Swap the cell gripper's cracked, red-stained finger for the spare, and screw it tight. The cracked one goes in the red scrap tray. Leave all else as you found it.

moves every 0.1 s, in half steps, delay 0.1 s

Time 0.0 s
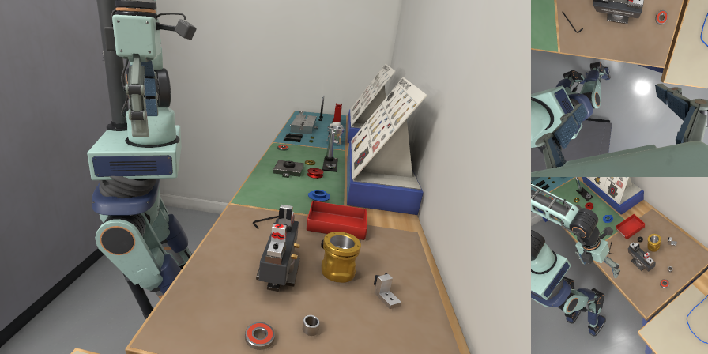C523 R447542407500600501518501402138e422449487

hold
B499498500
B496492500
B493484500
B490478500
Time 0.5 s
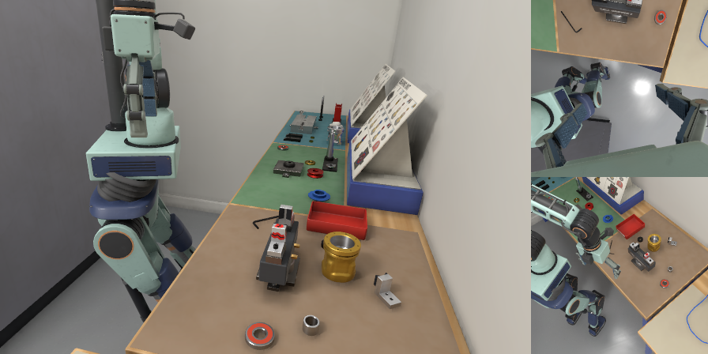C523 R447542404500600500518500402138e422449485

B488473500
B486469500
B485468500
B486470500
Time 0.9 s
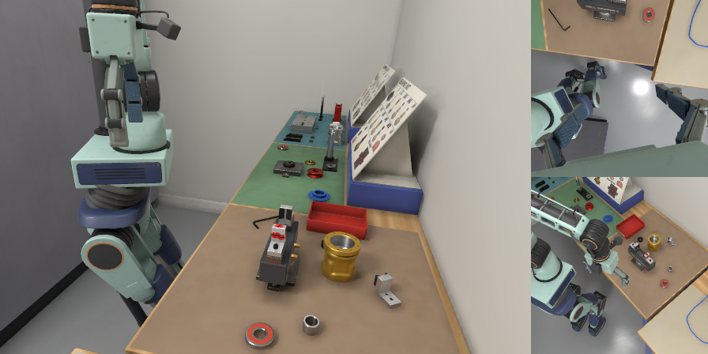C523 R443542391500600500518500402138e419449473

B488473500
B490477500
B492483500
B495491500
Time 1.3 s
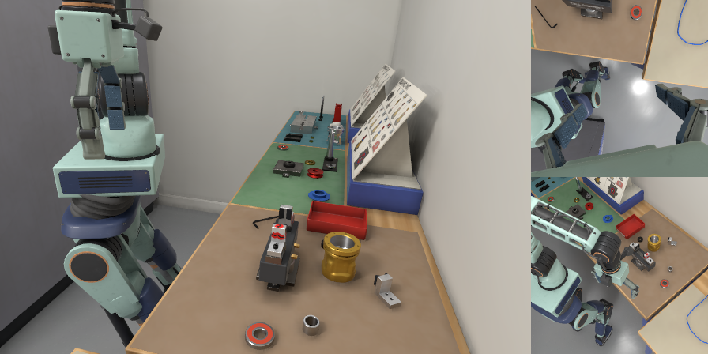C523 R440542379500600501518501402138e416449460

hold
hold
hold
hold
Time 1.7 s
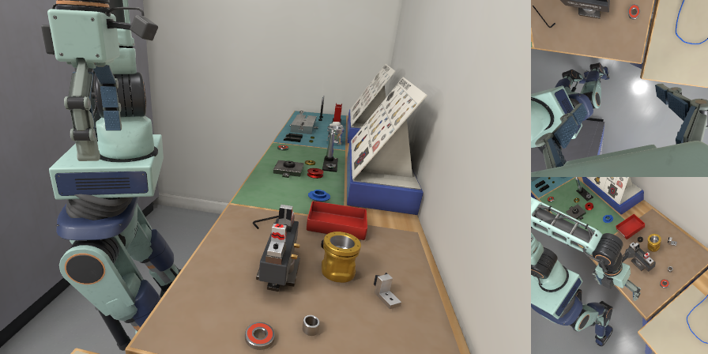C523 R440542378500600501518501402138e415449457

hold
hold
R514506500500516500460
R530514502500534500460
R551526504500554500460
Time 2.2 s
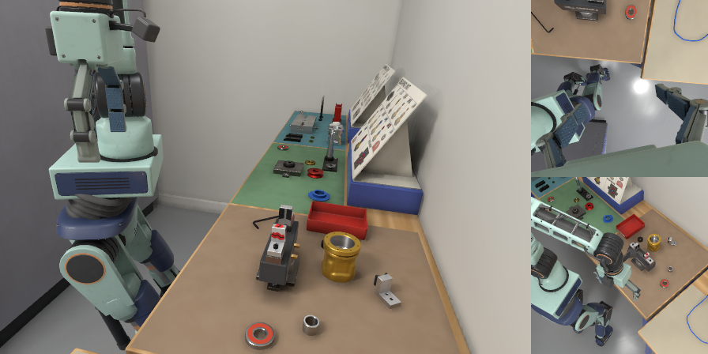C523 R442542378500600500509500400135e415449457

R565534504500574500460
R575536504500584500460
R577536505500586500460
R577538505500588497460
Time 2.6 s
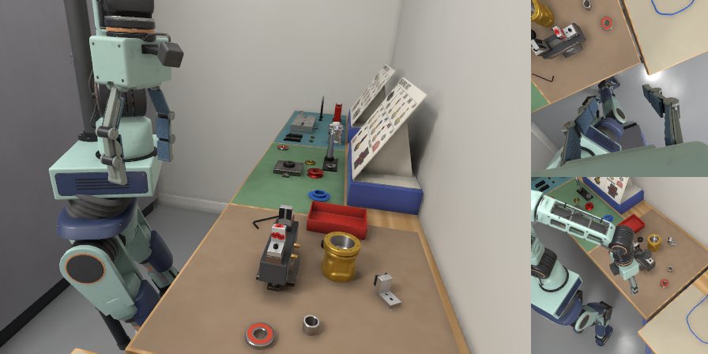C523 R454549378499600501463500407098e419449452

R579538506500588497460
R579538506498588499460
R577538505498588499460
R577538505500588497466
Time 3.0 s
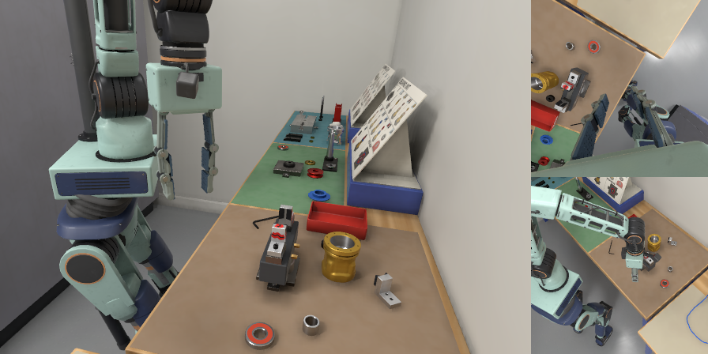C523 R473558380499600500410499457044e425451444

R577538505500590497500
R575538504500588497500e543518467
R577538505500588497500e546520469
R574534503498584499500e551522477
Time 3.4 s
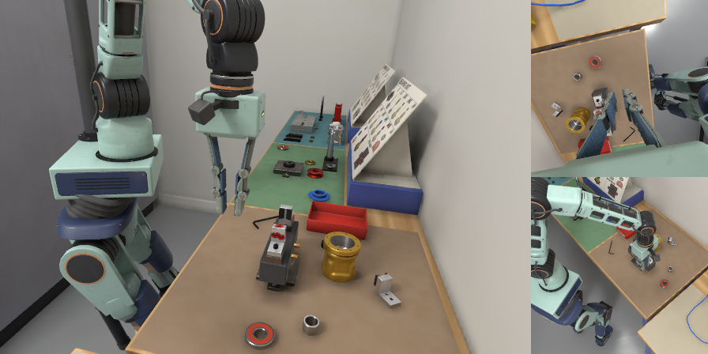C523 R490566381499600500403499523017e435454436

R570532505498580499500
R554528504500564497500
R537518504500544497500
R516508502500522497500
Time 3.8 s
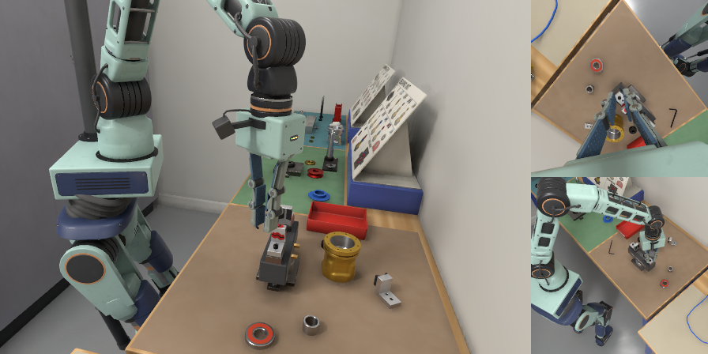C523 R503573381499600500428499569017e447459432

R507502500
R500500500500500500500
hold
hold
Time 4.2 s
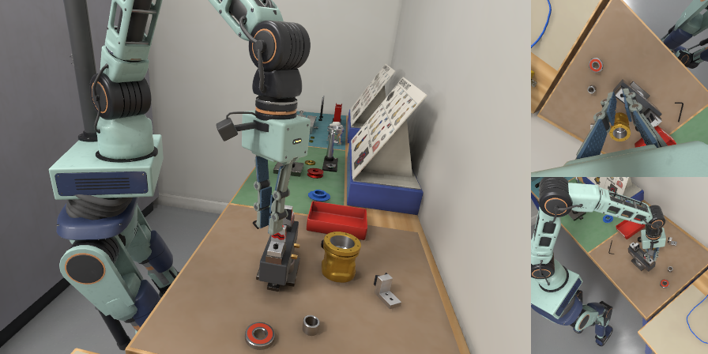C523 R505574382500600500432500574017e448460432

R508522510
R515546518
R511556515
R502548504
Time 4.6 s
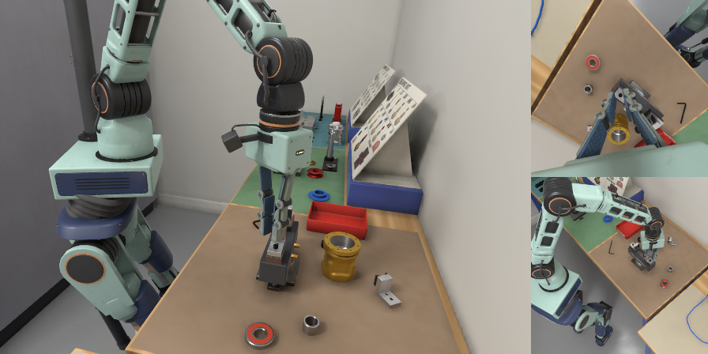C523 R507580384500600500432500574017e451461431

R497528500
R500508500
hold
hold
hold
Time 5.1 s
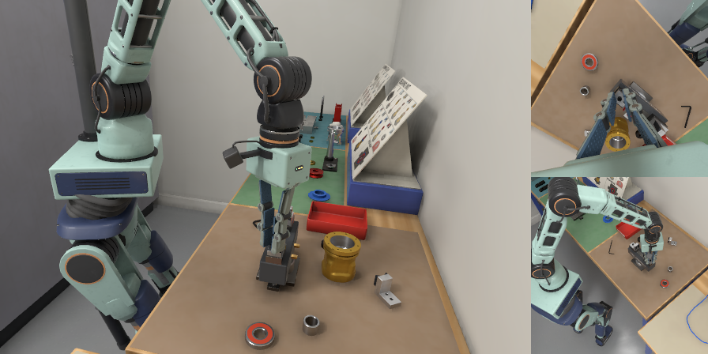C523 R507585384500600500432500574017e453463429

R500502500
R500506500
R500506500
R500506500
R500500500
hold
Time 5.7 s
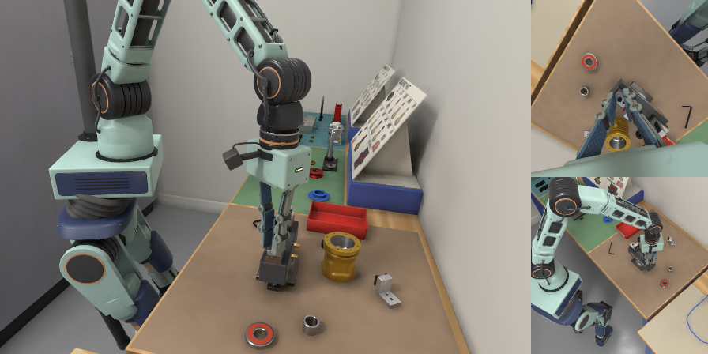C523 R507586384500600500432500574017e454464429

hold
hold
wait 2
R499500502500532500496
R499500502500558500483
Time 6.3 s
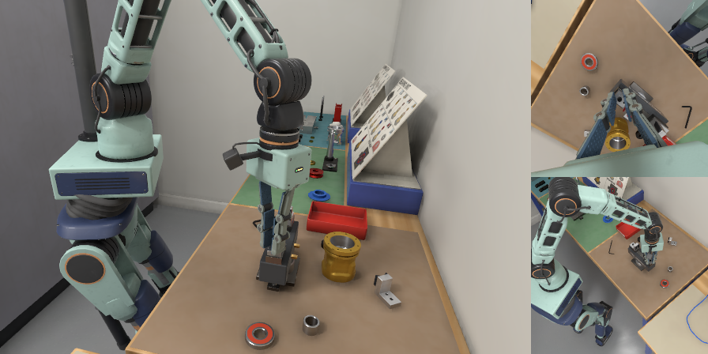C523 R507586384500600500432500574017e454464429

R499500502500542500500
R499500502500514500500
hold
hold
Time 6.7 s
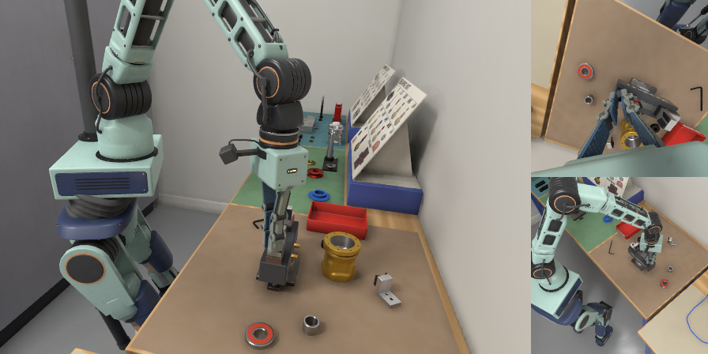C523 R507586384500600500455500590009e455463431

hold
R501500498500450500500
R503500495500402500500
R505500496500386500500
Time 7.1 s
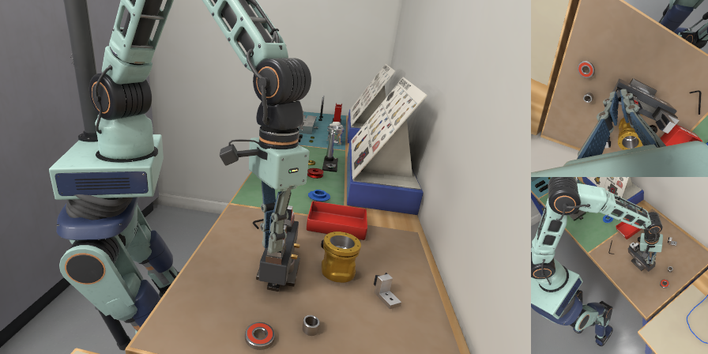C523 R507586384500600500442500582008e454463430

R506500499500384500500
R506500499500382500500e482504470
R506500502500382500500
R505500503500384500500
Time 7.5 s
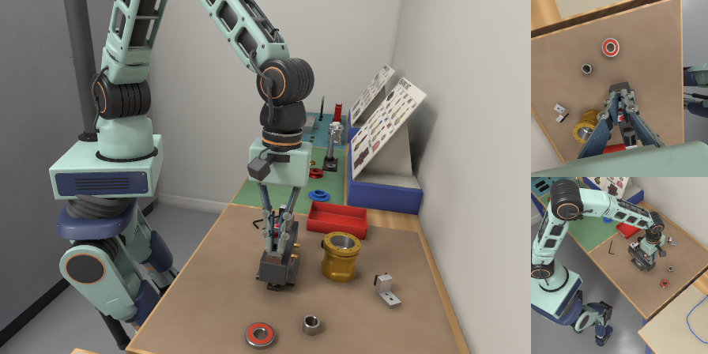C523 R508586383500600500402500518008e451464425

R504500505500400500510
R499500502502484501506
R493498500502570501500
R494498498500610500500e509496519
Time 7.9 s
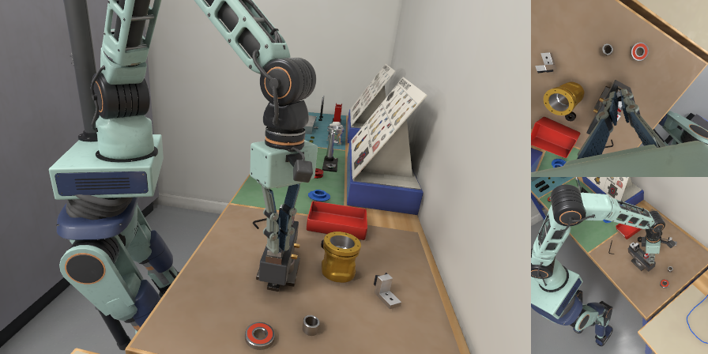C523 R509586383500600500412500452013e449465422

R493500500500618500500
R493500500500616500500
R496500502500618500500
R495500504498618499500
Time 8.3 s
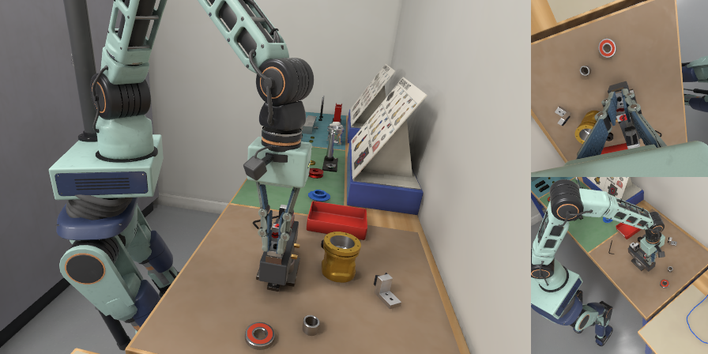C523 R508586383500600500406500535014e452464426

R495500504498602499486
R500500500500518500500e498500499
R502502497500432500500
R505502496500390500500
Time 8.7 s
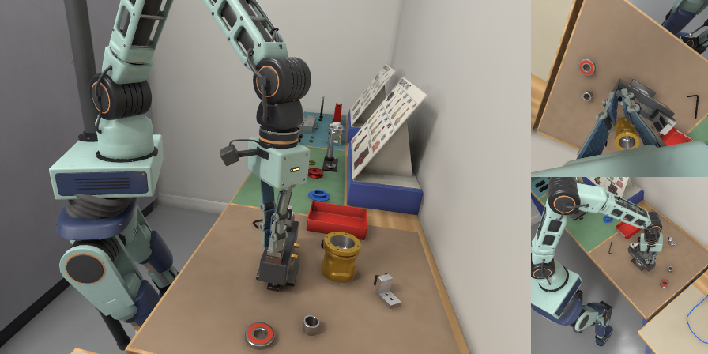C523 R507586384500600500441500581010e454464430

R505502496500380500500
R506502499500378500500
R506502502500382500500
R505502503499382502500e484506471
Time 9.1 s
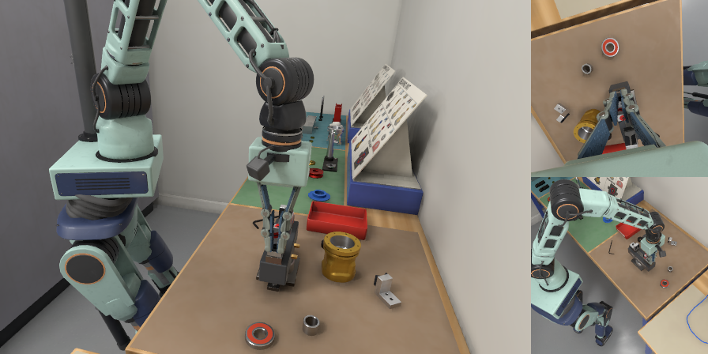C523 R508586383500600500402500519008e451464425

R505502503499400502510
R499502502502482501505
R493500500503570500500
R494498498501610498500
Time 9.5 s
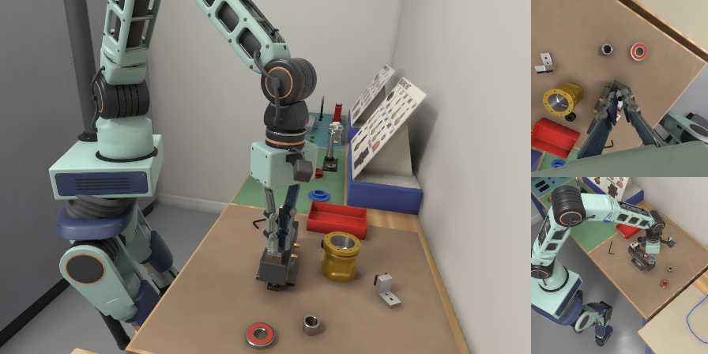C523 R509586383500600500412499452014e449465421

R493498500500616500500
R494500501500616500500
R494500501500616500500e511496520
R495500504500618500500
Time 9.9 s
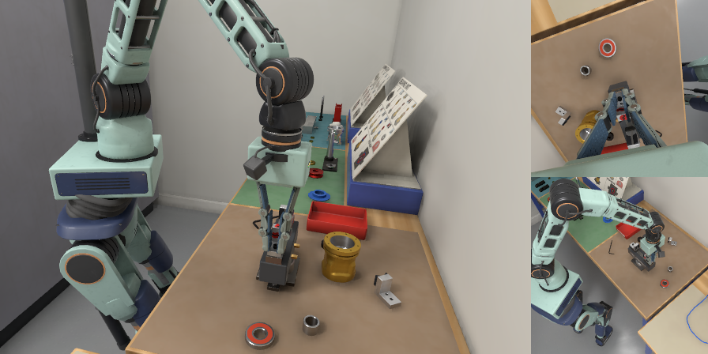C523 R508586384500600500406500535014e452464427

R495500504500600500486
R499500502500518500500
R502502497500430500500
R505502496500388500500
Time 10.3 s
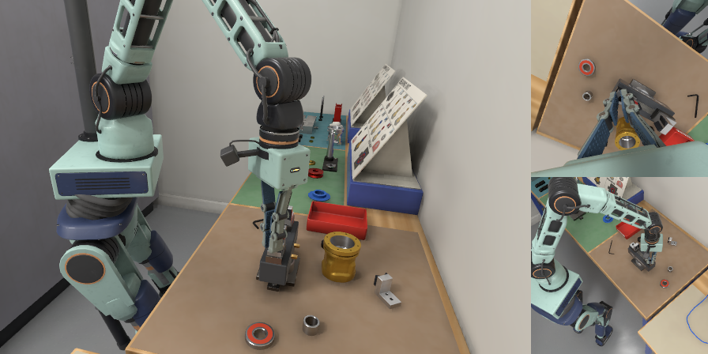C523 R507586384500600500441500581008e454463430

R504502498499382502500
R506502499500384500500e482504473
R506502502500384500500
R505502503500380500500
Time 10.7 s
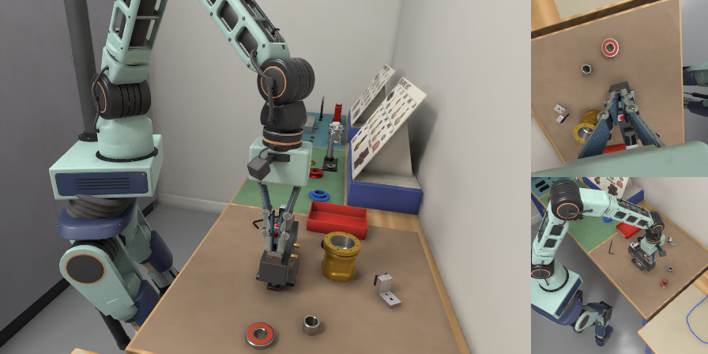C523 R508586383500600500400500509008e451464425

R505502503500400500510
R499502502500482500506
R493500500502570501500e504498508
R493498500500610500500
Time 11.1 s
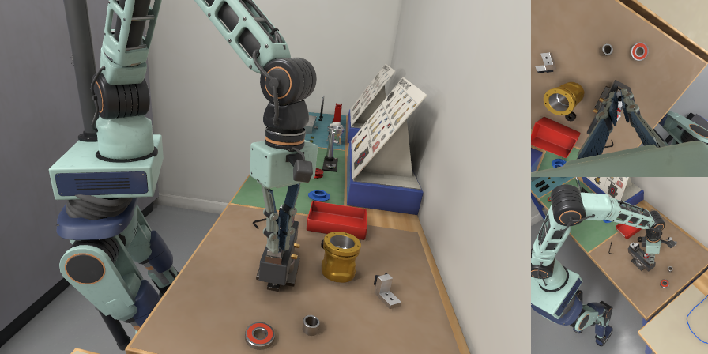C523 R509586383500600500412500452014e449465422

R494498498500618500500
R494500501501616498500
R494500501500616500500
R493500503500618500500e511496522
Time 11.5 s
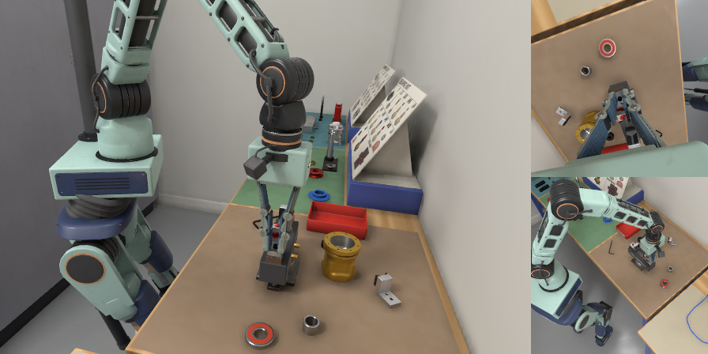C523 R508586384500600500406500535014e452464427

R497500505500600500486
R499500502500518500500
R504500498500430500500
R505500496500390500500
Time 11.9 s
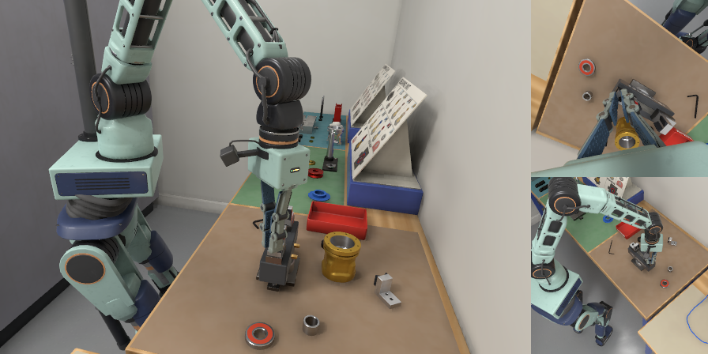C523 R507586384500600500441500581009e454463430

R506500499500382500500
R507500500500382500500e482504473
R506500502500380500500
R505500503500382500500
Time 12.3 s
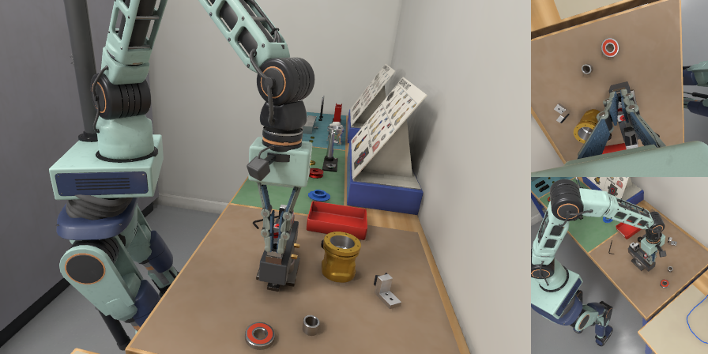C523 R508585383500600500400500508008e451464425

R504500505500400500510
R498500503500484500505
R494500498500570500500
R494500498500610500500e511496515
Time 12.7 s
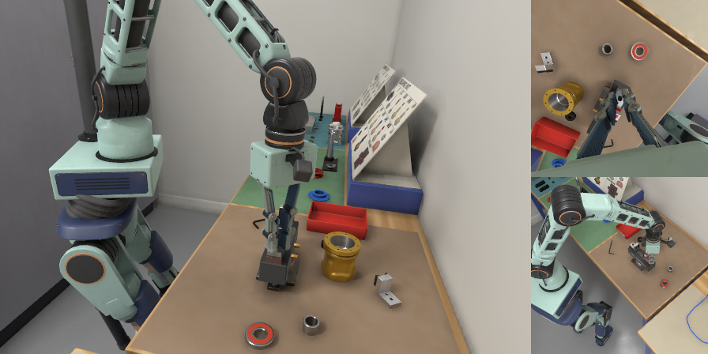C523 R509586384500600500415500447015e449465422

R494500498501618498500
R493500500501618498500
R493500503500618500500
R495500504500616500500
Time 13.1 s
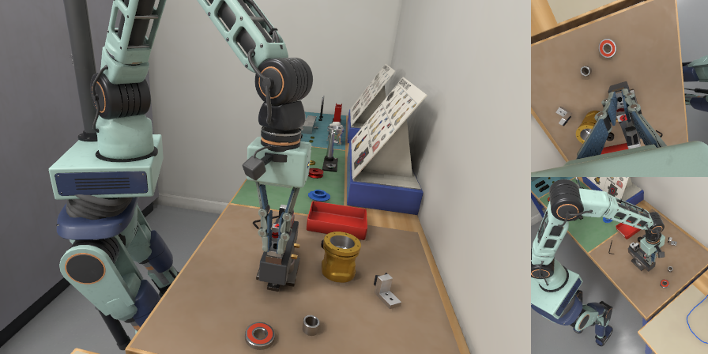C523 R508586383500600500407500535014e452464426

R497500505500600500486
R499500502500518500500
R502500497500430500500e487502481
R505500496500390500500
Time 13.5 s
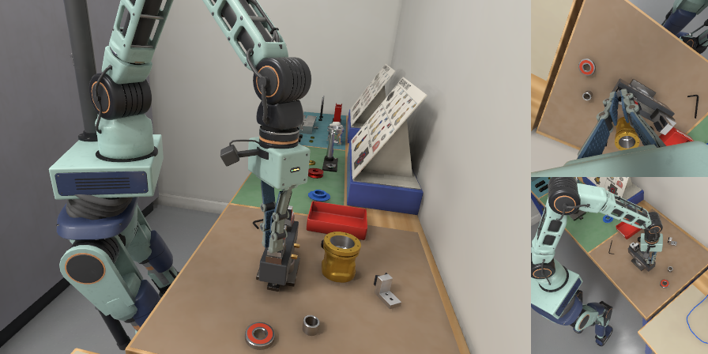C523 R507586384500600500445500584009e454463430

R504500498499384502500
R506500499499380502500
R506500502500384500500
R505500503500384500500e482506470
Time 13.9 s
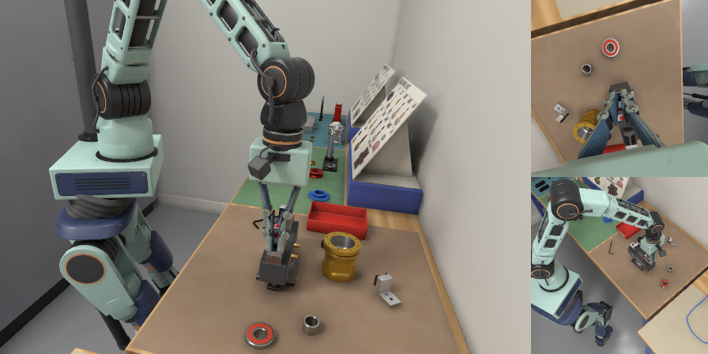C523 R508585383500600499400500507008e451464425

R505500503502392501500
R500500503502432501500
R499500502
hold
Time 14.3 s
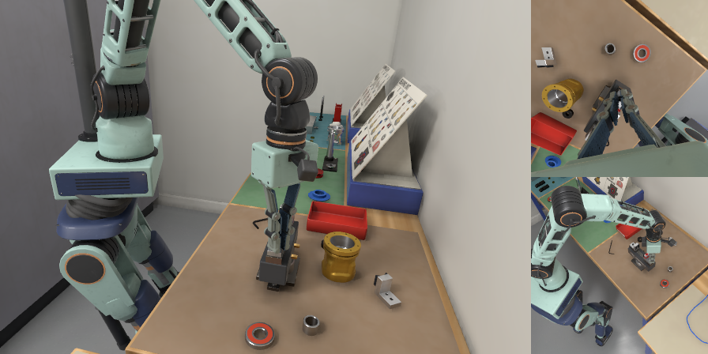C523 R510585384500600500421500439007e448465420

R497500500500500500500
hold
R497500500500510500510
R496500499500550500506
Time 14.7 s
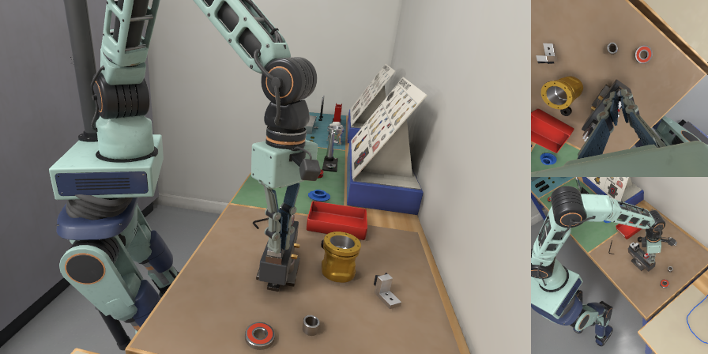C523 R510585384500600500422500437007e448465420

R496502499500594500500
R496500499500616500500
R493500500501616498500
R493500500501616498500e511496520
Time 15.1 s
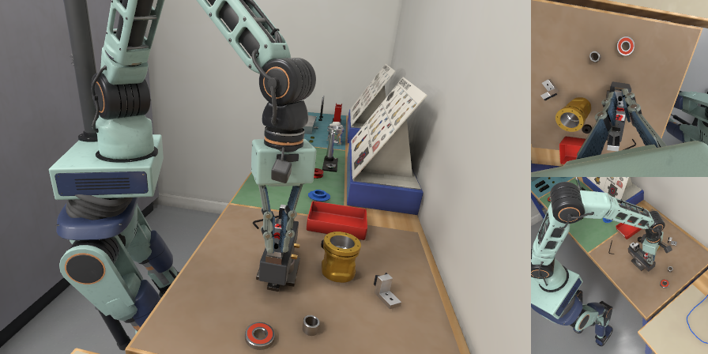C523 R509586384500600500400500492014e451464424

R494500501500616500500
R495500504500616500500
R497498505500600500486
R499498502500518500500
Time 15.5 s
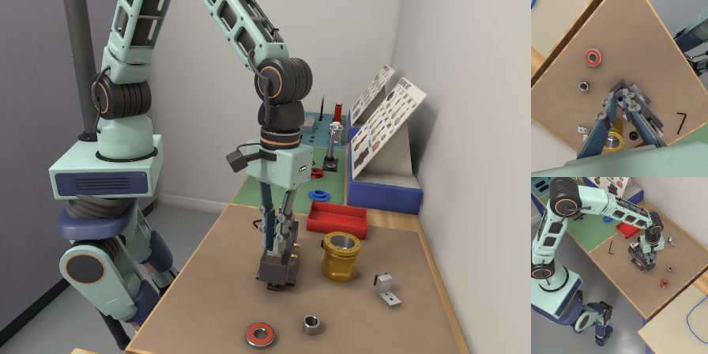C523 R507586384500600500431500572014e454464429

R502500497500430500500e489502480
R505502496500390500500
R505502496500382500500
R506502499499382502500
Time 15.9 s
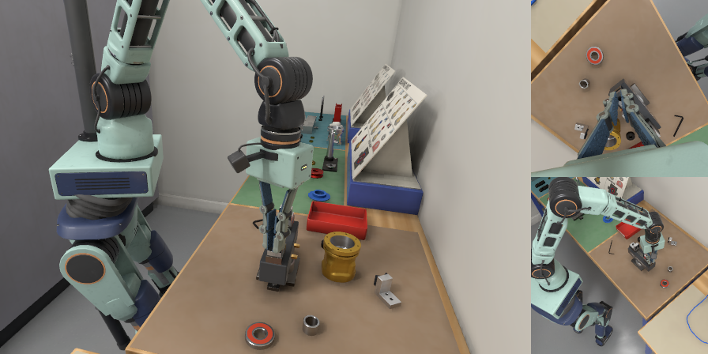C523 R508585384500600500414500550009e453464428

R507502500499382502500e482506473
R506502502500382500500
R505502503501400498510
R502502501500484500505
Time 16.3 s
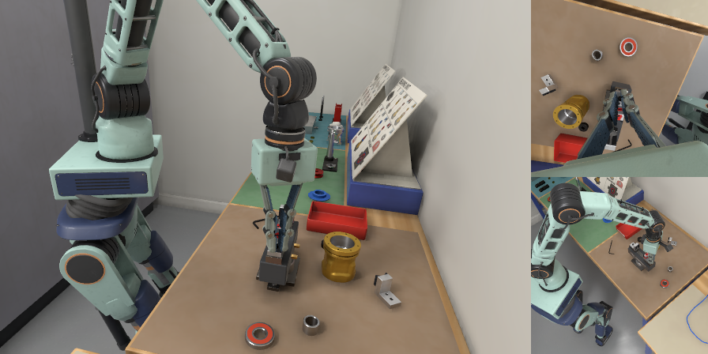C523 R509585384500600499407500463008e449465422

R497500498500570500500
R494500498501610498500
R493500500501618498500
R492500501500618500500e512496521
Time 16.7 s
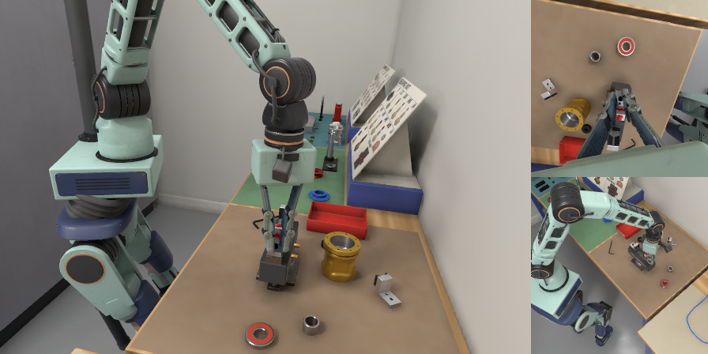C523 R509586383500600500400500491014e451464424

R493498503500618500500
R495498504500616500500
R498500503500598500486
R500502500500520500500
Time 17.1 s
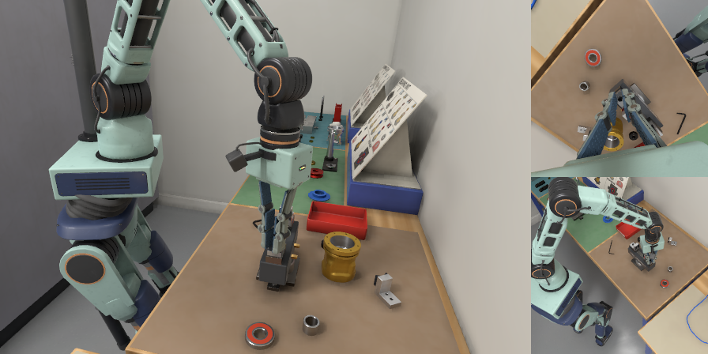C523 R507585384500600500431500572014e454464429

R502500497500432500500
R503500495500390500500e482502473
R505500496500382500500
R506500499500382500500
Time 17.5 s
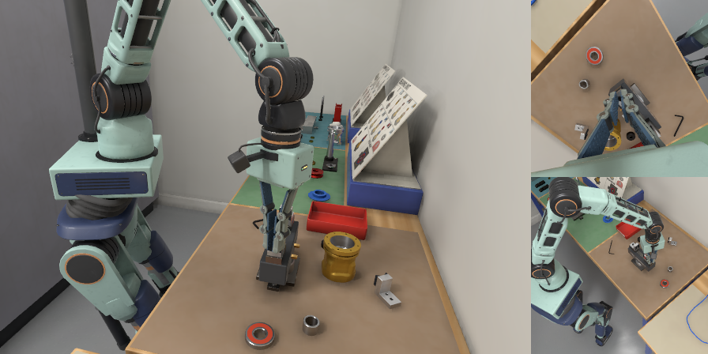C523 R508585384500600500414500550008e453464428

R507500500500382500500
R506500502500382500500
R506500502500400500510e484504477
R502500501500484500506
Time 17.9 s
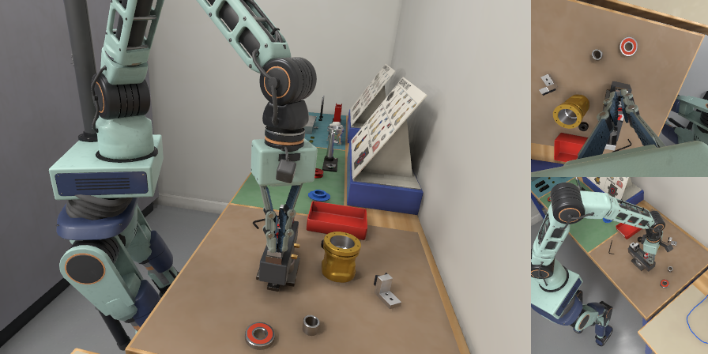C523 R509585384500600500407500463008e450465423

R496500499501570498500
R496502499501610498500
R493500500500616500500
R493500500500620500500e511496522
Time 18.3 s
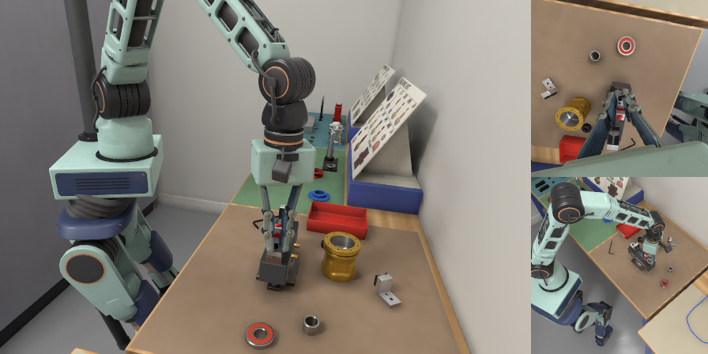C523 R509586384500600500400500491014e451464424

R493500503500620500500
R493500503500616500500
R497500505500598500486
R500500500500516500500
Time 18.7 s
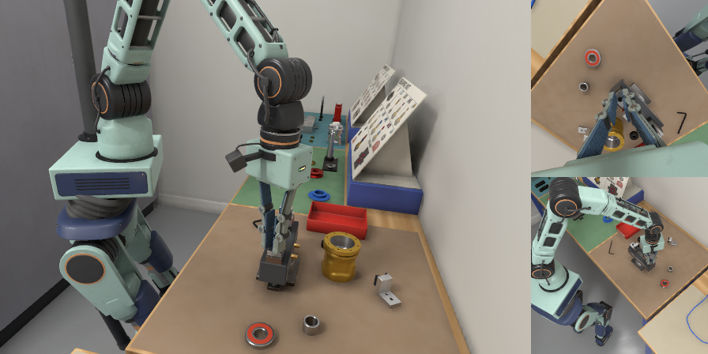C523 R507586384500600500432500573014e454464429

R502500497499430502500
R505500496499390502500e484502474
R505500496500384500500
R506500499500384500500
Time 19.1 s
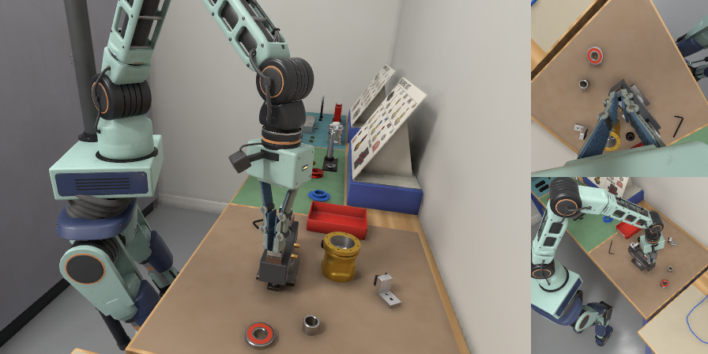C523 R508586384499600500413500549009e453464428

R507500500500382500500
R506500502500384500500
R506500502500400500510
R502500501500480500505
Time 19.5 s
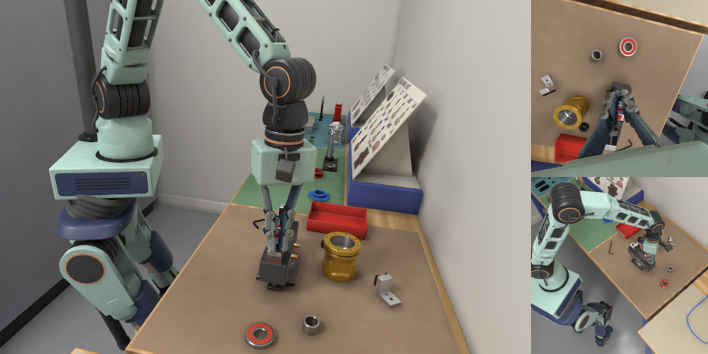C523 R509585384500600499406500465008e450465423

R496500499501570498500e505498506
R493502500501610498500
R491500499500616500500
R494498501500618500500
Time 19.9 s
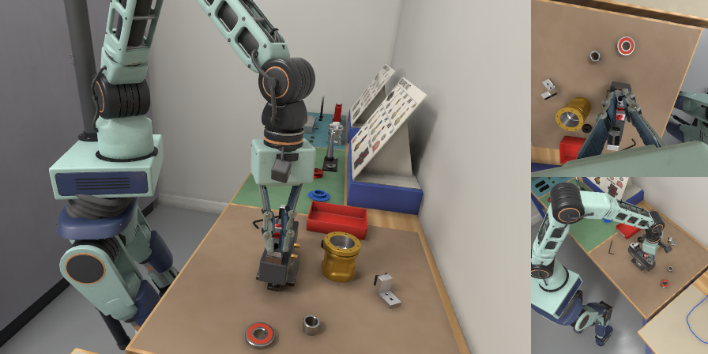C523 R508586384500600500400500491014e450464424

R496498502500618500500
R495500504500616500500e511498520
R495500504500602500486
R498500499500520500500
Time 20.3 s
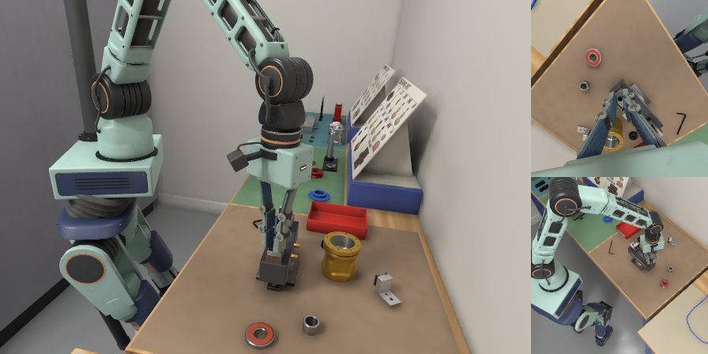C523 R507585384500600500431500572014e454464429

R504500498500428500500
R505502496500388500500
R507502497500384500500
R507502500500384500500
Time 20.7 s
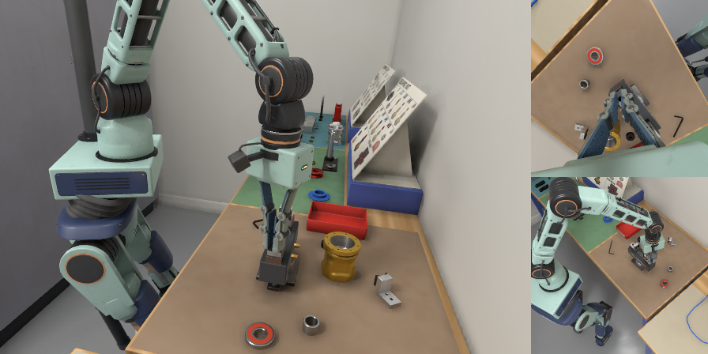C523 R508585384500600500413500550008e453464428

R506502502500382500500
R508502503500382500500e482506470
R505502503500400500510
R500502503500482500506
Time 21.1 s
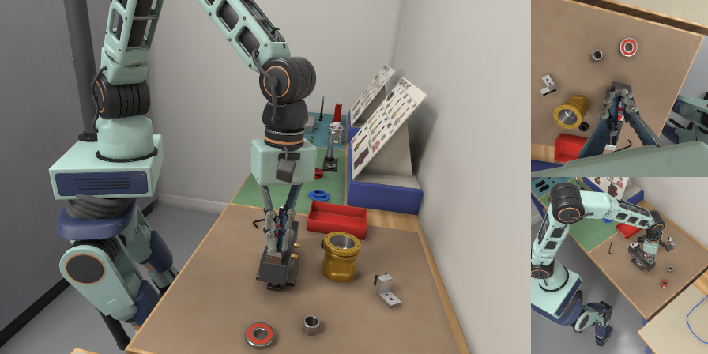C523 R509585383500600499407500464007e450465422

R496502499502570501500
R494500498501610498500
R493500500501616498500
R492500501500618500500
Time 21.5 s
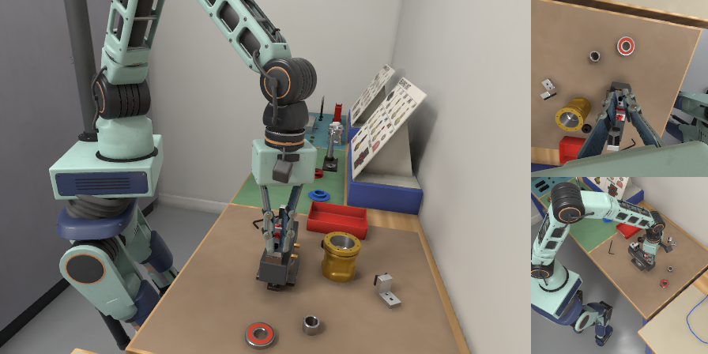C523 R509586383500600500400500491014e451464424

R494500501500618500500e512496521
R495498504500618500500
R495498504500610500500
R498500503500568500500
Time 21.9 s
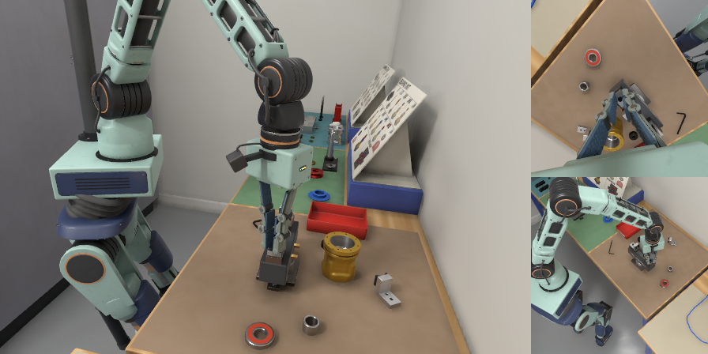C523 R507585384500600500431500572014e454463429

hold
hold
hold
R503500500500450500486
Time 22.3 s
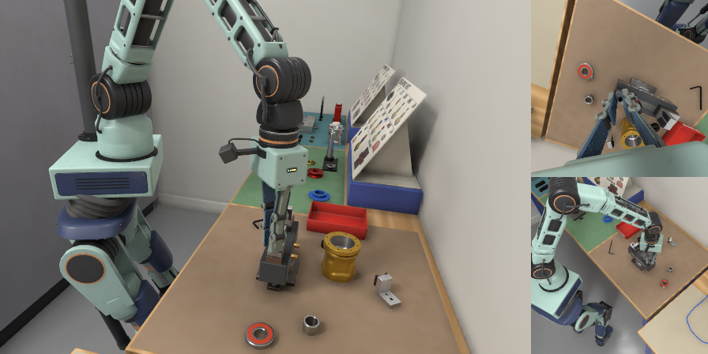C523 R507585384500600500456500590014e455463431

R505500496500402500500
R505500493500384500500e482504470
R505502496500382500500e482504470
R506502499500382500500
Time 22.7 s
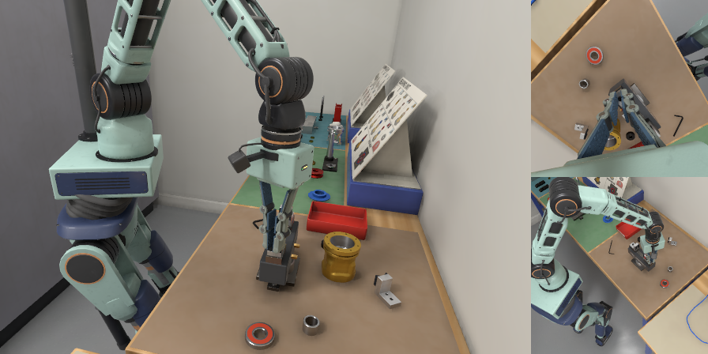C523 R508585384500600500420500559009e453464427

R507502500500382500500
R506502502500384500500
R505502503500398500510
R502502501500484500506e493502493
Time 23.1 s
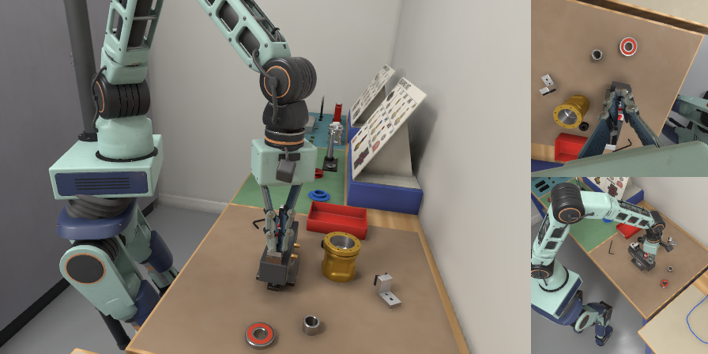C523 R509585384500600500407500463008e450465422

R496502499500570500500
R492502497500610500500
R493500500501618498500
R493500503500618500500
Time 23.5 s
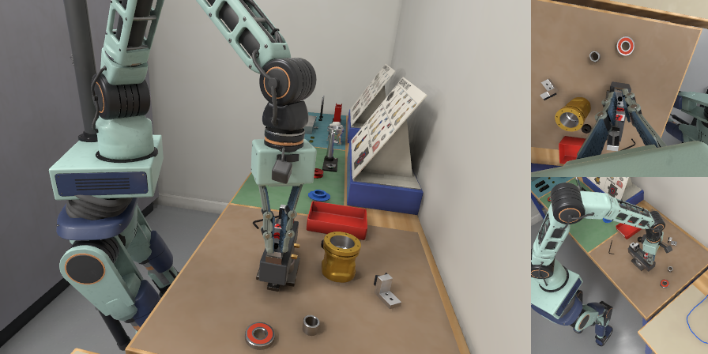C523 R509586383499600500400499492014e451465424

R493498503500616500500
R495498504498616499500e511494522
R496500502498600499486
R500502500500518500500
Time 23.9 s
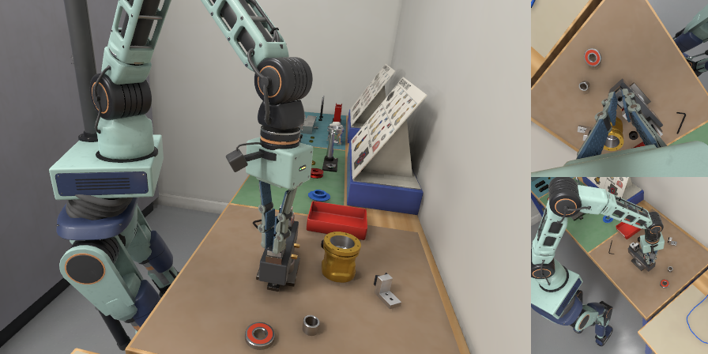C523 R507585384500600500431500572014e454463429

R504502498502430501500
R507500497500390500500
R506500499500380500500
R507500500500382500500e482504473
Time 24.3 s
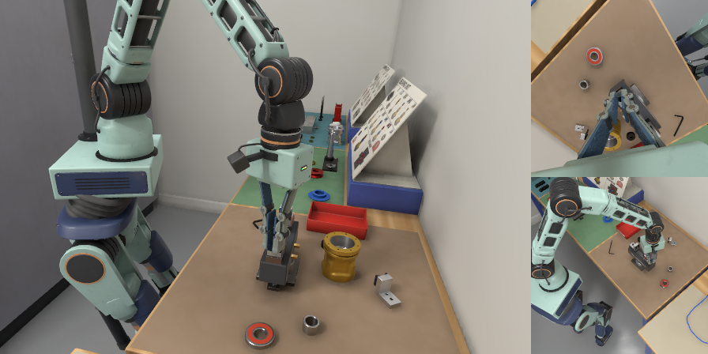C523 R508585383500600500414500551009e453464428

R506500502500382500500
R507500505500382500500
R507500505500398500510
R500502503500482500505
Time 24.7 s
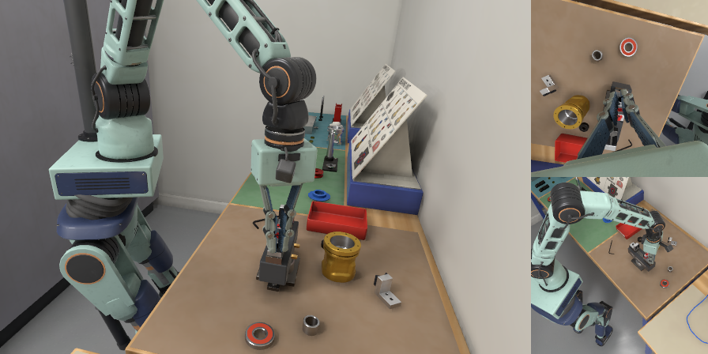C523 R509585383500600500403500475008e450465423

R496502499500570500500e506498509
R494500498501610498500
R491500499501616498500
R492500501500618500500
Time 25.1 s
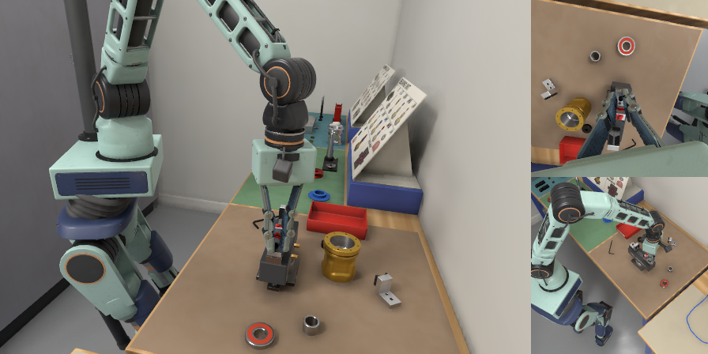C523 R509586383500600500400500491014e450464424

R494498501500616500500
R496498502500618500500
R495500504500600500486e508498516
R499502502500518500500
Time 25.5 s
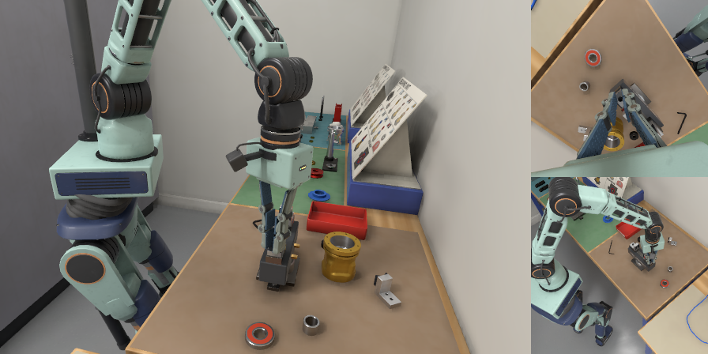C523 R507585384500600500431500573014e454464430

R502500497500430500500
R505500496500390500500
R507500497500382500500
R507500500500384500500
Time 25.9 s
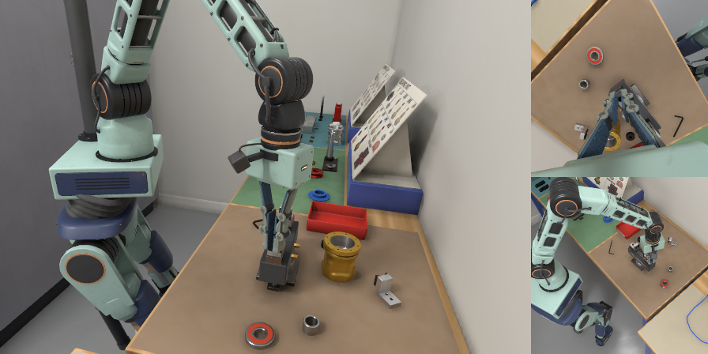C523 R508585384500600500413500550009e453464427

R507500500500384500500
R508500503500382500500e482506473
R505500503500400500510
R500500503501480498505
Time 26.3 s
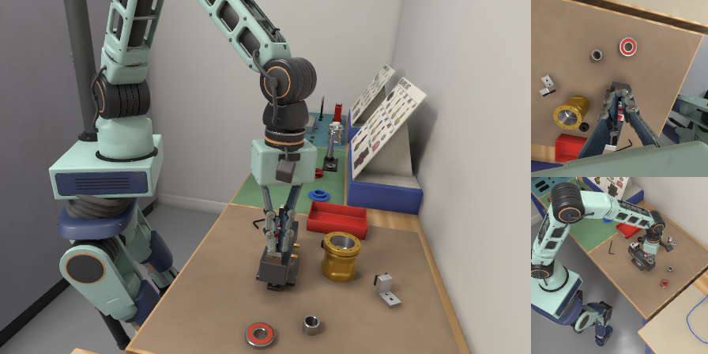C523 R509585383500600500407499464008e450465422

R496500499501570498500
R493500500500610500500
R493502500500618500500
R493500500500618500500e511496520
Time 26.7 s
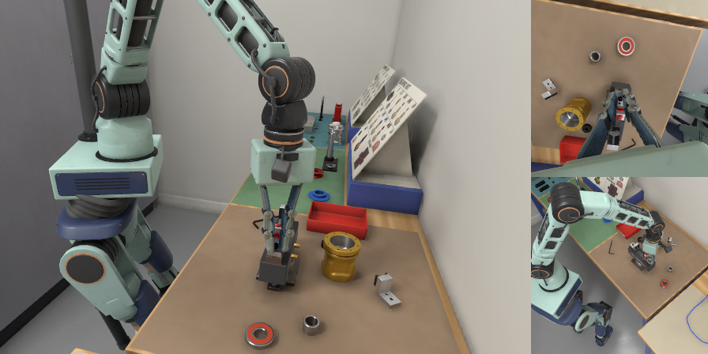C523 R509585384500600500400500491013e451464424

R494498501500616500500
R495500504500614500500
R497500505500600500487
R500500500500520500500
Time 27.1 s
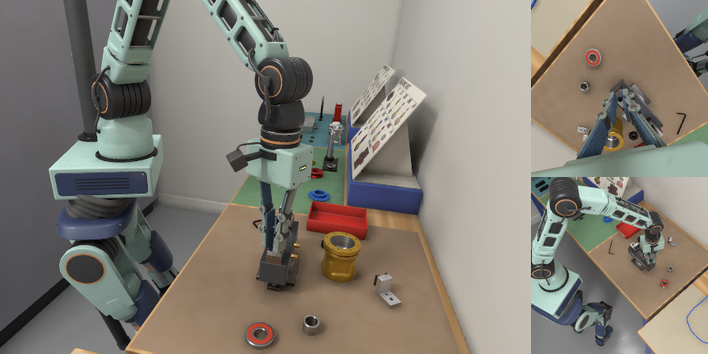C523 R507586384500600500430500572013e454464429

R502500497500430500500
R505500496500390500500
R505500496500384500500e482504470
R506500499500382500500
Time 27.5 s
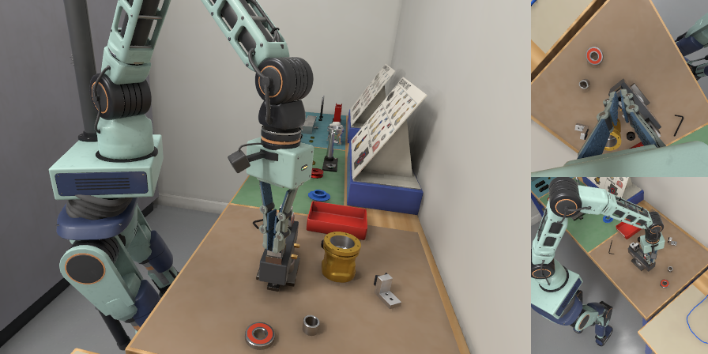C523 R508585384500600500414500551008e453464428

R507502500500380500500
R506502502500384500500
R505502503500400500510
R502502501500482500506
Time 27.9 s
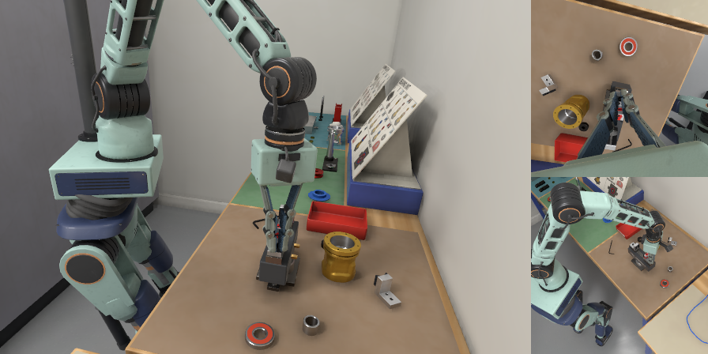C523 R509585384500600500407500464008e450465422

R496502499500570500500e506498509
R494502498501612498500
R494500498501618498500
R494498501500618500500
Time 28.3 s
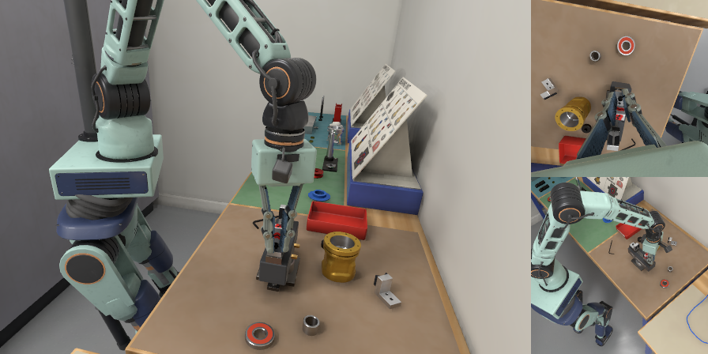C523 R509586383500600500400500491014e450464424

R493498503500618500500
R493500503500618500500
R495500504500602500486e510498517
R500500503500518500500
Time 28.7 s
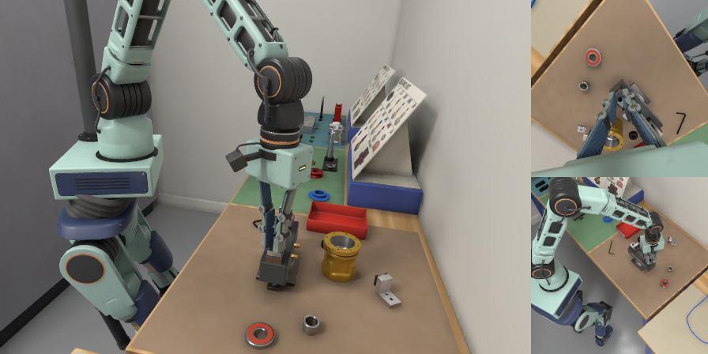C523 R507585384500600500431500572014e454464430

R502500497500430500500
R503500495499390502500
R505500496499382502500
R506500499500382500500
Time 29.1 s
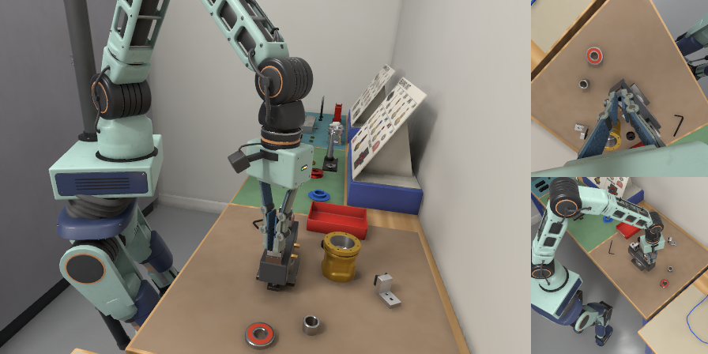C523 R508585384500600500414500550009e453464428

R507500500500384500500e481504472
R506500502500382500500
R506500502500390500500
R503500502501434498500
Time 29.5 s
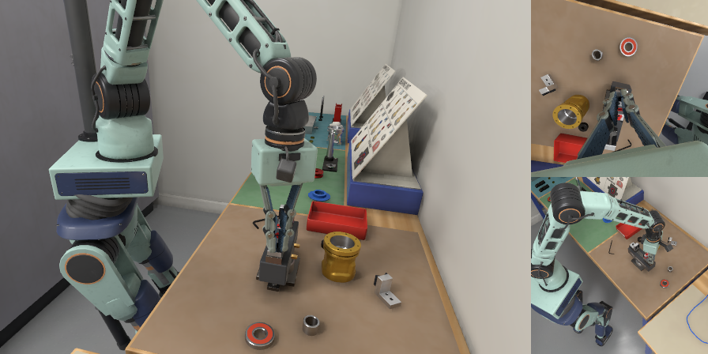C523 R509585384500600499407499463009e449465422

hold
hold
R500500500500500500500
R500500500500508500510
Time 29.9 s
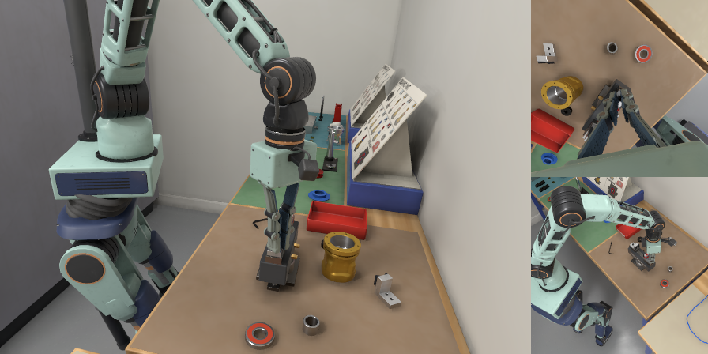C523 R510585384500600500422500438009e448465420

R498500499500550500505
R494500498502594501500
R493500500502614501500
R494500498500614500500
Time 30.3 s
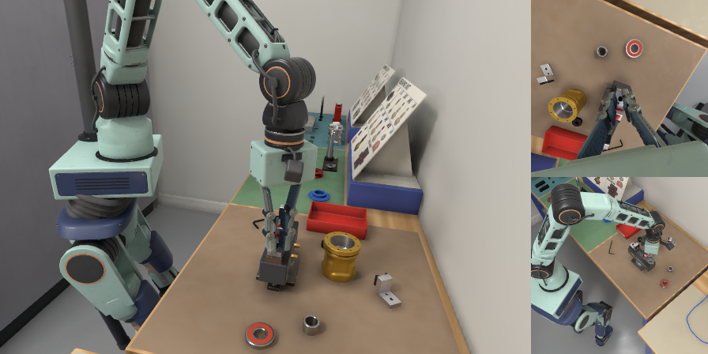C523 R509585384500600500404500471014e450465423

R493500500500614500500e511496520
R493500503500618500500
R495500504500618500500
R497500505500600500486
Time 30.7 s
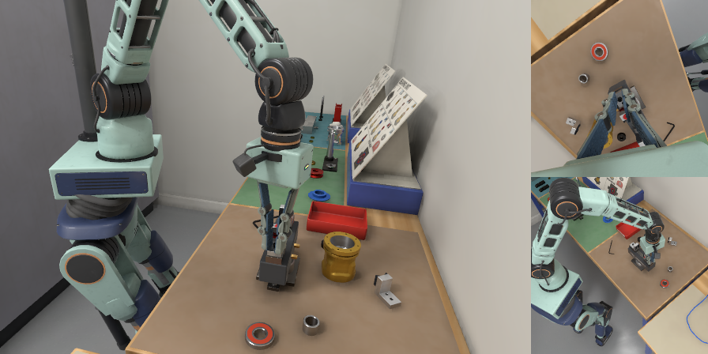C523 R508586384500600500411500546014e453464428

R500500500500516500500
R502500497499430502500e488502482
R505500496499390502500
R505500496500382500500
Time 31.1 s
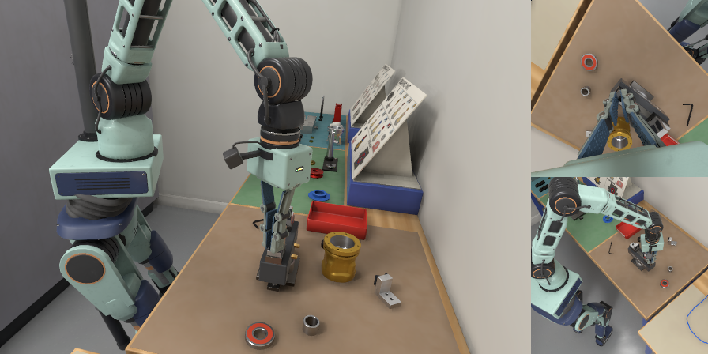C523 R507585384500600500427500568009e454464429

R506500499500382500500
R507500500500382500500
R506500502500384500500
R505500503500398500510
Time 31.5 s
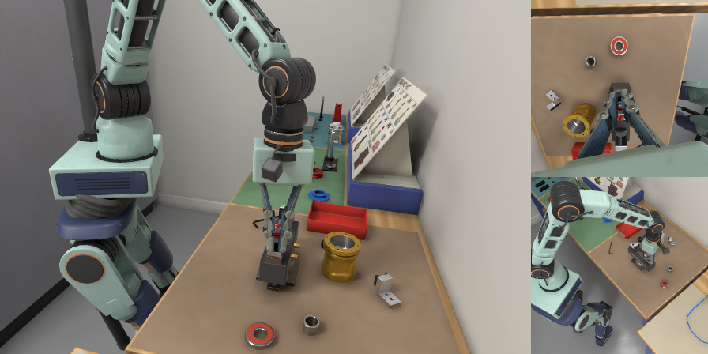C523 R509585383500600500401500486008e451464424

R500500500500484500506e494502491
R496500499501570498500
R494500498501610498500
R494500501500616500500
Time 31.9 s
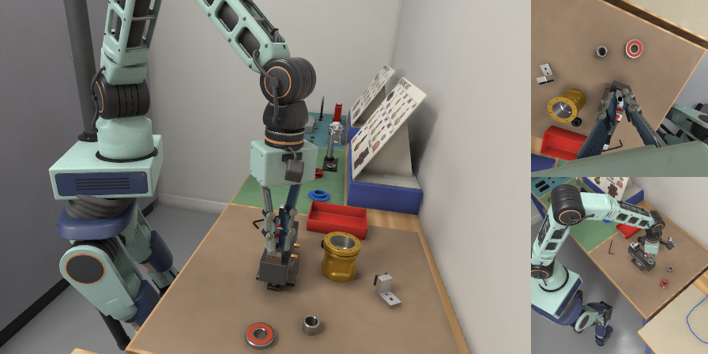C523 R509586383500600500405500470014e450465423

R493500500500618500500
R493500503500618500500
R495500504500618500500e511496520
R497500505500602500486
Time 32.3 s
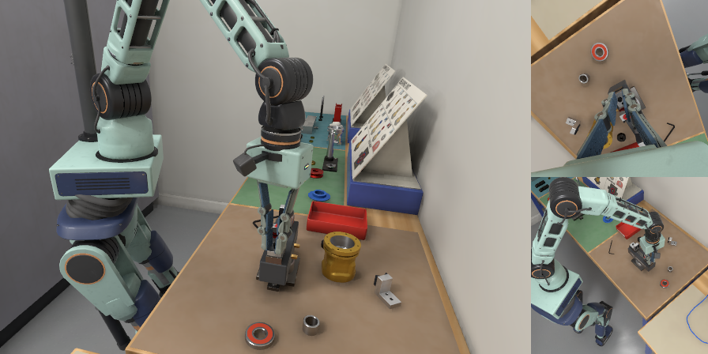C523 R507586384500600500416500555014e453464428

R498500499500518500500
R502500497500428500500
R505500496500390500500
R505500496500384500500
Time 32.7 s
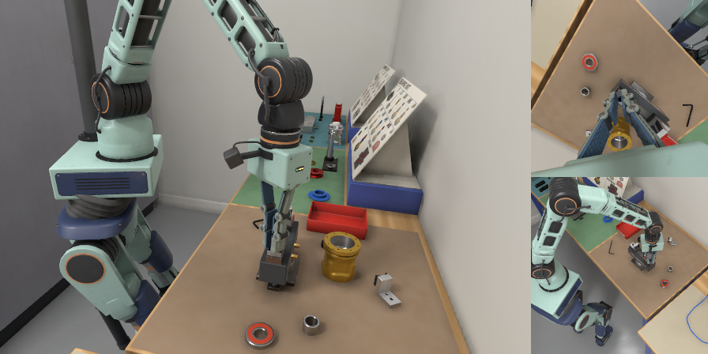C523 R507585384500600500426500567009e453464429

R506500499500380500500
R507500500500382500500
R506500502500384500500e482506473
R505500503500398500510
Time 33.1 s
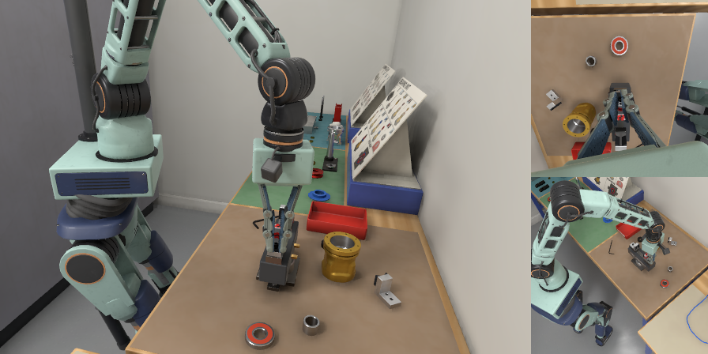C523 R509585383500600500401500486009e451464424

R500500500500482500505
R497500498500570500500
R496500499500610500500
R493500500500618500500e511494520
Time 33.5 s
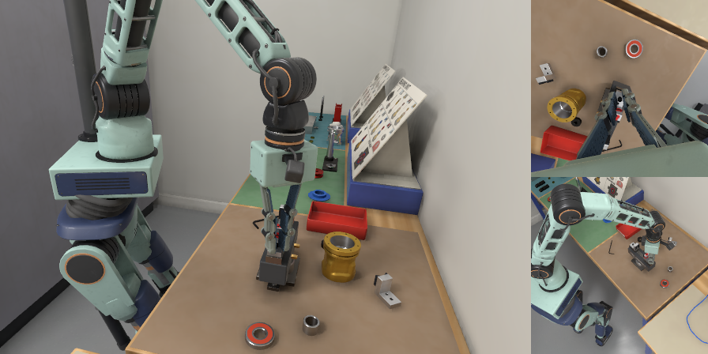C523 R509586383500600500405500470014e450465423

R492500501501618498500
R492500501500618500500
R497500505500616500500
R497500505498602499486
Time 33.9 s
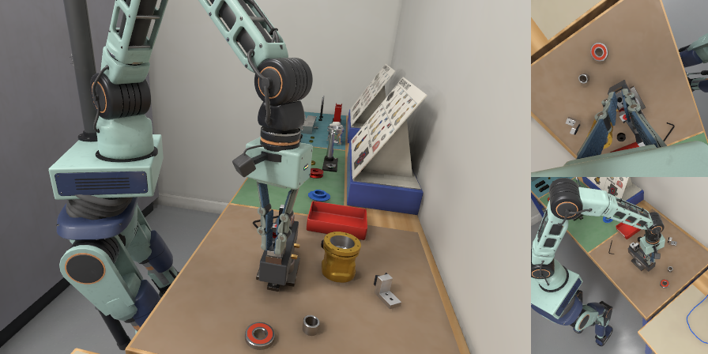C523 R507586384500600500416500555014e453464428

R498500499500518500500
R502500497500430500500
R505500496499390502500e482502473
R507500497499382502500
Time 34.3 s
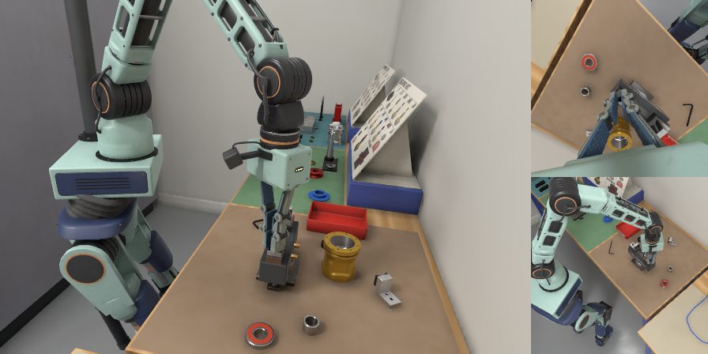C523 R507586384500600500434500575009e454464429

R506500499500380500500
R506500502501384498500
R506500502500386500500
R505500503500400500510
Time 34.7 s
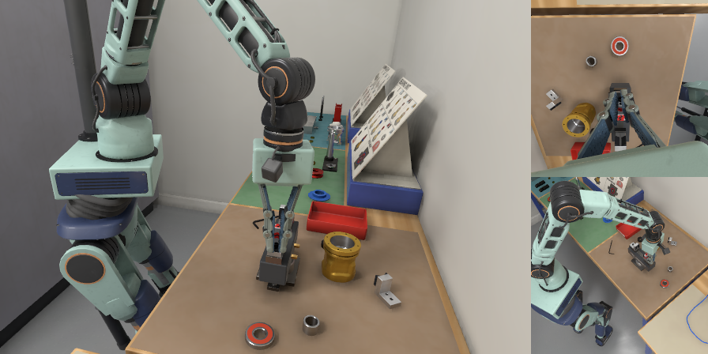C523 R509586383500600500401500485008e450464424

R500500503502480501505
R496500499502568501500
R494500498500610500500e509496519
R494500498498618499500
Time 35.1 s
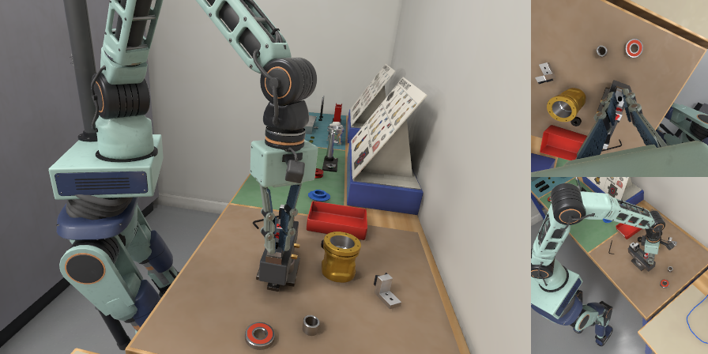C523 R509586384499600500405499469013e450465423

R493500500500618500500
R495500504501618498500
R495500504500616500500
R495498504500600500486
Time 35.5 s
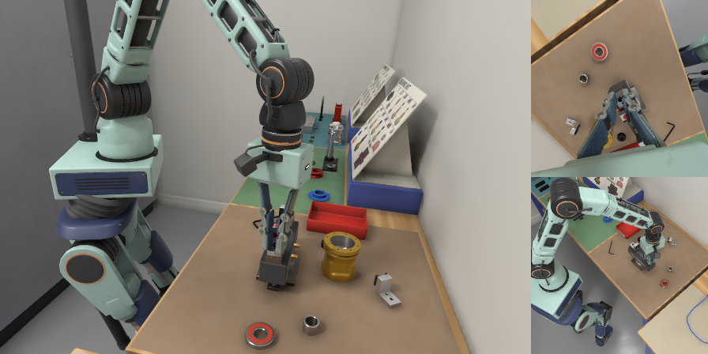C523 R508586384500600500417500555014e453464428

R500500500500518500500e497498500
R502500497500430500500
R503500495500390500500
R505500496500384500500
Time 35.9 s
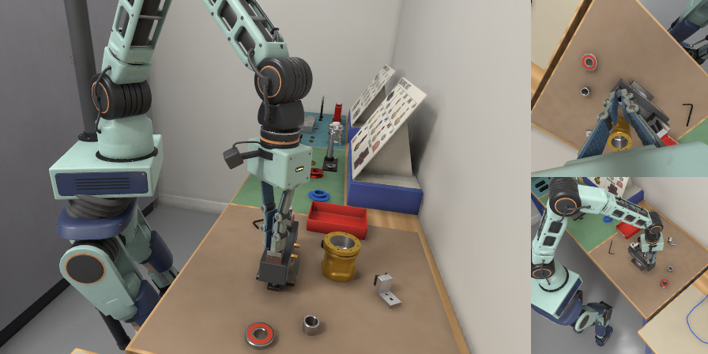C523 R507585384500600500434500575009e454464429

R506500499500382500500
R507500500500382500500e482504473
R506500502500384500500
R505500503500400500510
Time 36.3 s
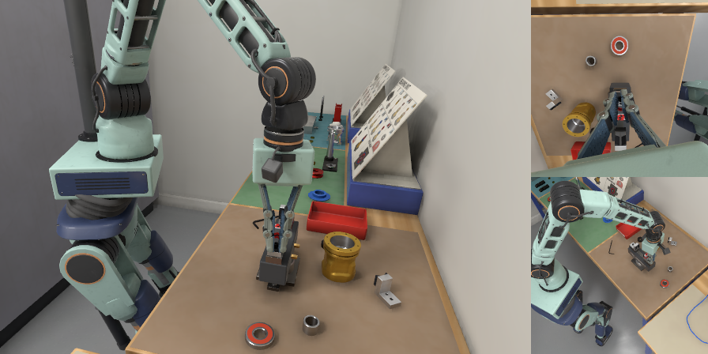C523 R509585383500600500400500496008e451465423

R500500500500482500505
R496500499500570500500
R496500499500610500500
R493500500500618500500e511496520
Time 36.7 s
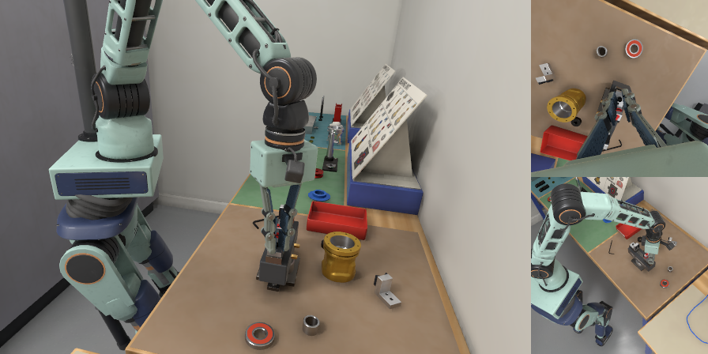C523 R509585383500600500408500460014e450465423

R493500500500618500500
R492500501498618499500
R495500504498618499500
R497500505500608500500
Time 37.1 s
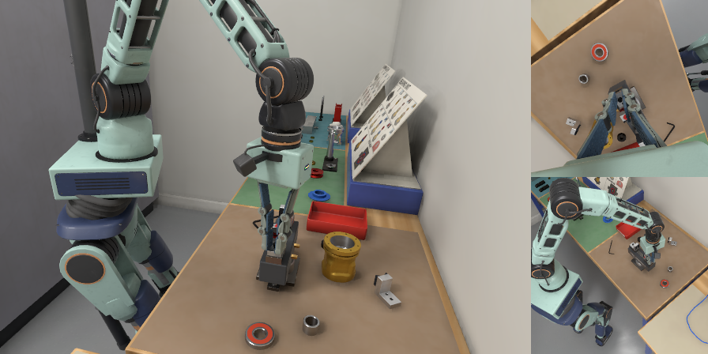C523 R507586384500600500417500556014e453464428

R498500503500570500500
hold
hold
R498500499500500500500
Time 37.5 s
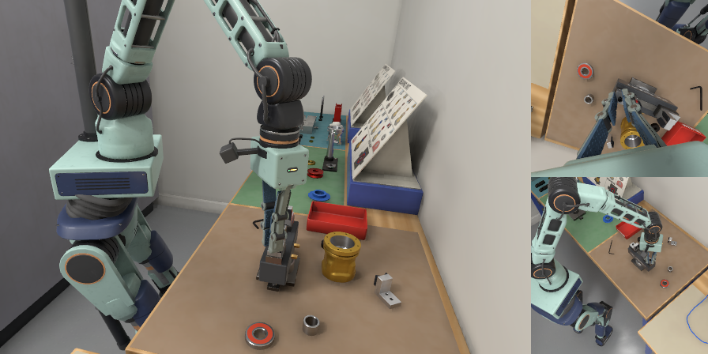C523 R507585385500600500456500590014e455463432

R501500498500492500486
R502500497500450500500
R505500496500406500500e484502474
R505500496500388500500
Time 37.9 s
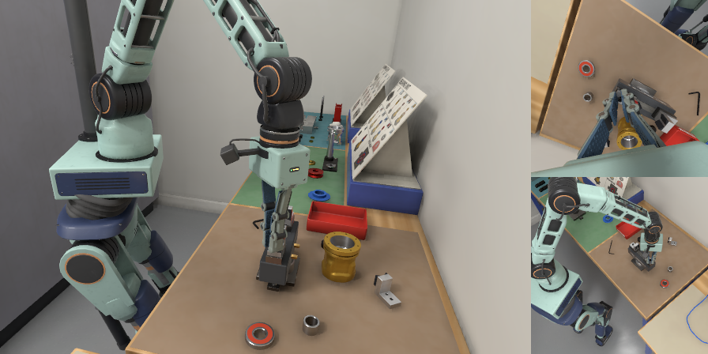C523 R507585384500600500442500581009e455463431

R506500499500384500500
R507500500500380500500
R506500502500384500500
R506500502500384500500
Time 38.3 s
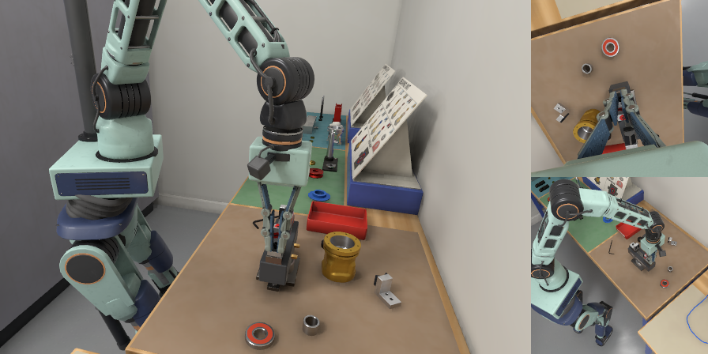C523 R508585383500600500400500508008e451464425

R505500503500398500510e484506474
R500502503500480500505
R496502499500570500500
R496500499500610500500
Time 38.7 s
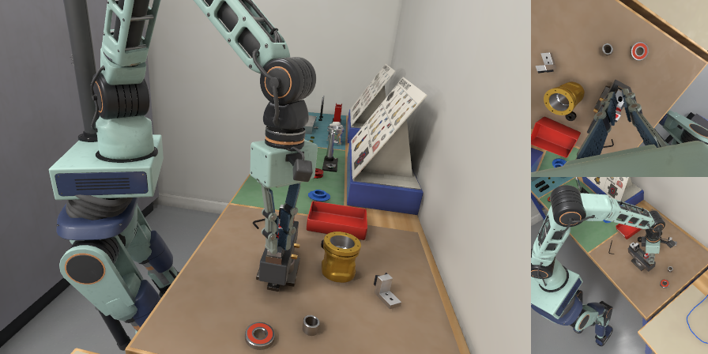C523 R509586384500600500412500452016e449465422

R494498498500618500500
R493498500501616498500
R493500503501616498500e511496520
R495500504500616500500
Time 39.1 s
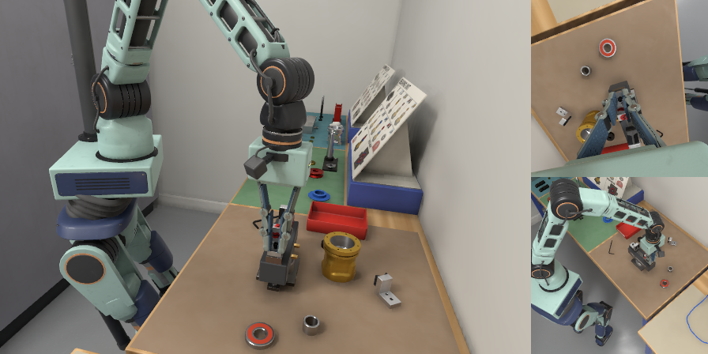C523 R508585384500600500403500525014e453464427

R495500504500602500486
R499500502500520500500
R502500497500430500500
R505500496499388502500e484504471
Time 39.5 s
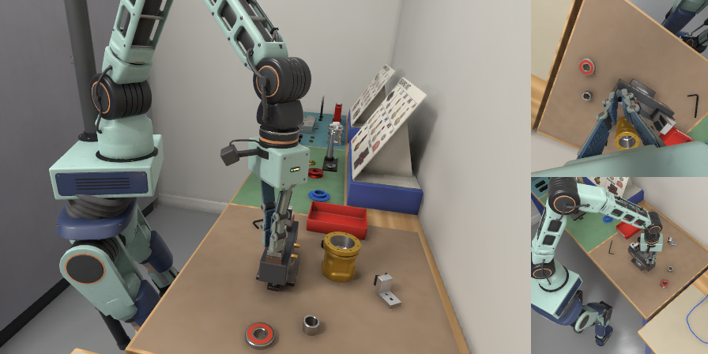C523 R507585384500600500441500581009e454463430

R507500497499380502500
R506500499500382500500
R507500500500384500500
R506500502500384500500
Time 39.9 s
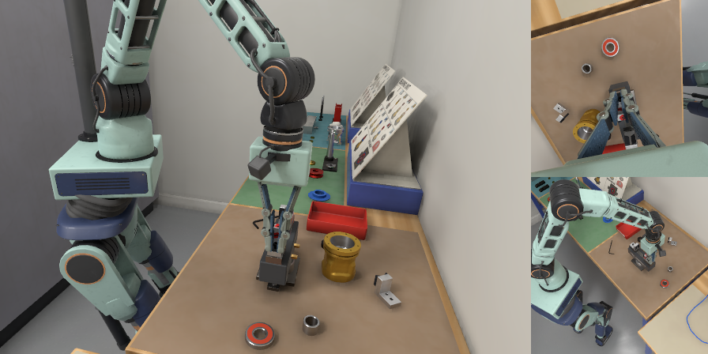C523 R508585383500600499400500508008e451464425

R505500503502402501510
R500500503502482501506
R497500498500568500500
R494500498498610499500e509494519
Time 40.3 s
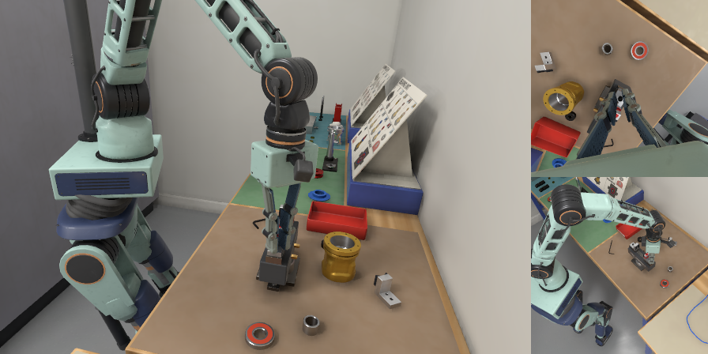C523 R509585384499600500412499452015e450465422

R493500500501616498500
R493500500501618498500
R494500501500618500500
R495500504500616500500
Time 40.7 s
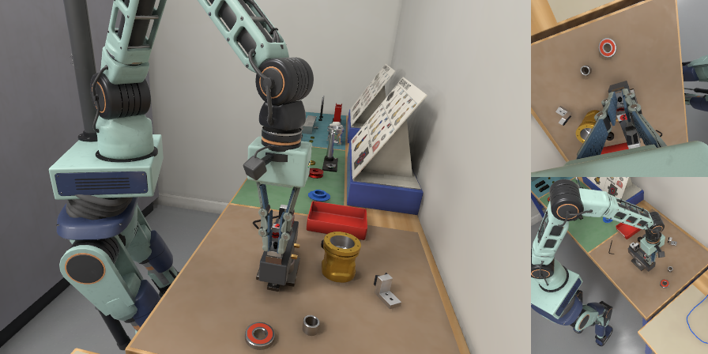C523 R508586383500600500403500525014e452464426

R495500504500602500486
R499500502500520500500
R504500498499430502500e487502481
R505500496499390502500
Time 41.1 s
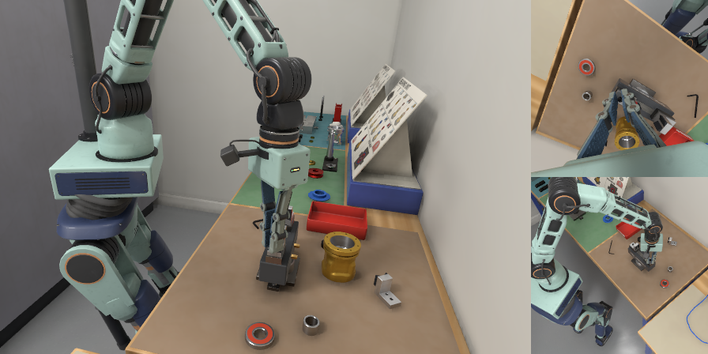C523 R507586384500600500441500581009e455463430

R507500497500382500500
R506500499500382500500
R506500502500382500500
R506500502500384500500
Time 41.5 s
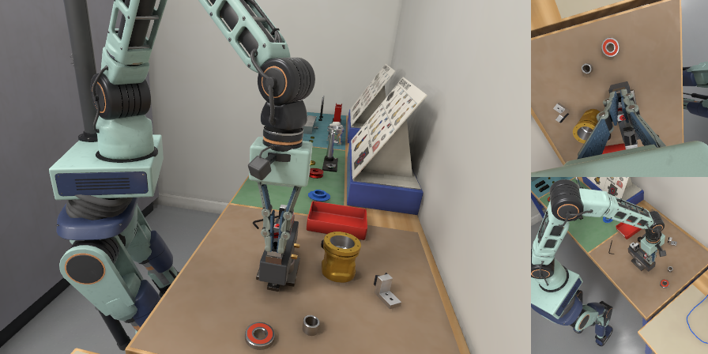C523 R508586383500600499400500507008e451464425

R505500503502400501510
R500500503502482501505
R496500499501572498500e506496509
R494500498500608497500
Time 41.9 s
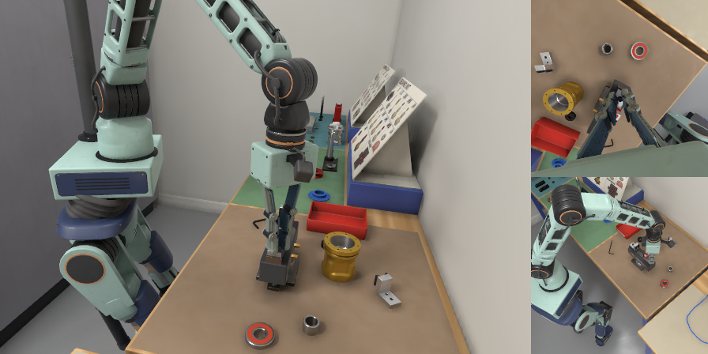C523 R509586384499600500415500447013e450465422

R491500499500618500500
R494500501500616500500
R494498501500618500500e512498521
R493498503500618500500
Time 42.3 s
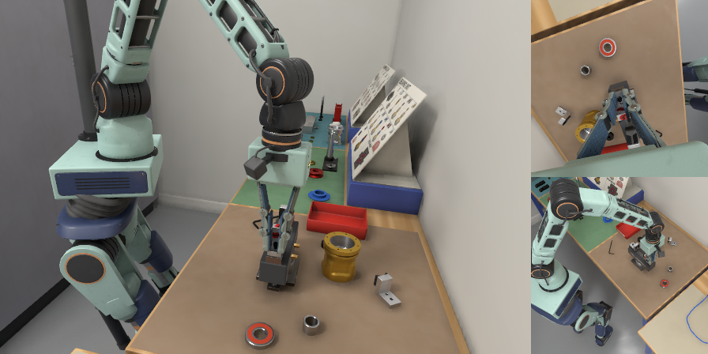C523 R508586384500600500406500535014e453464427

R495500504500602500486
R502502501500518500500
R504502498500430500500
R505500496500390500500
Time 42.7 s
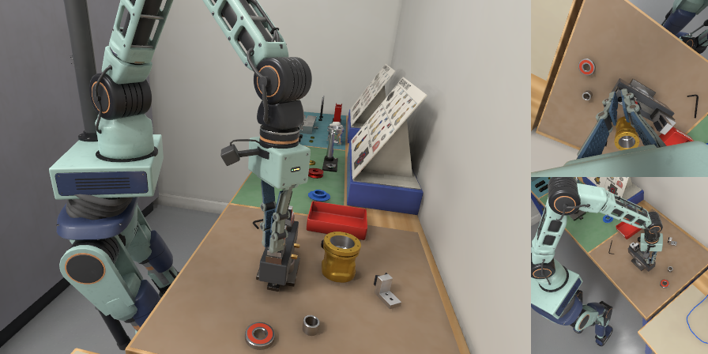C523 R507585384500600500441500581009e454463430

R507500497500384500500
R506500499500384500500e481504472
R507500500500384500500
R506500502500382500500
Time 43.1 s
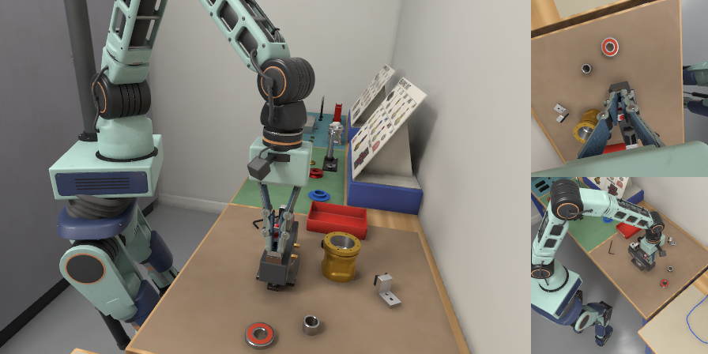C523 R508585383500600500400500508008e451464425

R505498503500390500500
R503496502500432500500
R502496501
hold
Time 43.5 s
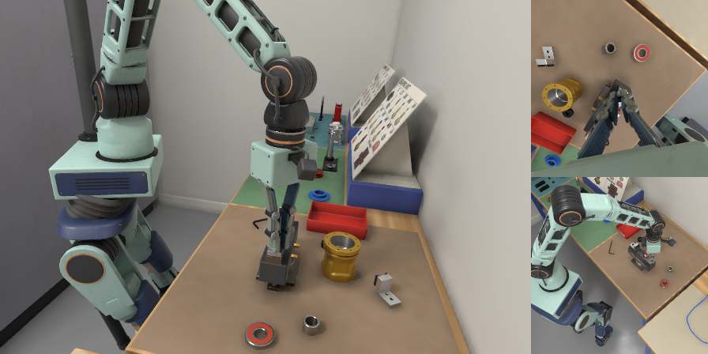C523 R510585384500600500421500439008e449465421

R500498500500500500500
hold
R500500500
hold
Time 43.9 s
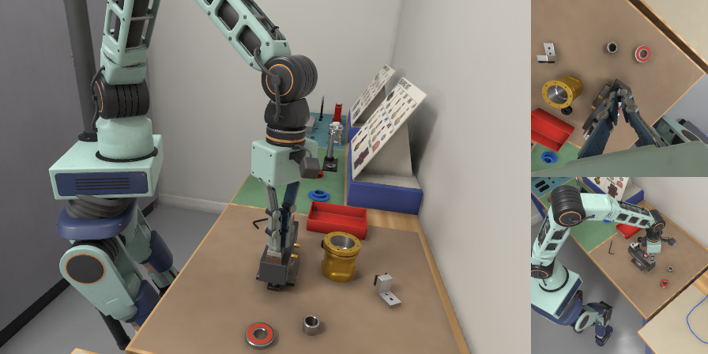C523 R510585384500600500422500438008e448465421

R500504500
R500506500500500500510
R500504500500500500506
hold
hold
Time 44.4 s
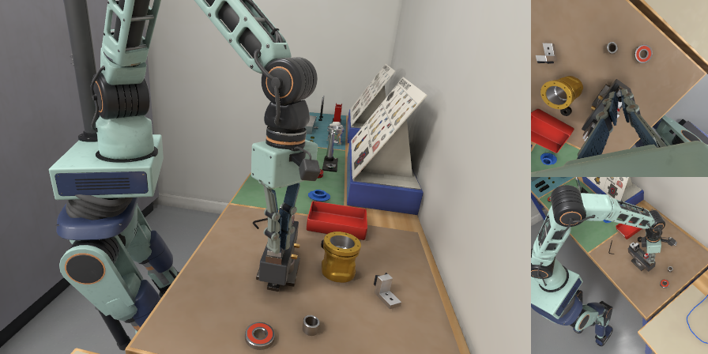C523 R510585384500600500422500438014e449465421

R498500499500508500500
R497500498500550500500
R495500497500594500532e510496514
R494500498500612500500
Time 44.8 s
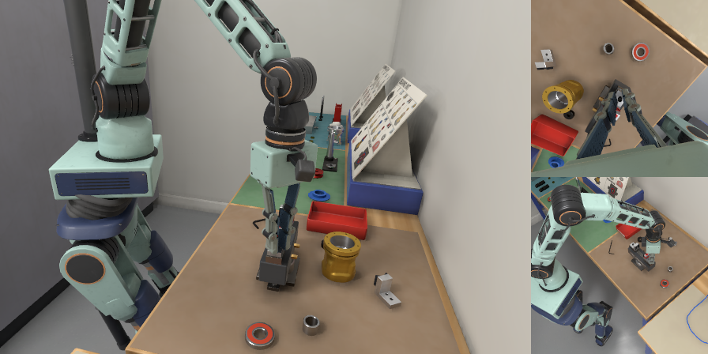C523 R509585384500600500412500452014e449465422

R493500503500608500500
R498502516500568500500
R504502525500524500500
R505506521
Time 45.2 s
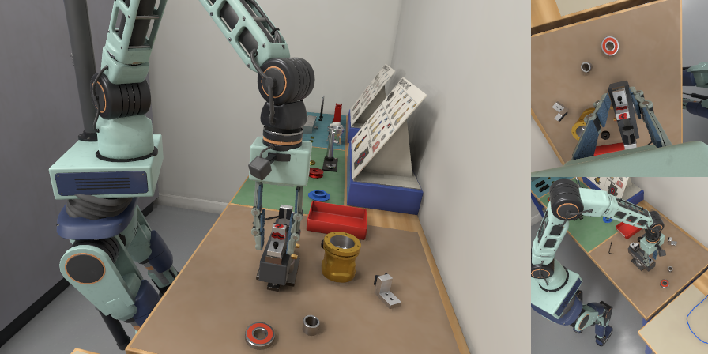C523 R508586385500600500402500520046e452464426

R504512512500500500460
R501510506500500500460
R500504503500500500460
R500500500500500500460
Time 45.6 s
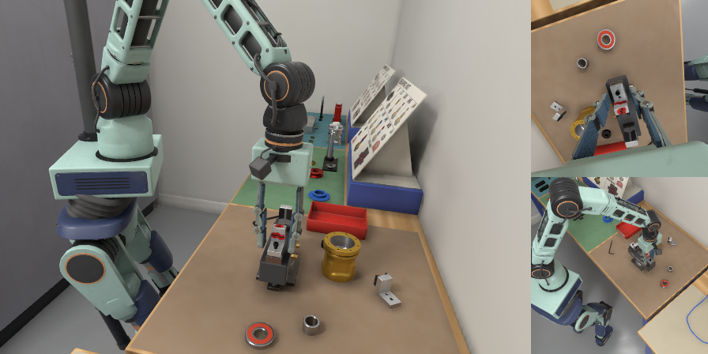C523 R509588388500600500402500522040e453464427

hold
hold
hold
hold
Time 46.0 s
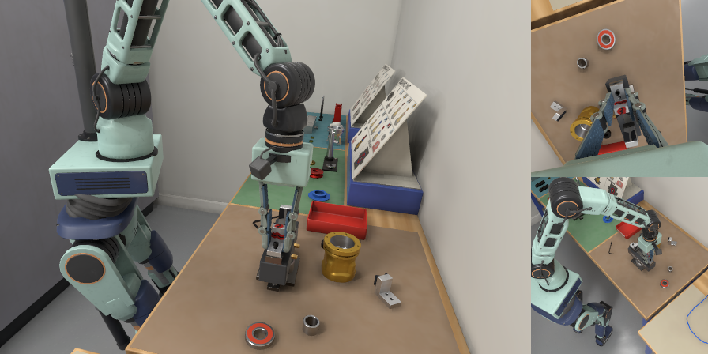C523 R509588388500600500402500522025e453464427

R500496500
R500492500
R500490500
R500492500
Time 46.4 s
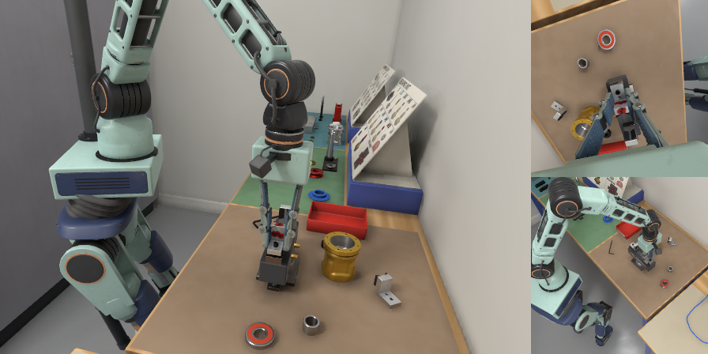C523 R509586388500600500402500522025e453463428

hold
R500496500
R500494500
R500490500
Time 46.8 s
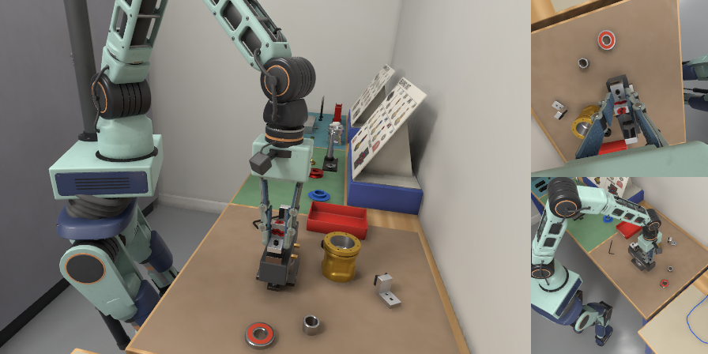C523 R509585388500600500402500522025e452463428

R500472500
R504450505500498500500
R518438530500490500500
R535440559500480500500
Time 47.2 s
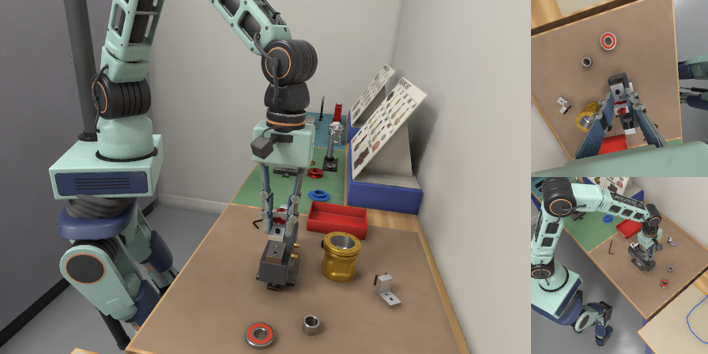C523 R510578389500600500402500521025e450461430

R551464584500472500500
R560492599502468501500e516502519
R566512605502466501500e528510512
R564524604500466500500e537514514
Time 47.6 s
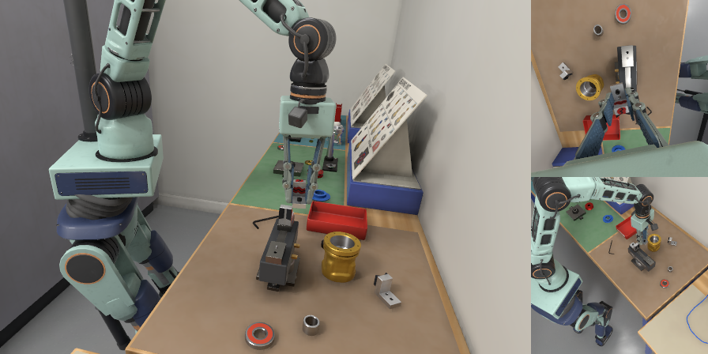C523 R521572408500600500400500499025e450459437

R561538601501468498500e545520512
R559552597501470498500e552526510
R558560592501470498500
R555562592501470498500
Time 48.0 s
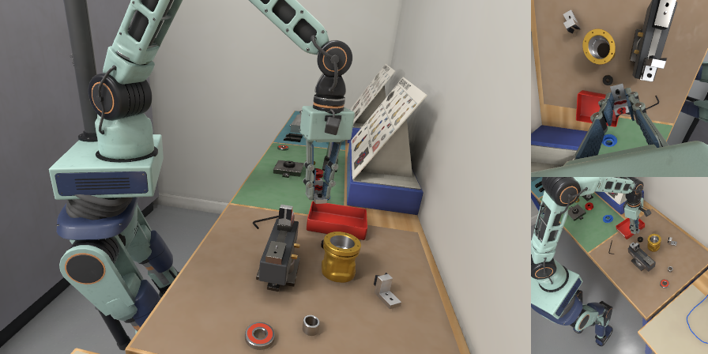C523 R535581430499600500403499475025e460464439

R553562591501472498500
R552558586501472498500
R539546566501478498500
R527532546500486497500
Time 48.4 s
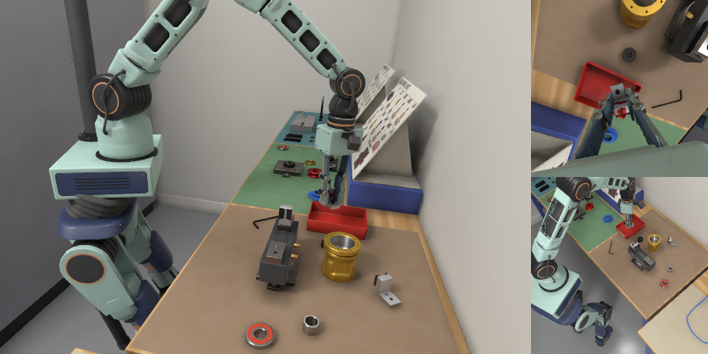C523 R546594449499600500411499455025e474473443

R513514524500492497500
R504504508
R500500500
hold
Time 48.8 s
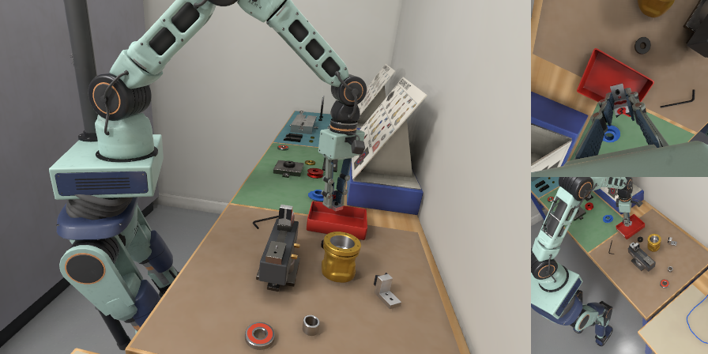C523 R549597453500600500413500450025e478476446

hold
R497516493
R495534487
R495546489
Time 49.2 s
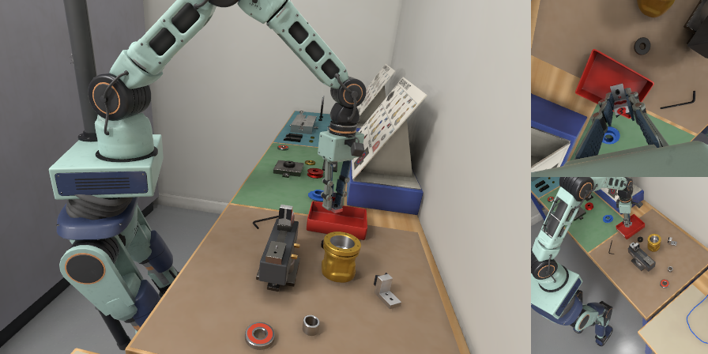C523 R548600452500600500413500450025e479477445

R498546496
R500538500
R500526500
R500512500
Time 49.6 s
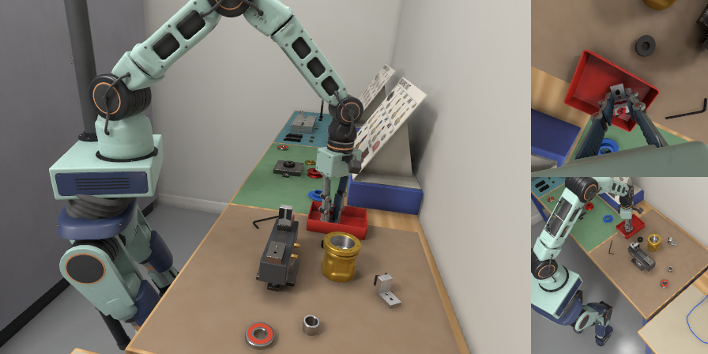C523 R548609451500600500413500450025e482481445

hold
hold
R500500500
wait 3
R500500500500500500516
hold
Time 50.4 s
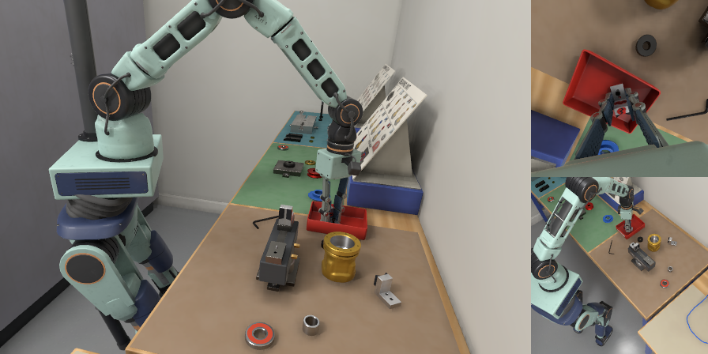C523 R548609451500600500413500450025e483482445

hold
hold
R500492500
R500470500
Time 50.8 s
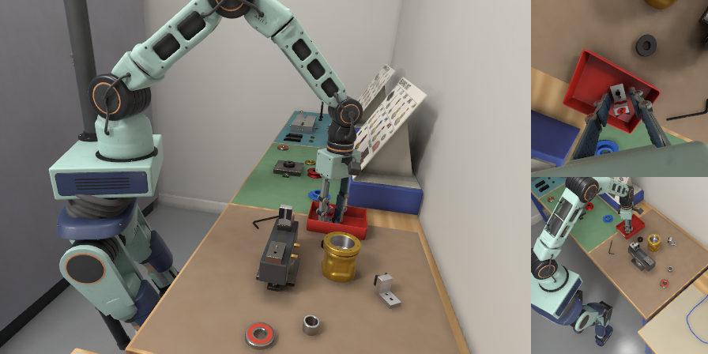C523 R548609451500600500413500450042e483482445

R500440497
R501408491
R508402471500502500512
R517428431500504500500
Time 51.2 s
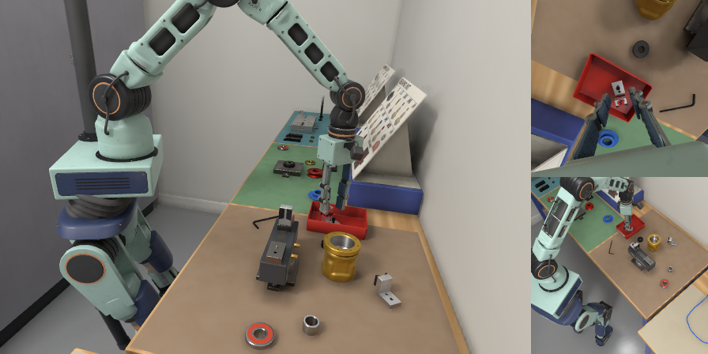C523 R548597450500600500413500450042e477476445

R525458395500506503500
R527476382500508503500
R527482377500508500500e509528445
R526482379500508500500
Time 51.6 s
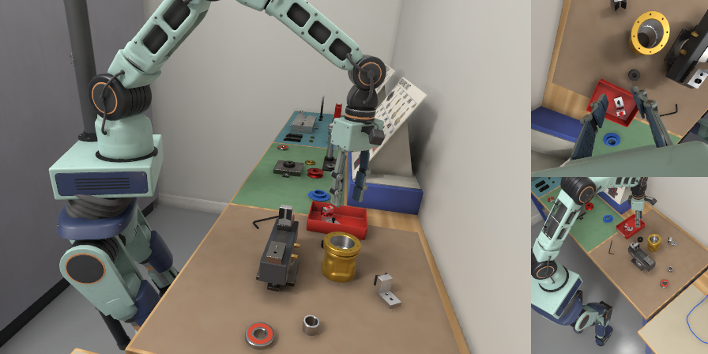C523 R553585431500600500411500454054e475476438

R527486377500508500500
R527492382498506499500
R526510386498506499500
R522542398498506499500
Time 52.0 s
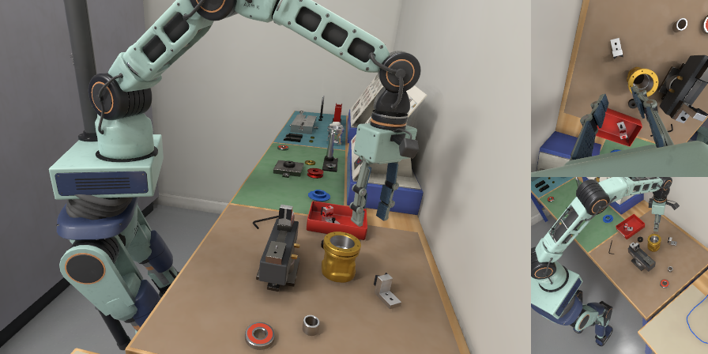C523 R559582405500600500409500459054e479485427

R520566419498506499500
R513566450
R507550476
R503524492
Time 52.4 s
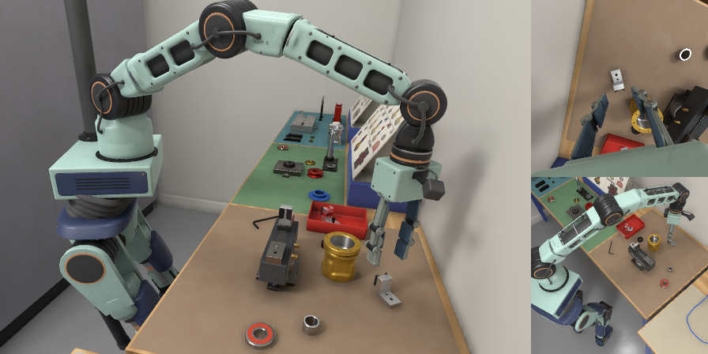C523 R563593387499600501407500462054e485500419

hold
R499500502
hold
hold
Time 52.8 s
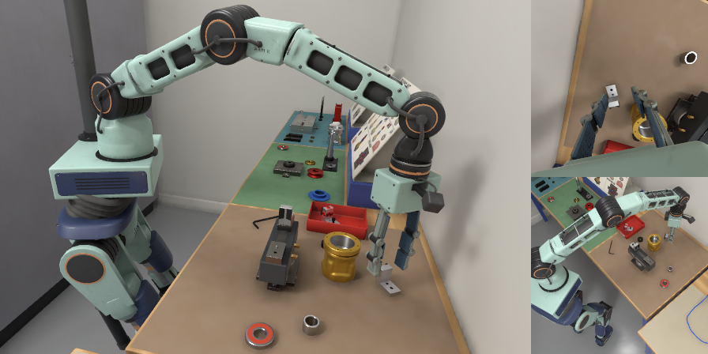C523 R563596386500600500407500462054e485501418

hold
R507500517
R513500534
R516500543
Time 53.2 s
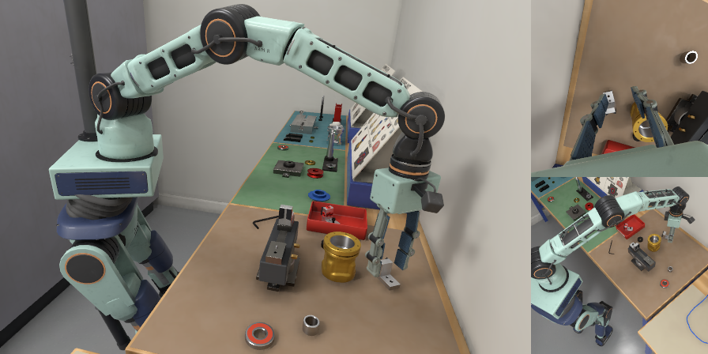C523 R563596386500600500407500462054e486501419

R514500539500502500500
R507500525
hold
hold
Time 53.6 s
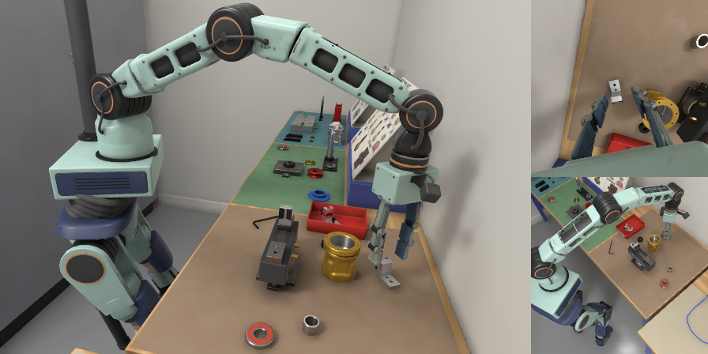C523 R566596395500600500407500463054e487500423

R501500498
hold
R500502503500500500490
R504510512500504500500
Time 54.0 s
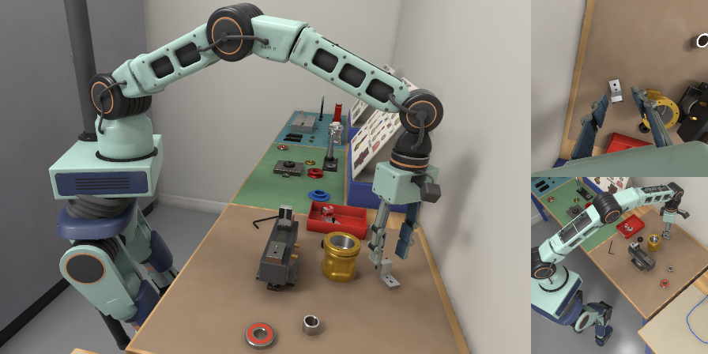C523 R566596395500600500407500463054e487500422

R508522520500508500500
R507544517500506500500e510520500
R504556508e510528492
R500550503500502500500
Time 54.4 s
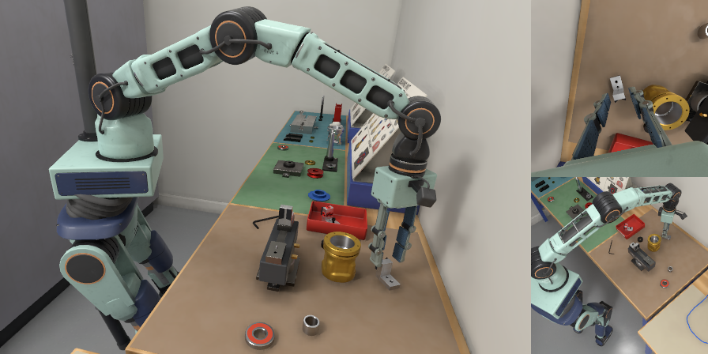C523 R567600398500600500406500467044e489503423

R502530501500502500460
R499514502500500500460
R500504500500500500460
R500500500500500500467
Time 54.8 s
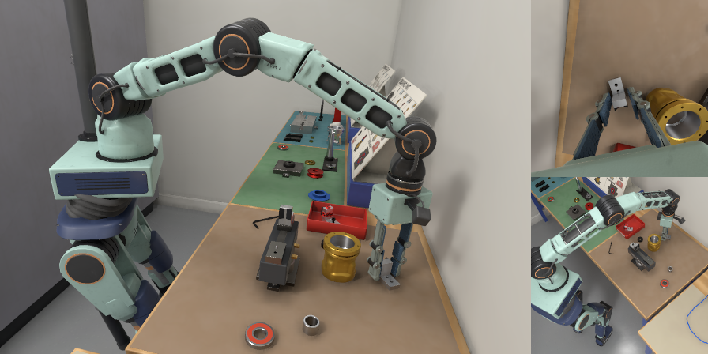C523 R568609399500600500405500468032e490507423

R500500500
hold
hold
hold
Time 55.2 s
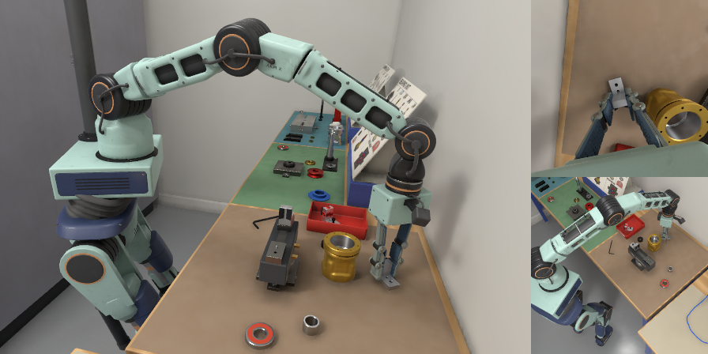C523 R568609399500600500405500468025e490507423

R500474500
R498444499
R490412498500502500500
R475396497500506500500
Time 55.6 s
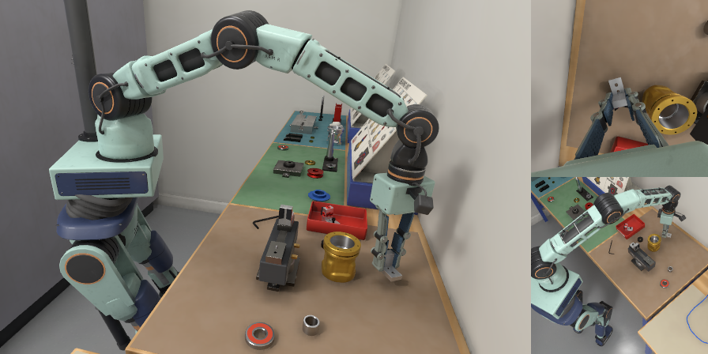C523 R567601398500600500405500468025e489503423

R441406493500516500500
R409426487502526501500
R388448485502530501500
R384460484502532501500
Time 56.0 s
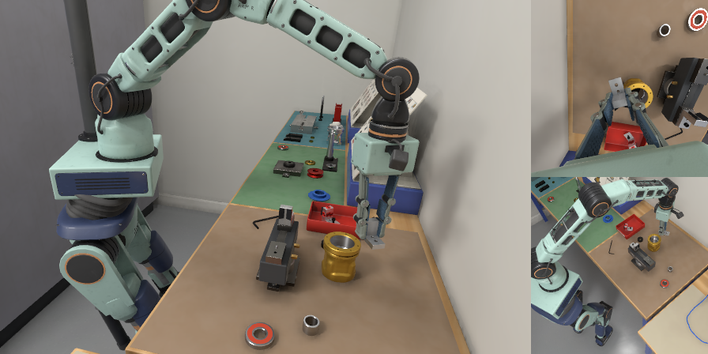C523 R552583396501600500402501482025e477484425

R379466484500534503500e417426510
R379466484500532503500
R379468484500532503500
R385476486502532501500
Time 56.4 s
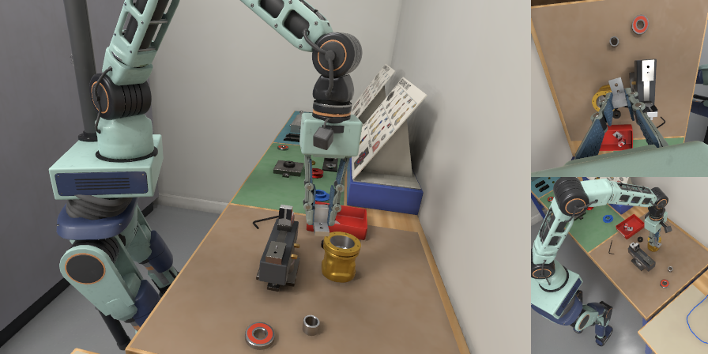C523 R526575393501600499400501506025e459467428

R415514489503524502500
R451552493502514504500
R483558496
R496540499
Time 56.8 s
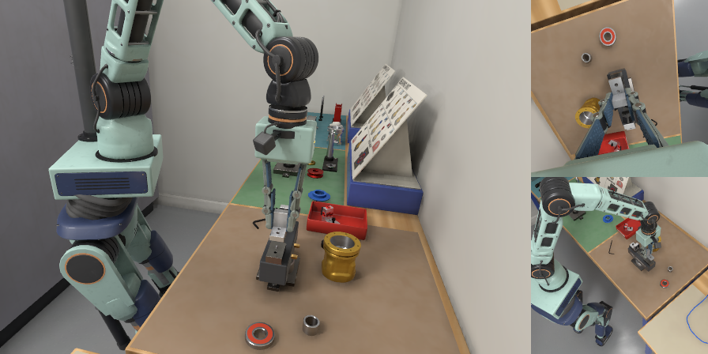C523 R510580391500600501402500522025e449461431

R497518500
R500506500
hold
hold
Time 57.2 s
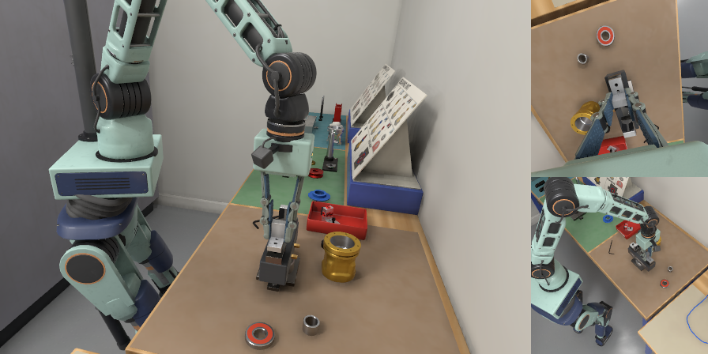C523 R510584391500600500402500522025e451462430

hold
R502502501
R500504503
R500504503
R500506500
R500508500
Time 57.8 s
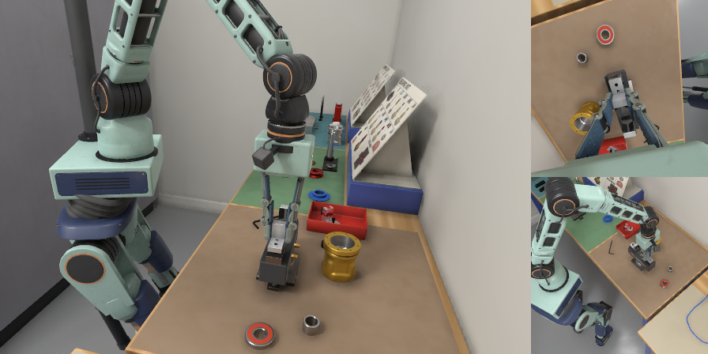C523 R510585391500600500402500522025e452462430

R500508500
R499508502
R499510502
hold
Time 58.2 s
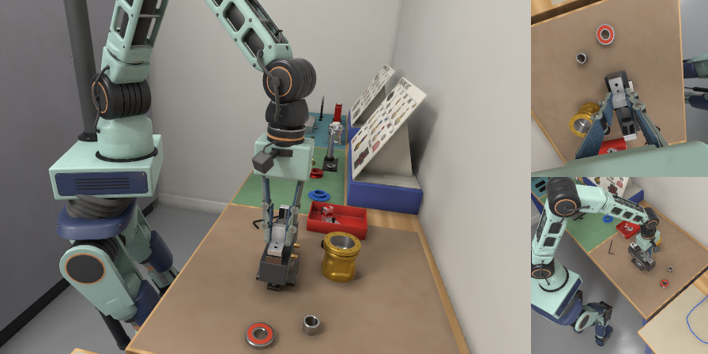C523 R510586391500600500402500522025e453463429

R500500500
hold
hold
hold
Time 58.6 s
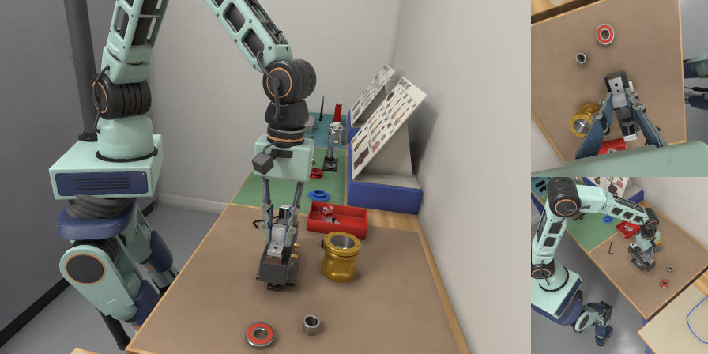C523 R510587391500600500402500522025e453463429

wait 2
R500500500500500500516
hold
R502500501
hold
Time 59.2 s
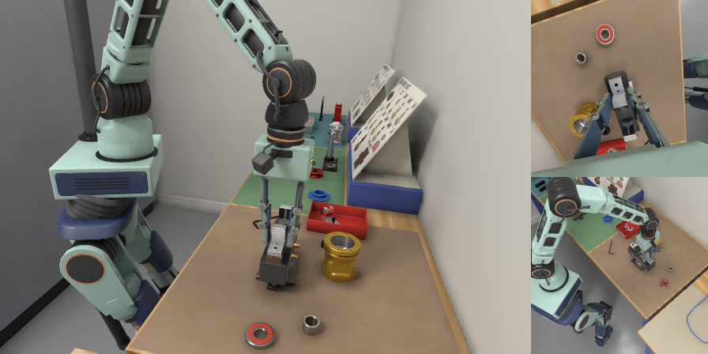C523 R510587391500600500402500522040e453463429

hold
R500484500
R500462500
R508438510498496499500
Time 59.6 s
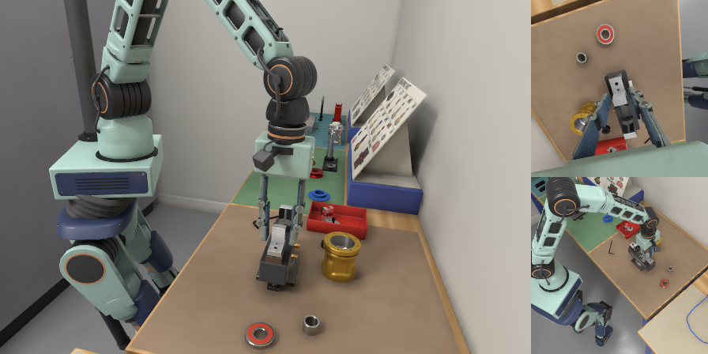C523 R510585391500600500402499522041e452463429

R519424525500490500500
R538444554500480500500
R557486579500470500500
R568516594502464501500
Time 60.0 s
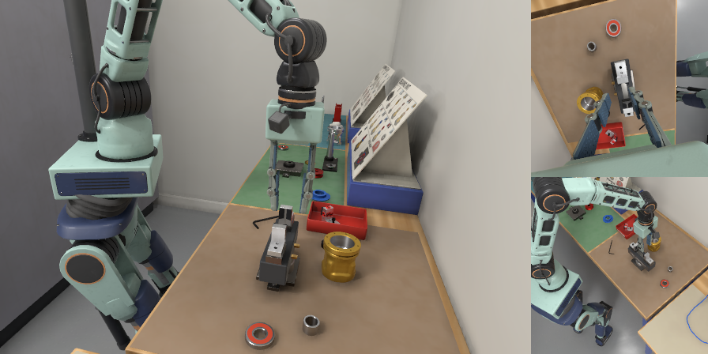C523 R516572400501600500401501511041e448459435

R569530593502466501500
R566538590500466500500
R563546588500466500500
R563552588501468498500e554532504
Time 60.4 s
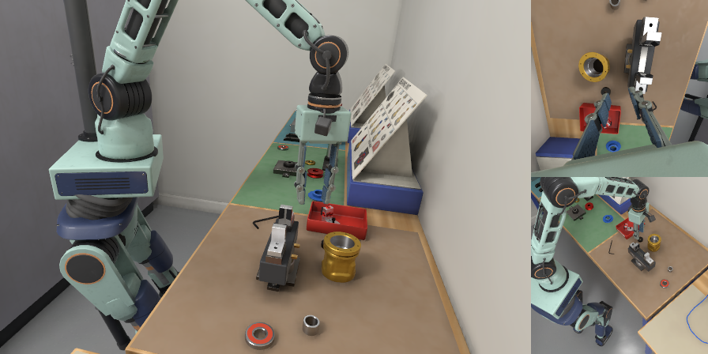C523 R531579420499600500401499484041e457462438

R562554585501468498500e555536505
R559554583501468498500e558540511
R557554579501470498500e557542516
R547544565500476497500e546538515
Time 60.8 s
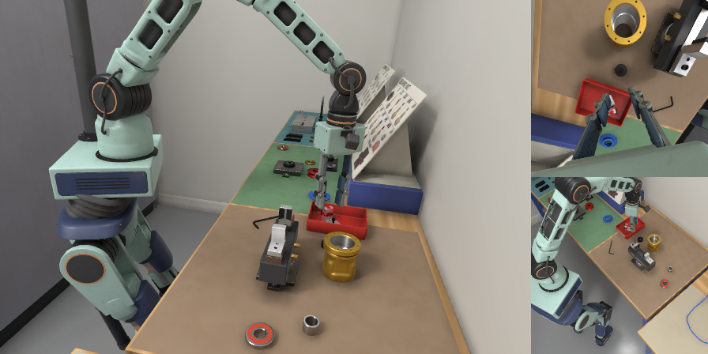C523 R544591438499600500408499461041e471471440

R534532549500482497500
R518516527501490498500
hold
hold
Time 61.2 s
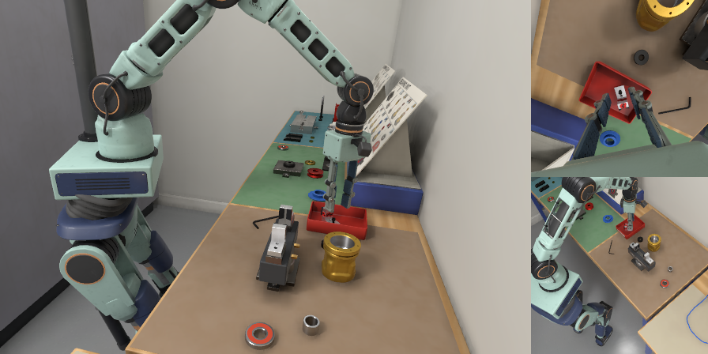C523 R550596447499600500413499450041e478478443

hold
R500500500
R500508500500500500476
R500530500
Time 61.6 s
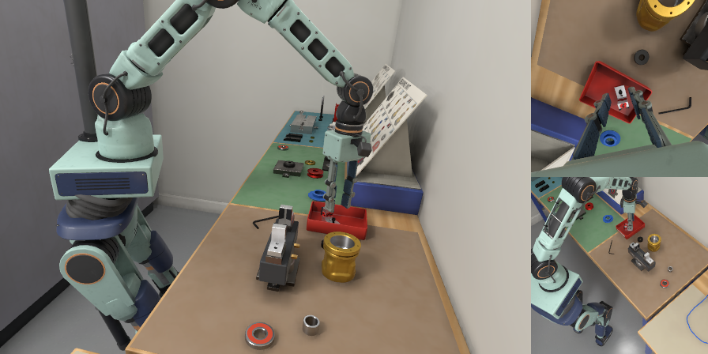C523 R550597447500600500413500450041e478477443

R498548499
R500550500
R500538500
R500518500
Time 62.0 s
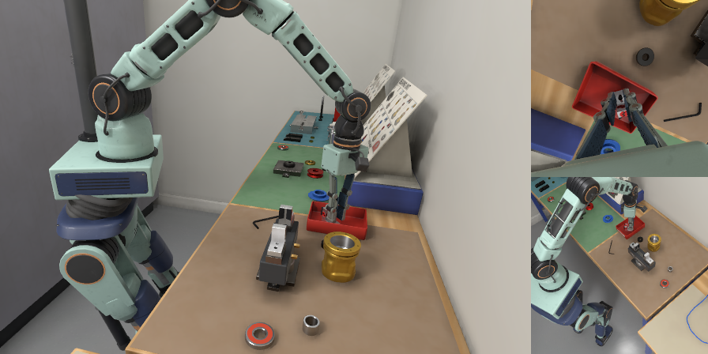C523 R550606447499600500413500450017e482481442

R498506499500500500482
hold
hold
hold
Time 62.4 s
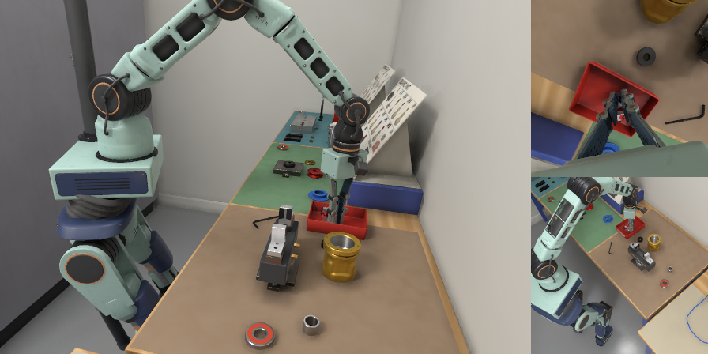C523 R550607447500600500413500450010e483482442

hold
hold
hold
hold
R502476501
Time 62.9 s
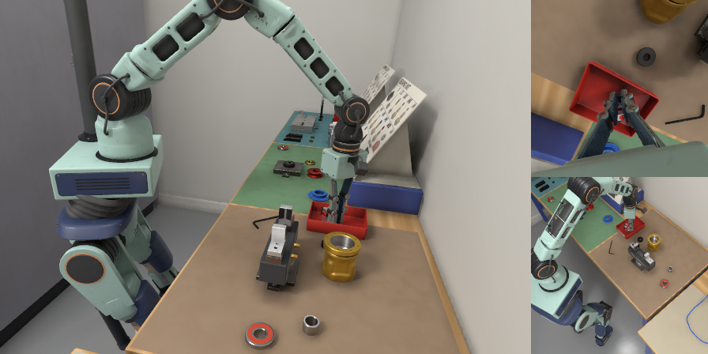C523 R550607447500600500413500450008e483482442

R500450497
R487426476500498500500
R470418452500496500500
R453432428500496500500
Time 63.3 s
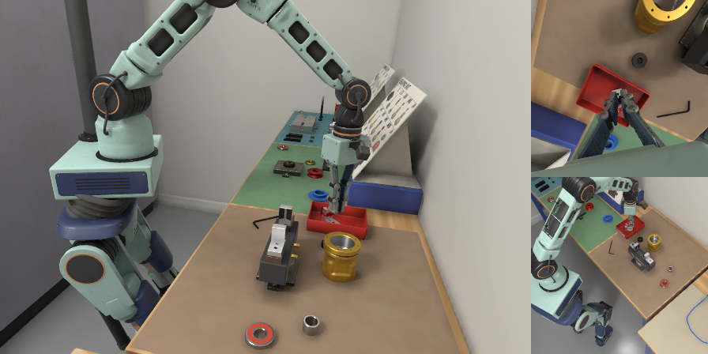C523 R549595444500600500414500449008e478477442

R441454410500494500500
R439464403500494503500
R437464402500494503500e445472464
R436466404499494502500e445476466
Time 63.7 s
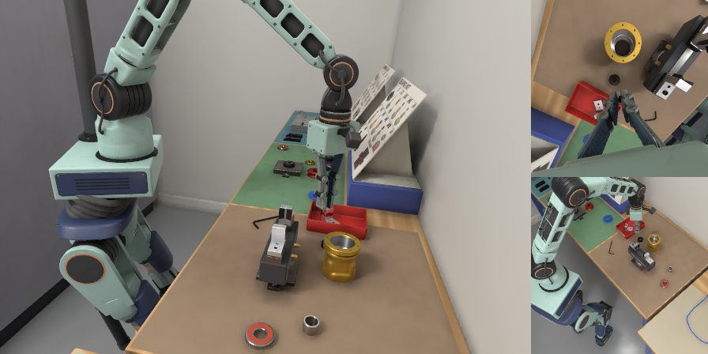C523 R536585424500600500416500446008e465468436

R437466402499494502500
R437464402499492502500
R437464402499492502500
R437466402499494502500
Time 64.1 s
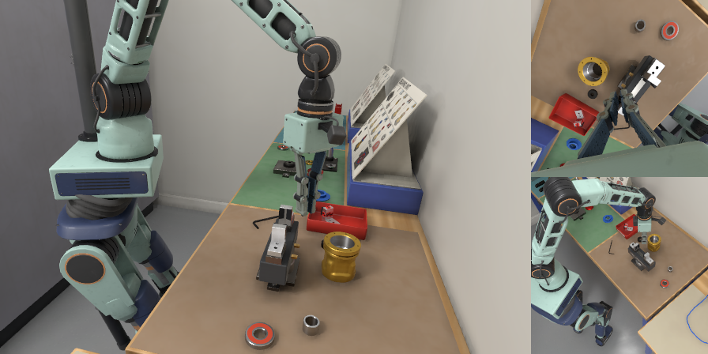C523 R522577403500600500419500441008e453463430

R439474406499494502500
R455508429500496500500
R474542457500498500500
R488548479
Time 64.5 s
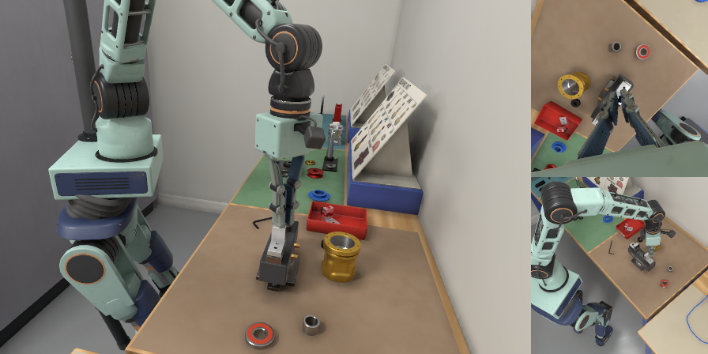C523 R510575385501600501421501438008e446461425

R496536495
R499518502
hold
hold
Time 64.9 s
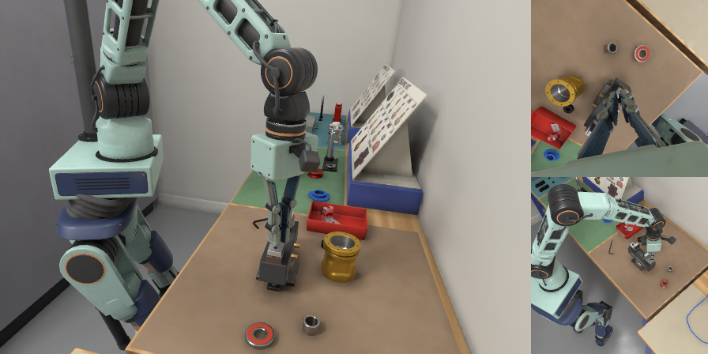C523 R509582384500600500422500438008e448464422

hold
R500502500
R500504500
R500508500
R500508500
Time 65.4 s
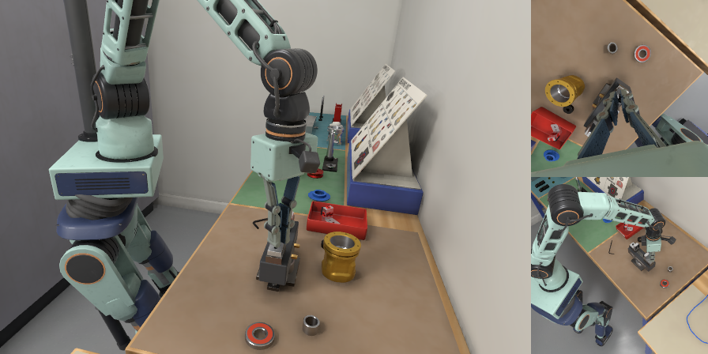C523 R510583384500600500422500438008e448464422

R500508500
R500508500
R500510500
R500510500
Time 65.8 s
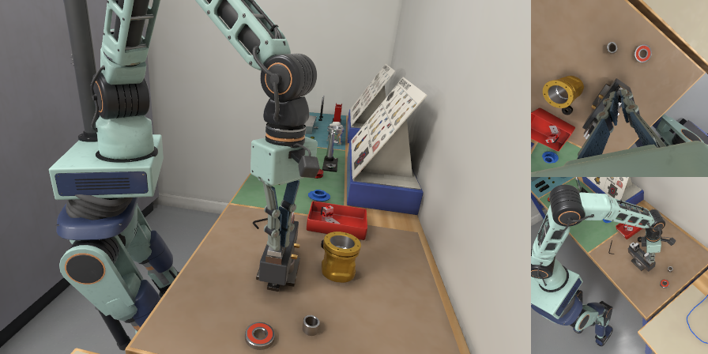C523 R509584384500600500422500438008e448464422

R500510500
R500510500
hold
R500500500
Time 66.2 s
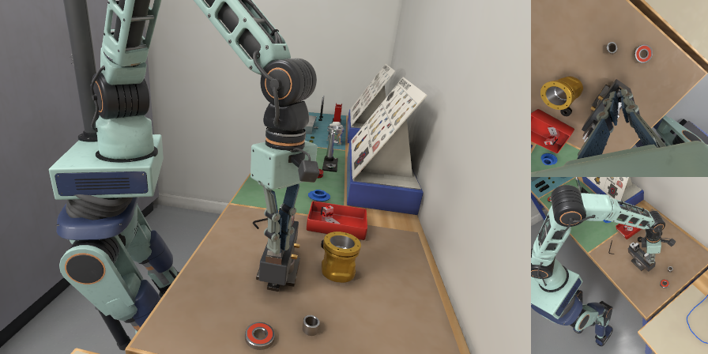C523 R510586384500600500421500438008e449465421

hold
hold
hold
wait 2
R497500500500548500500
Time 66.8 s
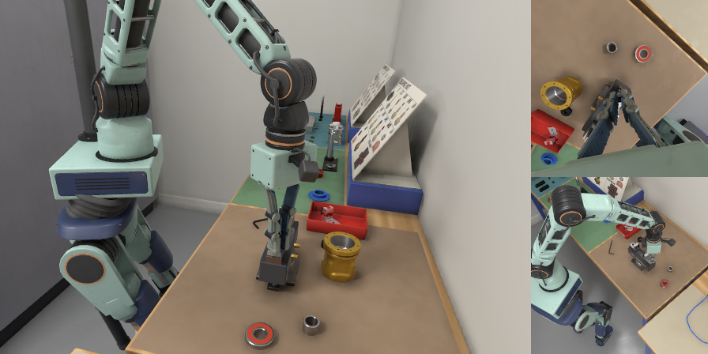C523 R510586384500600500421500438008e449465421

R494498501500598500500
R493498500500616500500
R493498503500616500500
R493498503500616500500e512498521
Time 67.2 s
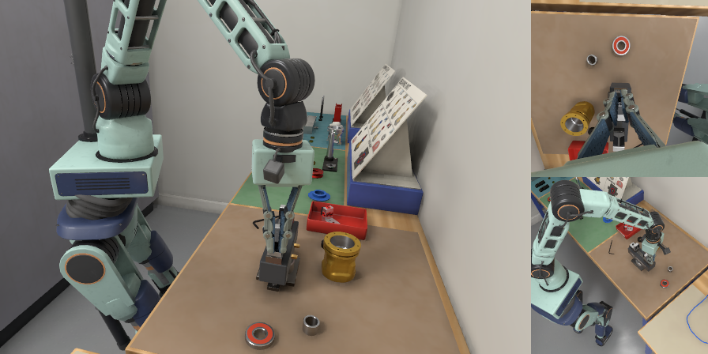C523 R509586383500600500400500504008e451464425

R495498504502614501500
R494498505500616500500
R497498505500602500510
R499498502500518500505
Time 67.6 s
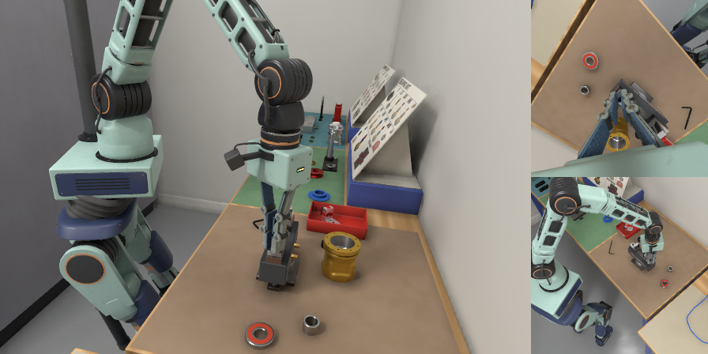C523 R507586384500600500438500579008e455464430

R502496497500430500500
R502498494500390500500
R505500496500384500500e484502471
R508500499500382500500
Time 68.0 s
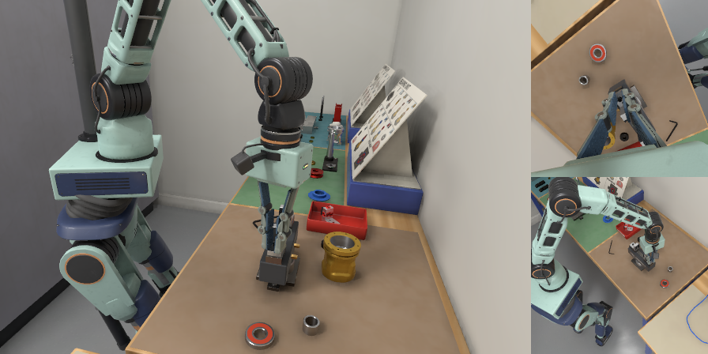C523 R508585384500600500408500540013e454464429

R508500499500382500500
R507500500500384500500
R506500502500398500487
R500500500500480500500e495502494
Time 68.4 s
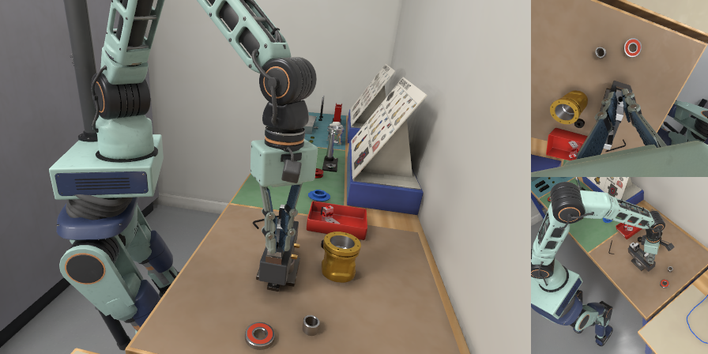C523 R509585384500600500411500455013e451464423

R496500499500570500500
R493500500500610500500
R493500500500616500500
R493500503500618500500e512496521
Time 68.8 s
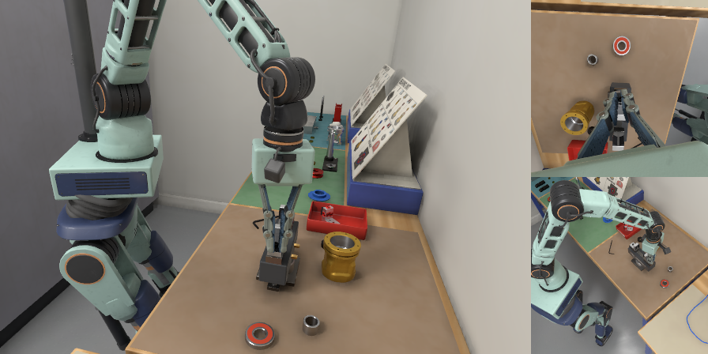C523 R509585383500600500400500502009e451464425

R493500503500618500500
R494500505500616500500
R495500504500602500510
R499500502500516500505
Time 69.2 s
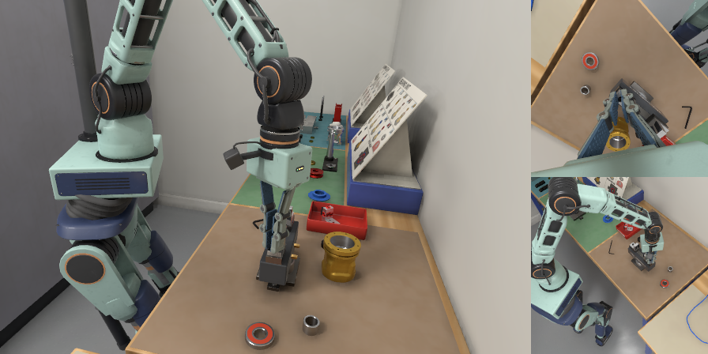C523 R507586384500600500438500579008e454463430

R502500497500430500500
R505500496502388501500
R507500497499382502500e484504471
R506500499500384500500
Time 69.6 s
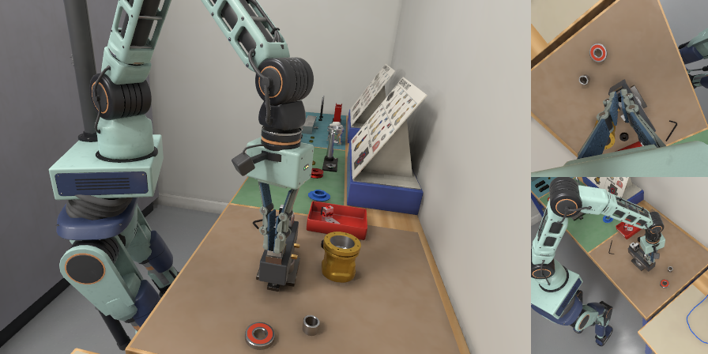C523 R508585384500600500413500550008e454464429

R506498499500382500500
R507500500500382500500
R508500503500398500486
R502500501500482500500
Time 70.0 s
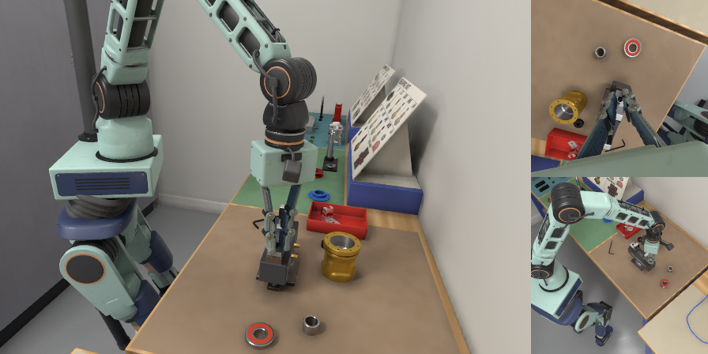C523 R509586384500600500411500455012e450465423

R497500498500570500500
R494500498500608500500e509496519
R493500500500616500500
R492500501500618500500
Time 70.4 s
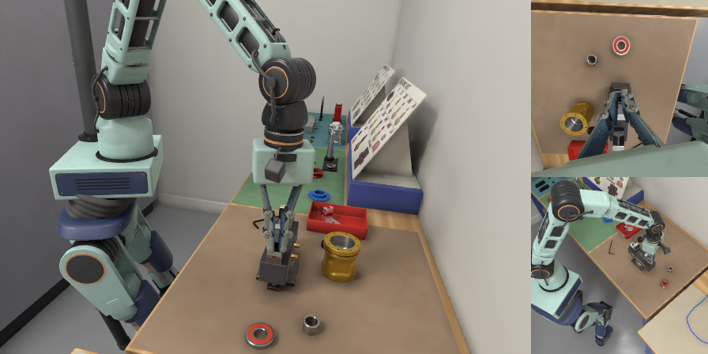C523 R509586383500600500400500502009e451464425

R493500503500618500500
R493500503500616500500
R495498504500600500510
R497498500499516502505e500498500
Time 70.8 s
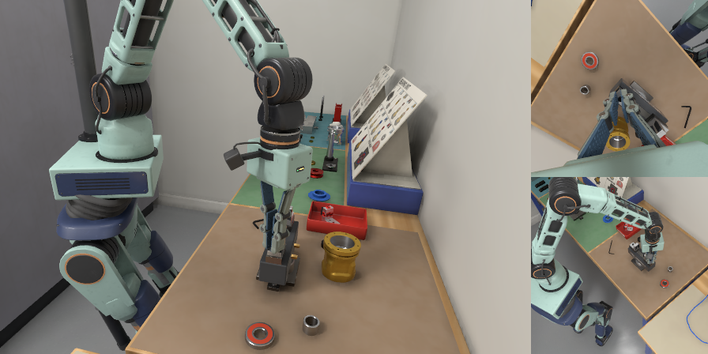C523 R507586384500600500438500579008e455464430

R502500497499430502500
R505502493500392500500
R507500497500384500500
R507498500500382500500
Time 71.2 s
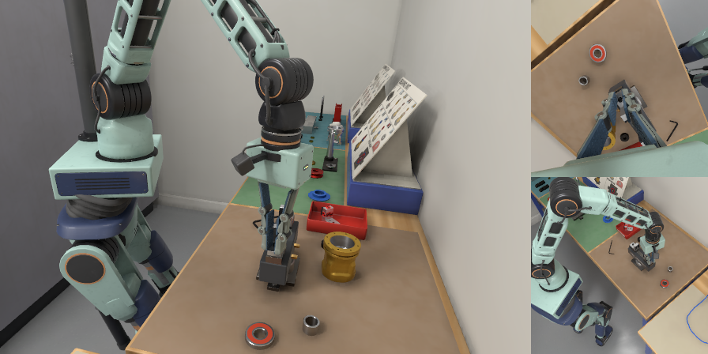C523 R508586383500600500408500540014e454464428

R507500500500382500500
R507500500500382500500e482506473
R506500502500400500486
R500500500500484500500
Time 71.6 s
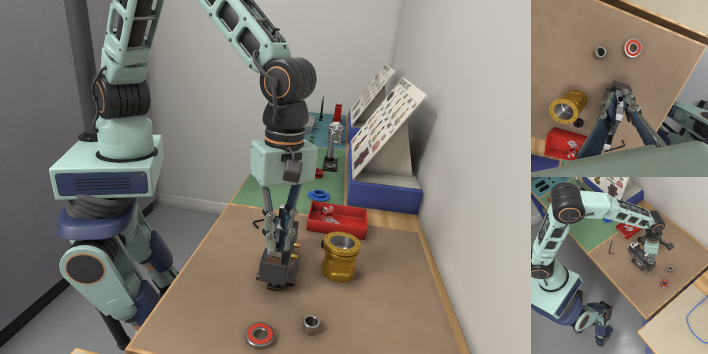C523 R509585384500600500411500455013e450465423

R496500499500570500500
R493500500500610500500
R493500500500616500500
R492500501500618500500e511496520
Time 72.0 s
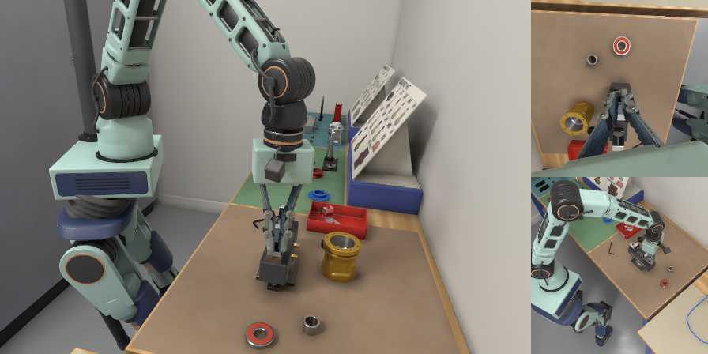C523 R509585383500600500400500503008e451464425

R493500503500616500500
R494500505500616500500
R495500504500602500510
R499500502500518500506
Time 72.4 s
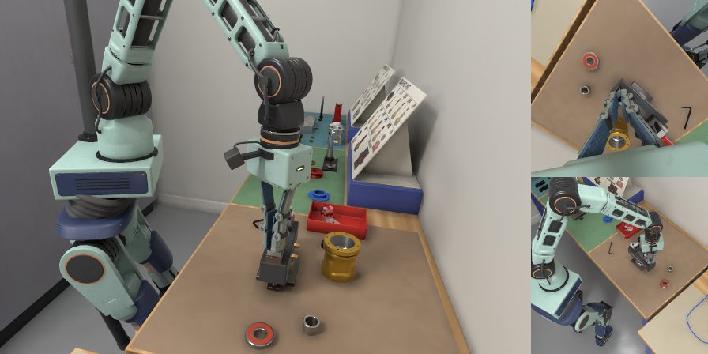C523 R507585384500600500431500572008e454464430

R502500497500430500500
R505500493500390500500
R507500497500384500500e484504471
R508500499500384500500
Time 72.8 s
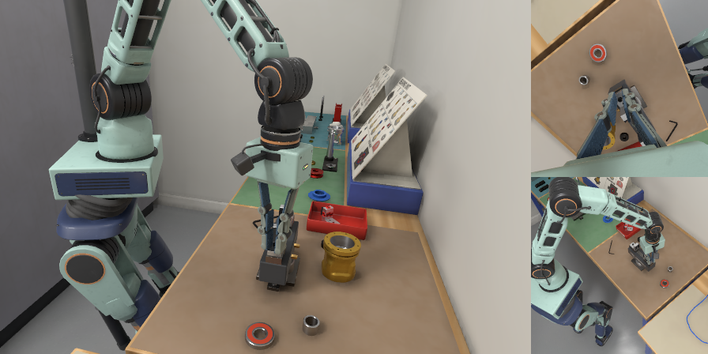C523 R508586384500600500408500539014e454464429

R507500497500384500500
R506500502500382500500
R505500503500398500486
R502500501500482500500
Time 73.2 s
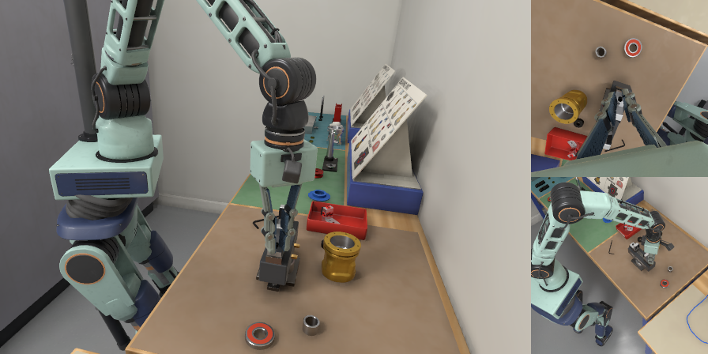C523 R509585384500600500411500455014e450465423

R497500498500570500500e508498510
R494500498500610500500
R493500500500618500500
R493500500500618500500
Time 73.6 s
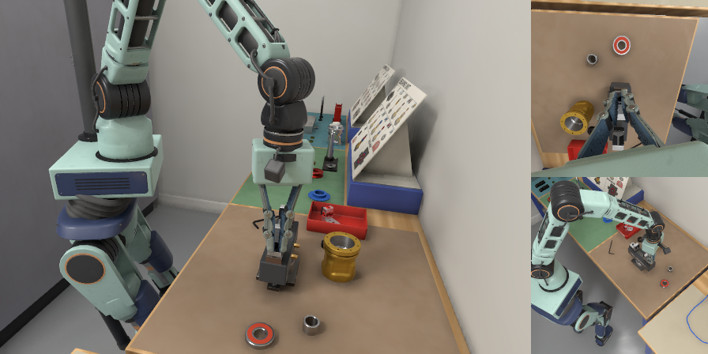C523 R509586384500600500400500503009e451464425

R492500501500616500500
R493500503500616500500e512498521
R495498504500608500500
R496498502500568500500
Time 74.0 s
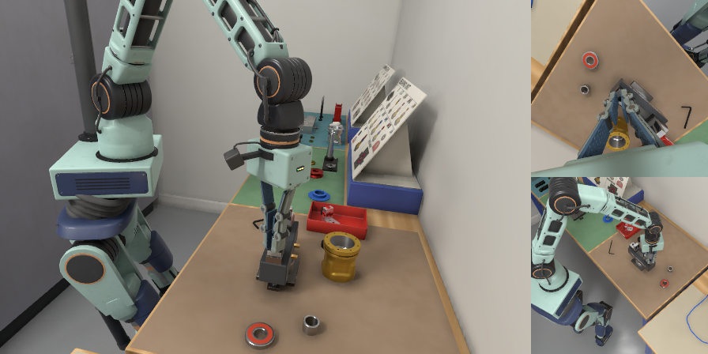C523 R507586384501600500439500579008e454464430

hold
hold
R498498499499500502500
hold
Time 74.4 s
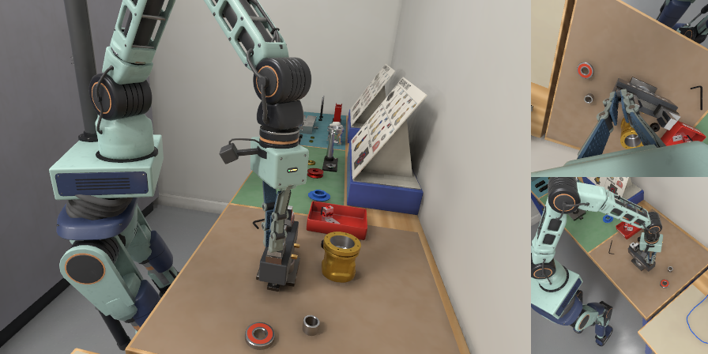C523 R507586384500600500456500590008e455463432

hold
R500498497500450500510
R501498496500400500505
R503500495500382500500
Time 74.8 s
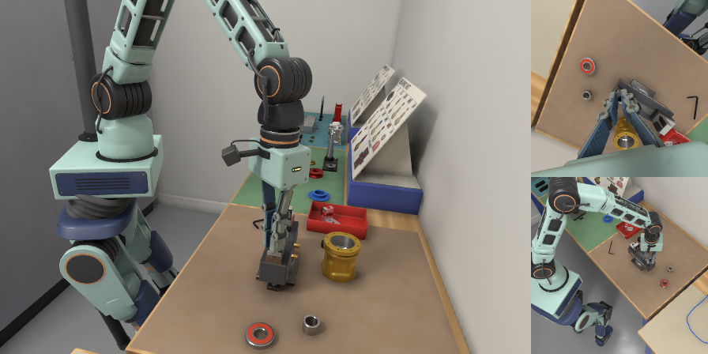C523 R507586384500600500444500583009e455463431

R507500497500382500500e485504470
R508500499499382502500
R508500499500382500500
R508500503500382500500
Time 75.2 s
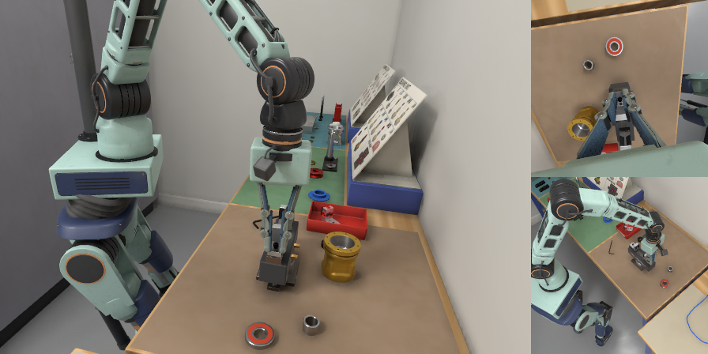C523 R508585383500600500400500497014e452464426

R506500502500398500486
R502500501500484500500
R496500499500572500500e506500509
R494500498500610500500
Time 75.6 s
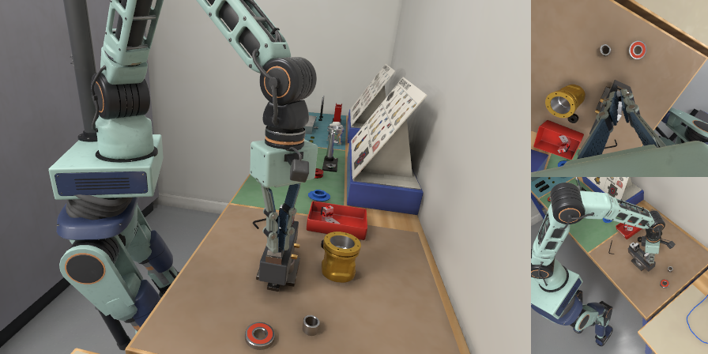C523 R509585384500600500408500460009e450465423

R493500500500616500500
R492500501500616500500
R493500503500616500500
R492500504500618500500
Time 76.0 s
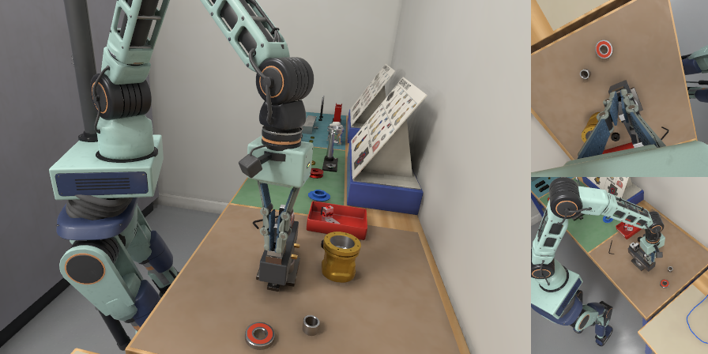C523 R508585384500600500406500535008e453464428

R495500504500602500510e510498517
R499500502500518500506
R502500497500430500500
R505500496500392500500
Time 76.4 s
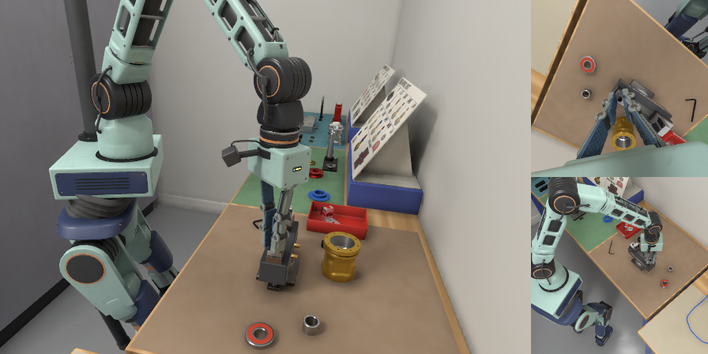C523 R507585384500600500434500575014e455463431

R505500496499382502500
R507500497499382502500
R508500499500384500500
R507500500500382500500e482504470
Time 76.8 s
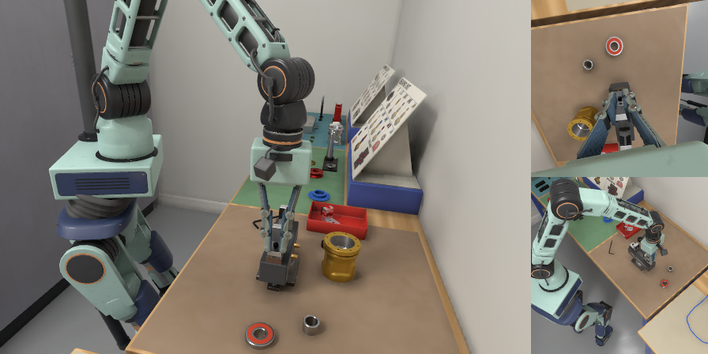C523 R509586384500600500400500497014e452464426

R505500503500398500486
R502500501500484500500
R497500500502570501500
R494500498500610500500
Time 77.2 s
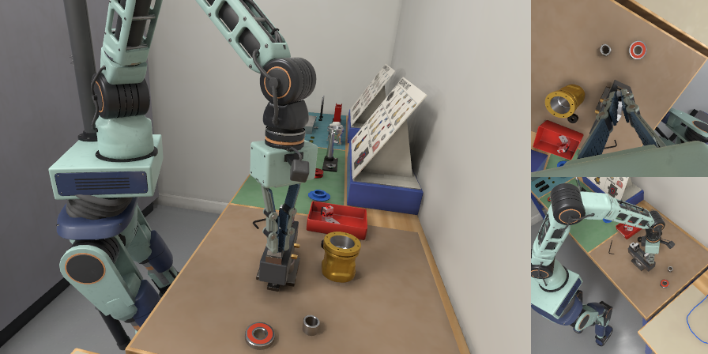C523 R509586384500600500409500460009e450465422

R493500500500618500500
R492500501500620500500
R493498503500618500500e509496521
R493498503500614500500
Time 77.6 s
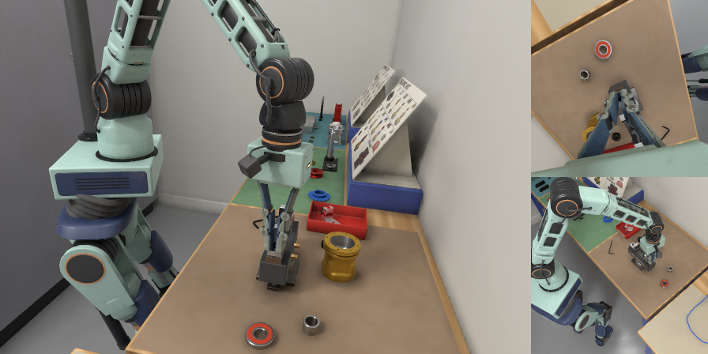C523 R508586384500600500411500546008e453464428

R495498504500602500510
R497498500500518500505
R502500497500430500500
R505502493500390500500
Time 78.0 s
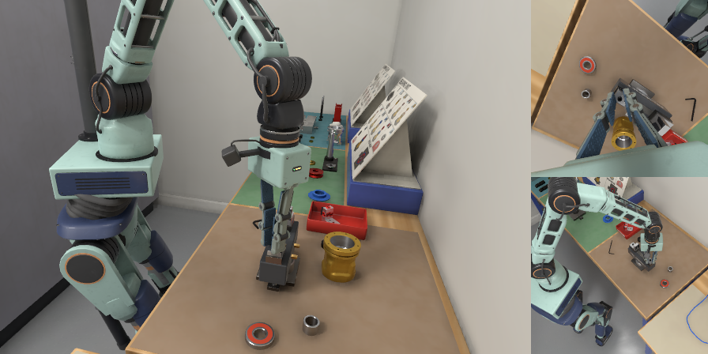C523 R507585384500600500434500575019e455463431

R507500497499382502500
R507498500499382502500e482504473
R507500500500382500500
R507500500500382500500
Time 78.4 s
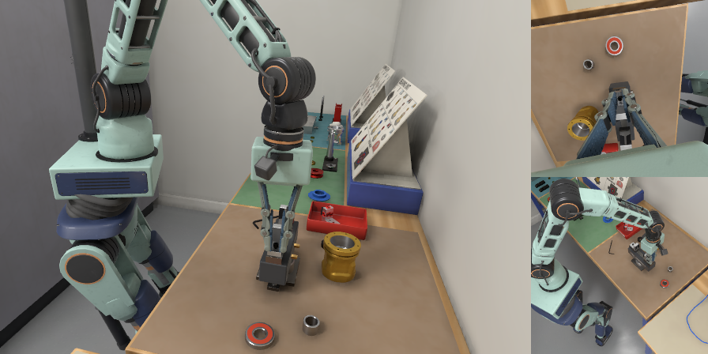C523 R509585384500600500400500496014e452464426

R506500502500400500486
R502500501500482500500
R497500498501570498500
R494500498500610500500
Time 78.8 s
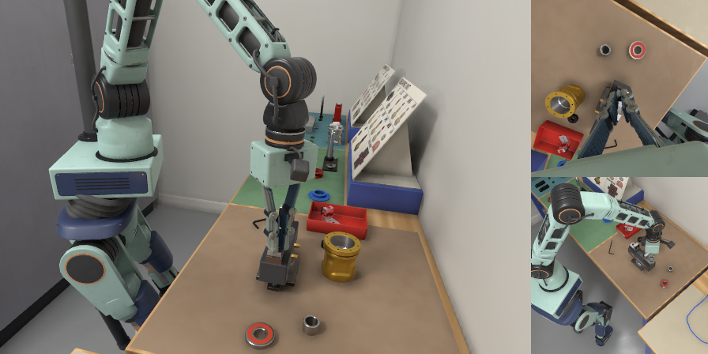C523 R509585384500600500408500460009e450465423

R493500500500616500500
R492500501500618500500e511496520
R493500503500616500500
R493500503500616500500
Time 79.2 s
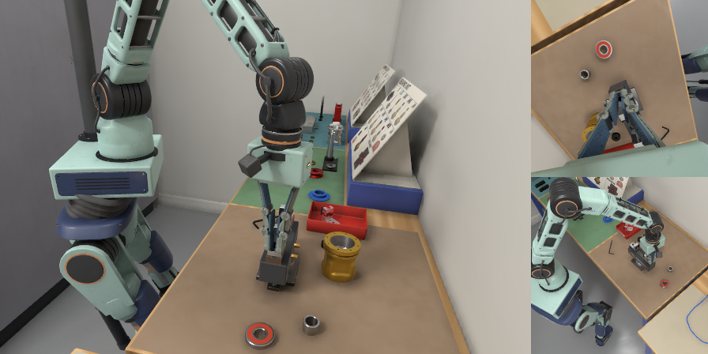C523 R508585384500600500411500546008e453464428

R495500504500600500510
R497500500500520500505
R502500497500430500500
R506500495500390500500
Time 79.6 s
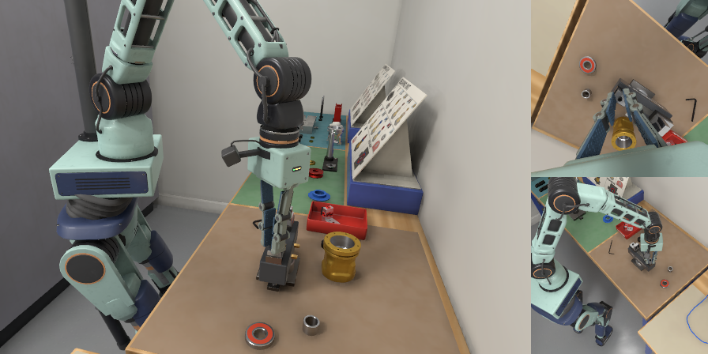C523 R507585384500600500434500575017e455463431

R507500497499382502500e484504471
R506500499499382502500
R507500500500382500500
R509500501500382500500
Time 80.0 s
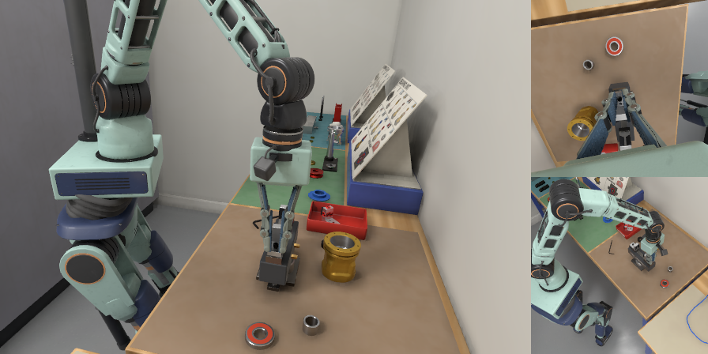C523 R508585384500600500400500497014e452464426

R506500502500400500486
R500500500502484501500
R494500498502570501500
R494500498500608500500e511496520
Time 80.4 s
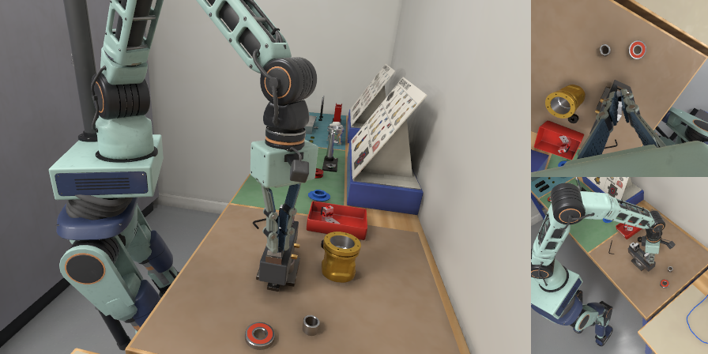C523 R509585384500600500408500460009e450465423

R493500500500618500500
R492500501500618500500
R493500503500616500500
R492500504500616500500
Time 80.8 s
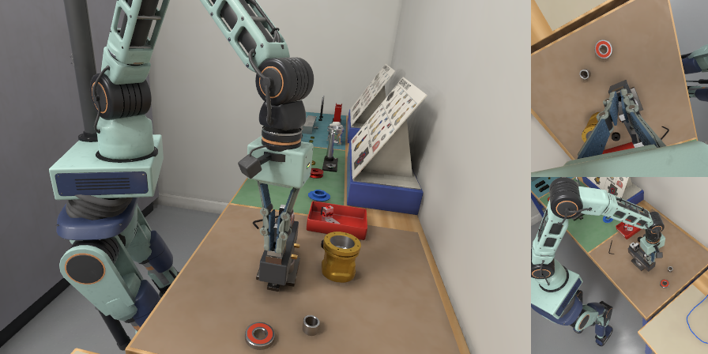C523 R508586384500600500407500536008e453464428

R495500504499600502510e509498519
R499500502499518502505
R502500497500430500500
R506498495500390500500
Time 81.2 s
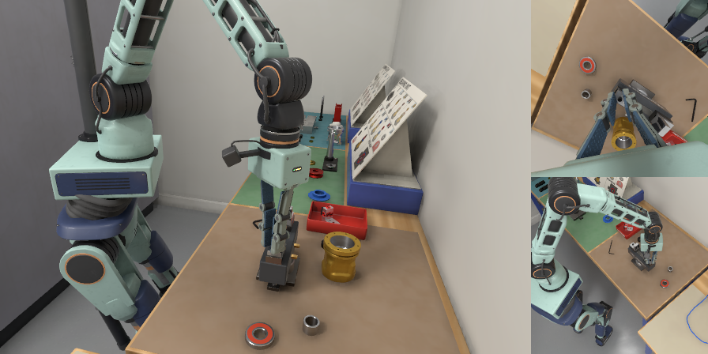C523 R507586384500600500434500575014e455464431

R507500497500384500500
R507500500500382500500
R506500499500380500500
R507500500500382500500
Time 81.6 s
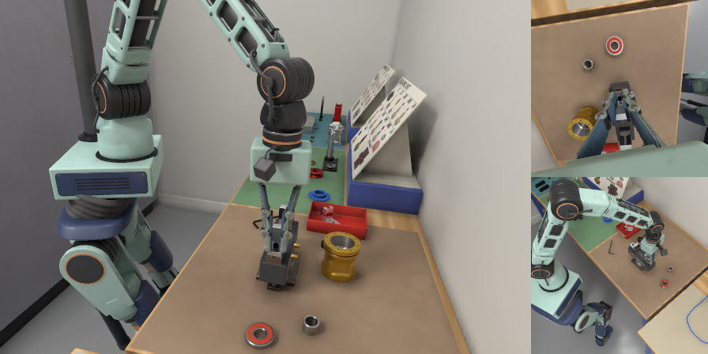C523 R509585384500600500400500497014e452464426

R506500502500390500500e484504474
R503500502500432500500
R502500501500476500500
R502500501
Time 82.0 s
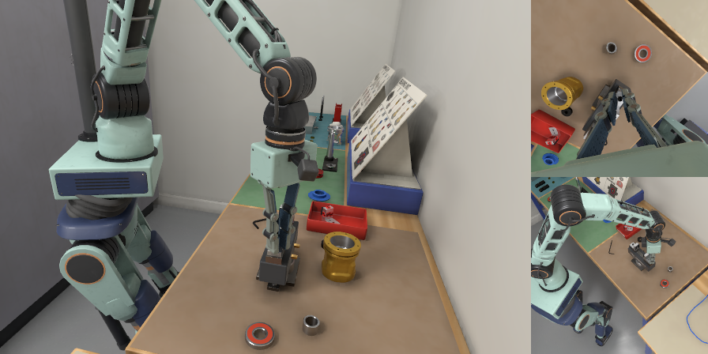C523 R509585384500600500422500438014e449465421

hold
R498500499500510500486
R497500498500550500500
R494500498500594500500
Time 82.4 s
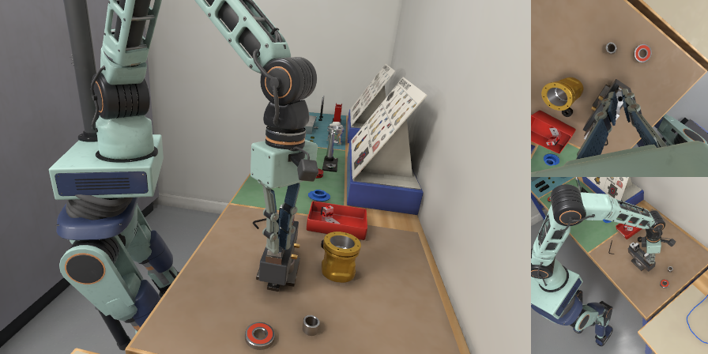C523 R509585384500600500417500444010e449465422

R493500500500612500500
R493500500500616500500e512496521
R492500501500618500500
R493500503500618500500
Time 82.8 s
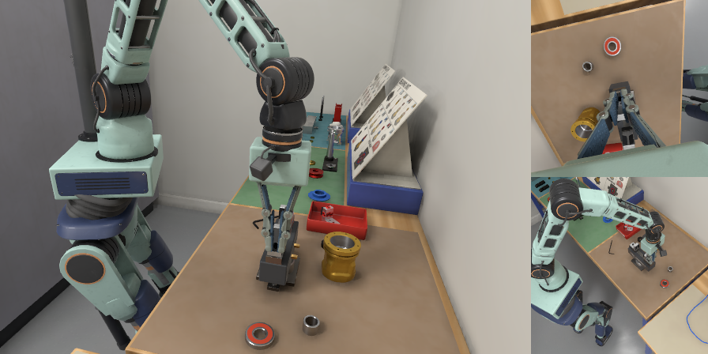C523 R508585384500600500403500525008e452464426

R494500505502616501500
R495500504502598501510
R499500502499518502505
R502500497499430502500e488502482
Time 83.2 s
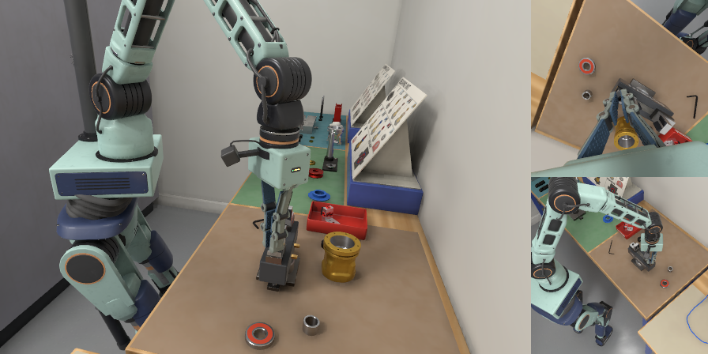C523 R507585384500600500446500584011e455463431

R505500496500390500500
R505500496500382500500
R508500499500380500500
R508500499500382500500
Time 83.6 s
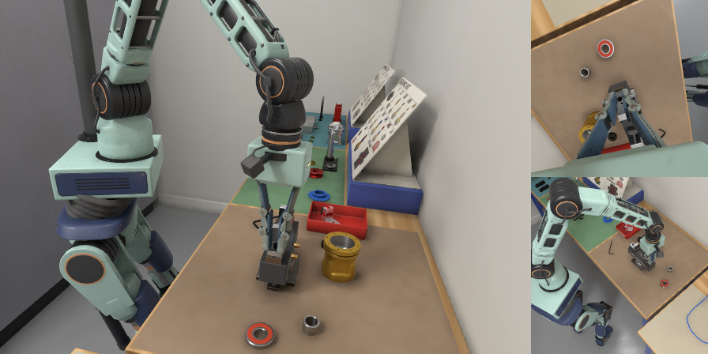C523 R508585384500600500402500519014e453464427

R507500500500384500500
R505500503500400500486
R502500501500482500500e494500491
R496500499500570500500
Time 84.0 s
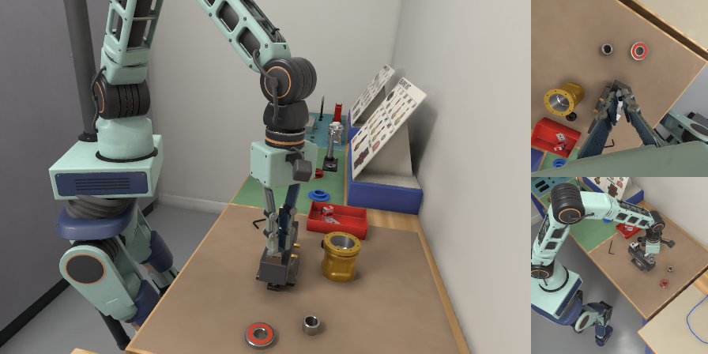C523 R509585384500600500415500447009e450465423

R494500498500610500500
R493500500500616500500
R492500501500620500500
R493500503500618500500
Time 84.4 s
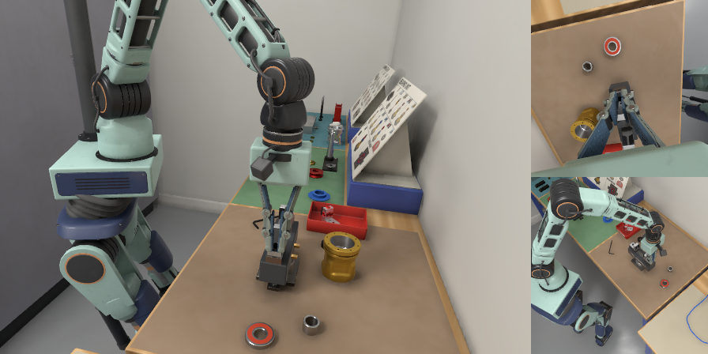C523 R508586384500600500403500525008e452464426

R493500503500616500500e511498520
R495500504500600500510
R497500500500518500505
R502500497500430500500
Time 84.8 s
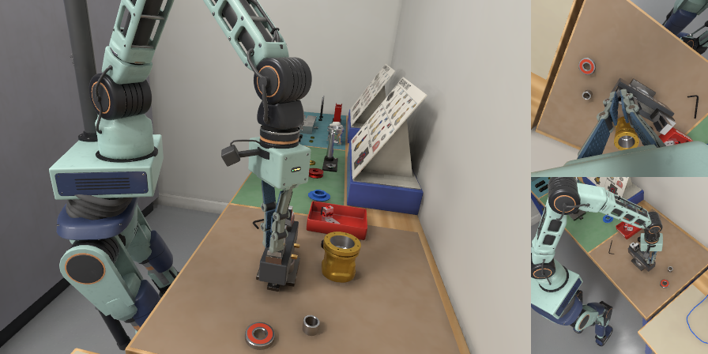C523 R507586384500600500445501584010e455463431

R503500495502390501500
R505500496499382502500
R507500497499384502500
R507500500500382500500e484504471
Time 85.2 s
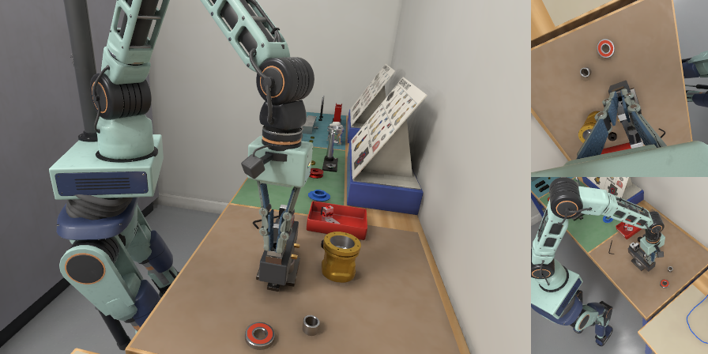C523 R508585384500600500402500519013e453464427

R509500501500382500500
R506500502500398500486
R502500501500482500500
R496500499500572500500
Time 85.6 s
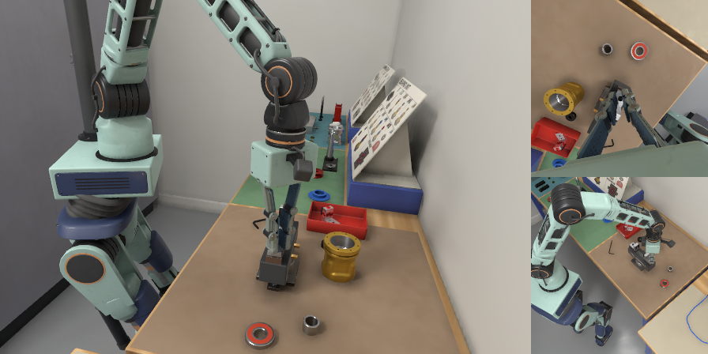C523 R509585384500600500415500447010e450465422

R494500498500612500500
R493500500500616500500e511498520
R492500501500616500500
R493500503500618500500
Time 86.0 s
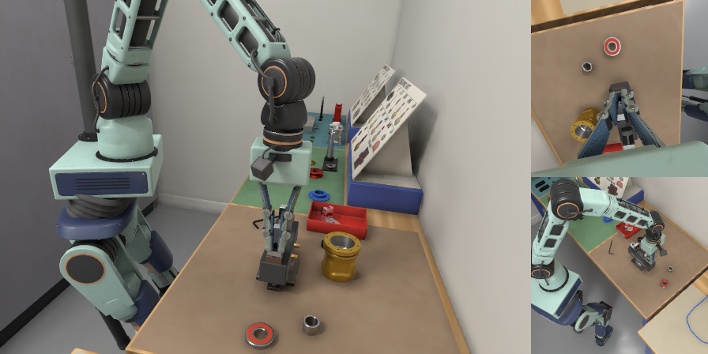C523 R508585384500600500403500525009e452464426

R492500504500618500500
R495500504500600500510
R499500502500516500505
R502500497500430500500
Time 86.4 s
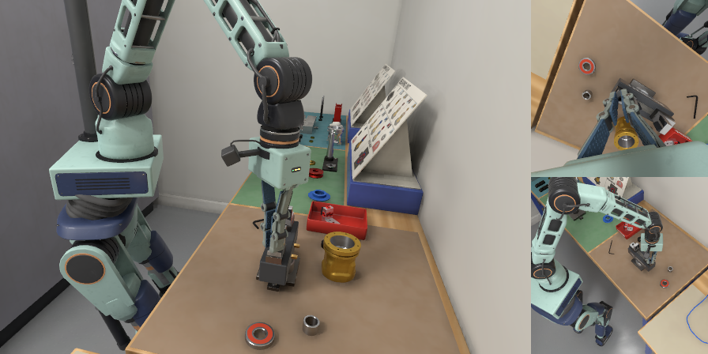C523 R507585384500600500445500584012e455464431

R505500493499390502500e482502473
R507500497499382502500
R508500499500382500500
R507500500500382500500
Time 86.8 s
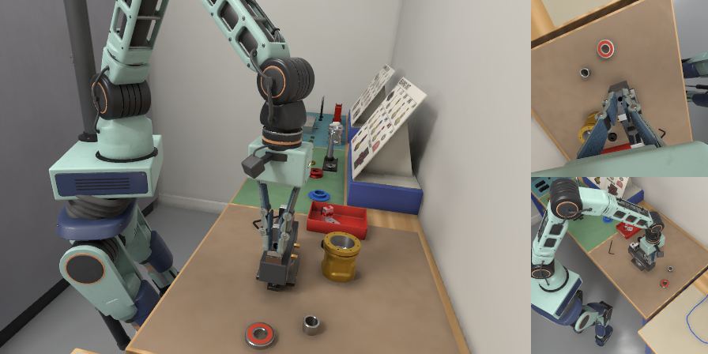C523 R508585384500600500402500518014e453464427

R506500502500384500500
R506500502500398500486
R500500500500482500500
R496500499500570500500
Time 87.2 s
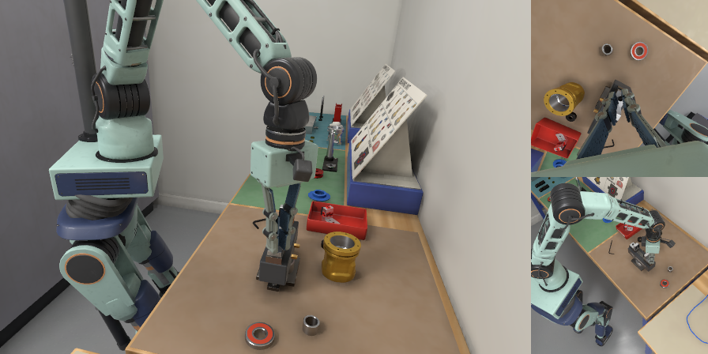C523 R509585384500600500415500447010e450465423

R493500500500610500500e510496517
R493500500501618498500
R492500501501618498500
R493500503500620500500
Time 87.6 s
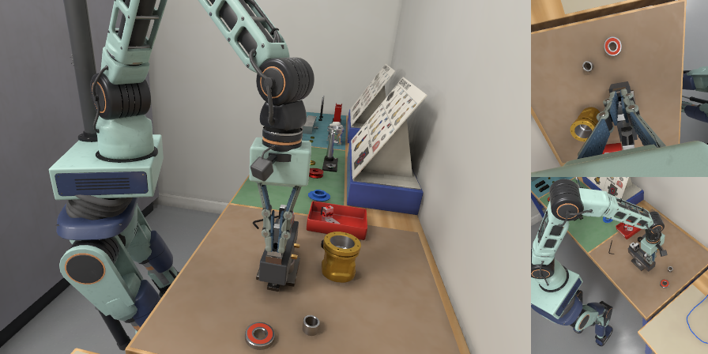C523 R508586383501600500403501524008e452464426

R494500505500618503500
R495498504502602501510
R499498502500518500506
R502500497499430502500e488500482
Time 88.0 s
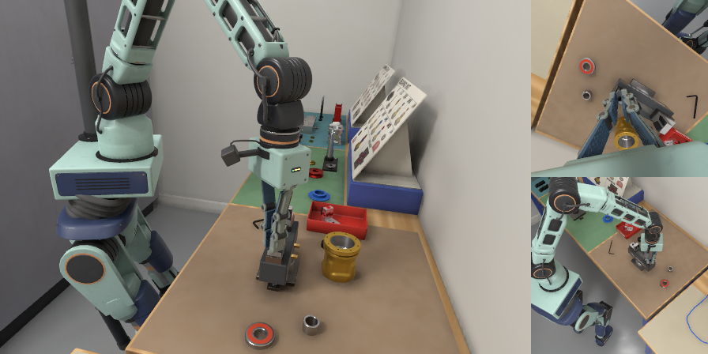C523 R507585384500600500445500584014e455464432

R505502493499392502500
R506500495500382500500
R507500500500382500500
R507500500500384500500
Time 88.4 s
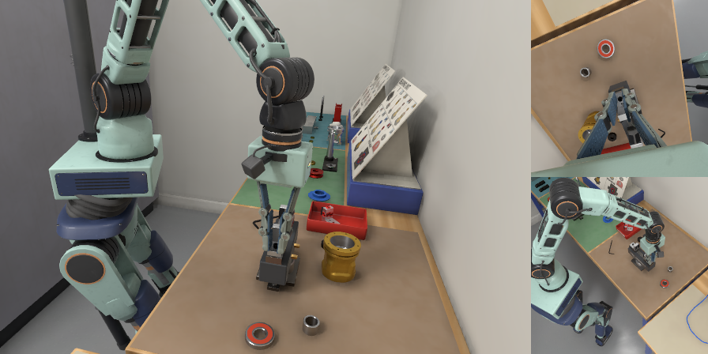C523 R508585383500600500402500519014e453464427

R509500501500384500500
R506500502500400500486
R500500500500482500500e494502491
R496500499500570500500
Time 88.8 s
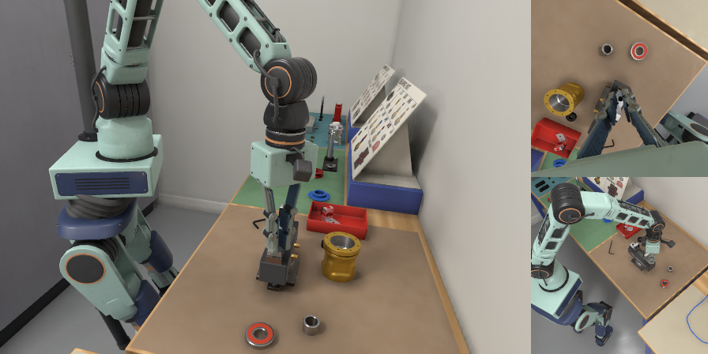C523 R510585384500600500415500447010e450465423

R493500500500610500500
R493500500500616500500
R492500501500618500500
R493500503500618500500
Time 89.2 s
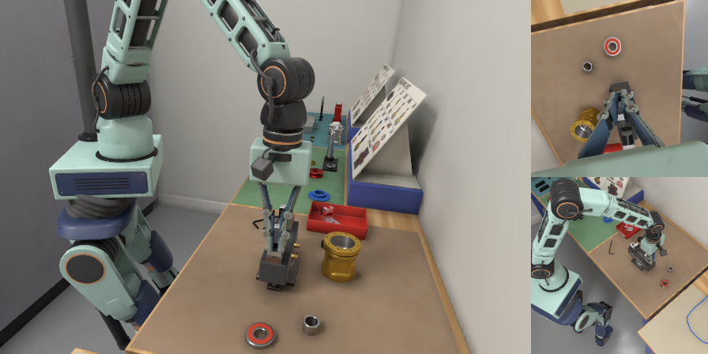C523 R508585384500600500403500525008e452464426

R494500505500616500500e511498520
R494500505500608500500
R496500502500566500500
hold
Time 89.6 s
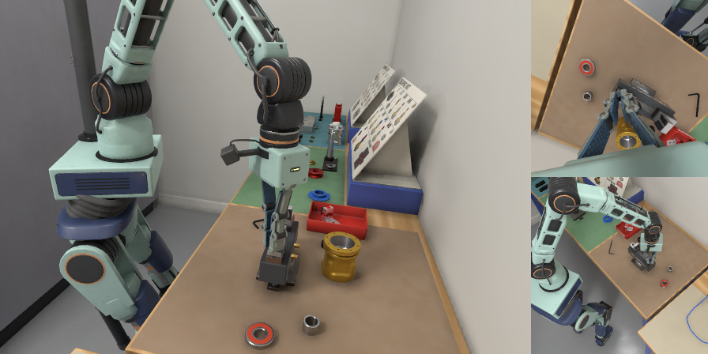C523 R507586384500600500452501588007e455463431

hold
hold
R501500498500450500510
R502500497500402500506
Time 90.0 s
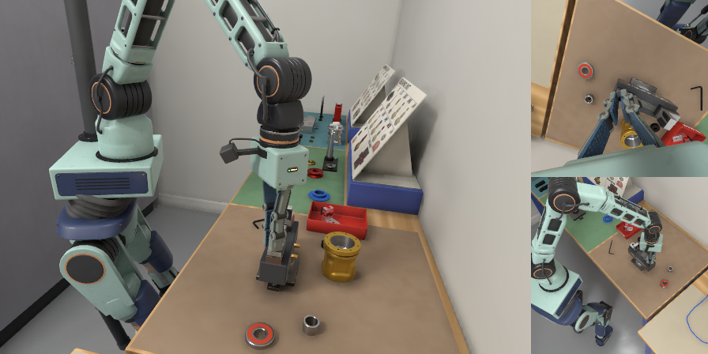C523 R507585384500600500452500587008e455463432

R505500496502384501500
R508500496499384502500
R507500497500384500500
R507500500500382500500e481504472
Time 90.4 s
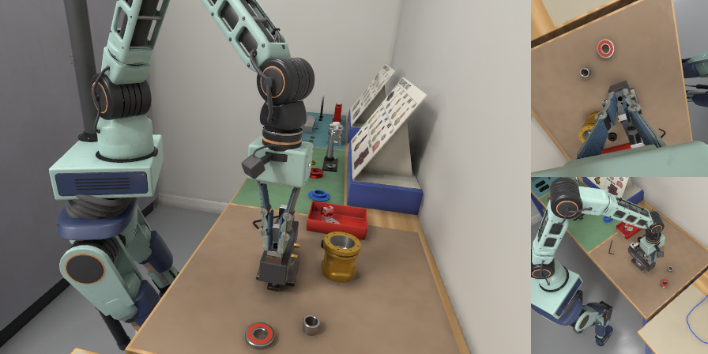C523 R508586384500600500405500530014e453464428

R507500500500384500500
R506500502500400500486
R502500501500484500500
R496500499500570500500
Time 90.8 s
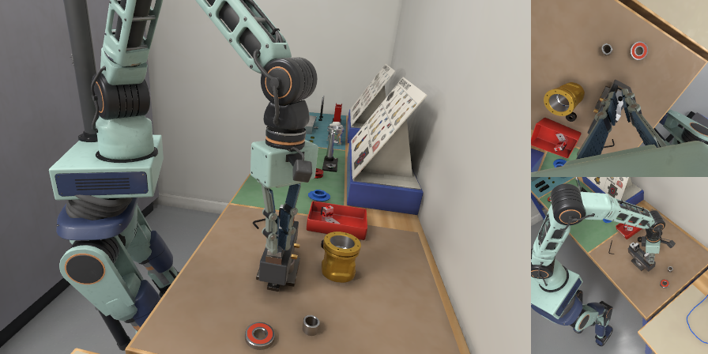C523 R509586384500600500415500447012e450465422

R493500500500610500500
R493500500500616500500
R492498501500618500500e511496520
R493498503500616500500
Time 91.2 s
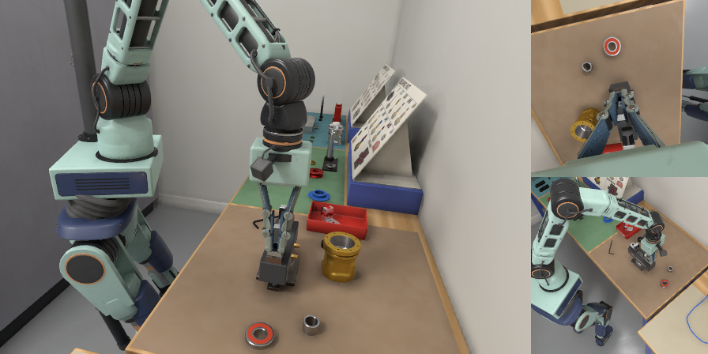C523 R508586384500600500403500525009e453464427

R494498505500616500500
R495498504500600500510
R499498502500516500505
R502500497500430500500
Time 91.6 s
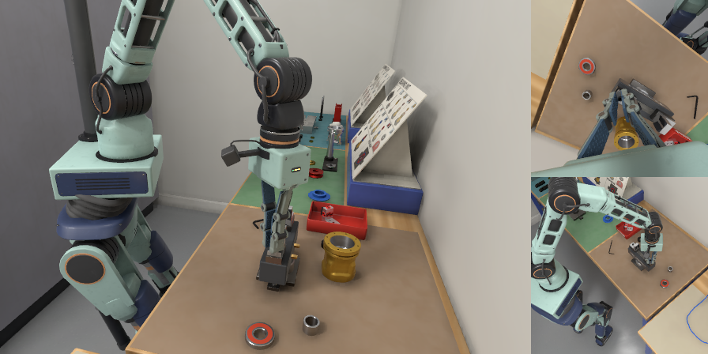C523 R507585384500600500446500584014e455464431

R505500493499390502500
R507500497499384502500e484504471
R507500500500384500500
R506500499500384500500
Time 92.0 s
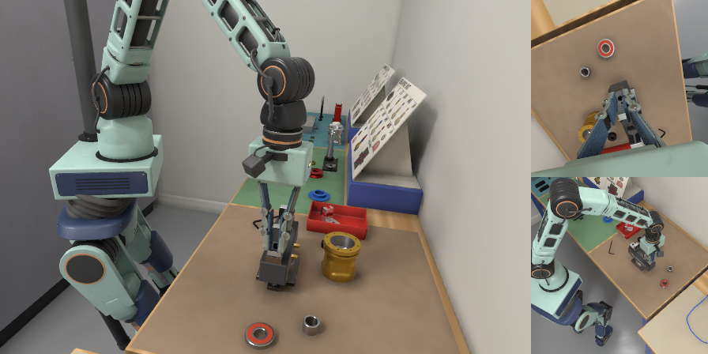C523 R508585384500600500402500519014e453464427

R507500500500380500500
R506500502500398500486
R500500500500482500500
R496500499500570500500
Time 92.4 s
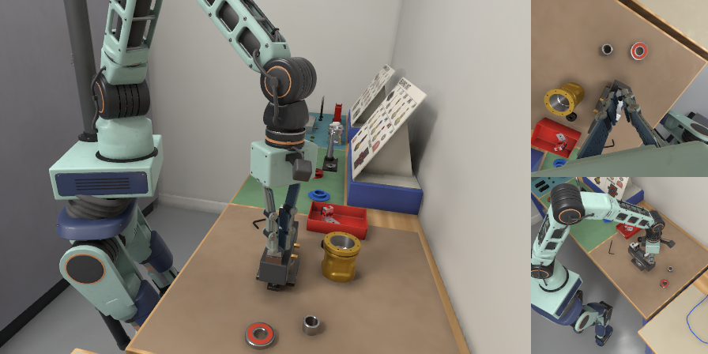C523 R509585384500600500415500447009e450465423

R493500500502610501500
R493500500502612501500e512496518
R494500501500584500500
R496500502500554500500
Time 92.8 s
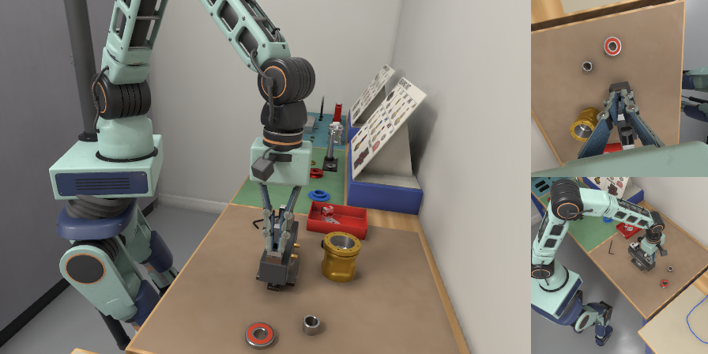C523 R508585383500600500402500520008e452464426

R496500502500542500500
R497500500500538500500
R497500500500538500500
R496500502500542500500
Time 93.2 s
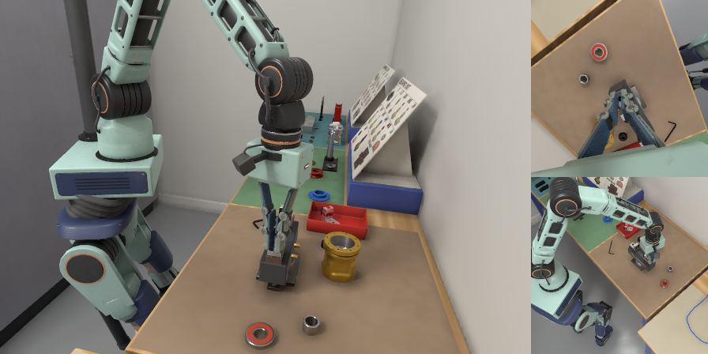C523 R508585384500600500414500551007e453464428

R495500504500570500500
R495500504500584500510
R499500502499516502506
R502500497500430503500e489502480
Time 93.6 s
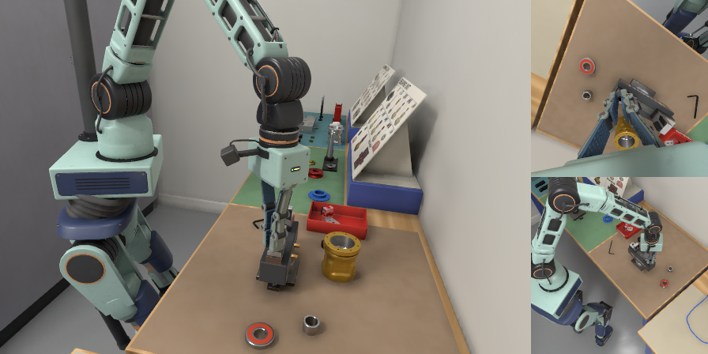C523 R507585384500600500445500584012e455463432

R506500495502390501500
R506500495500382500500
R507500500500382500500
R507500500500382500500
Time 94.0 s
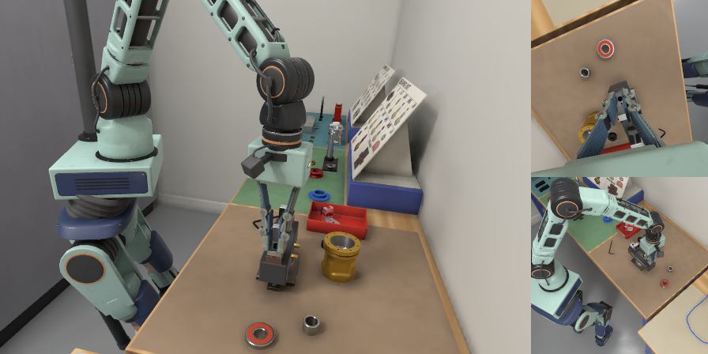C523 R508585384500600500402500519014e453464427

R507500500500384500500
R506500502500398500486e483504476
R502500501500482500500
R496500499500570500500
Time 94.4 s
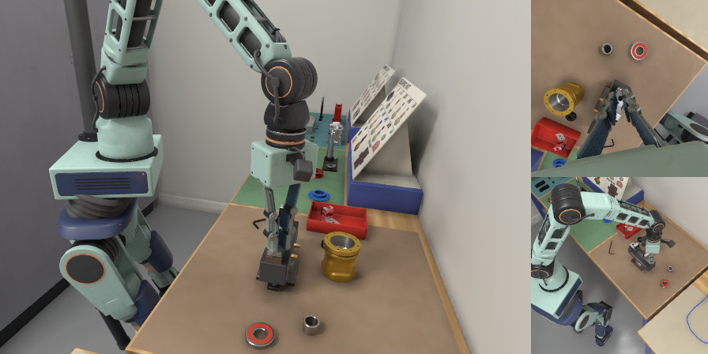C523 R509585384500600500415500447011e450465422

R493500500500612500500
R493500500500618500500
R492500501500616500500
R493500503500618500500e511496522
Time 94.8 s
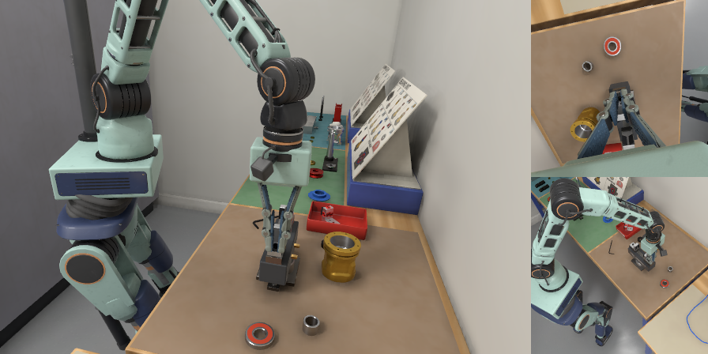C523 R508586384500600500403500524008e452464426

R492500504500618500500
R495500504500602500510
R499500502500518500505
R502500497500430500500
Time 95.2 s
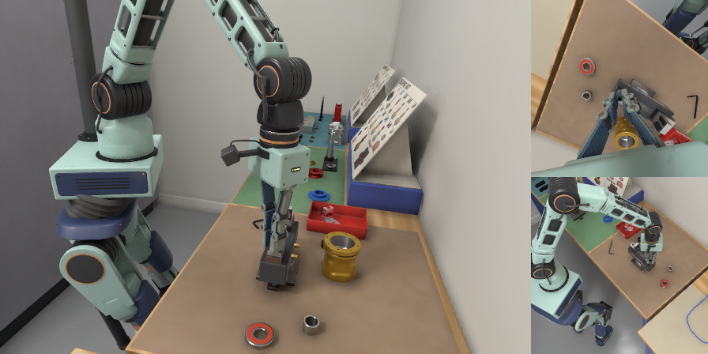C523 R507585384500600500445500584015e455463431

R505500493499390502500
R507500497499384502500e484504471
R508500499500384500500
R507498497500388500500
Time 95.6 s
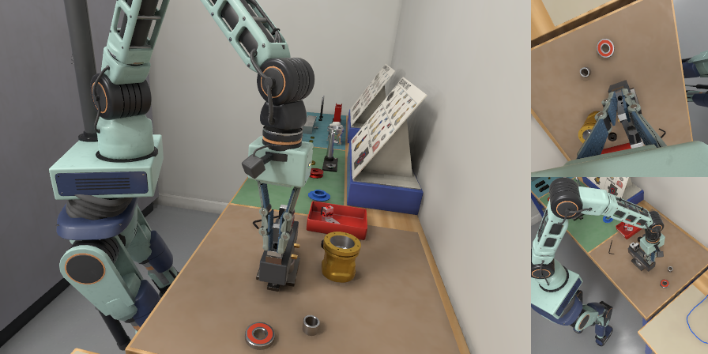C523 R508586384500600500402500519014e453464427

R504500501500416500500
R503500502500444500500
R502500501500458500500
R502500501500462500500
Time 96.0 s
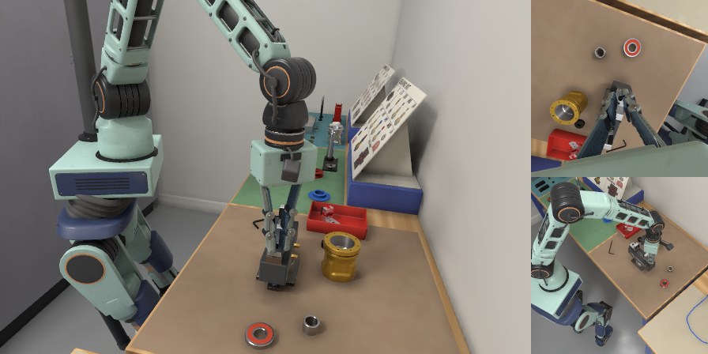C523 R509585384500600500408500462014e450464423

R503500502500462500500
R502500501500474500486
R498502499500528500500
R494502498502586501500
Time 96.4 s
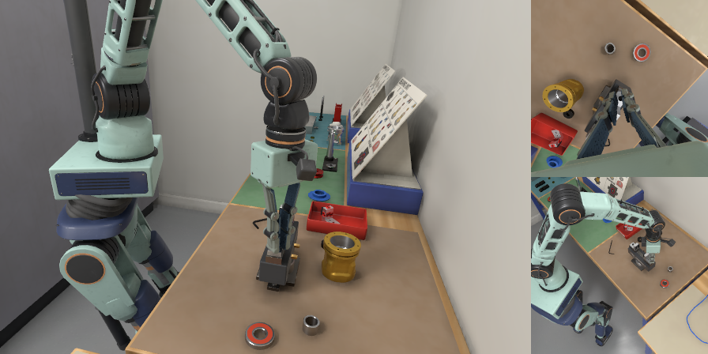C523 R509585384500600500416500445009e449465422

R493502500502612501500
R493502500500618500500e511496520
R493502503500616500500
R493502503500616500500
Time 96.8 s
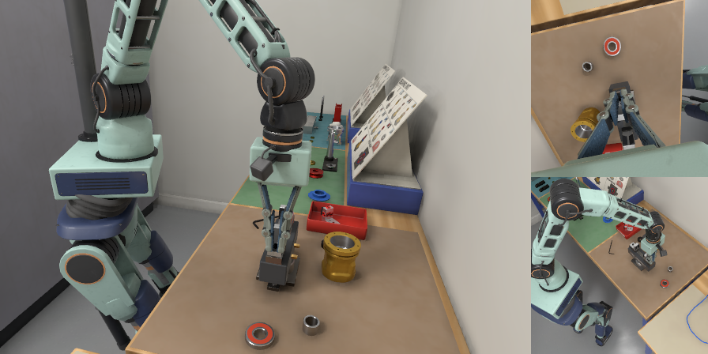C523 R508585383500600500403500525008e452464426

R494502505500618500500
R495500504500600500510
R499500502499516502506
R502500497499430502500
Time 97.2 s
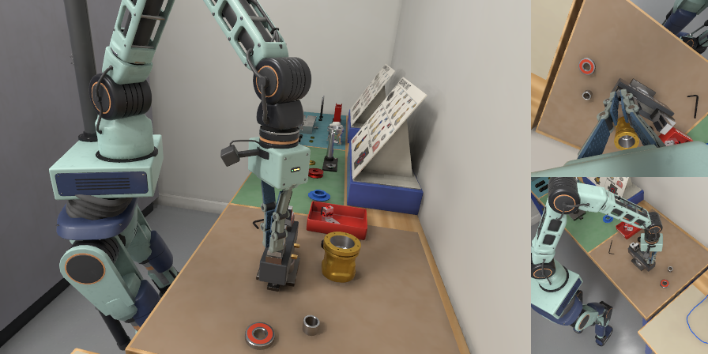C523 R507585384500600500445500584011e455463432

R505500493500392500500e484502471
R505500496500382500500e480502469
R507498497500380500500
R510498500500382500500
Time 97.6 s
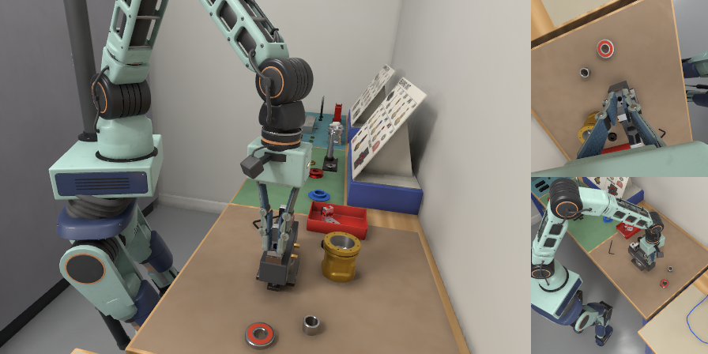C523 R508586384500600500402500519014e453464427

R509500501500382500500
R505500503500390500500
R503500502500432500500
hold
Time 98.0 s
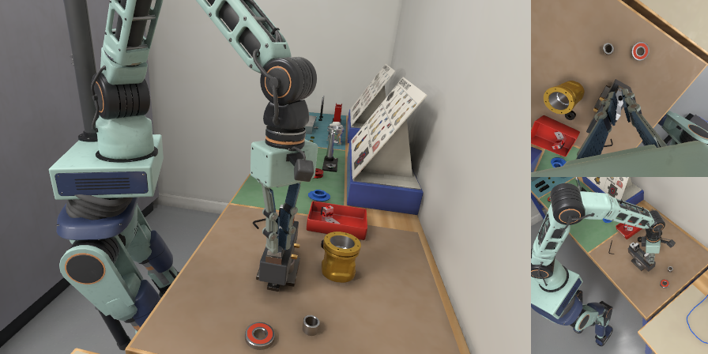C523 R510585384500600500419500441014e450465422

hold
hold
R497500498500550500486
R494502498500598500500e510498514
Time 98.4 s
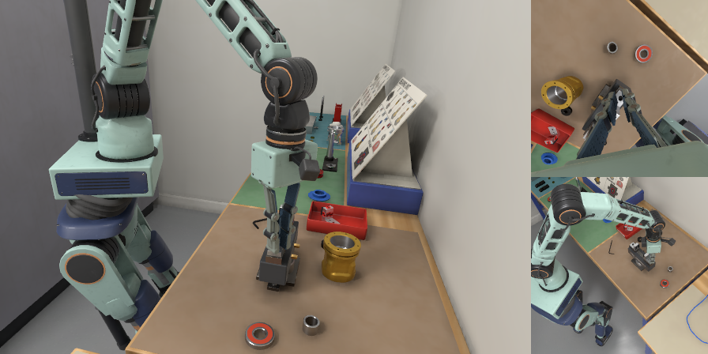C523 R510585384500600500419500442014e450465422

R493502500500616500500
R493500500500618500500
R493500500500616500500
R493500503500616500500
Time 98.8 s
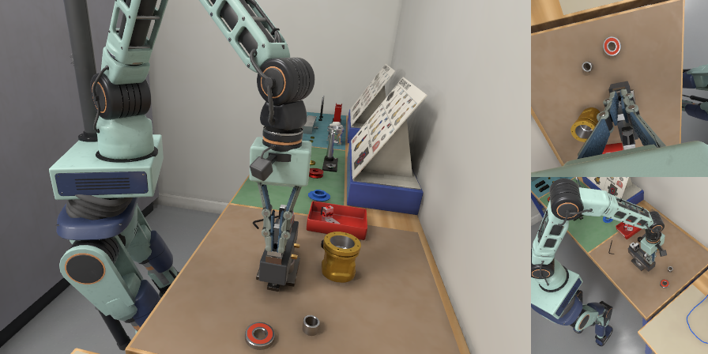C523 R508586384500600500403500525008e452464426

R493500503500616500500
R495500504500600500510e510498517
R497500500500516500506
R501500498499432502500
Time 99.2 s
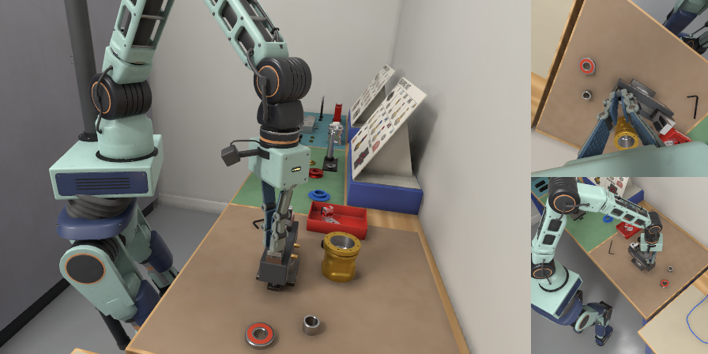C523 R507585384500600500445500584013e455463431

R505500496499390502500
R507500497502382501500
R507500497500382500500
R508500499500384500500
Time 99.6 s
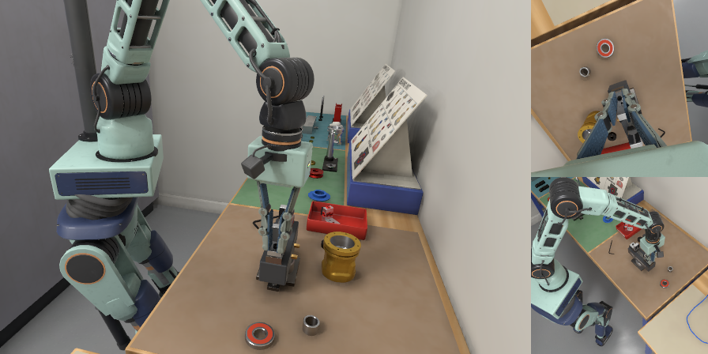C523 R508586384500600500404500529014e453464427

R508498503500382500500e482506473
R506500502500400500486e483504476
R500500500500482500500
R497502498500568500500
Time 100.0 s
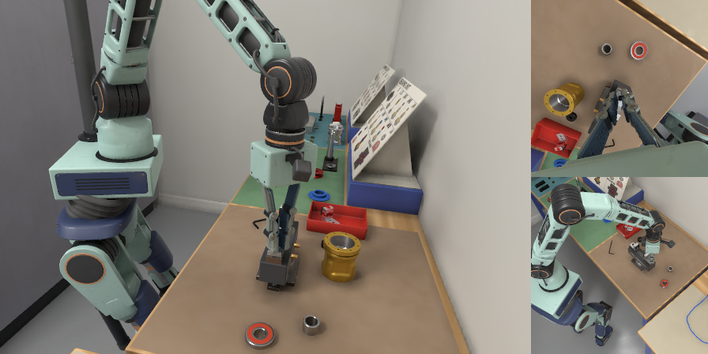C523 R509585384500600500415500447010e450465422

R494502498500610500500
R493502500500618500500
R492502501500618500500e511496522
R493500503500618500500
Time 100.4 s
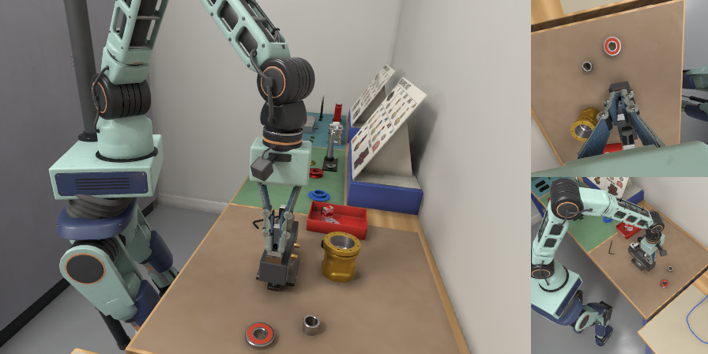C523 R508585384500600500403500524008e453464427

R493500503500618500500
R495500504500602500510
R497500500499518502505
R502500497499430502500
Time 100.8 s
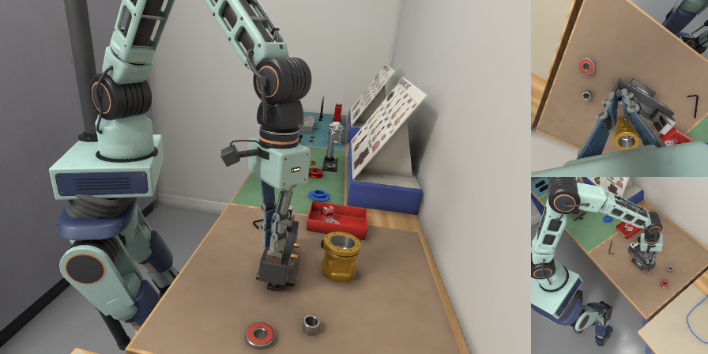C523 R507586384500600500446500584015e455463432

R506500495500390500500e484502471
R507500497500384500500e482502470
R507498497500384500500
R507498500500384500500
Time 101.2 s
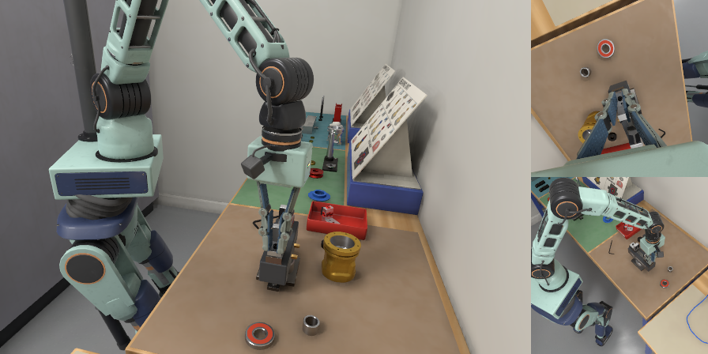C523 R508586384500600500402500519014e453464427

R506500502500382500500
R506502502500400500486
R502502501500482500500
R496500499500570500500e508498510
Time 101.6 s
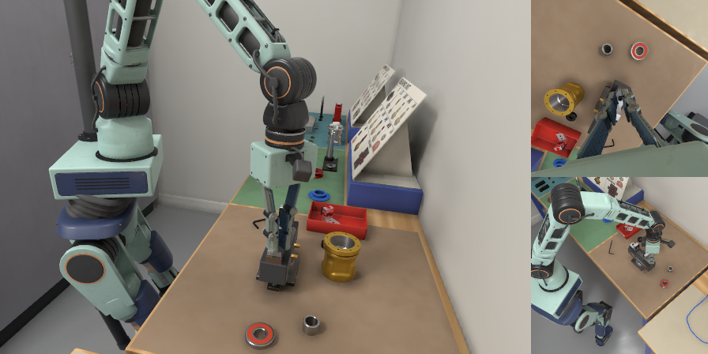C523 R509586384500600500415500447010e450465423

R493500500500610500500
R493500500500618500500
R493500500500616500500
R493500503500618500500
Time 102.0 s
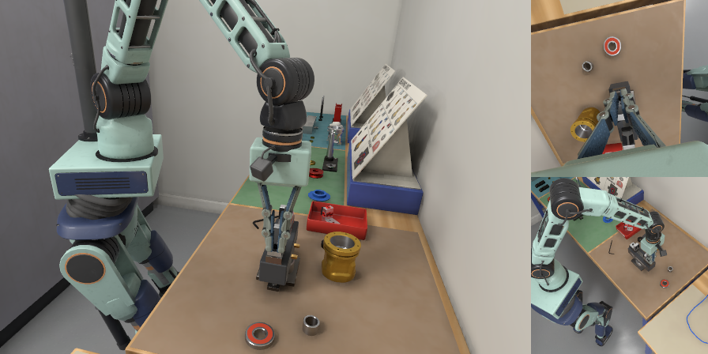C523 R508586384500600500403500525008e452464426

R493500503500616500500e512500521
R495500504500600500510
R497498500500518500506
R501500498502430501500
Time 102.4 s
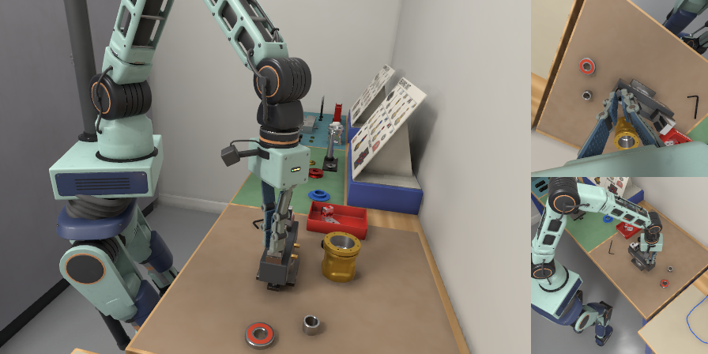C523 R507586384500600500445500584014e455463431

R505500496500390503500
R508500496499382502500
R508500499500382500500
R506500499500388500500e481504472
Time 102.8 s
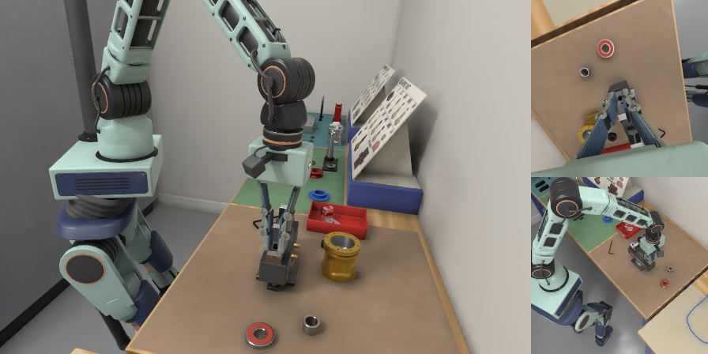C523 R508585384500600500402500519014e453464428

R504500501500414500500
R503498500500446500500
R503500502500460500500
R503500502500462500500
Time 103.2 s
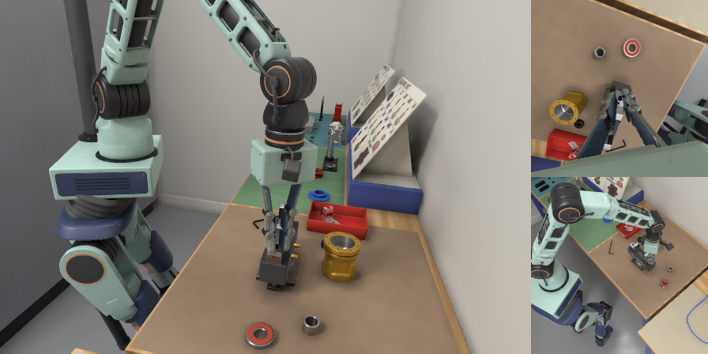C523 R509585384500600499408499462014e450465423

R502500501500464500500
R500500500500474500486
R498502499501526498500
R496502499501586498500
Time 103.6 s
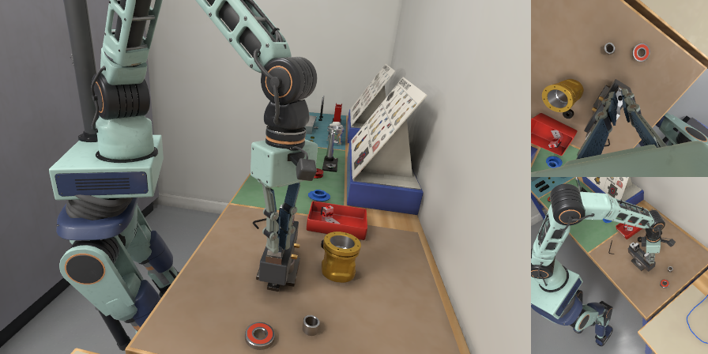C523 R509585384500600500417500445010e449465422

R494502498500612500500
R493502500502616501500
R492502501500618500500e513498519
R493502503500616500500
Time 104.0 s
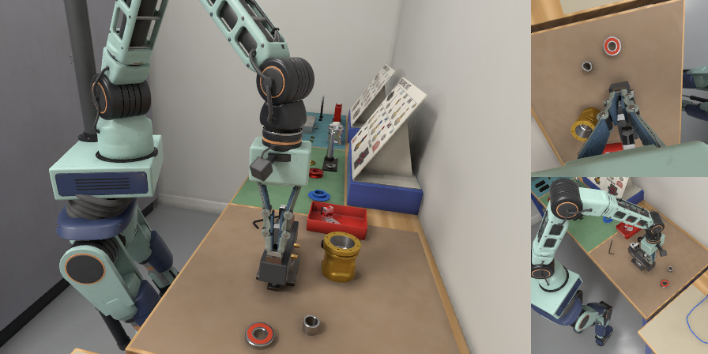C523 R508585384500600500403500525008e452464427

R493502503500616500500
R495502504502602501510
R497500500500518503505
R502500497499430502500
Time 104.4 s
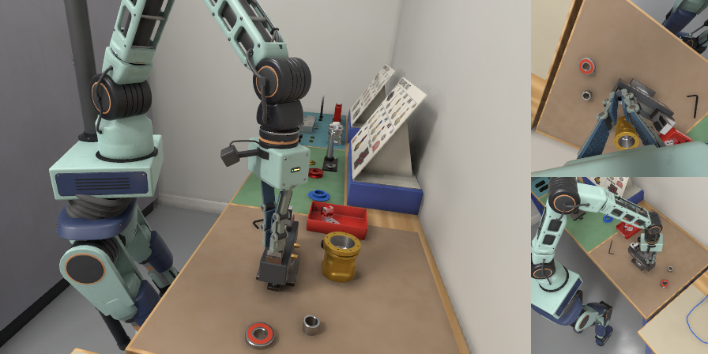C523 R507586384500600501446500584014e455464431

R506498495500390500500
R507498497500382500500e482502470
R508500499500382500500
R507500500500380500500
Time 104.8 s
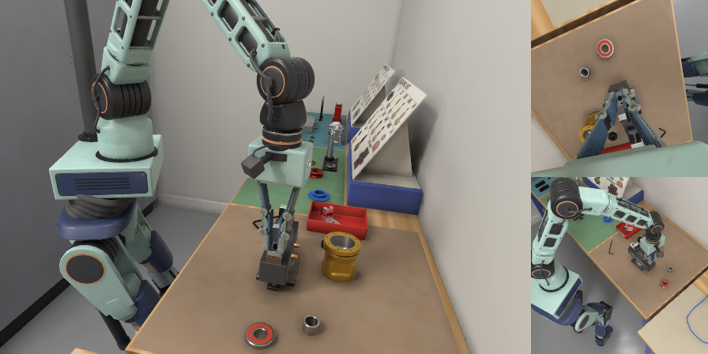C523 R508585384500600500402500519014e453464427

R506500502500382500500
R506500502500400500486
R500500500500484500500
R497502498500570500500
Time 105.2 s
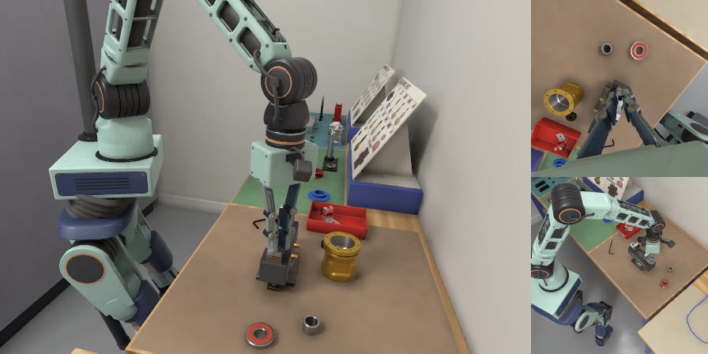C523 R509585384500600500415500448010e450465423

R494502498500610500500e510496517
R493500500500618500500
R492500501500618500500
R500500500500494500500
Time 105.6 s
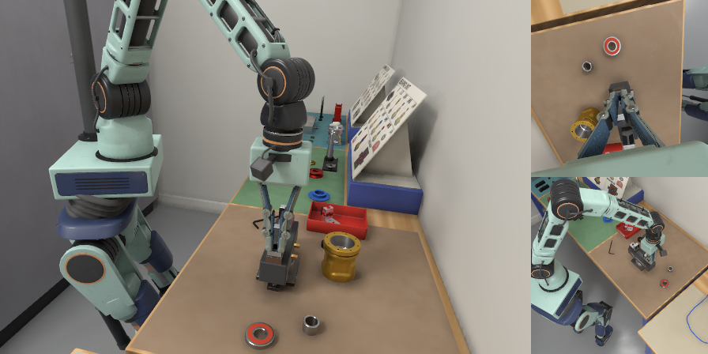C523 R508586384500600500403500525008e452464426

hold
R501500498
hold
hold
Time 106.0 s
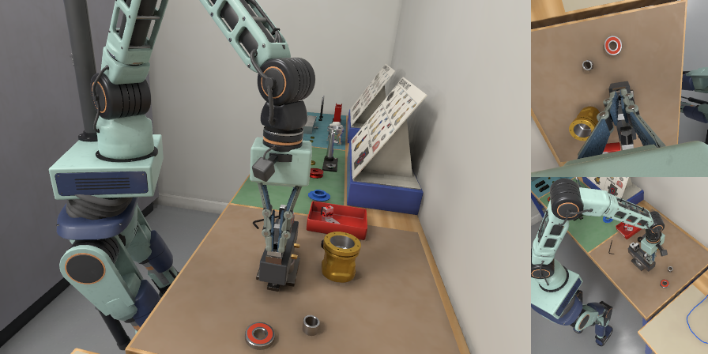C523 R508586384500600500401500511008e452464426

R500500497500502500510
R500500497498496499506
R500500497497464500500
R504500498499430502500
R506500499500414500500
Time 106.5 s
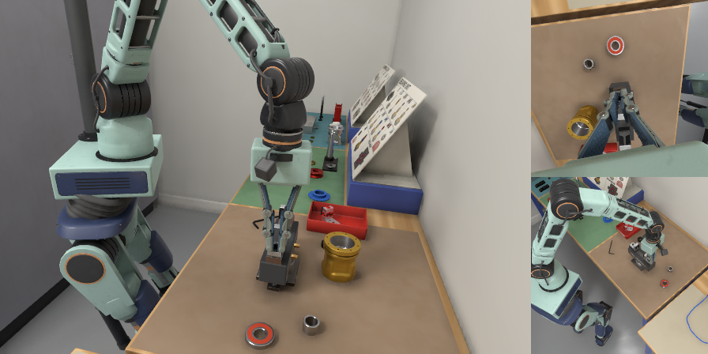C523 R509586384500600500400500500009e452464426

R506500502500418500486e485502480
R502502501500450500500
R500502500500482500500
hold
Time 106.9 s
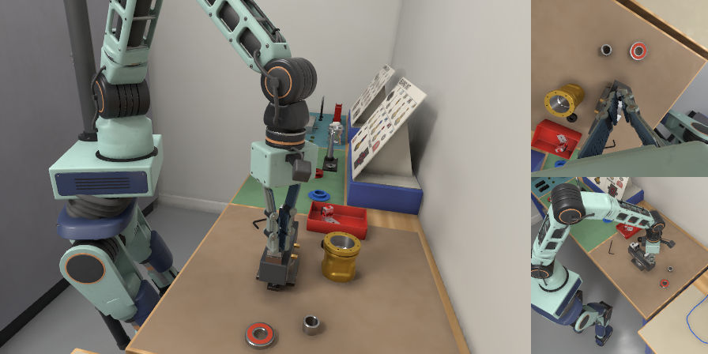C523 R510586383500600500415500448009e450465422

hold
hold
R497502500500522500500
R496502499500542500500
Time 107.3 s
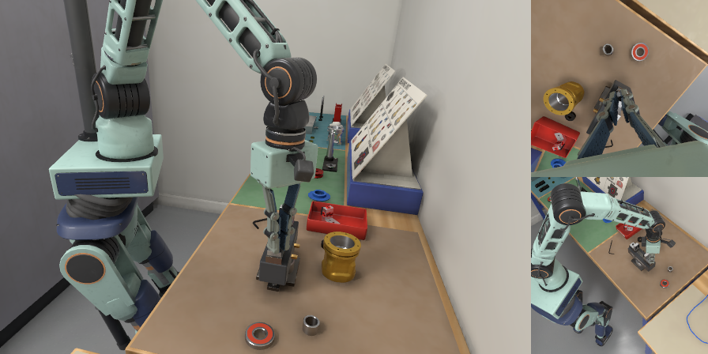C523 R510586384500600499416500446008e450465422

R500500500500498500500
hold
hold
hold
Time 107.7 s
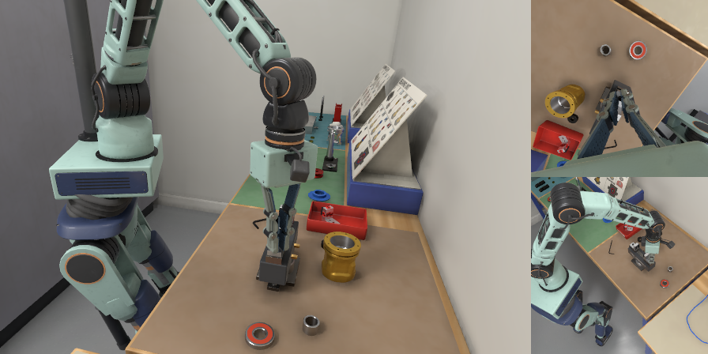C523 R509586384500600500413500451008e450465423

hold
R498500499500528500500
R497502498500556500500
R496502499500566500500
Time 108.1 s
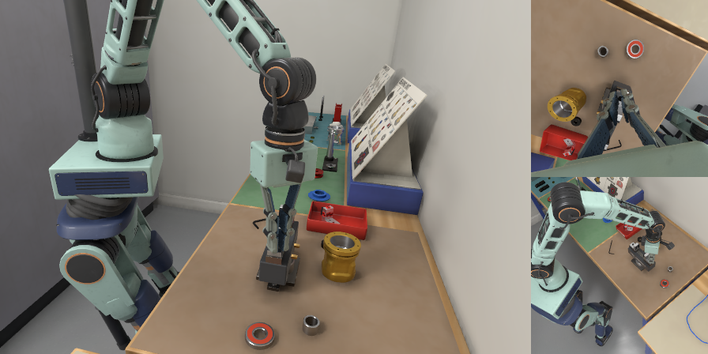C523 R509586383500600500407500464008e450464423

R496502499500566500500
R496502499500564500500
R496502499500564500500
R496502499500568500500e506500509
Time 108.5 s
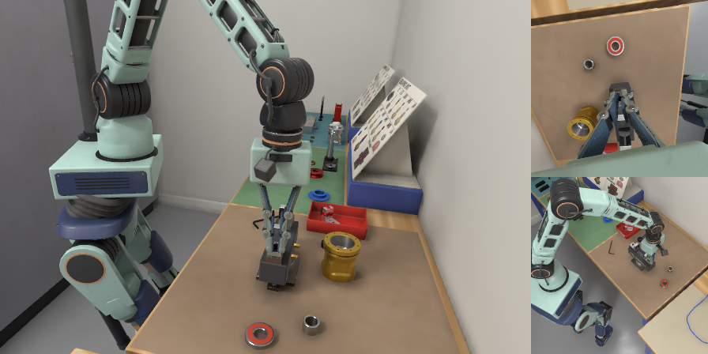C523 R508586383501600500401501513008e452464426

R496502499500566500500
R494502501500566500500
R496502502500562500500
R499502502502540501500
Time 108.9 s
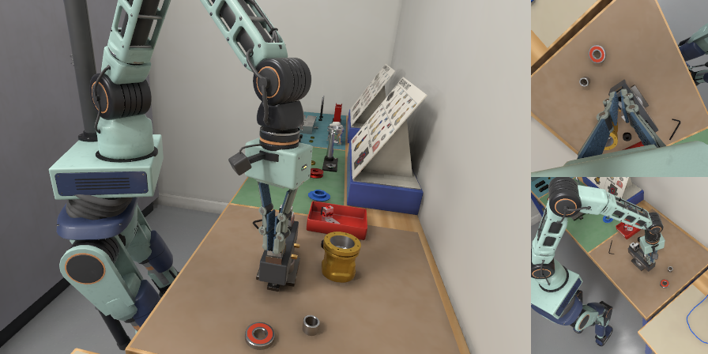C523 R507586384501600500419501559009e453464429

hold
hold
R500500500499500502510
R500500500499500502507
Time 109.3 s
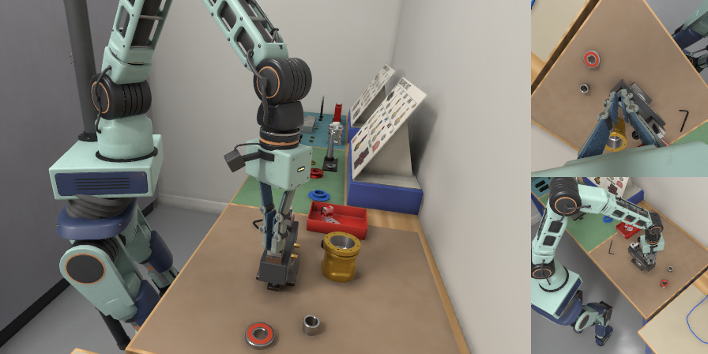C523 R507586384500600500427500568009e455464430

R500500500498498499500
R500500500
R500496500
R500482500
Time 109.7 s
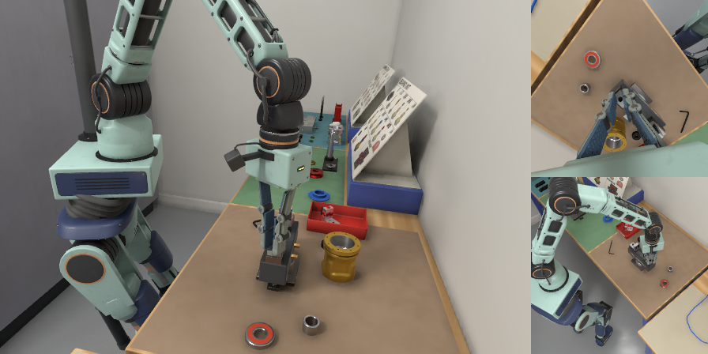C523 R507586384500600499426501568016e454464430

R500460500
R495432504
R488414511500500500540
R466416527502500501540
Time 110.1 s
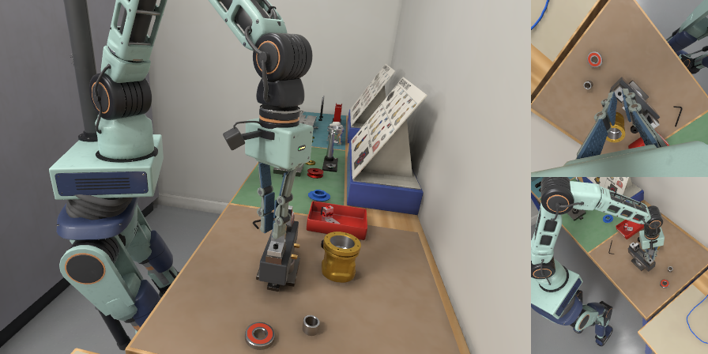C523 R507577384500600499426501568016e451461433

R448436542502500501540
R452456540500500500540
R465474529502500501540
R482488515
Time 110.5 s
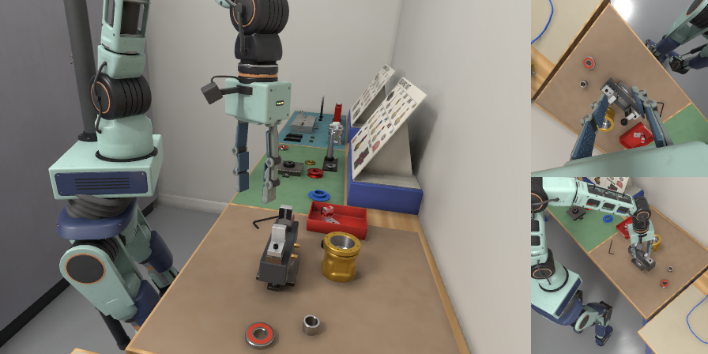C523 R498562391501600499426502567054e438453443

hold
hold
hold
hold
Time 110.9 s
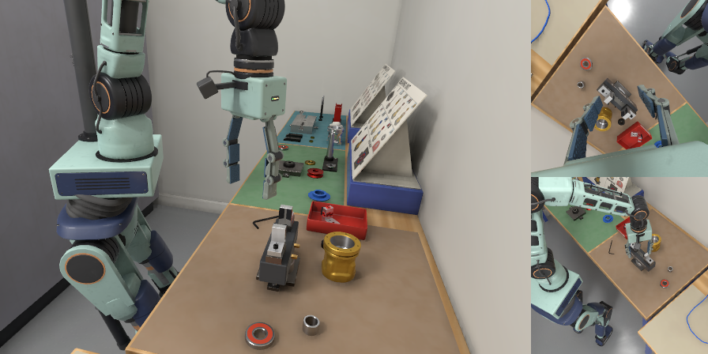C523 R496561393500600500426500567080e436453444

hold
hold
hold
hold
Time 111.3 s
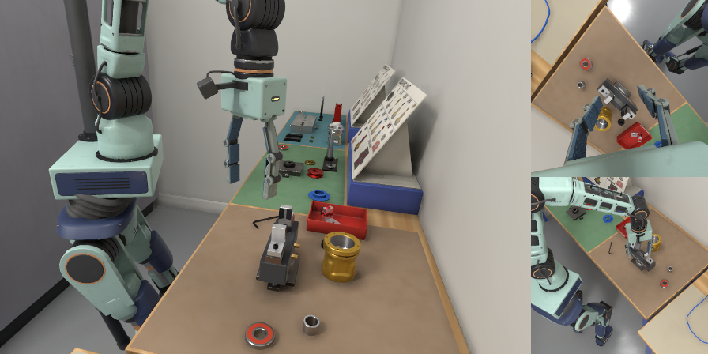C523 R496561393500600500426500567080e436453444

hold
hold
hold
hold
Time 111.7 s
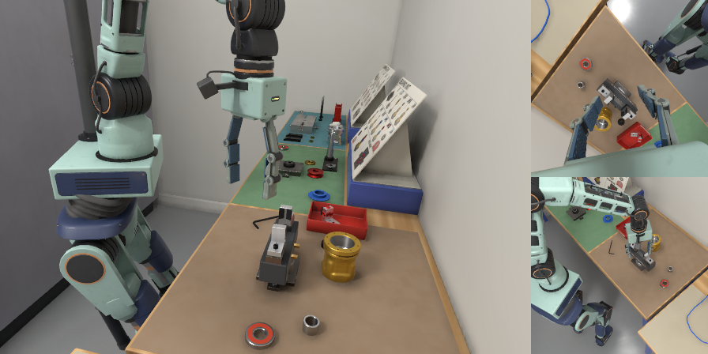C523 R496561393500600500426500567080e436453444

done
